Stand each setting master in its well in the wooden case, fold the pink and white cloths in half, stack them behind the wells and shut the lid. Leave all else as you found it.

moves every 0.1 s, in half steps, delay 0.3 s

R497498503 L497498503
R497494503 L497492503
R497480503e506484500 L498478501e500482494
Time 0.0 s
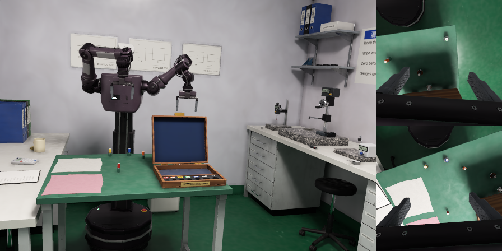C509 R404545746500600500600500505110e339476786 L504562774499600501600501505110e495480849

R497464503e504466499 L498462501e500464494
R497452503e506458500 L497452503e500456494
R495450504e508458503 L495448504e498456494
R497454503e508460501 L497452503e499458496
R497460503e506462498 L497460503e502460493
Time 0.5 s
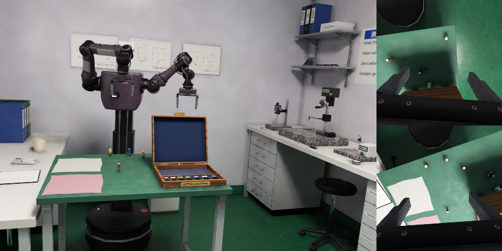C509 R404540746500600500600500505110e339471786 L504557774499600501600501505110e494476849

R497472503e502466493 L497472503e508464493
Re502482493 Le506480495
hold
R497498503
hold
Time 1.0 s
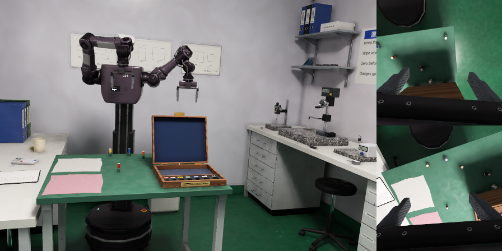C509 R404529746500600500600500505110e339460786 L504546774499600501600501505110e495465849

hold
R486502502500478500460e501490513 L499518520494518500460
R470508496504454502460e496482520 L497542537490540501460
R458510497505438503460e493484517 L495562552486556502460
R452510497505426503500 L493574559484566503500
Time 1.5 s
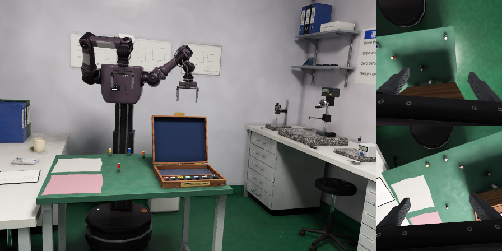C509 R404529746500600500600500507110e339459786 L504547775499600500600501504110e495464849

R449512494504420505500 L490580562484572506500e490522564
R448514489504420505460 L490580562484572509460e482510550
R447514488505420506460 L491582563485572510460
R447514488504420507461 L491582566486572512470
R451514489501420507500e492494507 L491578566489572512500
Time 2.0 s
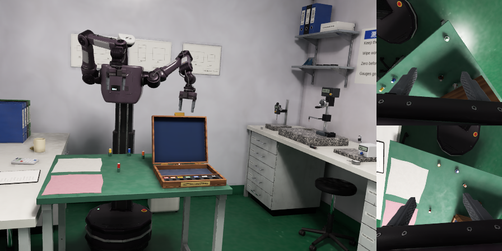C509 R392533744495600503574502567081e335455791 L503567789491599488585502447075e496472867

R451512489501418507500e483500496 L493572565492568512500
R447514488501418507500e476502494 L492558552494554511500
R446514486499420508500e471502494 L493542538494538508500
R449512486498420507500e465502496 L494520521497520503500
R450512488497418508500e458504497
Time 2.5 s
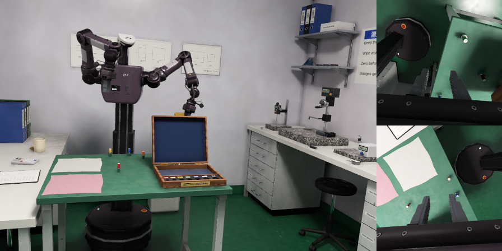C509 R379537740487599499505502600035e331452794 L501588806470595490534501406040e495473869

R450512488495418507500e448508495
R453512488495418507500e439512494
R454514487494418505500e431520494 L500498503500500500500
R454514487493420504500e424524497
R455512488493422504500e419532499 L497498503
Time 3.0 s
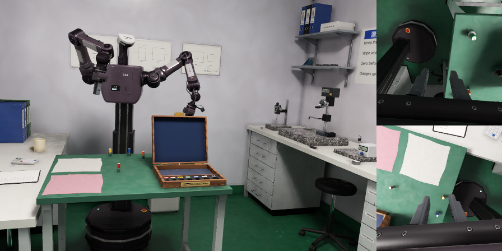C509 R365541736486598486434502575035e319453794 L501592810467594492522500402040e497474867

R458510489494424502500e425534502
R467510492495438504500e439534500
R475506495495456504500e456528498
R489502499498478501500e479514500
R496500501500494500500
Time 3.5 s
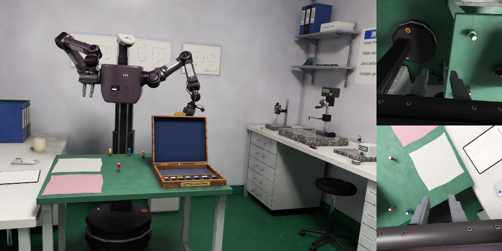C509 R354544732498596474401501510035e297461794 L501592810467594492522500402040e497474867

hold
hold
R497498503
hold
R495498504
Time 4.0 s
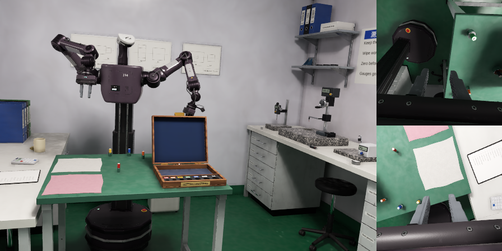C509 R352545731501596473400500495035e291464794 L501593810467594492522500402040e497474866

R494498505 L494496502
R495498504
hold
hold
hold
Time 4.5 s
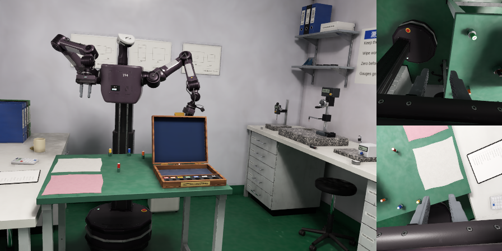C509 R351545732501596472400500496035e291464795 L500592810467594492522500402040e497474867

B499501499
B497505496
B495509491
B492514487
B490518484
B487523480
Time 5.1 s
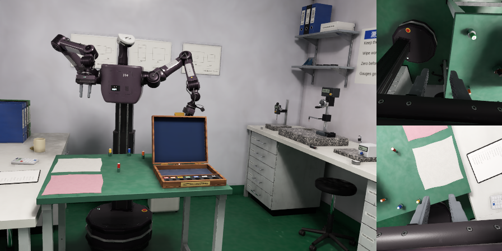C509 R351545733501596473400500497035e291464796 L501592809467594493521500402040e498474867

B485527475
B483530472
B482534469
B480538465
B478542462
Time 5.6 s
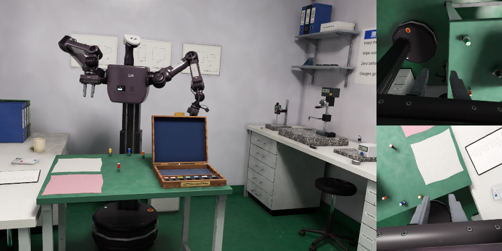C509 R354545743499596472400500504035e298464809 L509592808466594495513500401040e509474865

B476545459
B474548457
B473550454
B472553451
B471555449
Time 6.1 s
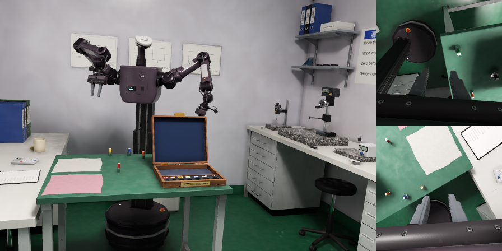C509 R360545761495596473402500519035e314464833 L523592803466594500499500400040e531474860

B470557448
B469560447
B468561445
B468562444
B467563443
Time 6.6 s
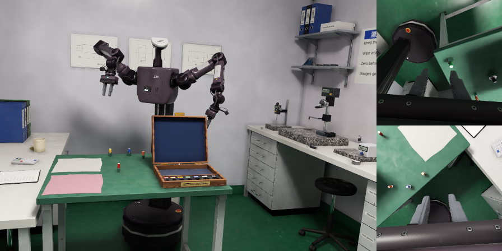C509 R373545783490596474407500537035e341464862 L541592793467594507480500402040e559474847

B467563443
B467563442
B468563442
B468563443
B468563444
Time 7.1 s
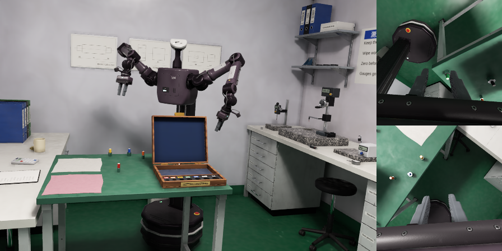C509 R393545805484596477417500556035e378464889 L559592778469594514459500409040e588474827

B468561445
B469559446
B470558447
B471556449
B471553452
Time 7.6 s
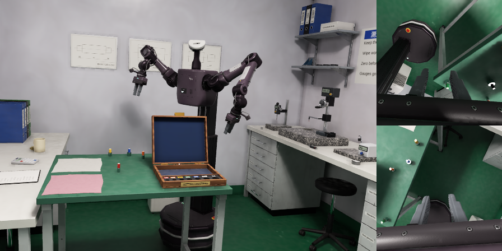C509 R416545821480596481432500573035e420464907 L573592759473594520440500420040e612474801

B473550454
B475548456
L500498503 B476545459
B477542462
B479538465
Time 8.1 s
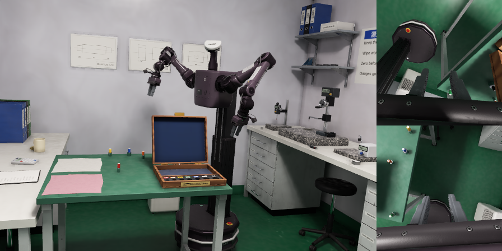C509 R439545832477596485447500585035e460464915 L581592741477594525426500433040e627474774

B481534469
B483530472
B485527475
B488523479
B490518484
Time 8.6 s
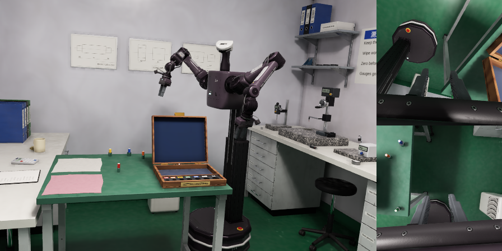C509 R457545836475596489459500591035e490464916 L585592727481594528417500443040e636474753

B492513488
B494509491
B497505495
B499503497
B498507494
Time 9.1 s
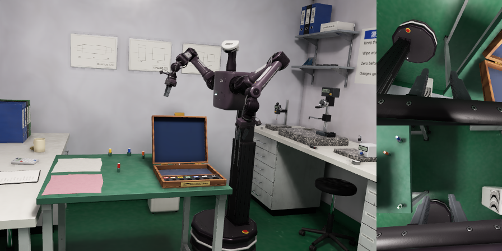C509 R466545837474596491465500594035e506464915 L586592720483594529414500449040e639474741

B496515488
B493524481
B491532475
B489539470
B487545465
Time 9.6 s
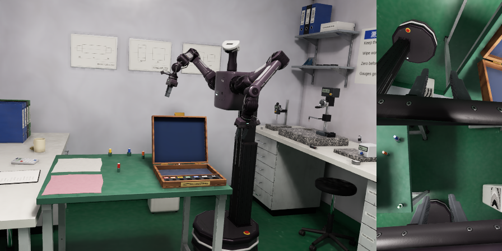C509 R468545838474596491468500595035e511464913 L584592717484594529412500452040e639474736

B486549461
B486553458
B485555456
B485556455
B485556456
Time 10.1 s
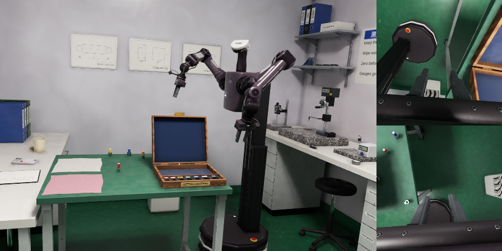C509 R483545833473596495481500598035e533464904 L583592698487594532407500464040e639474712

B485555457
B486551459
B487547462
B488542466
B490536471
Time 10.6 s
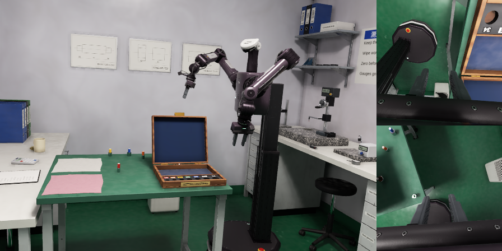C509 R500545825472596500497500600035e561464886 L575592674493594533402500480040e633474680

B492529477
B494521484
B496512490
B498505496
B498506501
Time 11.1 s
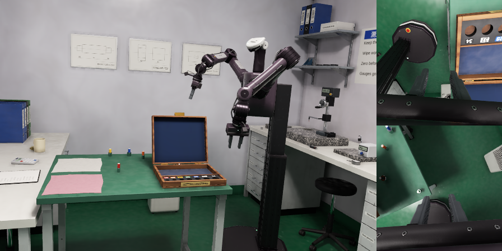C509 R510545818473596503509500600035e580465872 L568592660497594534400500491040e625474658

B496512504
B493521507
B490530509
B488537511
B486543513
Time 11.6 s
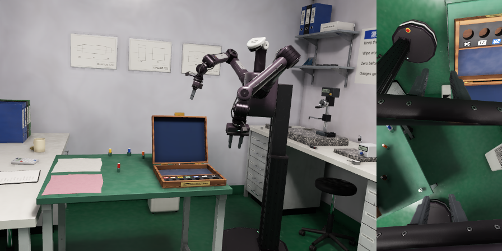C509 R511546815473596502509501600035e582464866 L569592657497594533400500492040e625474652

B484548515
B482551516
B481553516
B481555517
B481556517
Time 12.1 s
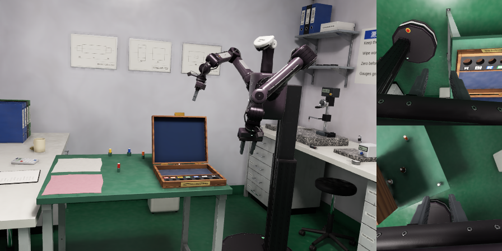C509 R515545784473596501504500600035e583464842 L580592629495594534401500487040e636474630

B482554517
B483551516
B484547515
B486542513
B488535511
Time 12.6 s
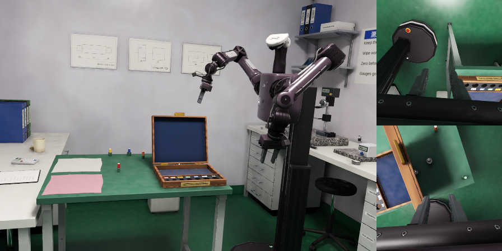C509 R523545745472596500498500600035e586464808 L598592595493594534402500480040e653474600

B490528509
B493521506
B496513503
hold
hold
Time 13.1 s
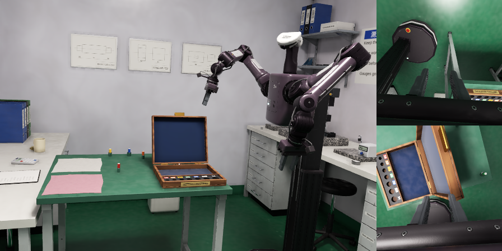C509 R529545721472596498493500600035e590465785 L611592573492594533403500476040e667474579

hold
hold
hold
hold
hold
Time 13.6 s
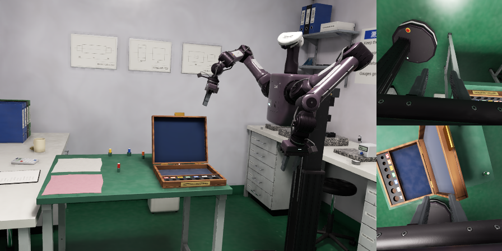C509 R529545719473596498493500600035e591465781 L611592572492594533403500476040e668474576

hold
hold
hold
R490508525498494501500
R474520546498490504500e497532539
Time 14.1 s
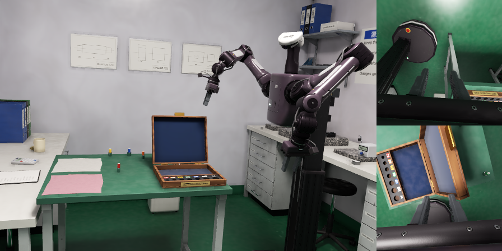C509 R530545718473596498493500600035e591464781 L612592571492594533403500476040e668474576

R463530567495486507500e499550557
R453534580497482508500e504562565
R450536586497480508500e507568563
R451538584497480508500e509572559
R455540582497480508500e512574553
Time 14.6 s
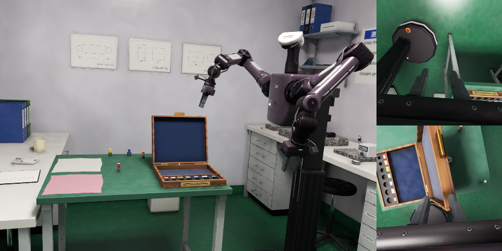C509 R523550729470595494484502599035e591471789 L612592571492594533403500476040e668474576

R459548578497480508500e514572546
R468564570495480510500e517572541
R477578559495480510500e522560534
R481588543495480510500e510558521
R481592521495480510500e499550511
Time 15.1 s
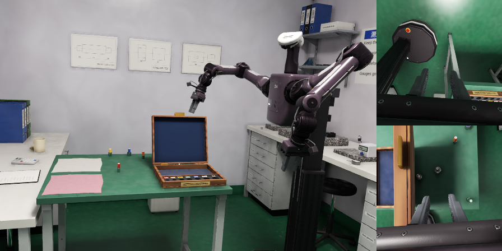C509 R510563752465592484465503594035e595491804 L612592571492594533403500476040e668474576

R473592494497480508500
R464588471498480510500
R459584453495480510500
R458582446495480510500
R458580446495480510500
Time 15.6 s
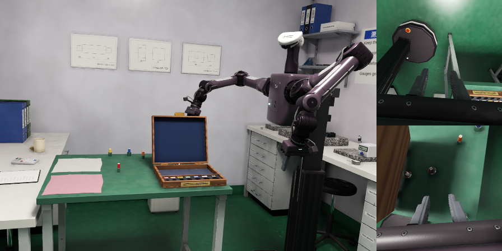C509 R503588758462589473448503585035e595505809 L612592572491594533403500476040e668474576

R458578446495480510500
R460576448495482510500
R461572449495482507500
R468556457495486507500
R480538467497490505500
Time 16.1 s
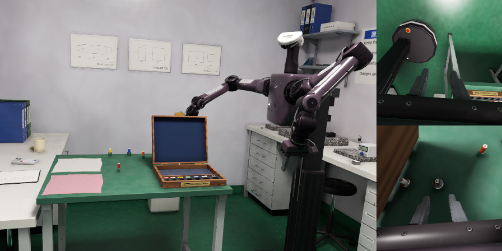C509 R491611745461584463433501574035e580513798 L612592571492594533403500476040e668474576

R493518482
R499504493
R502498499498500501500
hold
R500500500
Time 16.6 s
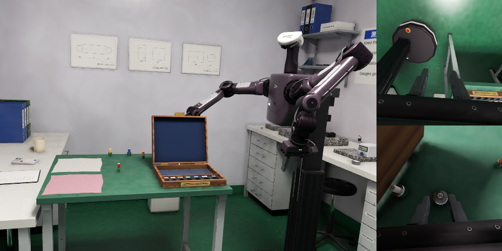C509 R484623737462582458426500567035e571523788 L611592571492594533403500476040e668474576

R491516492
R485532486
R490536488
R495530494
R500516500
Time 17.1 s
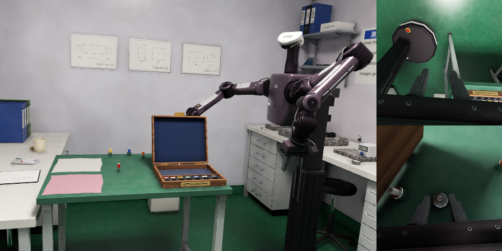C509 R483626735462582457426500567035e570524786 L612592571492594533403500476040e668474576

R503504503
hold
R501500502500500500466
hold
R503498500
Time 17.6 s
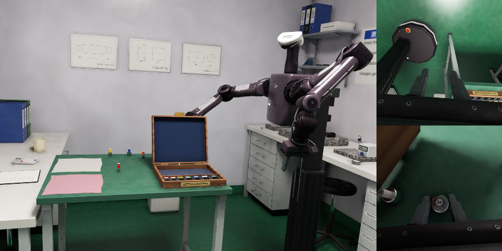C509 R481631734462582457426500567035e568529781 L612592571492594533403500476040e668474576

hold
hold
hold
R501494502
R503472503
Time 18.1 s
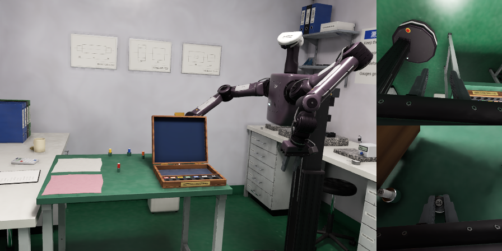C509 R481631734462582457426500567014e568529781 L611592571492594533403500476040e668474576

R507446505e506460519
R529434515
R556438528
R578460541e557478575
R592480548
R596492549
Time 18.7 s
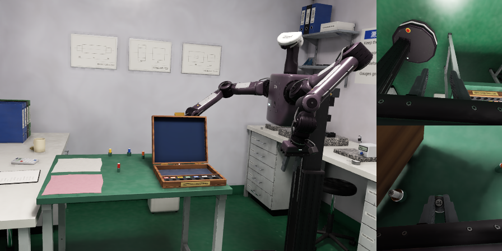C509 R483622735462582457426500567014e570522787 L611592571492594533403500476040e669474576

R593490546
R595492542e585504556
R597492535
R601494521500500500500
R602492502
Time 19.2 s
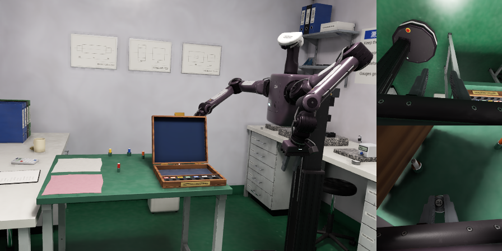C509 R507616747461582457426500567014e590517807 L612592572492594533403500476040e669474576

R599494477
R593496454
R582498436
R573500426
R557500416
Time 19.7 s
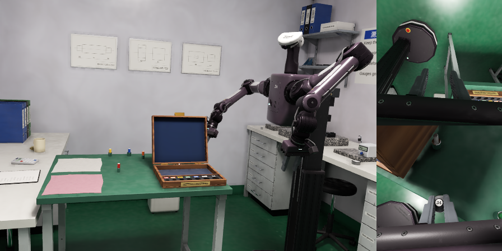C509 R535614749461582458426500567014e614518817 L612592572492594533403500476040e668474576

R545498408
R531498402
R516498399
R503498400
R494496399
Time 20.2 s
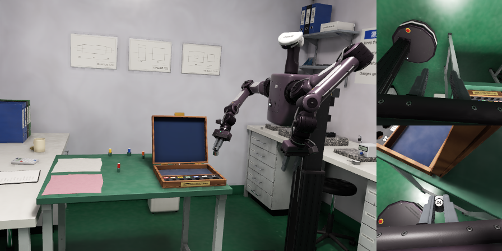C509 R552614728461582458426500567014e610520816 L612592571492594533403500476040e668474576

R492496399498502501500
R489496399
R489496399e418516402
R490498400
R487496400
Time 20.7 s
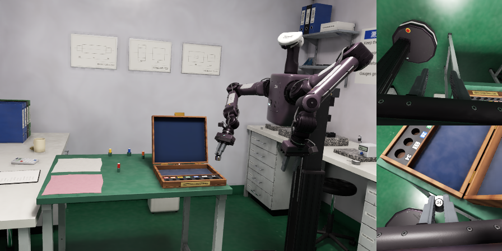C509 R552614699461582458426500568014e583526800 L611592571492594533403500476040e668474576

R490496400
R489496401
R490500403
R490510416
R495524436500500500500
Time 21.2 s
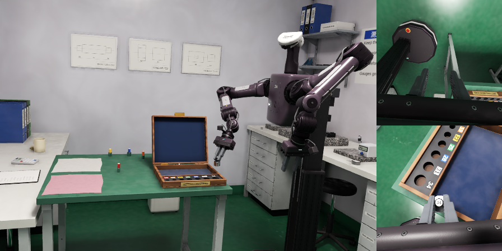C509 R548614670461582458427500568014e564532773 L612592571492594533403500476040e668474576

R497536466e499516453
R501540492
R501524504
hold
hold
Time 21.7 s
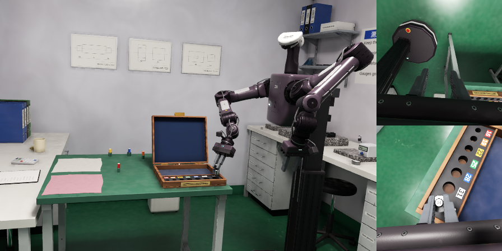C509 R545620650461582458427500568014e560537752 L612592571492594533403500476040e669474576

hold
hold
R501498502
R501498502
R502498499
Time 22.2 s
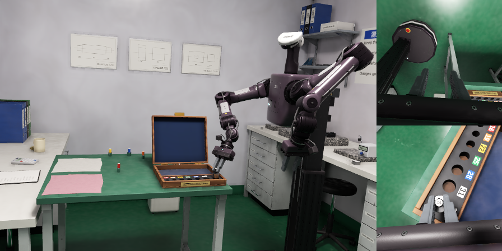C509 R545623650461582458427500568014e561539751 L612592571492594533403500476040e669474576

hold
hold
hold
R503498503
R504500505
R505504506
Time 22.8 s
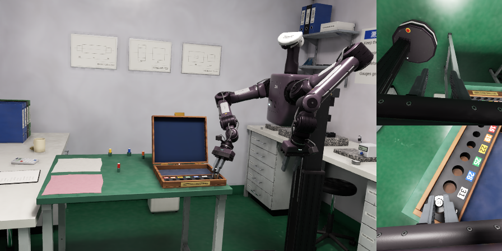C509 R544623649461582458427500568014e561539751 L612592571492594533403500476040e669474576

R504506505
R503508503
R501510502
R501510502
R501508502
R503508503
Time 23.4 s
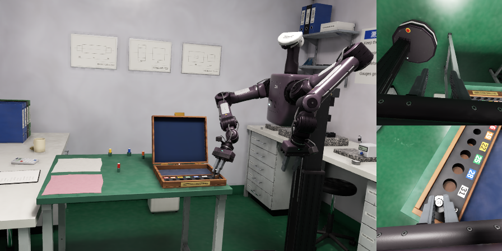C509 R545625650461582458427500568014e561539751 L612592571492594533403500476040e669474576

R503508503
R501510502500500500514
hold
R503500503
hold
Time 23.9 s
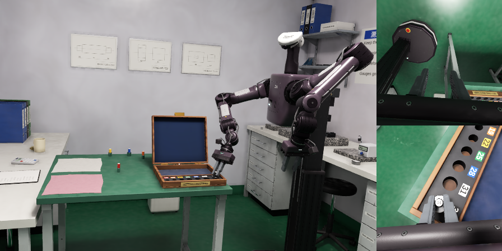C509 R545628650461582458427500568014e561541751 L612592571492594533403500476040e669474576

hold
hold
hold
hold
R501474502
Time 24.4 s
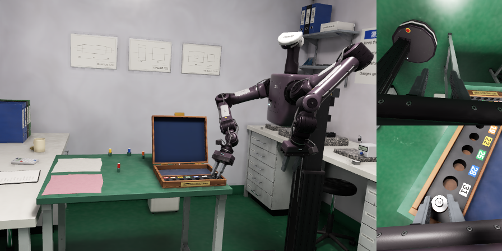C509 R545629650461582458427500568028e561541750 L612592571492594533403500476040e669474576

R501446502
R503426503
R503420503
R501430502
R501448502
R501474502
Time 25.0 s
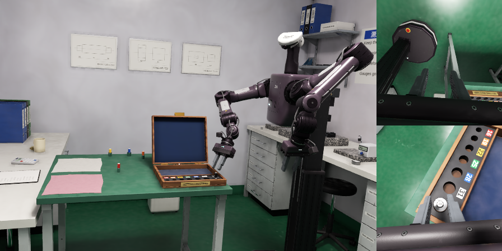C509 R545617650461582458427500568028e560537752 L612592571492594533403500476040e669474576

R501492502
hold
hold
B500497505
R503498503 B499487519
B498475537
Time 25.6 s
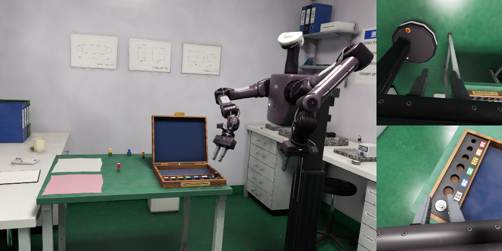C509 R545608650461582458427500568028e559533753 L612592571492594533403500476040e669474576

B498466551
B499461557
B499462555
B499469545
B499481528
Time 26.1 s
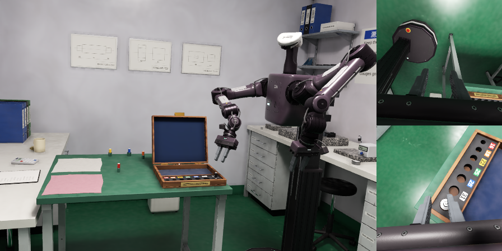C509 R549608648465582454420500560028e553533753 L623592577488594532406500466040e680474588

hold
hold
hold
hold
hold
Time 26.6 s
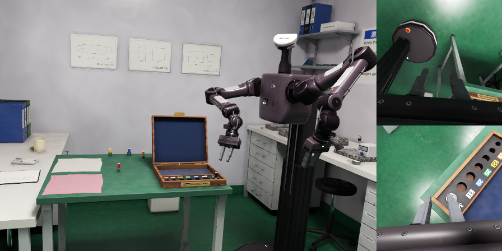C509 R554608649472582449413500549028e544533752 L638592589484594530412500453040e692474606

hold
hold
hold
hold
hold
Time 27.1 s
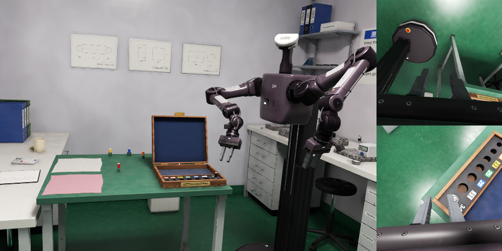C509 R555608648472582450413500549028e545533752 L638592588484594530411500454040e692474606

R505502530497496500500
R507504560496492501500
R510508584494490502500
R513510595493486501500
R516512600492484499500
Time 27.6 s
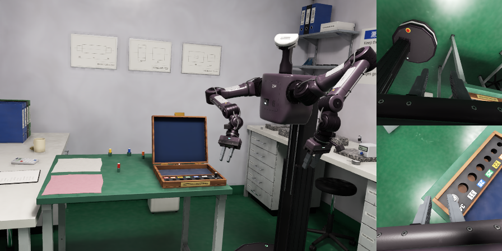C509 R555608650473582449412500548028e544533755 L638592587484594530411500454040e692474606

R514512602492486499500
R516512600493486501500
R516512600493484501500
R513512600493484501500
R508514601491486502500
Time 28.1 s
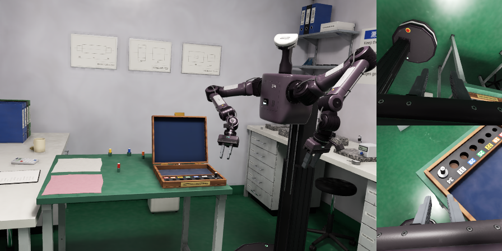C509 R559611675479578441407502537028e548531785 L638592588484594530411500454040e692474606

R500516601490486501500
R490520599492484499500
R480524596493484501500
R472528593493484501500
R460530588493484501500
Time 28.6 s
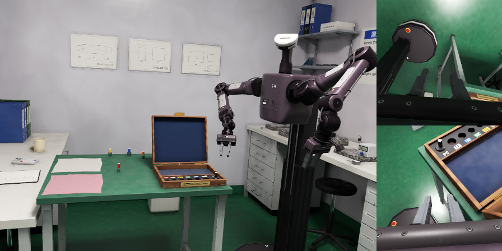C509 R561615703487573433403503523028e568526816 L638592588484594530411500454040e692474605

R450530580493484501500
R436526566490484501500
R422522547490484501500
R411516519493482501500
R407508496493482501500
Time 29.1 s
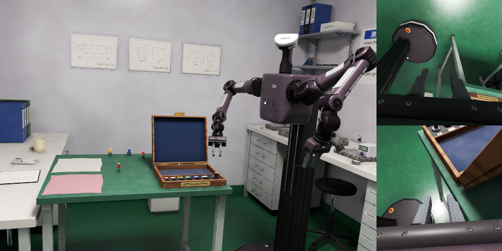C509 R552622728497568427400503508028e582522826 L638592588484594530411500454040e692474605

R405502476491484502500
R407498467493486501500
R409496462493486501500
R409496462493486501500
R412498463493488501500
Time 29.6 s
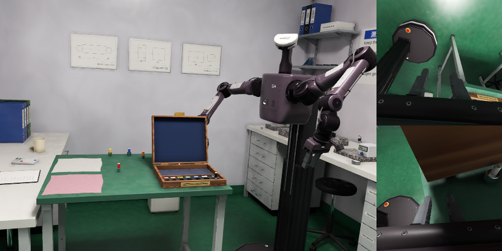C509 R527626732508561421400502491028e568527816 L638592588484594530411500454040e692474605

R416498467494488502500
R432498474494490502500
R453498482497494503500
R478498493498498501500
R494496500
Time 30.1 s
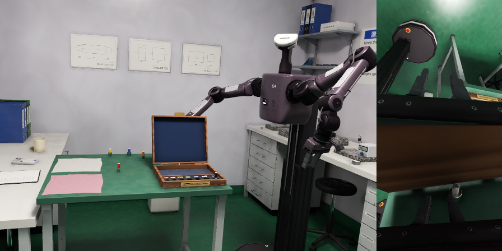C509 R502626722519556419403501478028e553535794 L638592588484594530411500454040e692474606

hold
hold
hold
hold
R507512483
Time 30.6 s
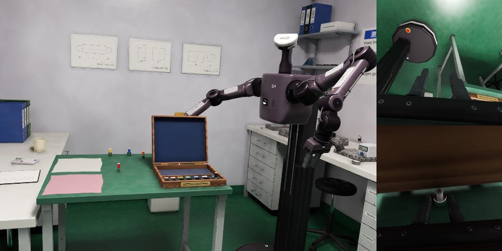C509 R496626719521554419403500475028e550538786 L638592588484594530411500454040e692474606

R512524468
R512520465
R509510474
R507504486501500502500
hold
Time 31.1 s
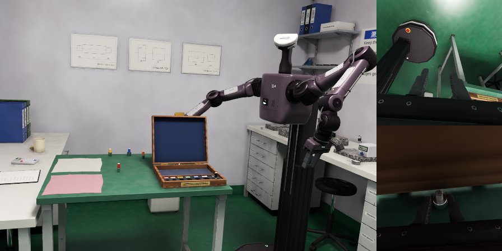C509 R497628715521554419403500475028e550540783 L638592588484594530411500454040e692474606

hold
R503500503500500500472
hold
hold
R501498502
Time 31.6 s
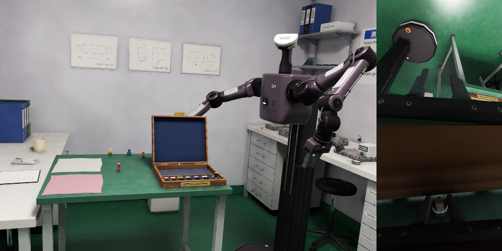C509 R498630712521555419403500475028e550541782 L638592588484594530411500454040e692474606

hold
hold
R501496504
R496480522
R493462543
R506450561500506500500
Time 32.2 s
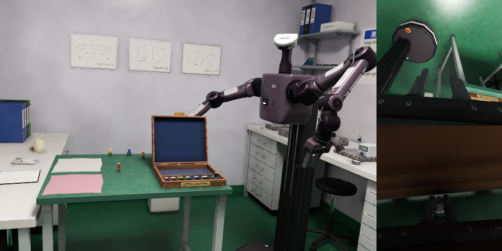C509 R498630712521555419403500475014e550541782 L638592588484594530411500454040e692474606

R526448570499512498500
R557462562497520500500
R585480546497526500500
R597484535500528500500
R597486532500528500500
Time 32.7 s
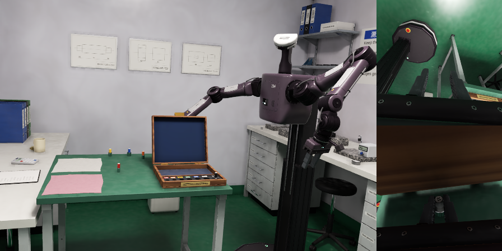C509 R499621724517555418402500480014e553532796 L638592587484594530411500454040e692474606

R596486531499528498500
R596488531497528500500
R598488524498530501500
R597488511500532500500
R589490481499532498500
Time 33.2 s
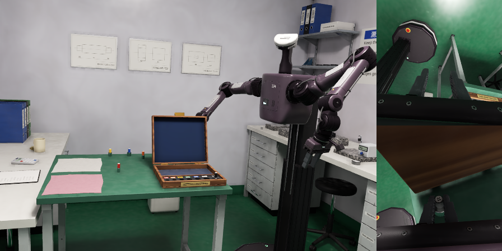C509 R524617734494555417400500507014e577525823 L638592588484594530411500454040e692474605

R577494452497534500500
R558496426498534501500
R542498411500530500500
R527500403500530500500
R510498401500532500500
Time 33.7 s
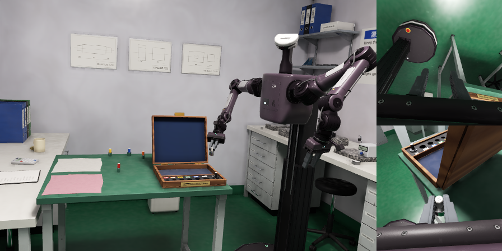C509 R548615732469554422407499537014e592520831 L638592588484594530411500454040e692474605

R494498402500532500500e419594409
R481498402498530501500e428592396
R473498402498530501500
R469498403500530500500
R467496404500528500500
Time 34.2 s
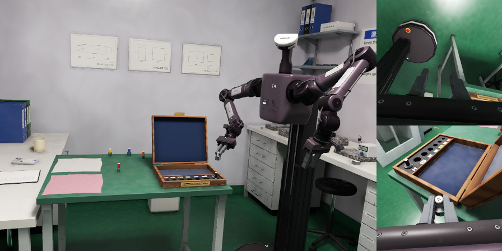C509 R552615705447555435422500563014e572540815 L638592588484594530411500454040e692474605

R467496404498528501500
R468496406498530501500e484544363
R470498404500530500500e491530362
R468496406501530502500e507524367
R468496408500528503500
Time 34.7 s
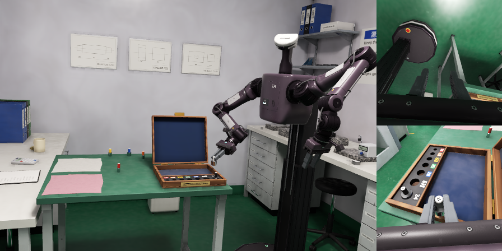C509 R543615678431555452443500582014e562561783 L638592587484594530411500454040e692474606

R475504419498524501500
R479516436500520500500
R488530465500512500500
R496536490
R498524501498500501500
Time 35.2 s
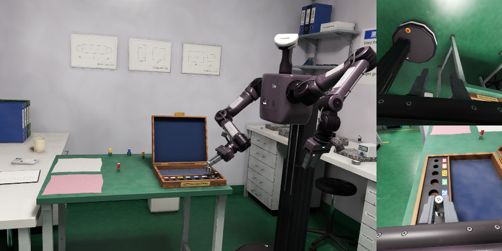C509 R535615652421554473468500595014e564568748 L638592587484594530411500454040e692474606

hold
hold
hold
R503500503
R501500504
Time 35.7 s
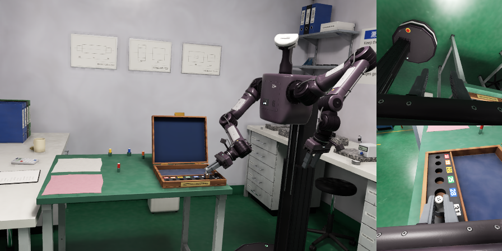C509 R533622647419554478473500596014e570571741 L638592588484594530411500454040e692474606

R501502507
R500504506
R503508503
R501508502
R501510502
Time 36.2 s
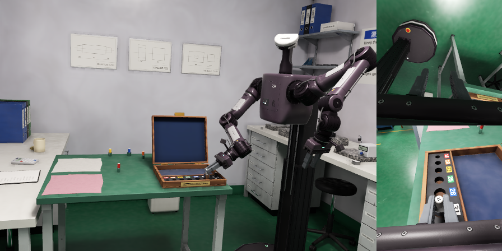C509 R533623647419554478473500596014e570571742 L638592587484594530411500454040e692474606

R501508502
R503508503
R501508504
R501510504500500500514
R503506503
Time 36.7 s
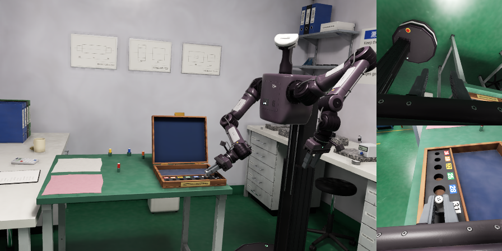C509 R533626647419554478473500596014e571572741 L638592587484594530411500454040e692474606

hold
hold
hold
hold
hold
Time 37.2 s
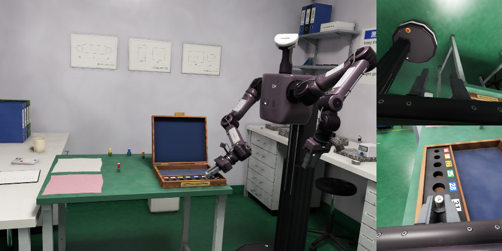C509 R533628647419554478473500596026e572573741 L638592588484594530411500454040e692474606

hold
R500498503
hold
R501498504
R501498504
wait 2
R501478504
R504452507500500500506
R512452535500498497500
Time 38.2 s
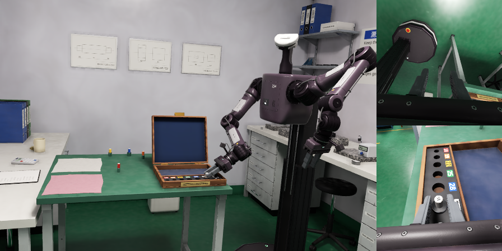C509 R533628648419554478473500596028e572573742 L638592587484594530411500454040e692474606

R520472572502496496500
R526490597503496495500e465480570
R528500603503496495500e471478570
R531506606503496495500e471472567
R529506604503496495500
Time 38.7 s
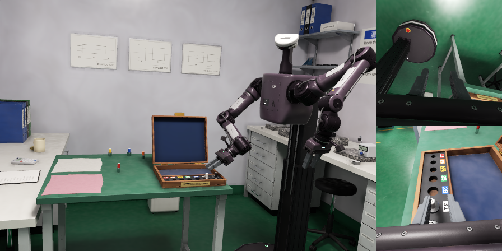C509 R535620655421556477471500596035e565568749 L638592587484594530411500454040e692474606

R531506603503496495500
R531504603502496493500e468448552
R531504606503496492500e476454552
R531504606505496493500e485464550
R532504607503494495500e506480569
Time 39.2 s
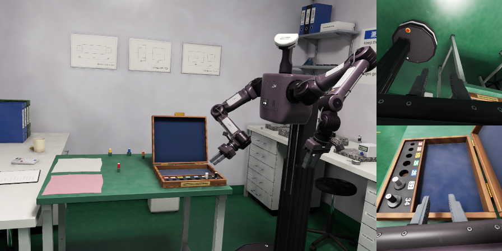C509 R544620683425561474467499594034e556559767 L638592588484594530411500454040e692474605

R531502606503494495500e531494606
R522502608505496493500e555484640
R512502609503496495500e573456657
R498500602502494493500e584426649
R488502596502494493500e590408631
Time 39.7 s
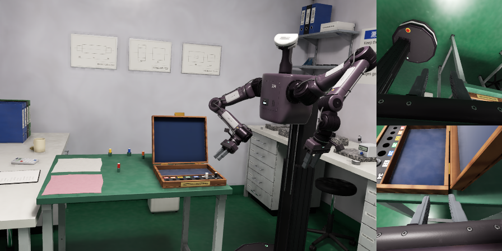C509 R552621711431567472461499592034e556551787 L638592587484594530411500454040e692474605

R474502592502494493500e599404608
R460502591502494493500e602406584
R447500588503494492500
R437502586503494492500
R432502583503494492500
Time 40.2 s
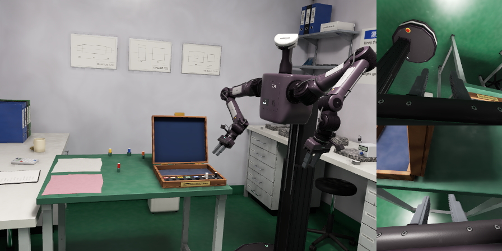C509 R550622738437572471457498590034e580532824 L638592588484594530411500454040e692474605

R432502580503494492500
R432500580503494492500
R432500580503494492500
R433500579503496495500
R435500575503496495500
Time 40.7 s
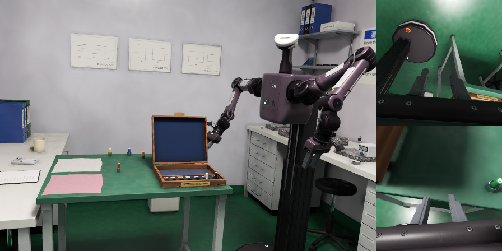C509 R533622762444577470452499588034e597516833 L638592588484594530411500454040e692474605

R444500564503496495500
R458500549502496496500
R474500531
R491498514
R500498503
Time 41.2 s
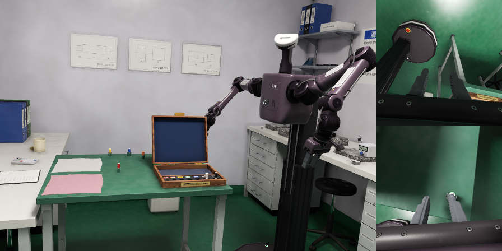C509 R515622782450581469448500586034e598515833 L638592588484594530411500454040e692474605

hold
hold
hold
hold
R503500497
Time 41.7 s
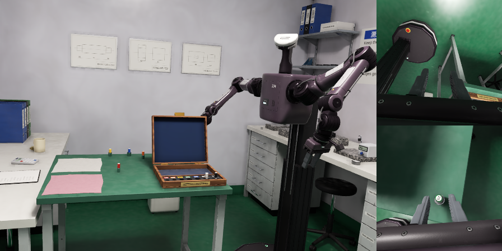C509 R512623787451582469447500585034e597515833 L638592588484594530411500454040e692474605

hold
hold
hold
R495518497502500499500
R488534492
R491538492
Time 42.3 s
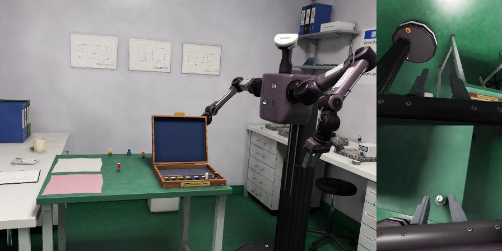C509 R512623786451582469447500585034e597516833 L638592588484594530411500454040e692474605

R496530495
R502516499
hold
hold
R501498502500498500466
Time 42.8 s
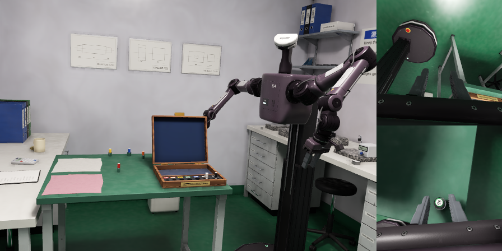C509 R509631784452582470447500585034e591519831 L638592588484594530411500454040e692474605

hold
hold
hold
hold
hold
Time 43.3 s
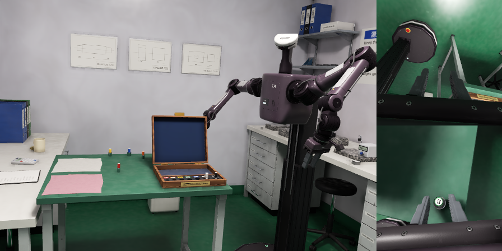C509 R510631785452582469447500585034e590520830 L638592588484594530411500454040e692474605

hold
hold
hold
hold
R502494499
R502470499
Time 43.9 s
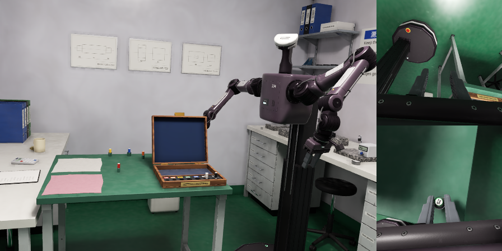C509 R510631785452582469447500585015e590520830 L638592588484594530411500454040e692474605

R505444496
R526436475
R547442451
R563462432
R571482423
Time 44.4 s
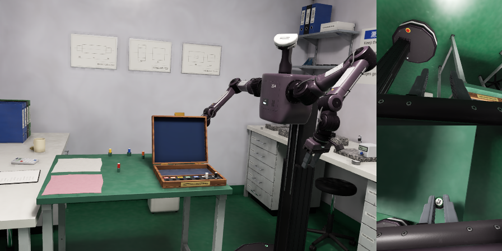C509 R510625784452582469447500585014e594517832 L638592588484594530411500454040e692474605

R571492420500500500500e504504505
R571492420
R571490417
R571492417
R564490412
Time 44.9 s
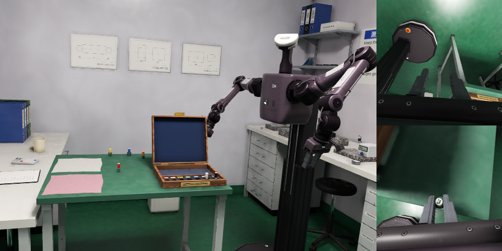C509 R526616766452582470447500585014e600514833 L638592588484594530411500454040e692474605

R558492408
R548492403
R541490401
R533492400e403554434
R530492397500498500500
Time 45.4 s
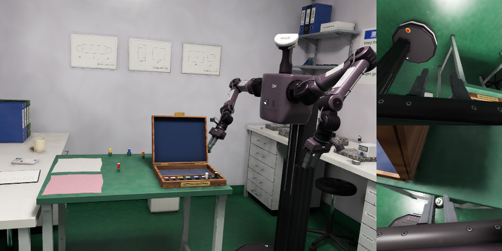C509 R544614742452582470447500585014e591519831 L638592588484594530411500454040e692474605

R523492395
R519492396
R517492395
R519492396e456578345
R520490395e463550339
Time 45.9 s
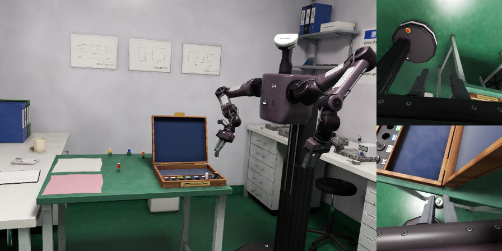C509 R552612713452582469446500584014e564536810 L638592588484594530411500454040e692474605

R519490396e467508340
R513492396500500500500e469468352
R503494397e477444369
R484496400e485432394
R464498407e493440422
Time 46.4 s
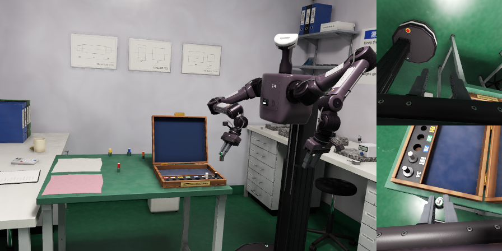C509 R556610683452582469446500584014e551550768 L638592587484594530411500454040e692474605

R442502421e501462452
R424504434e503492479
R410506448e502500493
R403510462
R400510467
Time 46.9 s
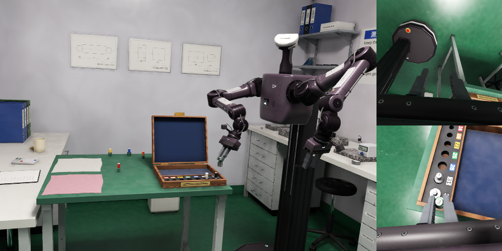C509 R548610656452582470446499584014e547536742 L638592587484594530411500454040e692474606

R402512469
R414522474
R430532481498498501500
R461542492
R487544501
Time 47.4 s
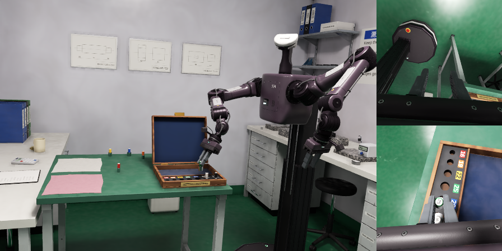C509 R521613643452582470446500584014e548534738 L638592588484594530411500454040e692474606

R500528506
R502508506
hold
R501500504
hold
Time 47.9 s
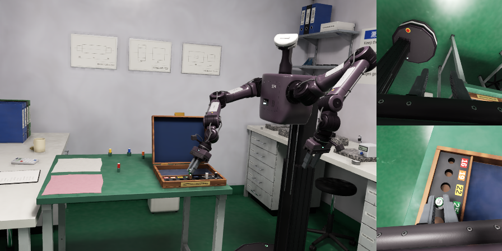C509 R511623640452582469445500584014e551538734 L638592587484594530411500454040e692474606

R500500506
R498502507
R498504507
R498506504
R501508502
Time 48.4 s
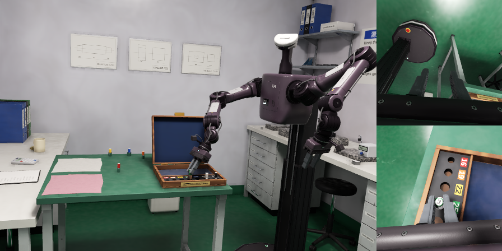C509 R511623641452582469445500584014e550538734 L638592587484594530411500454040e692474606

R503510503
R503510503
R503508503
R503508503
R500508503500500500514
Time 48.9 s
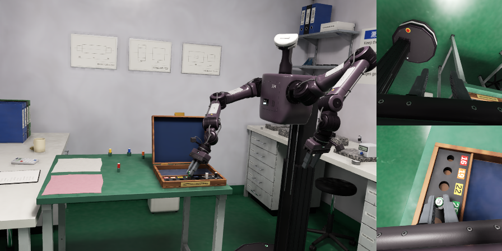C509 R511626641452582469445500584014e551539734 L638592587484594530411500454040e692474606

R501506502
R503502503
hold
hold
hold
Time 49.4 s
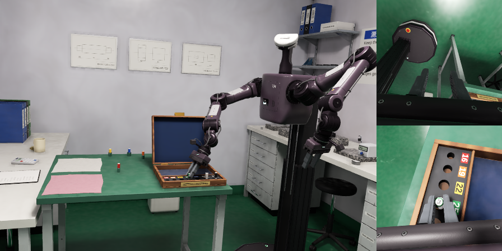C509 R511628641452582469445500584014e552541733 L638592588484594530411500454040e692474606

hold
hold
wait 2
R500496506
hold
hold
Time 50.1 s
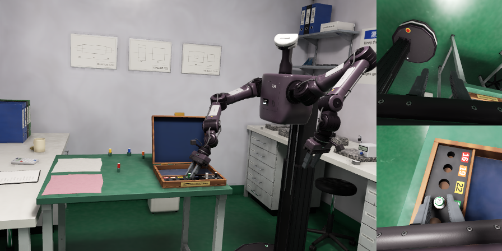C509 R511629641452582469445500584028e552541733 L638592588484594530411500454040e692474606

R503498503
hold
R501496504 L500498503500500500494
R503476503 L481506509496508501500
R507450505500502500512 L455518515493518504500
R533440511498510494500 L430528523488528505500
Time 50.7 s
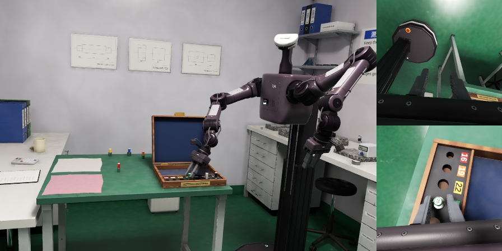C509 R511629641452582469445500584028e552541733 L638592587484594530411500454040e692474606

R568444520495518488500 L413534525485536505500
R590450525494524487500 L407536527484538506500
R597456530494526487500e501508504 L406536529482538507500
R600460533494526484500 L408530537482538507500
R598462537494528484500e506508492 L409524547484540506500
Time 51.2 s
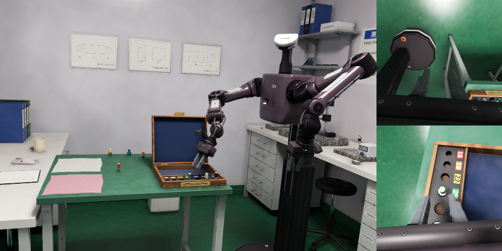C509 R521616644454584471454505588040e549537738 L621599592487596525403493477034e686481596

R594468551494530484500e499486490 L414506556484540506500
R588476562494532481500e492466494 L423486561484540506500
R564488558495526485500e488470505 L444474549485530505500
R535498544498516491500e492480507 L468472528490518504500
R520502535499512493500e492482509 L482474516494514502500
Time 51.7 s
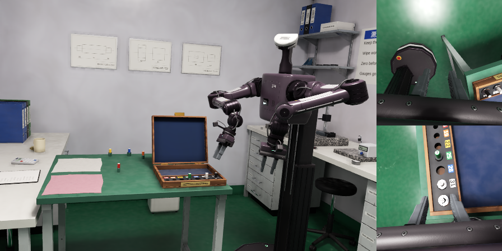C509 R547606654459588476479517596040e549538739 L596605604489598515402486516034e673508582

R518500532499510493500e492484509 L483476514496512501500e475520498
R519500531499510493500e494486511 L483476514496510501500e469506495
R519500531499510493500e494488511 L482474516494512502500e469494495
R518500532498510494500e495488512 L483474517494512502500e469484495
R515504535499510496500e493488517 L483474517496512501500e469478492
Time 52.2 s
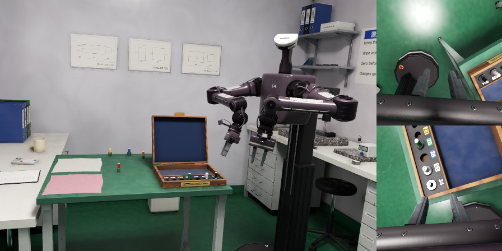C509 R555605664464591479495521598040e546532742 L587598611488599510407485533034e665526580

R509504535499508496500e493486519 L482472516496512501500e469476495
R507504536498508494500e493482522 L482472516494512502500e470474499
R509506535498508494500e493482522 L482472516494512502500e470474499
R510506536499508496500e494486521 L482472516496512501500e472474498
R510506536498510494500e494484524 L480472517496514501500e465472499
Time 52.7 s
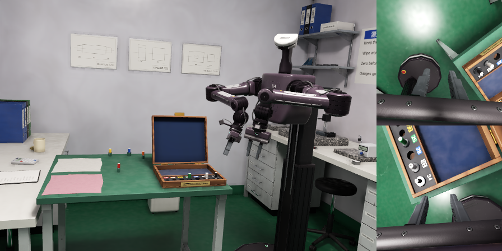C509 R559606673466592480505522597040e544528746 L582592615487599506412486545034e657521579

R510512557496514493500e492492546 L468458525493520504500e452460499
R513516579494518490500e496510575 L457440532488528505500e437442504
R515520593494522487500 L449428539485534505500e428432515
R515522603494526487500 L443420544484536506500e429426522
R516524607495526485500 L439418545485538507500e434416534
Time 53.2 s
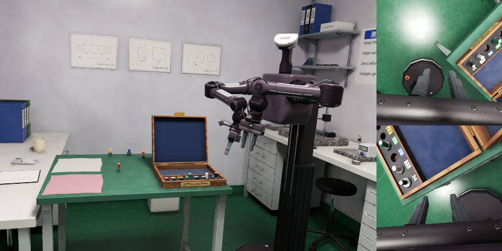C509 R562609685470594481517525595040e543524755 L575582620485599503421486559034e647513578

R518524606494526484500 L440418544485538507500e443406544
R518522603493526485500 L442418543484538506500e451402553
R518522603493526485500 L442420543484538506500e462404562
R518524606494526484500 L451430538487532506500e476416561
R518522606493526485500 L464448529490524504500e485438550
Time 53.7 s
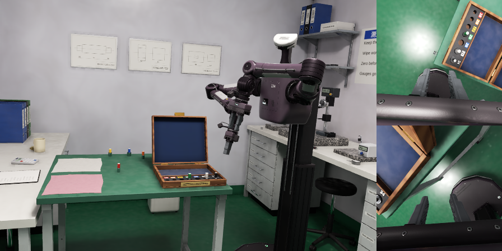C509 R566615713478596482543526586040e548527786 L558561631479598495447493585034e630490586

R517516605494526487500 L478466517494516502500e489462533
R512510606495526485500 L492486507e493486514
R510500603494528484500
R507490603493528485500
R504478602493528485500
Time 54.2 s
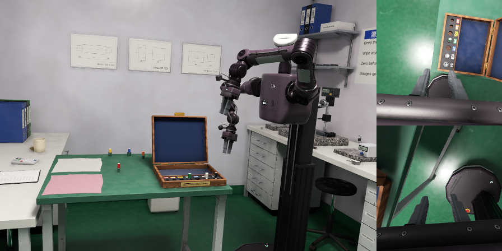C509 R570621742487597480566524571040e577523823 L548546639474596491469501595034e625470600

R501468602494528484500
R497458598494528484500e605478502
R495450595494528484500e591486495
R494446590494526484500
R492444586494526484500
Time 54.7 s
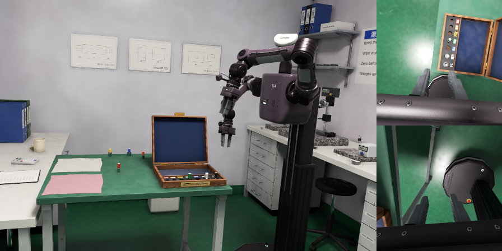C509 R572615771496597475585517549040e616511835 L548547639474596491468500595034e624470600

R492442586494526484500
R491444584495526485500
R492452573497522487500
R495462555496516490500e490472498
R498476534498510494500e490470498
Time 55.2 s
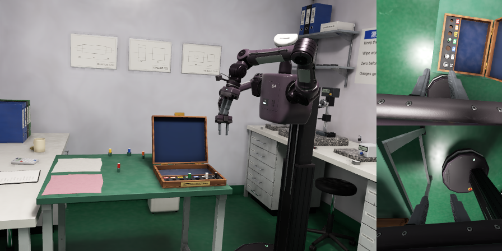C509 R570600796502595469597506525040e635507833 L548547639474596491468500595034e624470600

R501490513e494486500
hold
hold
hold
hold
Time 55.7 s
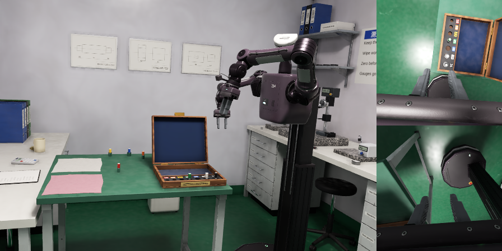C509 R568593806504594466599500514040e635501832 L548547639474596491468500595034e624470600

hold
R505500496 L503500495
L505500493
hold
hold
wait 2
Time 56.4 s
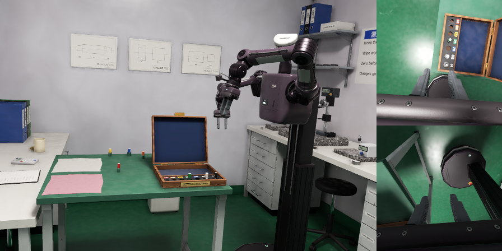C509 R568593806505594466599500514040e635501832 L548547639474596491468500595034e625471600

B501502499
L503500497 B502508497
R502498496 B505516493
B508524490
B511532487
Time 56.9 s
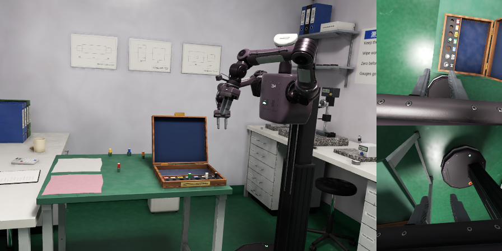C509 R569594806504594466599500514040e635501832 L548547639474596491469500595034e625471600

B513539484
B515545481
B516550479
B518554477
B520558476
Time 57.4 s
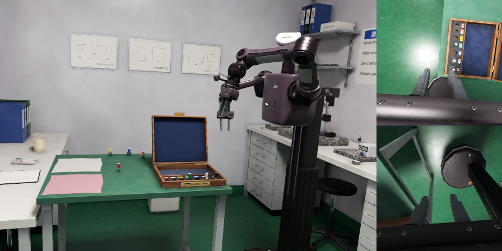C509 R573593792503594466600500509040e640501817 L544547625473596492473500596034e620471585

B521562474
B522564473
B523565473
B523565473
B522565473
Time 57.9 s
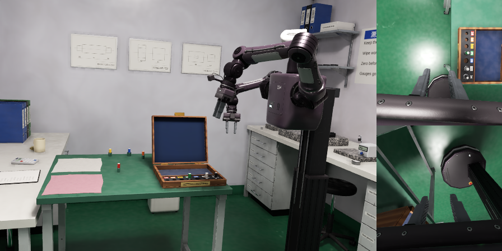C509 R580594765500594466600500500040e648501785 L535547602473596495482500598034e607471556

B521564473
B520561474
B520557476
B518552478
B516547480
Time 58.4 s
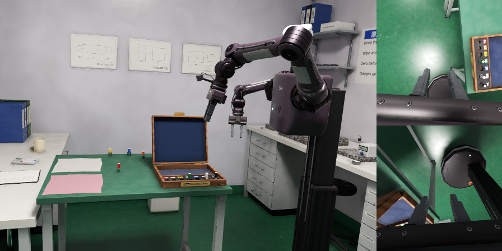C509 R584593734496594466599500489040e654501747 L522547577473596498493500600034e589471524

B514541483
B512535485
B509528488
B506521491
B504513495
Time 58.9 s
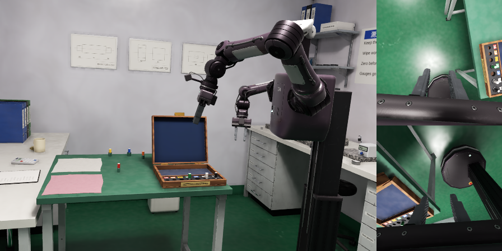C509 R584593711493594467598500482040e656501717 L511547559473596500500500600034e573471500

hold
B502502497
B504505491
B508510483
B512515477
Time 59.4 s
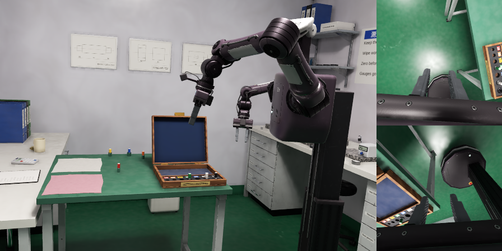C509 R585593704493594467598500479040e656501706 L508547554472596501503500600034e567471492

B516519471
B519523465
B522526459
B525529453
B528532448
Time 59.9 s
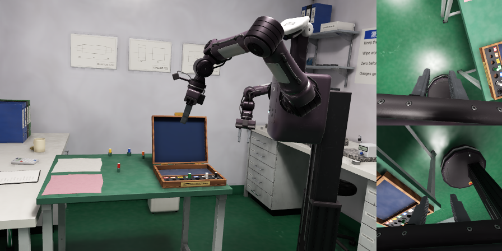C509 R588593701490594467596500471040e659501699 L499547558473596503511500599034e555471490

B531535443
B534537438
B536540433
B538543430
B540545426
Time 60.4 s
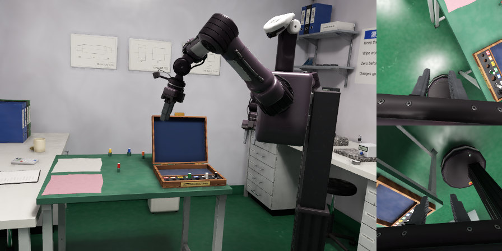C509 R595594691483594470588500453040e663501676 L479547568474596508531500595034e522471491

B542546424
B544547421
B545548419
B545549418
B545549418
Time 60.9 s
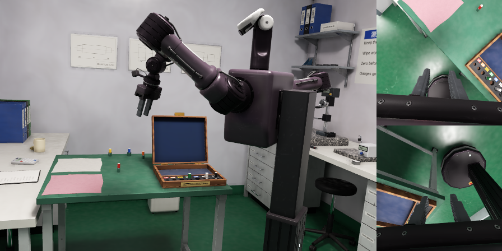C509 R600593675476594476572501430040e662501642 L455547589477596515556500583034e476471503

B546550417
B546550417
B546549418
B545548420
B544547421
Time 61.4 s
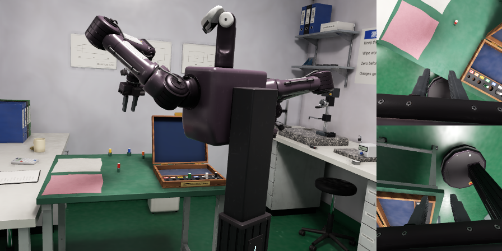C509 R600593656469594485546501411040e649501606 L435547620483596522579500561034e429471532

B542546423
B540544426
B538543429
B536540434
B534538438
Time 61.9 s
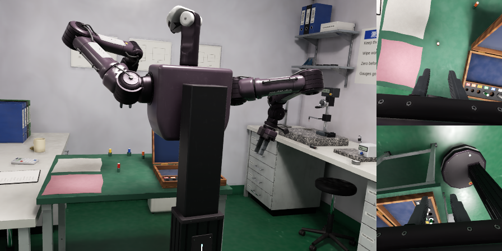C509 R595593639466594494517500401040e626501576 L427547655490596526594500534034e394471573

B531535443
B528532447
B525529453
B522526458
B519522464
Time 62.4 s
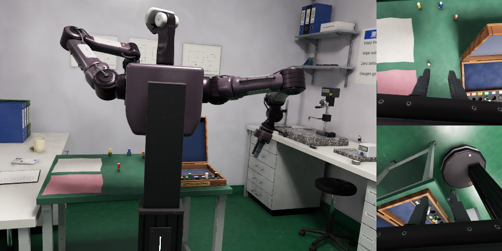C509 R587593627466594503493500400040e601501558 L428547683497596527599500511034e375471612

B515518471
B512515477
B508511483
B505506490
hold
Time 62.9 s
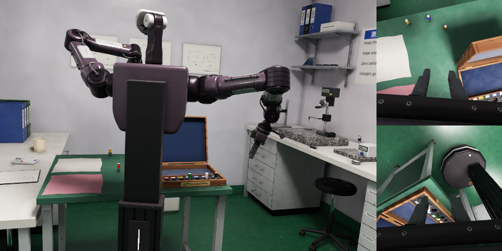C509 R582593621467594508479500402040e584501550 L432547699501596527600500497034e369471638

hold
hold
hold
hold
L493504498500502500500
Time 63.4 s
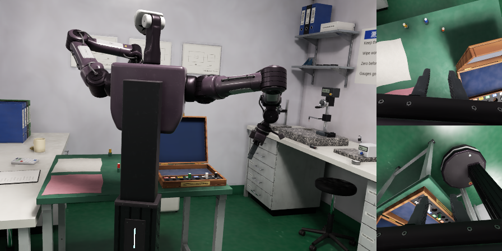C509 R581593620467594508477500403040e580501548 L433547701501596528600500494034e368471644

L492522491502508499500
L487542482503518497500
L479562476505526496500
L476578473506532495500
L477584470507534496500e449550484
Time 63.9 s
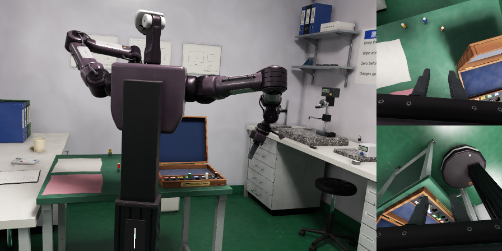C509 R581594620467594508477500403040e580501548 L432550700503596528599500490034e367472644

L477584470507534496500
L478584469506534495500e446576478
L477584467505534496500e442596473
L475584468506534498500e449592465
L474584470507534496500e458580454
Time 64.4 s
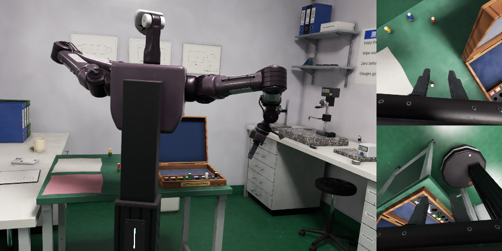C509 R581593620467594508477500403040e580501548 L426572693516594530591498460034e353485640

L475584468506536495500e463574448
L477584467506536495500e470558447
L475584468507534496500e478546453
Re503504503 L475584468507534496500e486540462
L478580469506534498500e492530470
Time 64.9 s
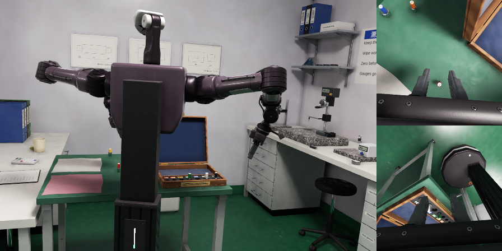C509 R581593620467594508476500403040e580501548 L420596685530591528573497432034e340509629

L478576471506532498500
L482562476505526496500
L487542482503518497500
L494520490502510499500
hold
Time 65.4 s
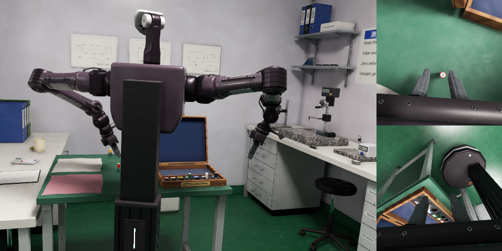C509 R581593620467594508477500403040e580502548 L414619677540589522549499413034e336518621

L499500498
hold
L502502499
L511516498e506510516
L520530499
L518536500
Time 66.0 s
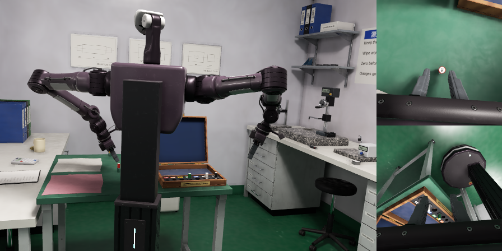C509 R581593620467594508477500403040e580502548 L413623675542588520543500410034e336519620

L508532501
L503518497
hold
L497500497
L499500498502500499466
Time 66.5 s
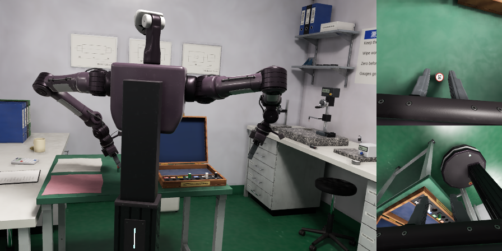C509 R581593620467594508477500403040e580502548 L417631676542588520543500410034e339523627

hold
hold
hold
hold
hold
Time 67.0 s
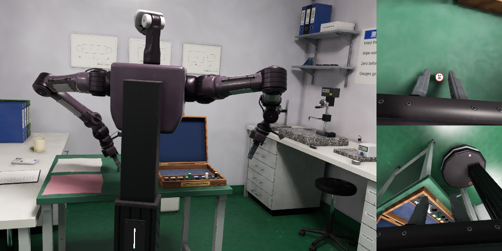C509 R581593620467594508477500403040e580502548 L417631676543588520543500410034e339523627

hold
hold
L499494498
L499474498
L503450495
L522438483500504500500
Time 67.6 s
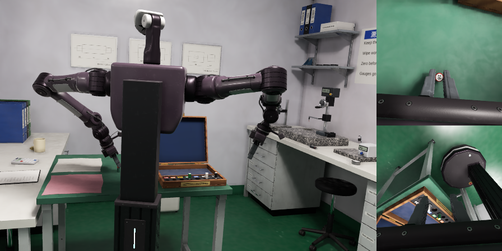C509 R581593620467594508477500403040e580502548 L417631676543588520543500410014e339523627

L545442469500510500500
L568462459500516500500
L583484452500518500500
L587494448500520500500
L586494447500520500500e538510571
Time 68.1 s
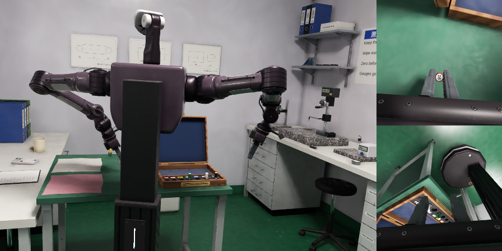C509 R581593620467594508477500403040e580502548 L422619672544588519540500408014e337520623

L586494447500520500500e546512577
L586494447500520500500e554514580
L585494445500518500500e564518580
L585492445500518500500e572520577
L586492447502520499500e581522572
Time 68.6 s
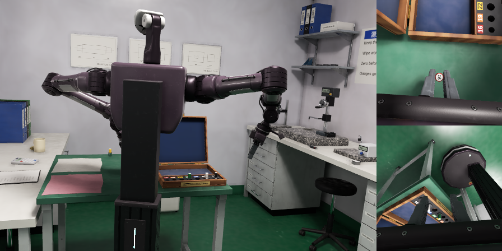C509 R581593620467594508477500403040e580502548 L445616658546588511522500402014e346523640

L585494448502520499500e592518569
L585494448499520498500e598520561
L582496448499518498500
L568510454500516500500
L552524465500512500500
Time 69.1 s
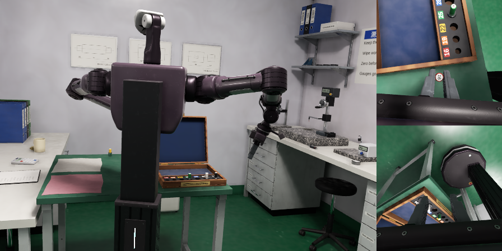C509 R581593620467594508476500403040e580502548 L469615644547588502504501400014e367528661

L525534481500506500500
L505538493
L499524498
hold
hold
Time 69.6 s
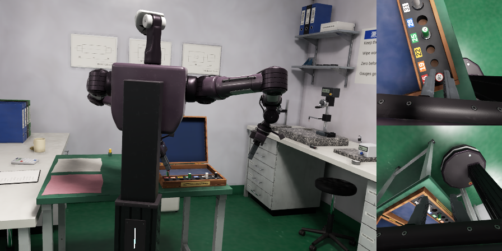C509 R581594620467594508477500403040e580502548 L486620633546589496491500400014e388536669

hold
hold
L496502498
L494504500
L496506501
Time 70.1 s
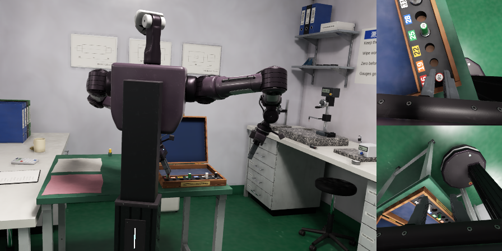C509 R581593620467594508477500403040e580502548 L486623633547588496491500400014e388538668

L497508500
L499510498
L499510498
L497510497
L497510497
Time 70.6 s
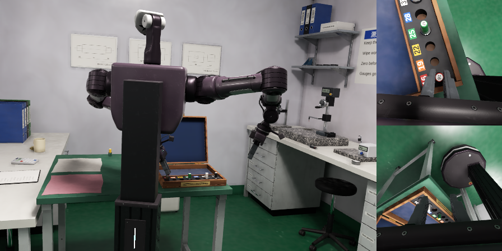C509 R581593620467594508477500403040e580502548 L486624634546588496491500400014e388539668

L499510498
L499510498
L499508498500502500514
hold
L497500497
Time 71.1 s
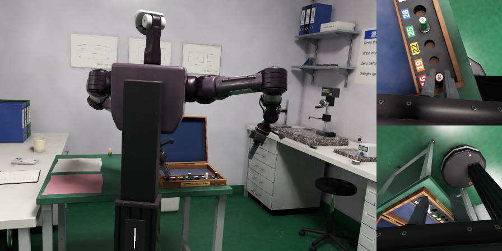C509 R581593620467594508477500403040e580502548 L486628634547588496491500400014e388540667

hold
hold
hold
hold
hold
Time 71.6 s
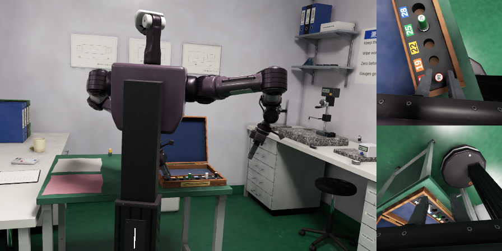C509 R581594620467594508477500403040e580502548 L486629633546588495490500401028e388541667

L497472500
L491448505502498499506
L468450528502492499500
L443464550500488500500
L426476564500486500500
L423484567499484498500
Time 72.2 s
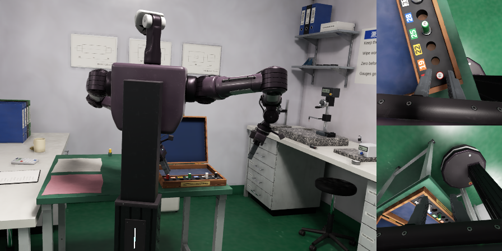C509 R581594620467594508477500403040e580502548 L485622635547588497491501400028e387538668

L423486567499484498500e422460456
L424486568500486500500e431462454
L424486568501486502500
L423488570500484500500
L427490574500484500500
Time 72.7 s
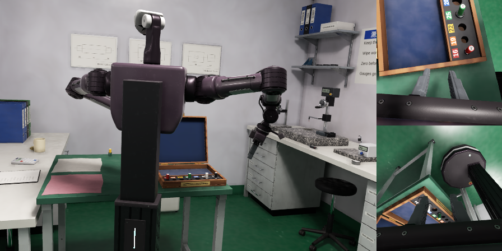C509 R581593620467594508477500403040e580502548 L465616653548588503506500400034e364527659

L432492580500484500500
L440496584500482500500
L448500590500482500500
L459504594500484500500e505490509
L468506597500484500500
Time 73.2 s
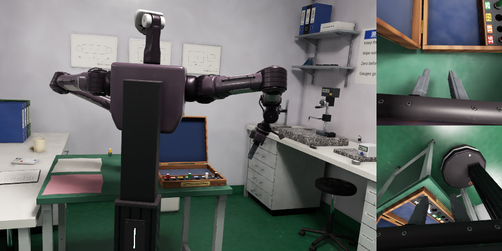C509 R581593620467594508477500403040e580502548 L446613675547588510521500402034e350521646

L477510599501482502500
L486514600501482502500
L490514601500484500500
L492514600502484499500
L492516600502484499500
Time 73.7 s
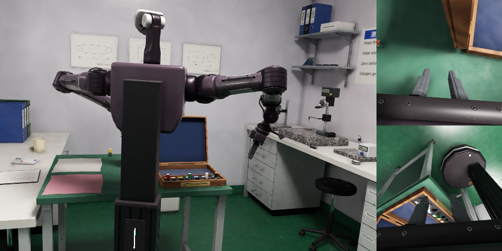C509 R581593620467594508477500403040e580502548 L437616702544588517537500407034e352520649

L493516599500484500500
L495514597501484502500
L494514590503486500500
L492512570502488499500
L494506551500492500500
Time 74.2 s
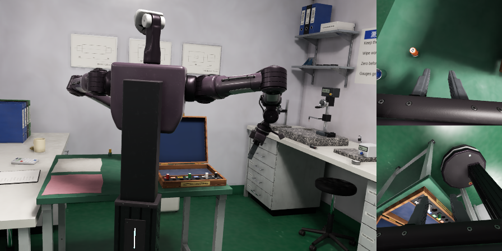C509 R581593620467594508477500403040e580501548 L436620731541588523550499414034e365524660

L495502525501496502500
hold
hold
hold
L512514508
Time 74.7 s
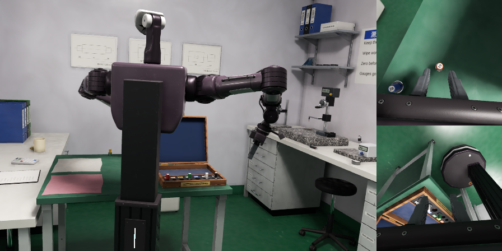C509 R581594620467594508477500403040e580501548 L435623746539588526557500418034e377527666

L526530517
L525538513
L511534506
L500520500
hold
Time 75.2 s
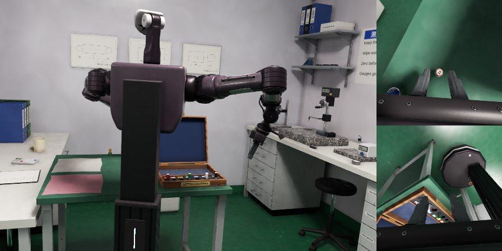C509 R581593620467594508476500403040e580501548 L439627748539588527557500418034e382530668

hold
L499496498500500500466
hold
hold
hold
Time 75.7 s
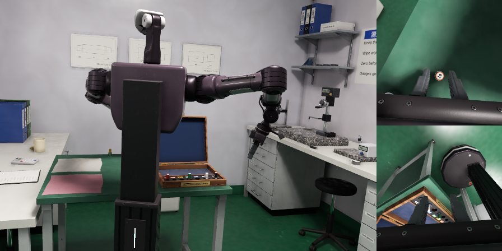C509 R581593620467594508477500403040e580501548 L439631748539588527557500418034e385533668

hold
hold
L497494497
L499472496
L498446491
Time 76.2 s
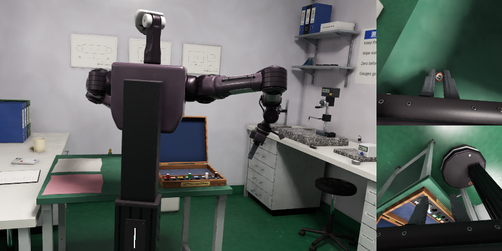C509 R581594620467594508477500403040e580501548 L440631749539588527557500418014e386533669

L495436467502504499500
L490440437500506500500e434454475
L488458413500508500500
L486480398500510500500
L486490393499510498500
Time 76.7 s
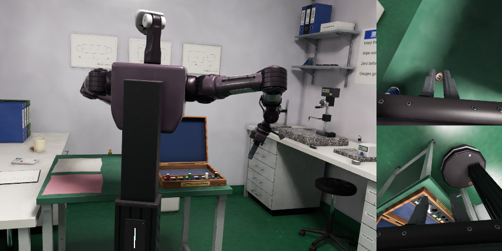C509 R581594620467594508477500403040e580501548 L439620744539588527555500417014e379527667

L492490393499510498500
L503492394500510500500
L516494396500512500500
L528494399499512498500
L540496402497510500500e488496489
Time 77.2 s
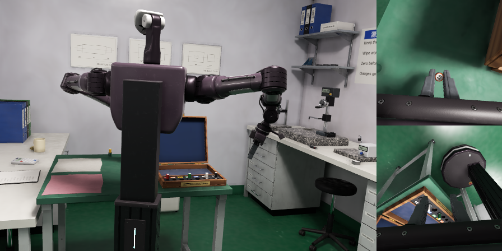C509 R581593620467594508477500403040e580502548 L436615716541588523548501412014e359521655

L552498407498510501500e501498504
L561498415500510500500e513504515
L568500417500510500500
L568500420500510500500
L568498420499510498500
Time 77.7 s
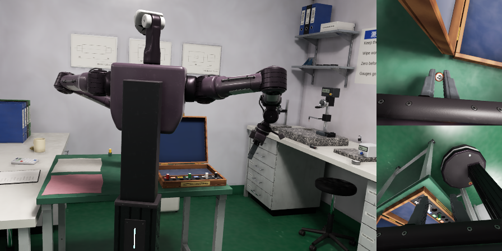C509 R581593620467594508477500403040e580502548 L447614689543588519539500408014e353521650

L570498418499510498500
L569498421502510499500
L569498421502510499500
L569498421500510500500e579518542
L571498420500510500500
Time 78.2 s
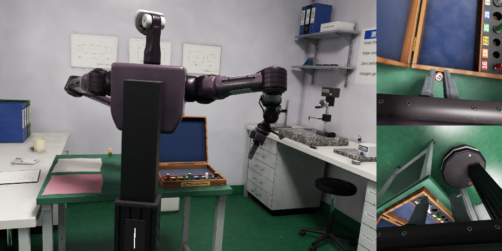C509 R581593620467594508477500403040e580502548 L466614667545588514530500405014e363525658

L569498421500510500500
L567502421500510500500
L557514432500508500500
L545526448499506498500
L525536471499504498500
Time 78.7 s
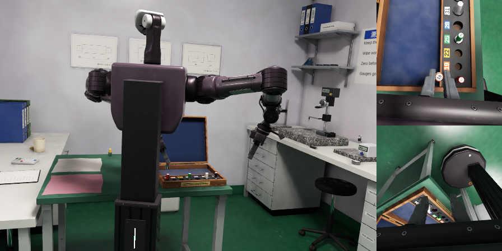C509 R581594620467594508477500403040e580502548 L486614646546588510521500402014e384531669

L505540488
L497526497
hold
hold
hold
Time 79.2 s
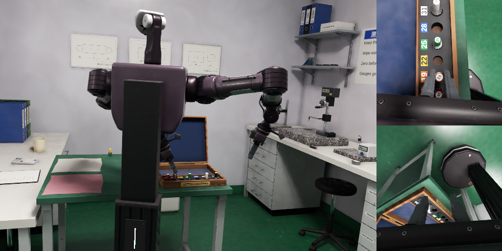C509 R581593620467594508477500403040e580502548 L494623636546588508517500401014e398540670

hold
L499500498
L499504498
L497506497
L497508497
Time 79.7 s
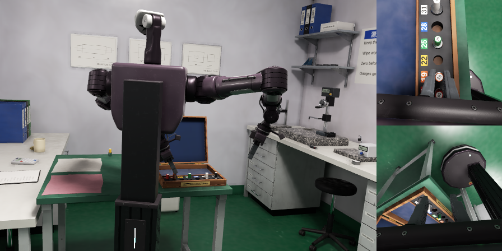C509 R581594620467594508476500403040e580502548 L494623636547588508517500401014e398540669

L499510498
L499510498
L497510497
L496510498
L497510500
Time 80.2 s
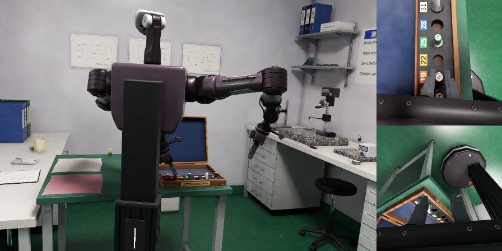C509 R581593620467594508477500403040e580502548 L494626636547588508517500401014e398541669

L499510498502500499514
L499508498
L497502497500500500500
hold
hold
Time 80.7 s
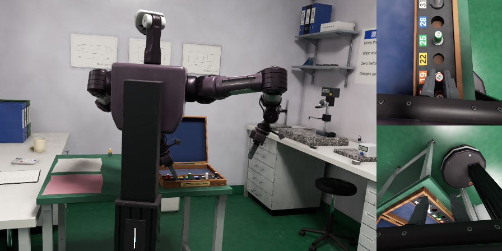C509 R581593620467594508477500403040e580502548 L494629636547588508517500401014e398543668

hold
L497472500
L491446505500498500506
L468452530500494500500
L441468557500488500500
L426480570500486500500
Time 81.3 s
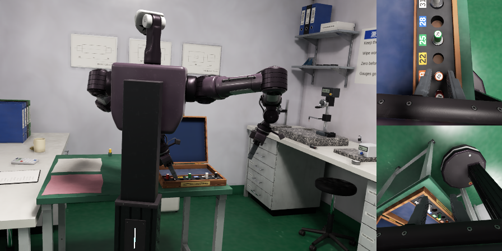C509 R581594620467594508477500403040e580502548 L494626636547588508517500401028e398542669

L423488572500486500500
L423492572500484500500e420462472
L424492574500484500500
L424492574501486502500
L423494572501486502500
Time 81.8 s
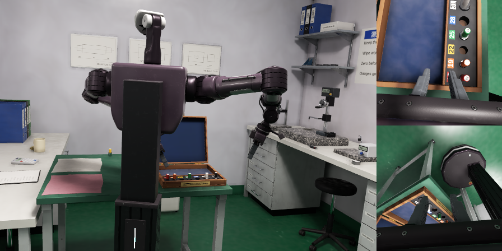C509 R581593620467594508477500403040e580502548 L479618651546588512527500404034e379532666

L421492574500484500500
L421492574500484500500
L423492572500486500500
L423492572500486500500
L423490572500484500500
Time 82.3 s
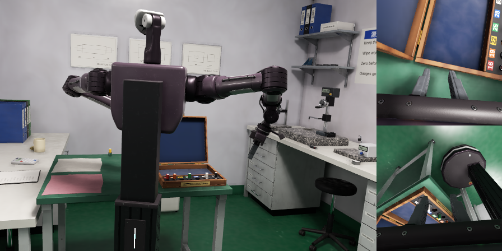C509 R581594620467594508476500403040e580502548 L459616673543588519541500409034e359524655

L423490572500484500500e479482476
L422492575500484500500
L422494575500484500500
L423496572501486502500
L423500572501486502500
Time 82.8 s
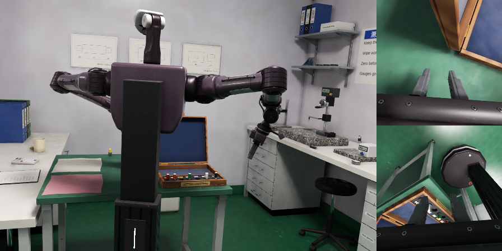C509 R581594620467594508477500403040e580502548 L438614693540588525553500415034e349519646

L423504572500484500500
L423508572500484500500
L423510572500484500500
L423514572500484500500
L424518571503484500500
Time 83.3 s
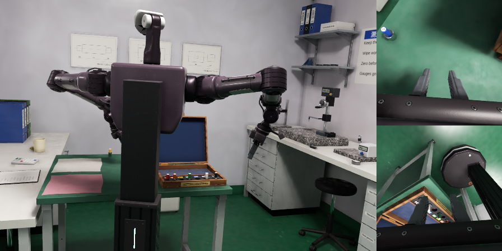C509 R581593620467594508477500403040e580502548 L417614715536588530565500424034e347519643

L426520570503486500500e525508532
L426522567500486500500
L430520566501486502500
L445516550501488502500
L461510534500492500500
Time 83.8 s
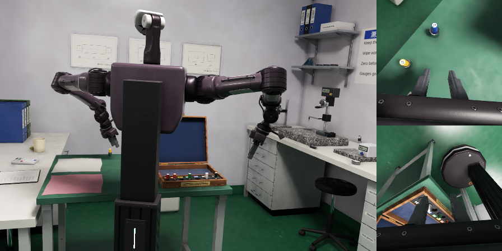C509 R581593620467594508477500403040e580502548 L396619735531588535575500434034e352521648

L480504517500496500500
L494500502501498502500
hold
hold
hold
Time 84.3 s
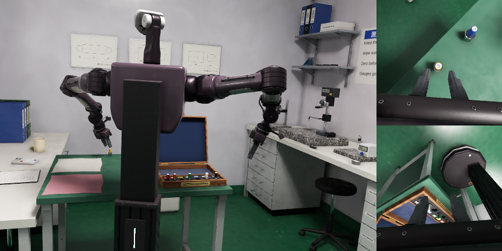C509 R581593620467594508477500403040e580502548 L383623748528588537581499441034e359524655

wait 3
L500500497
hold
hold
L499498498
L504506507
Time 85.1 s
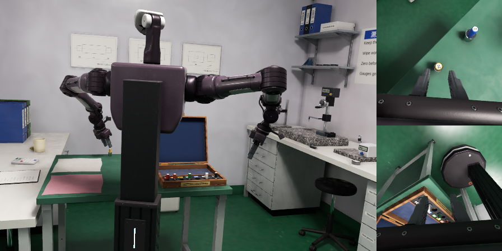C509 R581593620467594508477500403040e580502548 L384623748527588538581500442034e358524655

L511522519
L514534522
L510538515
L504528507502498499500
hold
hold
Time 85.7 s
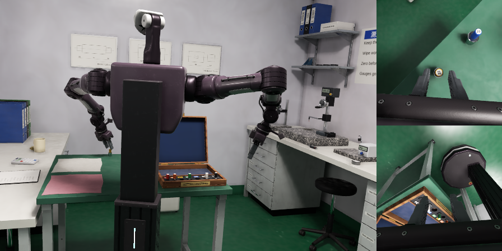C509 R581593620467594508476500403040e580502548 L386627752527588538581500441034e364528658

hold
L500498497500500500466
hold
hold
hold
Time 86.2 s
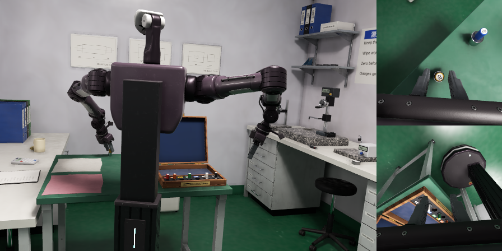C509 R581593620467594508477500403040e580502548 L386631753527588539582500442034e366531659

L497498497
hold
hold
hold
L500484497
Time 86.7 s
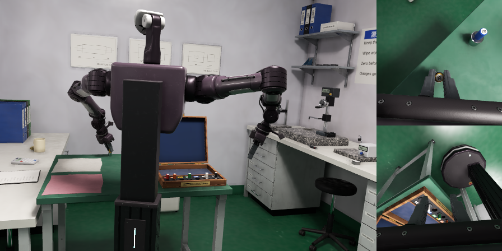C509 R581593620467594508477500403040e580502548 L386631753527588538582500442014e366531660

L500456497
L512438484500504500500
L533436458500508500500
L553452436500512500500
L565474422500514500500
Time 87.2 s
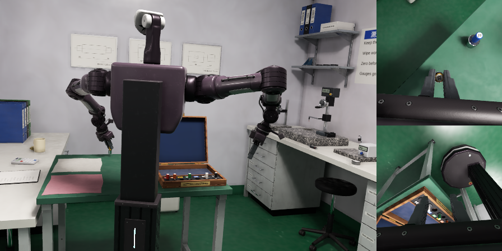C509 R581593620467594508477500403040e580502548 L387625753527588539581500442014e364528659

L571490417499516498500
L572494419499516498500
L574494417500516500500
L573494416500516500500e487492485
L571492414499516498500e491492489
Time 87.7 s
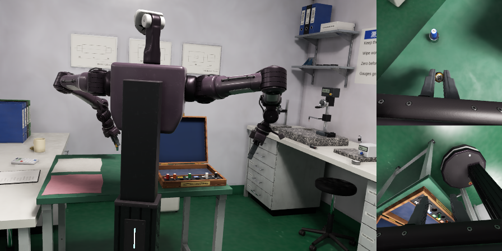C509 R581593620467594508477500403040e580502548 L403617734532588535574500432014e353520649

L571492414499516498500
L573494416500516500500
L574494417500516500500
L574496420500516500500
L577496420499516498500
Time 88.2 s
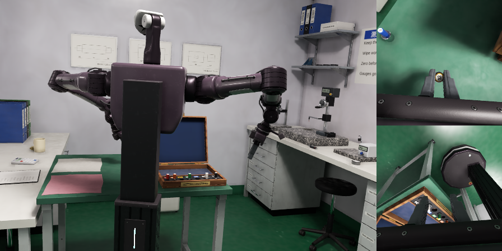C509 R581593620467594508477500403040e580502548 L423615711537588530563500422014e348519644

L578494422500516497500
L578494425502514499500e526504530
L580496425500516500500e537502542
L582498426500516500500
L582500426499516498500
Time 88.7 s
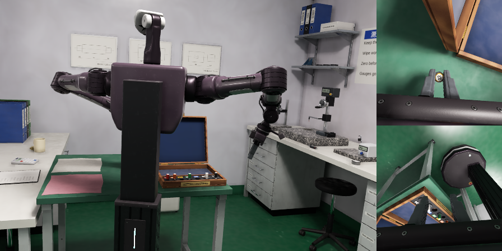C509 R581593620467594508477500403040e580502548 L444614689541588524550500414014e350521647

L583498428499516498500
L584498429500516500500
L584498429500516500500
L584498429500514500500e589516547
L584498429500514500500e599516541
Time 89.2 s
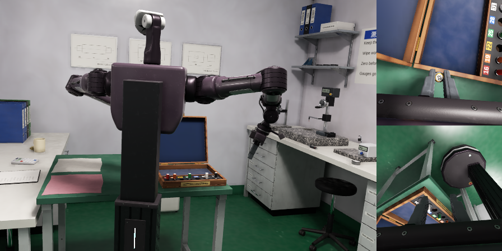C509 R581593620467594508477500403040e580502548 L467614669544588517537500407014e364524659

L583498431502516499500e598520531
L583498431502516499500e602522523
L576504434500514500500
L565516444499512498500
L545532461499508498500
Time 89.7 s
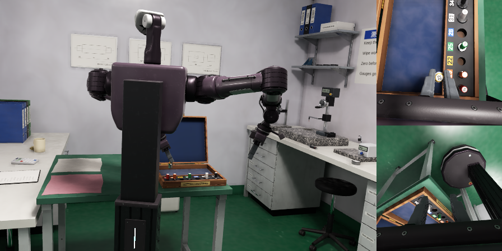C509 R581594620467594508477500403040e580502548 L491614649546588511523500403014e389529670

L518542481500504500500
L502534493
L496516498
hold
hold
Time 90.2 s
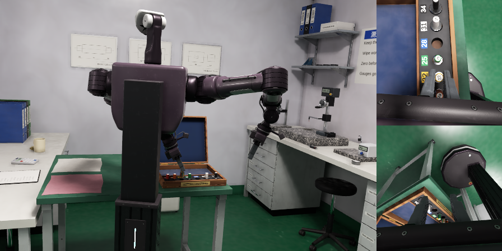C509 R581594620467594508477500403040e580502548 L504622639546588507515500401014e408537671

hold
hold
L500500497
L500504497
L499508496
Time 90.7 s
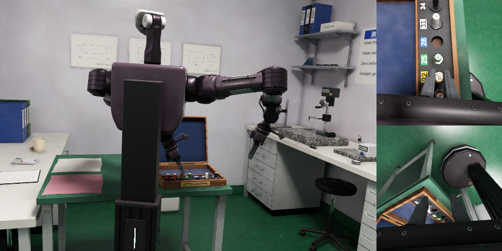C509 R581594620467594508477500403040e580502548 L503623639547588507515500401014e408538671

L497510497
L497510500
L497510500
L499510498
L499510498
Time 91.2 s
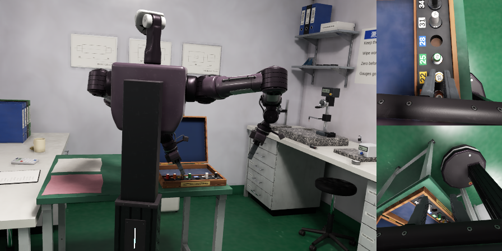C509 R581593620467594508477500403040e580502548 L504625638546588507515500401014e408539670

L499508498
L497508497
L496508498500500500514
hold
hold
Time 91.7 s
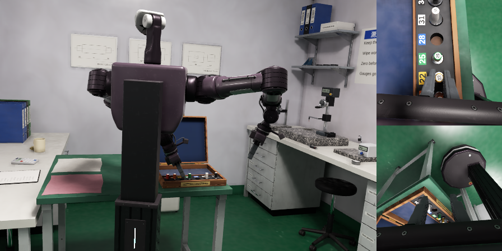C509 R581594620467594508477500403040e580502548 L504628639547588507515500401014e408540670

L499502498
hold
hold
hold
hold
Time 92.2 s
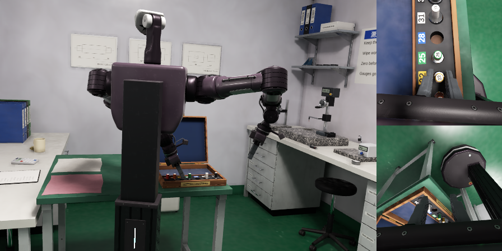C509 R581594620467594508477500403040e580502548 L504629639546588507515500401028e408541670

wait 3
L496496498
hold
L499498498
L499500498
L499498498
L496476498
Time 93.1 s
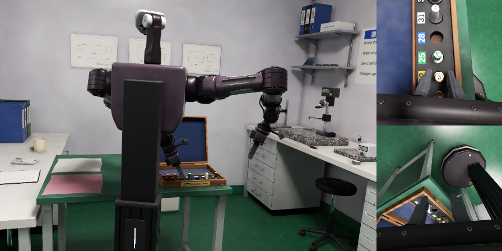C509 R581593620467594508477500403040e580502548 L504629639546588507515500401028e408541670

L491450502502500499506
L467450523502494499500
L440462550502486499500
L420476564502484499500
L414484569500482497500
L414488569500482497500
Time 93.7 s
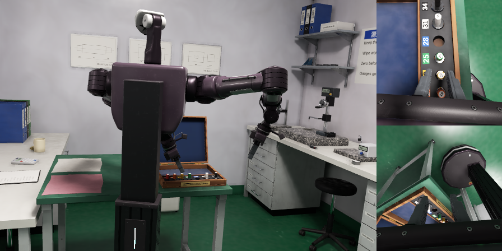C509 R581594620467594508477500403040e580502548 L501621641547588508517500401028e404536671

L414488569503482497500
L416488568503482497500e415468463
L416486571502482499500
L416488571502482499500
L416490571502482499500
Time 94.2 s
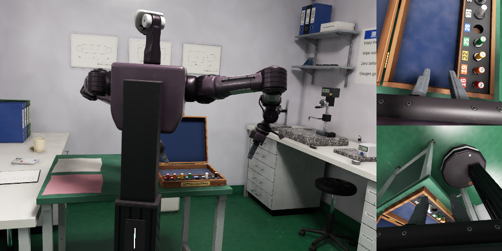C509 R581593620467594508477500403040e580502548 L478616660547587517533501406034e377528666

L418492574502482499500
L422494578503482497500
L427498584502482496500
L432502586500482497500
L436506588502482499500e492496491
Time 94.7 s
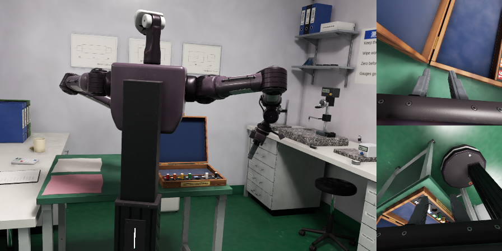C509 R581593620467594508477500403040e580502548 L456613681544586526549501413034e357521653

L438510591502480499500e501496502
L442512592503480497500e508498509
L447512594503482497500e512504514
L448514596502482499500
L448514596502482499500
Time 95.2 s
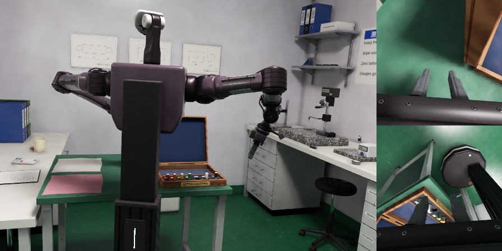C509 R581593620467594508477500403040e580502548 L438614706541584535564501423034e352520648

L449514594503482497500
L447514594503482497500
L448516593503482497500
L451514590503482497500
L459510572502484499500
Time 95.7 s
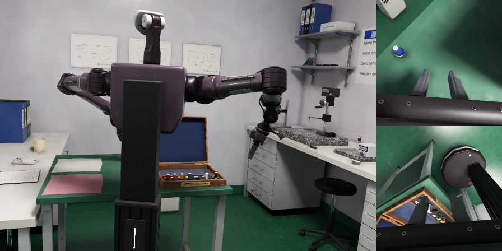C509 R581593620467594508477500403040e580502548 L424619733536583543576500435034e357523653

L469506553502488499500
L481504527
hold
hold
hold
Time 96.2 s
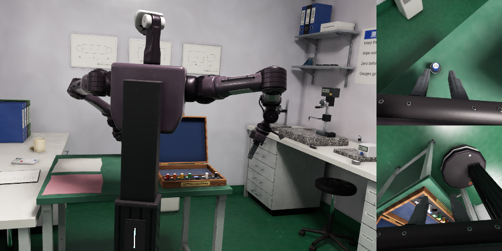C509 R581593620467594508477500403040e580502548 L413623755531582548585499447034e366528660

hold
L509516513
L517532525500500503500
L517538520
L508532509
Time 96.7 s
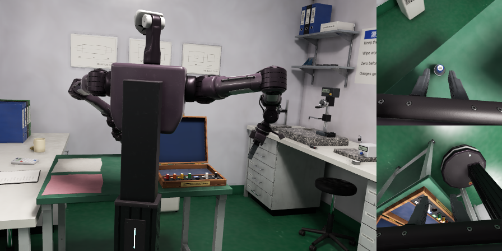C509 R581593620467594508477500403040e580502548 L412623756531582549585499447034e367528660

L501520502
hold
hold
L497498497500498500466
L499498498
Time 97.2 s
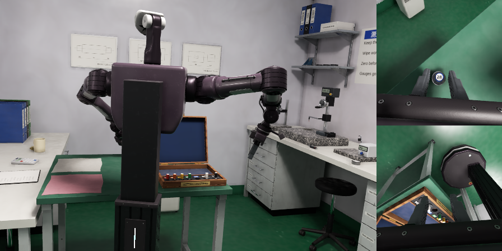C509 R581594620467594508477500403040e580502548 L415631761530582549585500447034e376534664

hold
hold
hold
hold
L497494497
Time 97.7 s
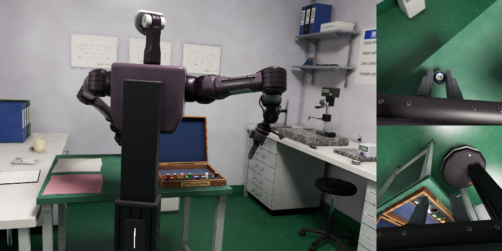C509 R581594620467594508477500403040e580502548 L415631761529582549585500448015e376534664

L497470497
L502444493
L511434470500504500500
L523436441500508500500e450454479
L531454420502510499500e448462471
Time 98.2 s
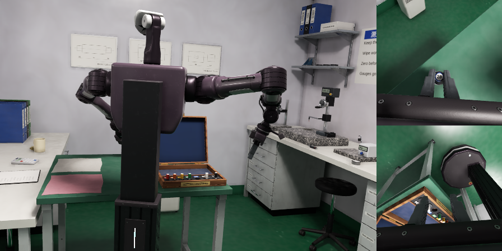C509 R581593620467594508477500403040e580502548 L415627761529582549585501448014e375533664

L538474406500510500500
L542484402499512498500
L542484402499512498500
L541484404500512500500
L542484402500512500500
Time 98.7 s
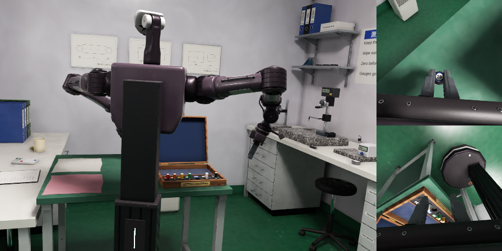C509 R581593620467594508477500403040e580502548 L423615742533582547581501442014e361522657

L542484402500512500500
L542482402500512500500
L545480405499512498500e488490486
L548478406499512498500
L550478409500512500500
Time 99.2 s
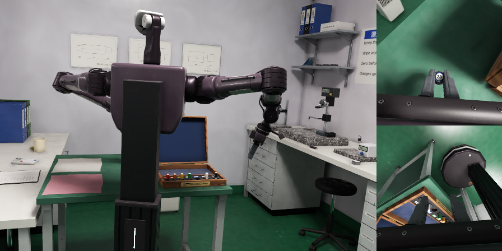C509 R581593620467594508477500403040e580502548 L435611715538582543574501433014e352520649

L555480410500510500500
L563486417500512500500
L571492423500512500500
L579498432499512498500e552504553
L587504438499512498500
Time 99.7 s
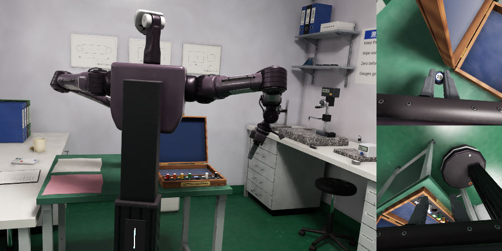C509 R581593620467594508477500403040e580502548 L449605690542582539567501426014e350519646

L589510444500512500500
L592512447500512500500
L590512451500512500500
L590512451499512498500
L591512450500510497500
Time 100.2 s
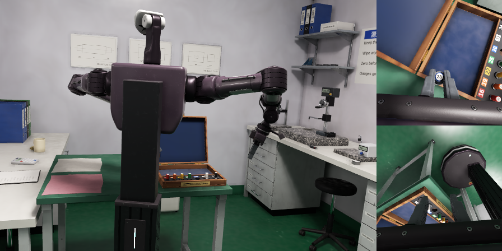C509 R581594620467594508477500403040e580502548 L472607672546582533558501418014e366523661

L591512450502510499500
L590512451500512500500e605522517
L590512451500512500500
L591512450500512500500
L587514451500510500500
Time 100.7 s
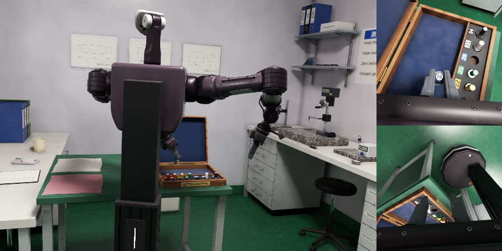C509 R581593620467594508477500403040e580502548 L498611659550582528548500412014e393532671

L574522457502508499500
L555534466502508499500
L528542481
L506542495499502498500
L497526500
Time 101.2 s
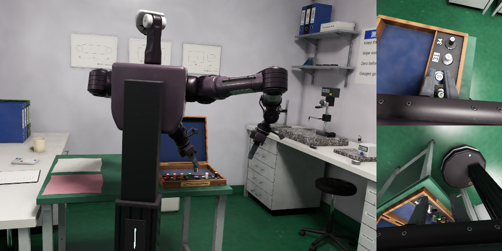C509 R581594620467594508477500403040e580502548 L522616646552582523540501408014e420538670

hold
L496498498
hold
hold
L496500498
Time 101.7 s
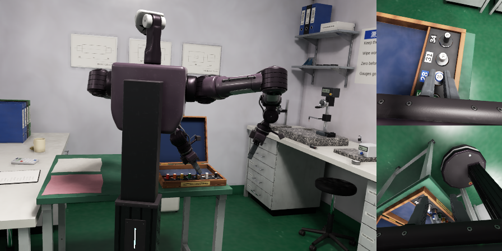C509 R581593620467594508477500403040e580502548 L524624645553582522538500408014e424542668

L496502498
L497506497
L497508497
L497510497
L499510498
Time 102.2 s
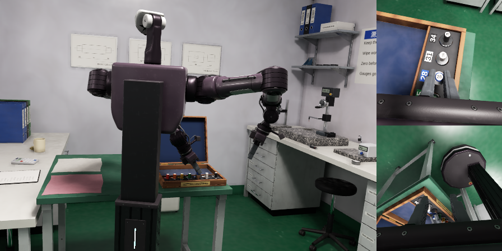C509 R581593620467594508477500403040e580502548 L524624645553582522538500408014e424542668

L499508498
L497508497
L497510497500500500514
L497508497
L497502500
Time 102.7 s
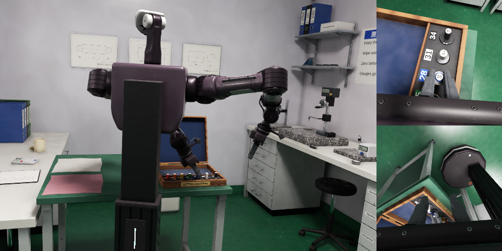C509 R581594620467594508477500403040e580502548 L524627645553582522538500408014e424543667

hold
hold
L499498498
hold
hold
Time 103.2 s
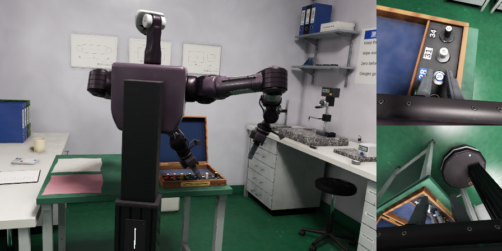C509 R581594620467594508477500403040e580502548 L524629645553582522538500408028e424543667

R496500501 L497494497
R480508517 L496470498
R462518538 L490448504499494498512
R446526557 L459448514490480498500
R434530568499502498500 L427458529480464499500
R424530568500502497500 L411468535477456498500
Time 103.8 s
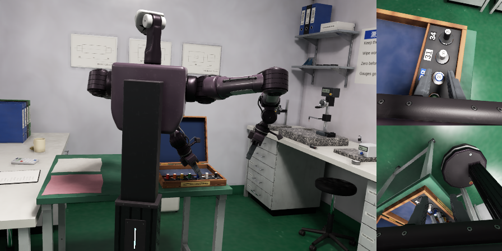C509 R578595623467594508476500403040e581502549 L524624645553582522539500408028e424542667

R419528562 L407474536477452498500
R414524553 L407478533476452500500
R409520545502502499500 L407478533475452498500
R404516539 L408478535475452498500
R398512535 L407480533475452498500e426480488
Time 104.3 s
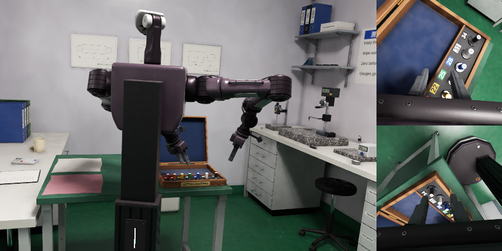C509 R559604641468594508476500403040e591509565 L503614654545586525569484429040e405543669

R397504534499500498500 L407480533476452500500e427476486
R398494533 L407478533476452500500
R398486533502502499500 L408476535475452498500
R399482530 L407478533475454498500
R399476530e474522613 L408478532476454497500
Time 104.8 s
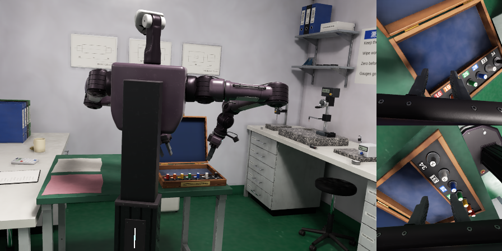C509 R532607653469595508475500403040e596516588 L479608664536591522592471472040e383540666

R400474528e461518616 L408478532477454498500
R401476530499502498500e449516618 L408476532476454500500
R400476528e438514615 L410476533475452498500
R399476530e428506610 L411476532475452498500e450456461
R399476530 L411478529476454500500e460458466
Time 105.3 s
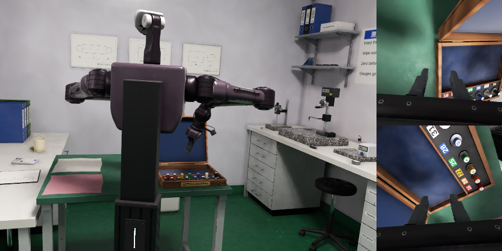C509 R505602662470595509474500403040e591523617 L453602674529595515592469522040e362533656

R400476528502500499500 L411476532477454498500
R400474528e408482583 L411476532476454497500e470474465
R400474528500502500500e404466573 L411476529475454498500e478462474
R403476529499502498500e404472560 L414474529476454500500e482458479
R406476529e403470550 L417476530476454500500e488458486
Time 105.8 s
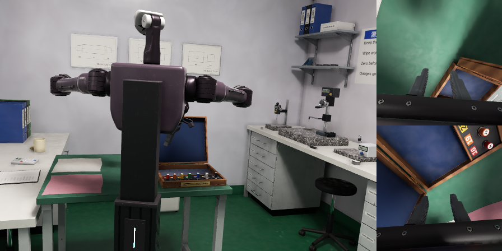C509 R477595671471595509473500404040e571525646 L429596684526596504571478567040e349524644

R412476526e409464539 L421476528477456498500e494464490
R430480521e424470526 L437480523483466499500e502470496
R451486514 L458486515487476501500e504476505
R476492505 L481490506494488502500
L499496498498496501500
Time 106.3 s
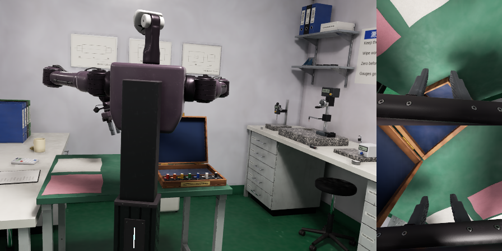C509 R451589680472596508472500404040e545516663 L406589693528596494536495593040e344513637

hold
L503498497
hold
hold
R503498497 L502500499
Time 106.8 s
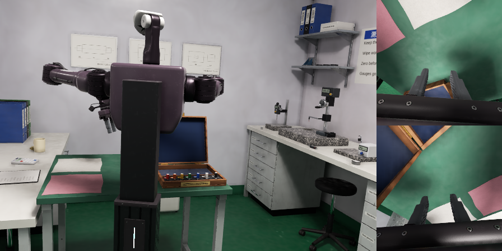C509 R446588682472596508472500404040e538514665 L402588694529595492528500596040e344510637

L504500499
hold
hold
hold
hold
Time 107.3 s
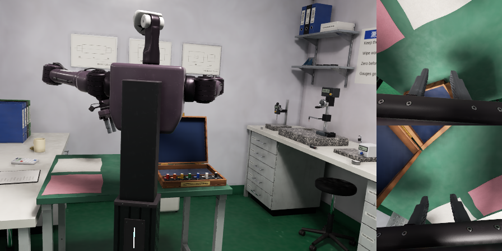C509 R446588682472596508472500404040e538514665 L402589694529595492528500596040e344510637

B499500503
B494502513
B488504528
R499498493502502499500 B482505542
B477506554
B473507562
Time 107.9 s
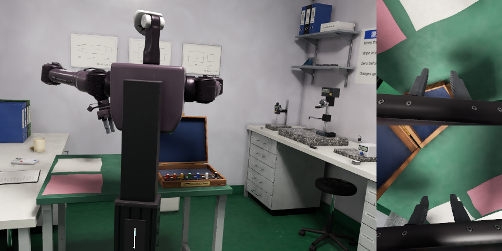C509 R443588680471596507475500403040e536514665 L399589692529596492525500597040e342510634

B471508568
B470508570
B470507570
B472507567
B475507560
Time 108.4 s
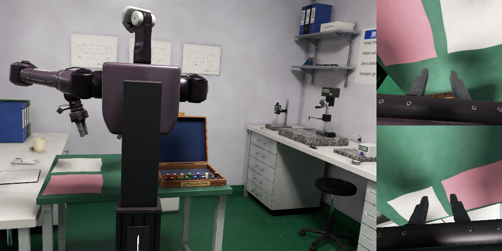C509 R416588658471596502497501400040e512514665 L370588659530595500503500600040e329510594

B479506550
B484504539
B489503526
B495501511
L504498502
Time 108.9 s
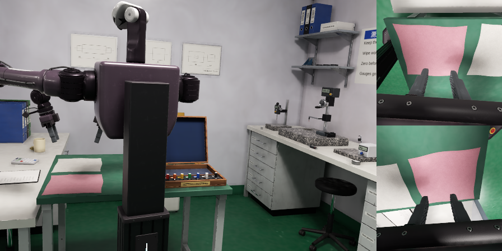C509 R395588631472596495519501402040e487514660 L350588622529595507480499598040e325510548

hold
hold
hold
hold
hold
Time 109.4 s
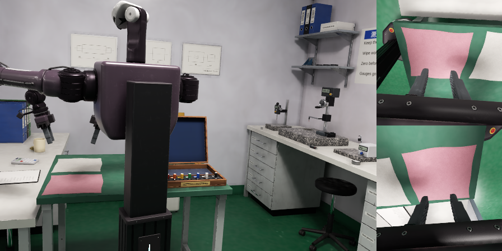C509 R394588629472596494522500402040e482514658 L349589618529596507477500597040e326510539

hold
hold
R506526500 L506526500
R508556501 L510556499
R510582499500498500500 L511582498500498500500
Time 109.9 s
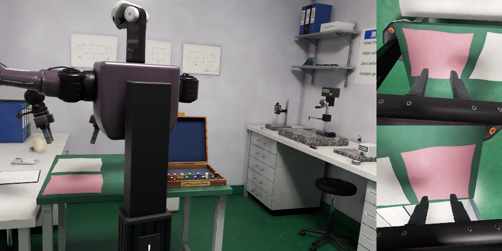C509 R393588628472596494522501403040e481514658 L348588617529595507477500597040e326510539

R513596502 L513594499
R513604502500498500500e506548498 L516602500
R513604502 L517602501
R513600502500498503500 L514598501500498503500
R513592502 L513592499e506530537
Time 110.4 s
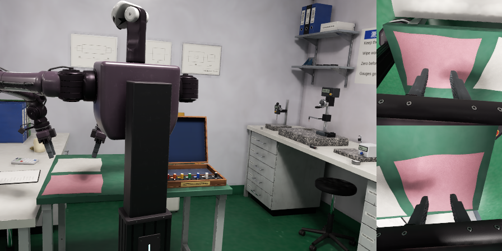C509 R395608628472596493523500403040e482523658 L351608617529595507476500597040e326516541

R508578501500498500500 L510578499
R504562499 L504560499
R503542497e492516491 L502540499
R503522497 L502524499
R504508499 L503510497
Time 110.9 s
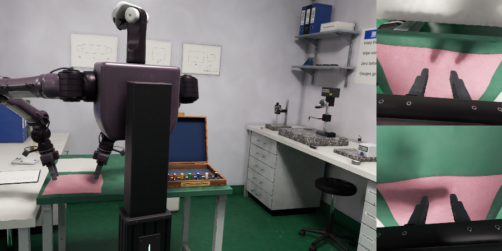C509 R397633629472596492525500403040e483537656 L353633617528596507476500597040e327524550

hold
R503502500
hold
R503502500500500500492 L503500500500500500492
hold
R503502500502502499490 L502502499500500500490
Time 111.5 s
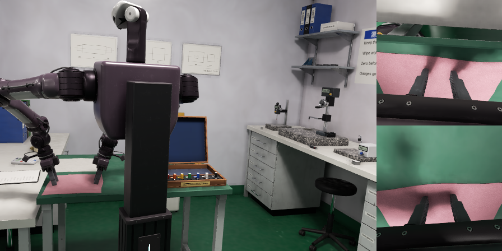C509 R397638629472596492525500403040e482539654 L353638617528596507475500597040e328527552

R506502500
R506502500500500497500 L502502499500500503500
R504502502500500497490 L500502500500500503490
R504502502500500497490 L500502500500500503490
R506502500500500497490 L500502497500498503490
R506502500500500497490 L499502498500498503490
R506502500502500499490 L500502497500500503494
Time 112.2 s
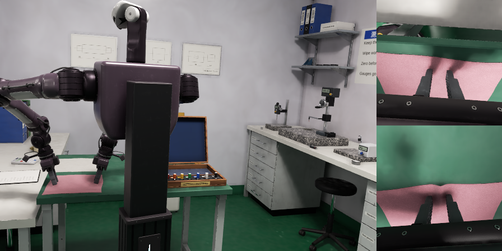C509 R397638629473596493525500403021e481539654 L353638617527596507476500597022e328527552

R506502500502500499500 L499502498500500503494
R506502500500500497494 L500502497498500501495
R506502500500500497494
hold
hold
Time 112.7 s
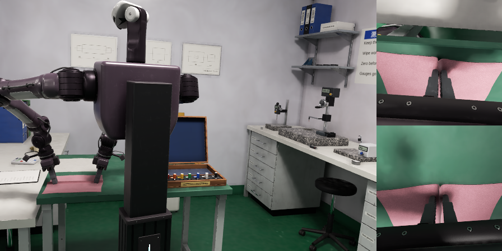C509 R398638629474596493525500403012e480539654 L353638617525596507475499597004e328527552

hold
hold
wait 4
R505476503 L500476497
R505450503 L500450497
R503430500501500502495 L499428498500500500500
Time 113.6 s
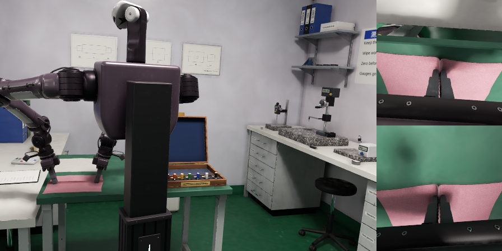C509 R398638629475596493525500403003e480539654 L353638617525597507475500597002e328527552

R506422498500500503500e509460513 L500418497
R506418498 L502416496500500497500
R504418499 L502416499
R504420502500500500500 L500416500
R507422508500498500500 L504418502500496500500e499470493
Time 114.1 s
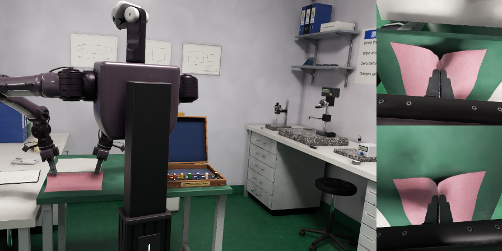C509 R398624629473596493525500403003e483532657 L353625617526596507475500597002e327522547

R511424519498494501500 L514420507500492500500
R516430531498486501500 L523426512499486498500
R525442553500478500500 L538438523499478498500
R530450572500472500500 L549448532500472500500
R531462579500470500500 L553462534500470500500
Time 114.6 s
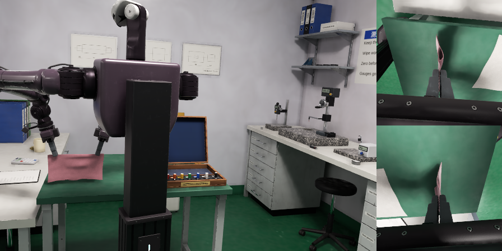C509 R399602631472596493527500404002e487520659 L354603618527596508473500596002e326514542

R531472576500470500500 L553472531502470499500
R527480559500476500500 L542480524502476499500e505492524
R518486540500482500500e507486499 L530486516500484500500
R513492521e503490500 L517490507500490500500
Re497496500
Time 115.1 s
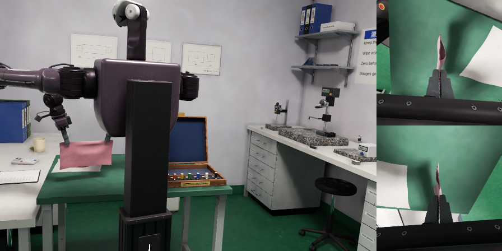C509 R406590650475596485550500414002e497512661 L366590626525596515449500586002e326513546

hold
R502500499
hold
B500497496
B501491486
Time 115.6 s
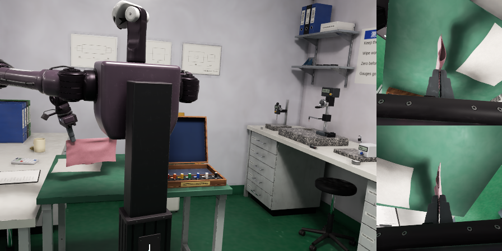C509 R409589655476596483557500418002e498510661 L370589628524596517442500582002e327511548

B501482472
B501473457
B501465446
B500459438
B500456432
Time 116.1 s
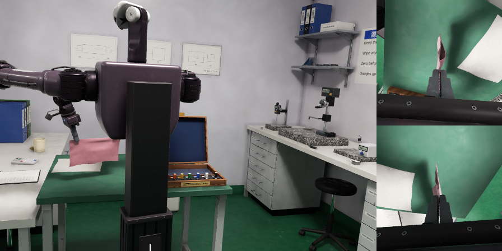C509 R415589659476596485554500416002e507510661 L376589633525595516446500584002e331511556

B500454428
B500454428
B500457432
B500461438
B500466446
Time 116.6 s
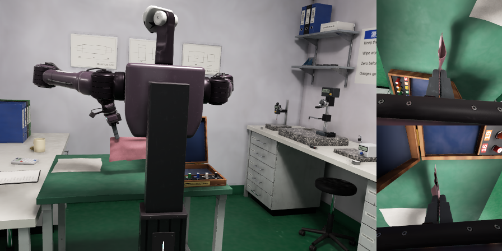C509 R466589675472596491531500405002e554510655 L422589660528596509468500595002e358511596

B501472457
B501481469
B500490484
hold
R492498497
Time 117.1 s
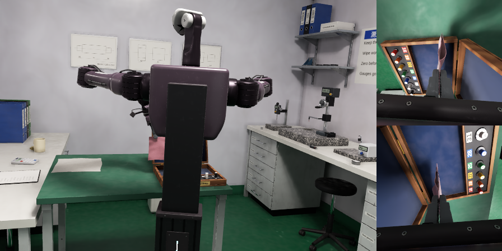C509 R514589678471596497510500400002e595510639 L468589673529596503489500599002e390511625

hold
hold
hold
hold
hold
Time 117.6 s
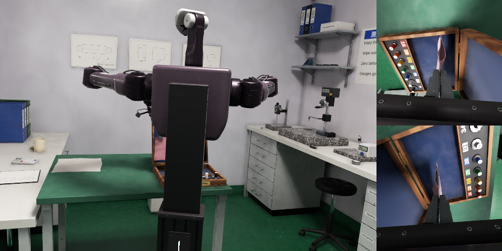C509 R518588678471596498507500400002e599510637 L472589674529596502492500600002e394511628

hold
hold
R507506520500494500500 L509506511500494500500
R517514547500486500500 L521514524500486500500
R523522570500480500500 L529520536500482500500
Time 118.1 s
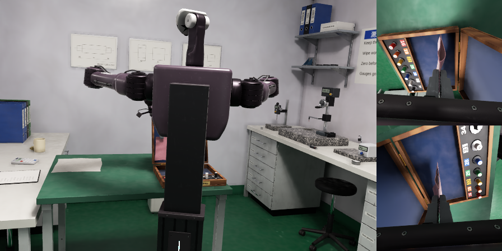C509 R519589678471596498507500400002e599510637 L473589674529596502492500600002e394511628

R524528577501478502500 L531526542503480500500
R520536562503482500500 L525534532503482500500
R516542539502486499500 L517540517500486500500
R509546513 L510548502500492500500
R505550493503498500500 L505552490503498500500
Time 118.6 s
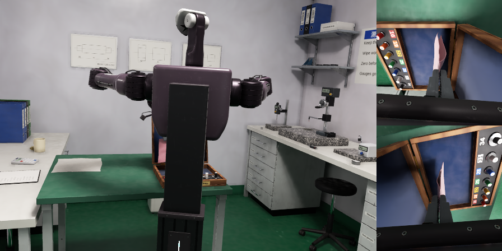C509 R523594692471595493521499402002e591511640 L478594682529596506480500598002e400513634

R510550475507500502500 L507548475506500500500
R514544461508500503500 L511544461508500503500e497518497
R516540454510500502500e548516482 L515540453511500504500e498514494
R518538450511500504500 L515538450511500504500e496518495
R515538450511500504500 L513538451510500502500e500520497
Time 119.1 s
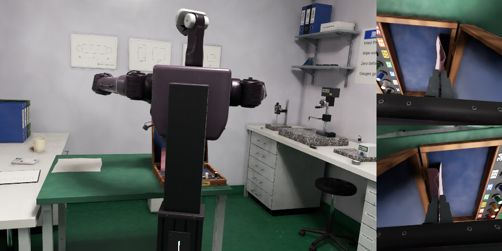C509 R526607695472596493527501404002e588517641 L481607683528596509473499596002e402519636

R515540453511500504500 L513540451510500502500
R514542456511500504500 L513540454511500504500
R514544456511500504500 L512542455511500504500
R514544456511500504500 L512544455511500504500
R513542457511500504500 L513544457511500504500
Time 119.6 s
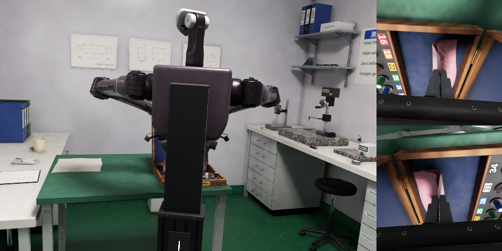C509 R529618683469595503527512404002e602522635 L484619670526595518474489596002e401524635

R513538463510502502500 L510538462511500504500
R511530470508500501522 L508530469510500502522
R506516482506500500500 L504518480
hold
hold
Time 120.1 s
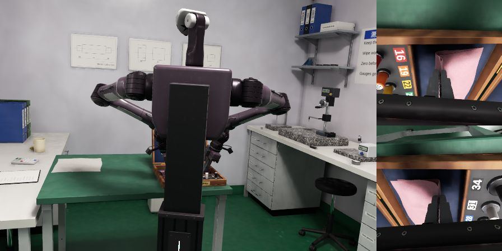C509 R533630671466593512526522406002e612529627 L488630659522593528474478594002e403532635

hold
hold
hold
hold
hold
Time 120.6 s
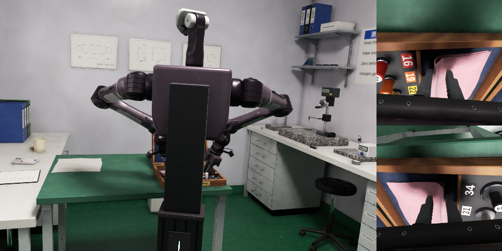C509 R533633669466593515526524407024e613531625 L488633656522593530474476594024e403534634

R498476501494500500500 L498474501496500498500e501482504
R497448505490500498500 L497448505490500498500e494466505
R494426508489500496500 L494426511487500498500e487458501
R485416507486502496516 L486414515486502496516e485454492
R466416503485510497500 L470416521485510497500
R446426496485516497500e458470534 L449426526486518499500
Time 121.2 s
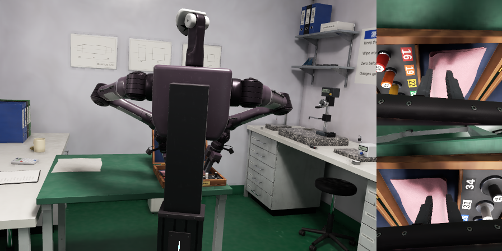C509 R533627670467594511526521406024e613528626 L488627657523594527474479594024e402530635

R428442491487522498500e449478533 L431442531489524499500
R417456487492528499500e445492534 L421458534492528499500e467472459
R413466485494530500500 L417466535493530501500
R417468484494530500500 L417468532493532501500
R419464486494530500500 L422464536494530500500
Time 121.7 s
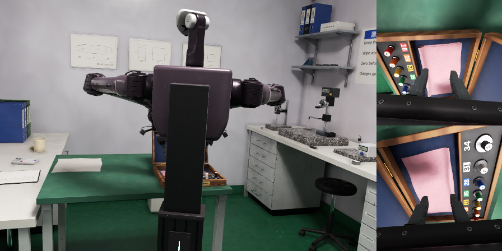C509 R522607671469595503515508401040e605519633 L477607664527596512485492599040e393518627

R424470486493528501500 L426468530493528501500
R440476489496522501500 L440474523494522502500
R460482490497516500500 L461482516497516500500
R481490493 L484490506
R496494495500502500500
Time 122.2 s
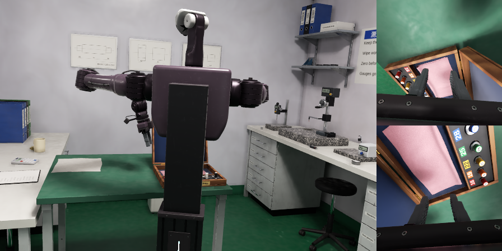C509 R498598668471595505487502401040e588519641 L454598674529596497514499599040e388514620

R503498497 L503498497500500503500
hold
hold
hold
B503505506
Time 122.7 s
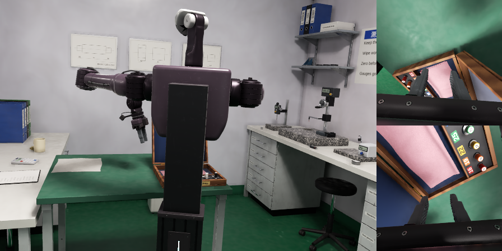C509 R493596667472596506479500402040e583519643 L449596677529596494521500598040e389513621

B509515516
L497500500 B516526527
B521535538
B525543547
B528549553
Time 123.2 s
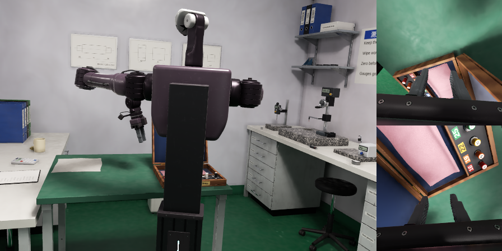C509 R489595668471595506482500402040e578519647 L445595677528596495519500598040e385513620

R500496494500500500500 B530552556
R503496495 B531554558
B531554558
B529551555
R503498497 B526545550
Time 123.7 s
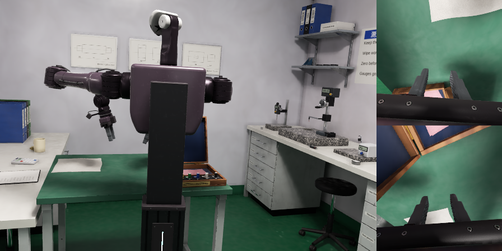C509 R444596679471596500500500400040e538519673 L400596680529596499501501600040e352513612

B522539543
B518531534
B513521523
B506510511
hold
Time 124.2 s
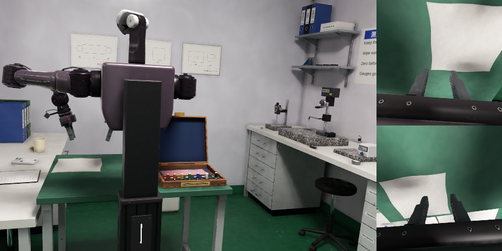C509 R395596680472596494520500402040e488519693 L351596672529596505481500598040e319513596

hold
hold
hold
hold
hold
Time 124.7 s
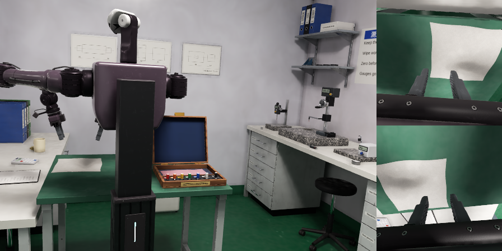C509 R386596679471596493524500403040e478519696 L342595669528596507477500597040e312513592

hold
hold
hold
R503502500 L503502500
R495522515 L493522514
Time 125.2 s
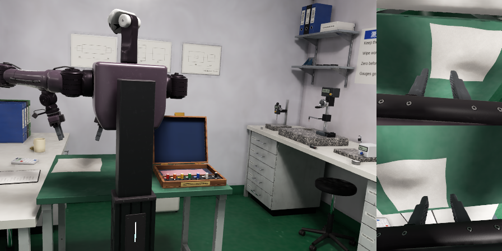C509 R385596679472596493524500403040e477519696 L341596669528596507476500597040e312513592

R488544532 L488544529
R482564547 L484564546
R479578555 L481576554
R479582558 L478582557
R479582558 L479582555501498502500
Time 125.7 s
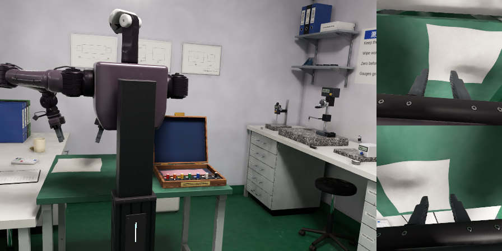C509 R384601682472596493524500403040e476521696 L340601672528596506476500597040e312514596

R481580554 L479580552
R482576547 L482578547
R489568530 L491570529
R498558513e466526476 L496558511e526530536
R501540502 L501540502e520520523
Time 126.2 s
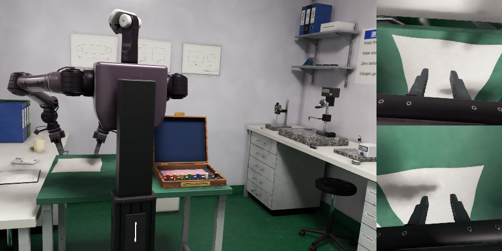C509 R377624698472596492524499403040e467532692 L334623687528596506476501597040e319524615

R503522497 L502522499
R503510497 L503508497
L503502497
R503500497500498500500
hold
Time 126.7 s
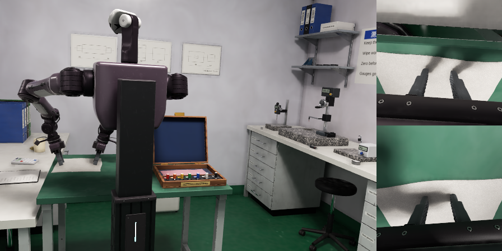C509 R375638703472596493524500403040e460538687 L332638692528596507476500597040e324531623

hold
R504502499500500500492 L502500499500500500492
R504502499502500499490 L502500499501500502490
R504502499500500497490 L502500499500500503490
R504502499500500497500
R506502500502500499490 L500502500500500503490
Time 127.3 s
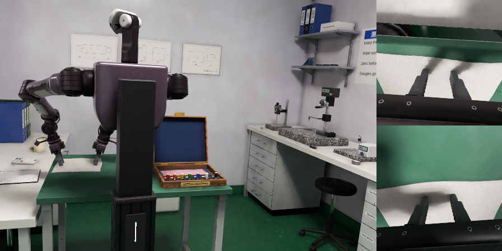C509 R375638703472596493525500403040e460538687 L332638692528596507476500597040e325531623

R507502499502500499490 L499500498500500503490
R507502499500500497490 L499500498500500503490
R507502499500500497490
R506502500500500497494 L500500497500500503490
R506502500500502497494 L500500497500500503490
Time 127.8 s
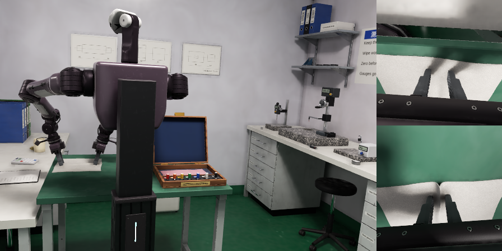C509 R376638703473596494525501403021e459538686 L332638692527596507476500597030e325531624

L500500497498500501492
L502500496498500501494
hold
hold
R507478499 L502476496500500500500
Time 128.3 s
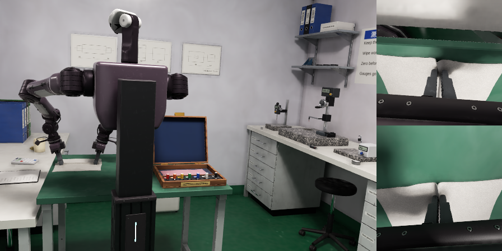C509 R376638703475597494524500403003e457538686 L332638692525597506476500597007e325531624

R507452499501500502500 L502452496
R504432499 L502430499502498499500
R506424498 L502420496
R506420498498500501500 L502418496502500499500
R506420498498498501500 L502418499
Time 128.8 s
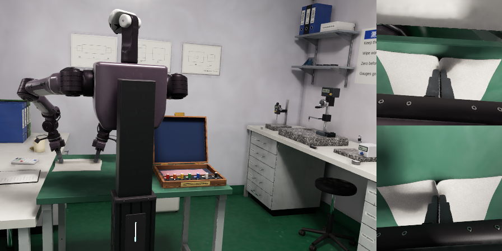C509 R376633703474596494524500403003e460535688 L331634692525597506476500597003e323528622

R504422499e509456508 L502418499500500497500
R505422496498500501500e508456509 L502418496e498462494
R508422488 L505420488
R513426478 L509422477
R518430463 L514428461500500500500
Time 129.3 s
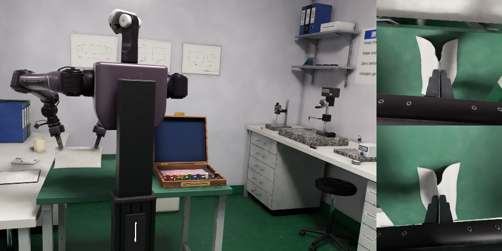C509 R376612703473596493525500403003e466524693 L332612692527596507476499597003e319519616

R522438455500500500500 L518434453
R520454456 L517450456e491476465
R517470464 L514468464499500498500e496476477
R511486482500500500500 L509484479e498484489
Le501496504
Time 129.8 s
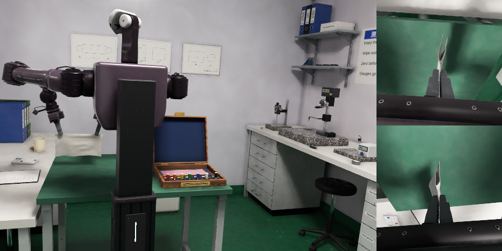C509 R379593696472596493524500403003e472516695 L334593684528596508476499597003e315511605

hold
hold
hold
B498498499
B494493496
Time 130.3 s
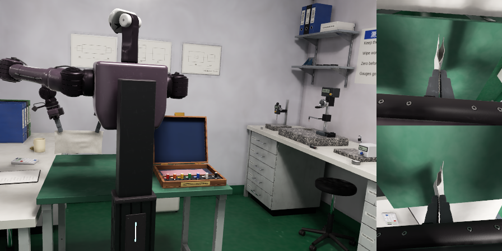C509 R381589691471596493524501403003e474514696 L336589680529596507476500597003e314508601

R506498498 B487485492
B480477488
B473470484
B468464480
B463459478
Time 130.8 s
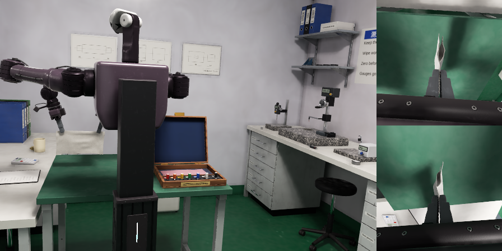C509 R385589690472596494523500403003e480514694 L340589680529595507477500597003e318508601

B459455476
B457453474
B456452473
B455451473
B456452474
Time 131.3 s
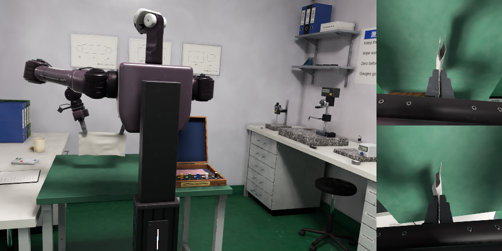C509 R420589684471596496516500401003e513514680 L374589677529596505484500599003e345508600

B459455475
B462458477
B466462479
B471468482
B477475486
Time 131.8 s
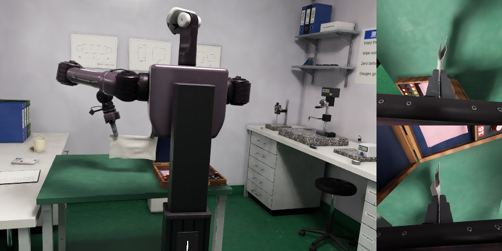C509 R463588672471596499506501400003e555514659 L417588669529596502494500600003e380508596

B484481490
B490489494
hold
hold
hold
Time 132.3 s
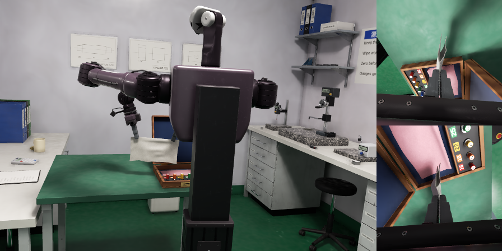C509 R489589662470596501499501400003e579514643 L443588662529596500501500600003e401508592

hold
hold
hold
hold
hold
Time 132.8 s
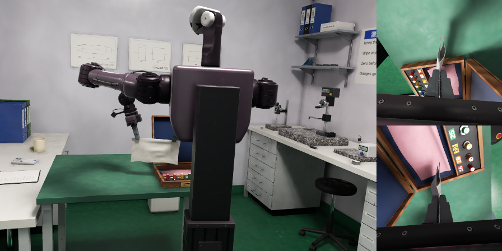C509 R489589662471596500499500400003e581514642 L442589662530595499501500600003e402508592

hold
L502498499
hold
R514498507500498500500 L513498502500498500500
R529502525500494500500 L530502513500494500500
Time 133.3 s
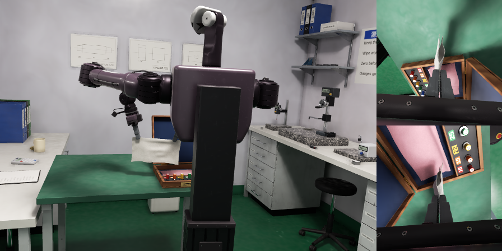C509 R489589662471596501499500400003e581514642 L443589662530596500501500600003e402508592

R548506546500490500500 L549506529501490502500
R564508564500486500500 L565508541501486502500
R573510572500484500500 L576510545500484500500
R573510572500484500500 L578510547500484500500
R573510572500484500500 L576510545500482500500
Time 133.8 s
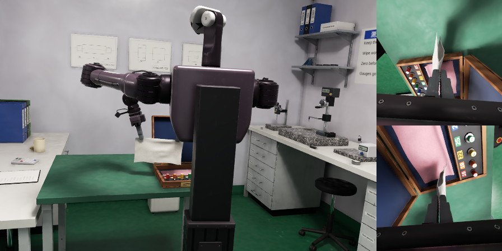C509 R495590667471596499503500400003e584514642 L449589665529596501497500600003e404508596

R572508570500482500500 L575510544500482500500
R569512567500484500500 L571512542503484500500e552506550
R561518561502486499500 L566518536503486500500
R546528544503490500500 L549530526500490500500
R527544519503494500500 L528544510500494500500
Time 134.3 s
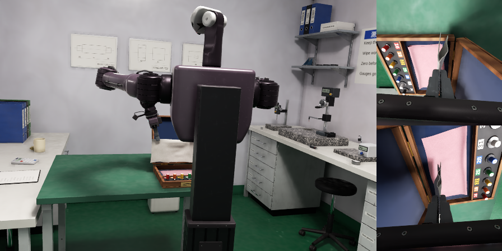C509 R515593688471596494519500402003e589513642 L469593679529596505481501598003e416511610

R513554494 L512552492503498500500
R509552474503500500500 L507552475506500500500
R511546461507500502500e543522495 L508546461507500502500
R516542452511500504500 L513540451511500504500
R518540447511500504500 L516538449511500504500
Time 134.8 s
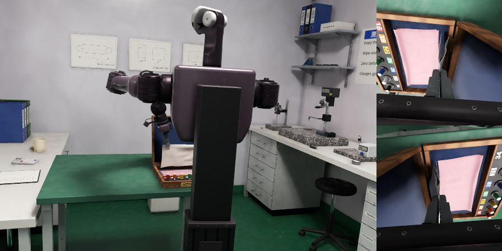C509 R525603697472596492528500404003e586516642 L481603684528596508473500596003e424516617

R518540447511502504500 L516540449511500504500
R516542452511502504500 L513542451511500504500
R515544453511500504500 L513546451511500504500e488520486
R513546454513500502500 L512546453513500502500e492520488
R513546454513500502500 L513546454513500502500
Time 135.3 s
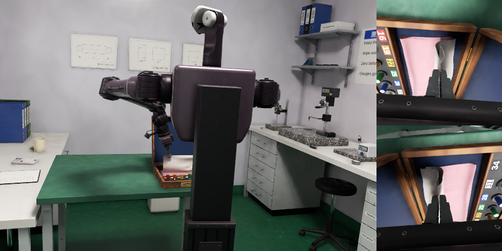C509 R529615685470595501527509404003e603523638 L484615672525595517473490596003e417522611

R513542457511500504500 L511544458511500504500
R513538463510500505500 L510538462510500505500
R510528472508498503522 L508526472507500502522
L504512486
R502502496500500500500
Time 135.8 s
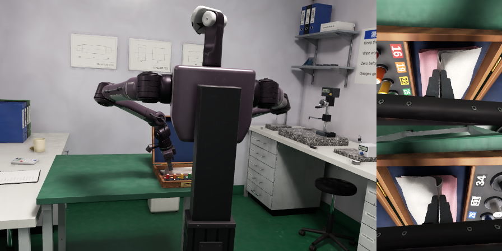C509 R532628673467594511526521406003e614530632 L488628660523594527473479594003e414529607

hold
hold
hold
hold
hold
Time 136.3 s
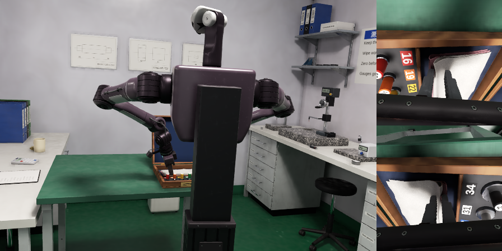C509 R533632670466593514527524407016e617532630 L488632657522593530474476593025e414531606

hold
hold
R500470500e501480504 L500474497
R498438501502498499540 L497448497500500500540
R491418511506488495540 L478434487497500503540
R478412524511478488540 L456436474493500504540
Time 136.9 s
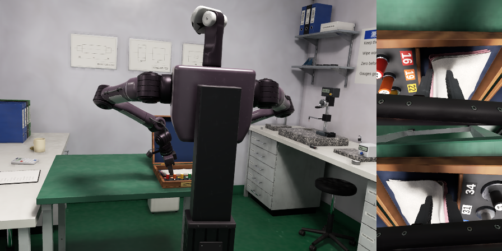C509 R533631669466593514527524407025e617532630 L488632657522593530474476594025e414531606

R466412540517466483540 L433452468487498503540e466458464
R458418547520458480540 L413470461483498504540e468464457
R455418552521456479540 L408476458481498506529
R457420551521456479500 L409476457481498506500
R460418551521456479500e425440517 L412476457481500506500
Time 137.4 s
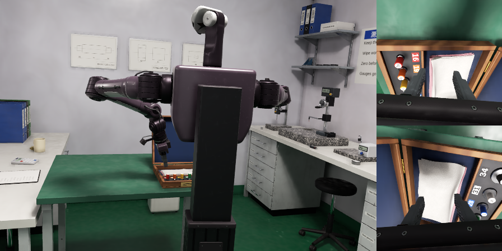C509 R528609677471594517548529417063e613520634 L477616652519595523473482595058e407522599

R461418550521456479500e428436509 L418476460481500506500
R461418553523458480500 L436480469485498505500
R459420554523458480500 L456486477490500504500
R461420553521456479500 L478494487
R460420551521456479500
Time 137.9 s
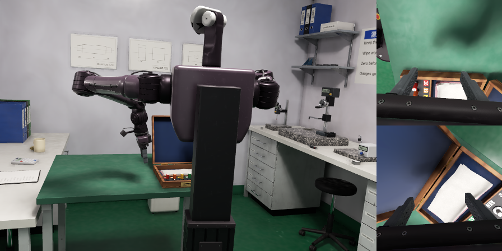C509 R516587692482595526582529452095e594504640 L453610641515599507473497596080e398516584

R458418552523456480500
R460418551523456480500
R461418550521458482500
R461422547521460482500
R467438539518466484500
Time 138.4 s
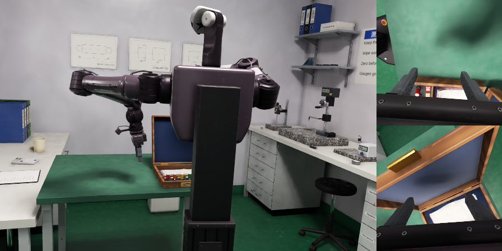C509 R504565707487591539599516496095e575491638 L448609639514599504473500596080e397516581

R478456527512476490500
R492476512506488495500
hold
hold
hold
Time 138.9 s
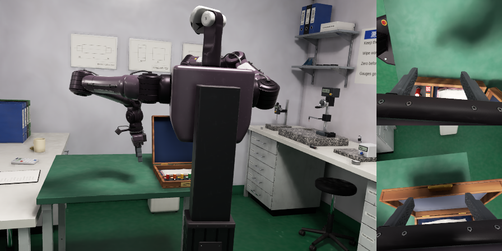C509 R495548718486587548596500527095e560485633 L448609639514599504473500596080e397516581

hold
hold
hold
R506500495
hold
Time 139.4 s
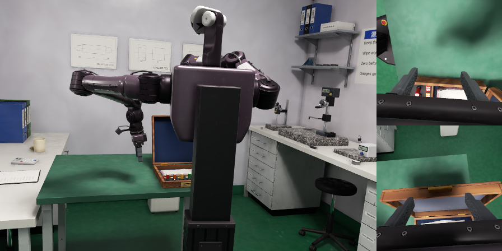C509 R495548718486587548596500528095e559485633 L448609639513599504473500596080e397516581

hold
hold
hold
R501516507500500500485
R499532517
R497542521
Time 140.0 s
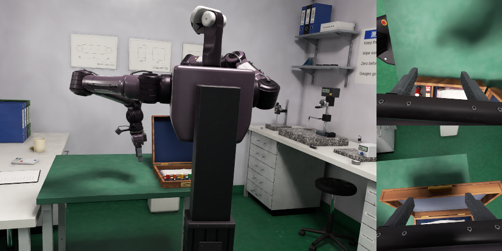C509 R495548718486587548596500528095e560485633 L448609639513599504473500596080e397516581

R498544523
R497540518501500502500
R501528513
R504514505
hold
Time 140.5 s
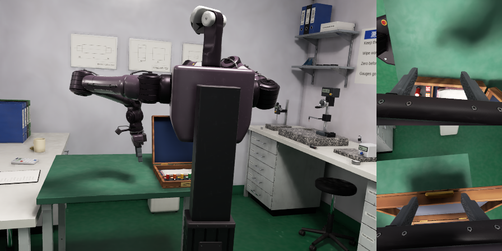C509 R494557723487587548596500527080e554492634 L448609639513599504473500596080e397516581

hold
R503500495500500500474
hold
R505500496
hold
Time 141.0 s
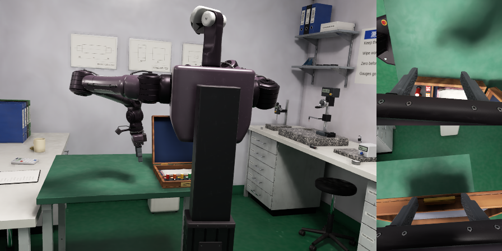C509 R493561726486587548596500528080e552495634 L448609639513599504473500596080e397516581

hold
hold
hold
hold
R505496490
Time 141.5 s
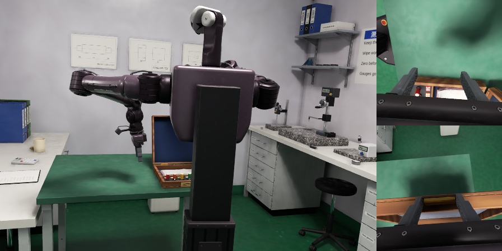C509 R493561726486587548596500527060e552496634 L448609639513599504473500596080e397516581

R511492470
R520484443e552458505
R527480415
R533480400
R533486395
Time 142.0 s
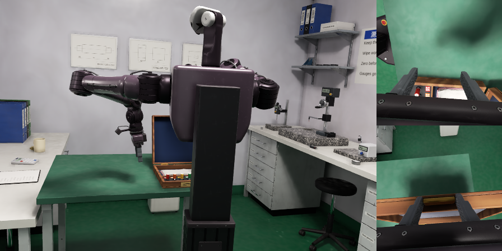C509 R494560723486586549596500527060e556493635 L448609640514599504473500596080e397516581

R533494397497500500504 L502498499
R531502399
R531510399e546482492
R533520400
R533528400
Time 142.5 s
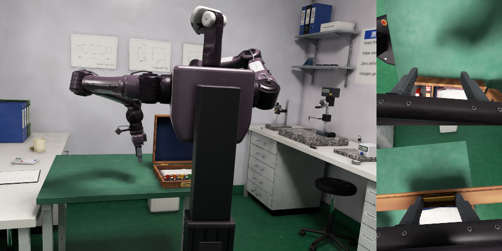C509 R502556697486586549596500527060e577481634 L448609639513599504473500596080e397516581

R532536403
R531542407
R530550413e503508503
R529556417e494510505
R528564420
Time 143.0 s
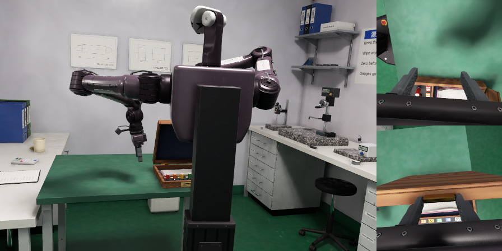C509 R509563670486586549596500528060e588478632 L448609639514599504473500596080e397516581

R527570424
R525576431
R524580437
R522584443e452544518
R519590449e443550517
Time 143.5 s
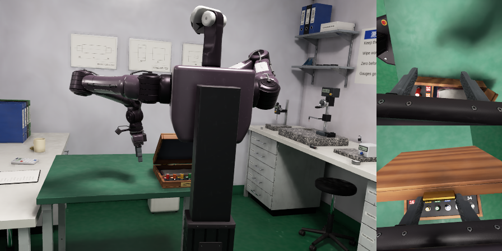C509 R515580647486586549596500527060e586481634 L448609639513599504473500596080e397516581

R519592457
R517592464
R512582474
R511570482
R509560489
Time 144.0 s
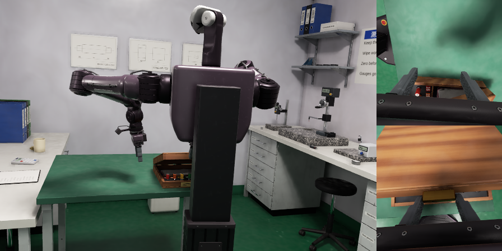C509 R519604633486586548596500528060e571494639 L448609639513599504473500596080e397516581

R509552492
R507540496e484524500
R506532498e487518501
R506528498
R506526500
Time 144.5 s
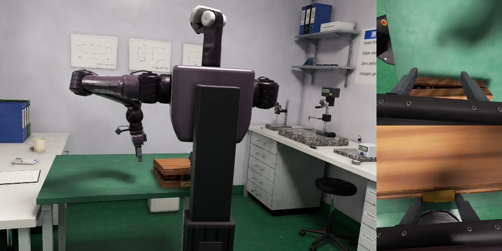C509 R521621628486586548596500528060e564510640 L448609639513599504473500596080e397516581

R506516500
hold
hold
hold
R503498497
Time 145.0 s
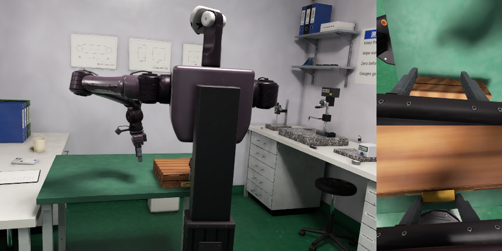C509 R521627628486587548596500528060e561515640 L448609639514599504473500596080e397516581

hold
hold
hold
R503498497500500500518
hold
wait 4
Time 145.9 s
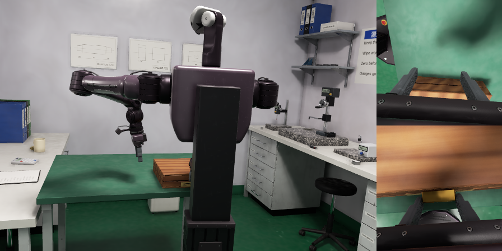C509 R521627628486587548596500527060e561515640 L448609639513599504473500596080e397516581

R503490500
R507468496
R517448498496502498500
R537434513485502495500
R552430526478500493500
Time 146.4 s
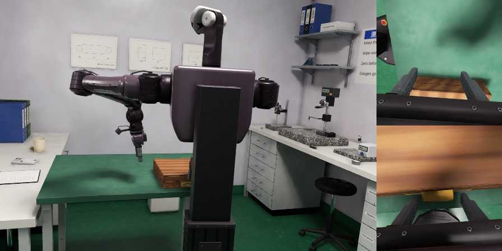C509 R521626627486587548596500528078e562514640 L448609639513599504473500596080e397516581

R557432532475500493500
R552442532476500494500
R539456524480500496500
R526470515486500496500
hold
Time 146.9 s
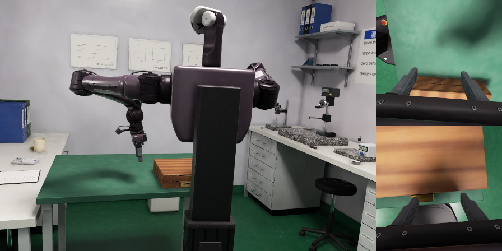C509 R533608633491594533596500527078e585496640 L449609639513599504473500596080e397516581

R501496502
hold
hold
hold
hold
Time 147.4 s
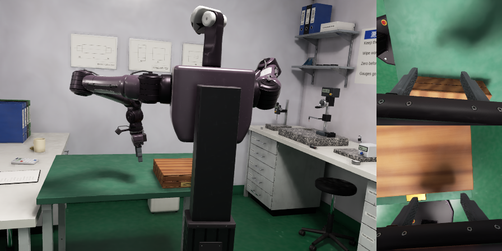C509 R537603636493597525596500527078e598490635 L448609639514599504473500596080e397516581

hold
hold
R503498500
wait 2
R503500497
hold
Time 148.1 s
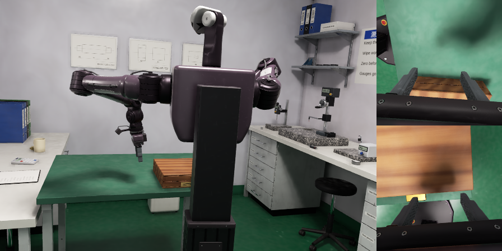C509 R537603636493597525596500527078e598490635 L448609639513599504473500596080e397516581

hold
hold
hold
hold
hold
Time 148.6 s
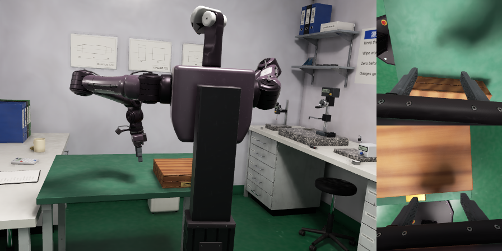C509 R537603636493597525596500527078e598490635 L448609639513599504473500596080e397516581

hold
hold
hold
hold
hold
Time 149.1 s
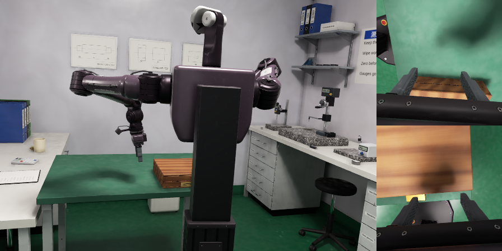C509 R537603636493597525596500527078e598490635 L448609639513599504473500596080e397516581

done
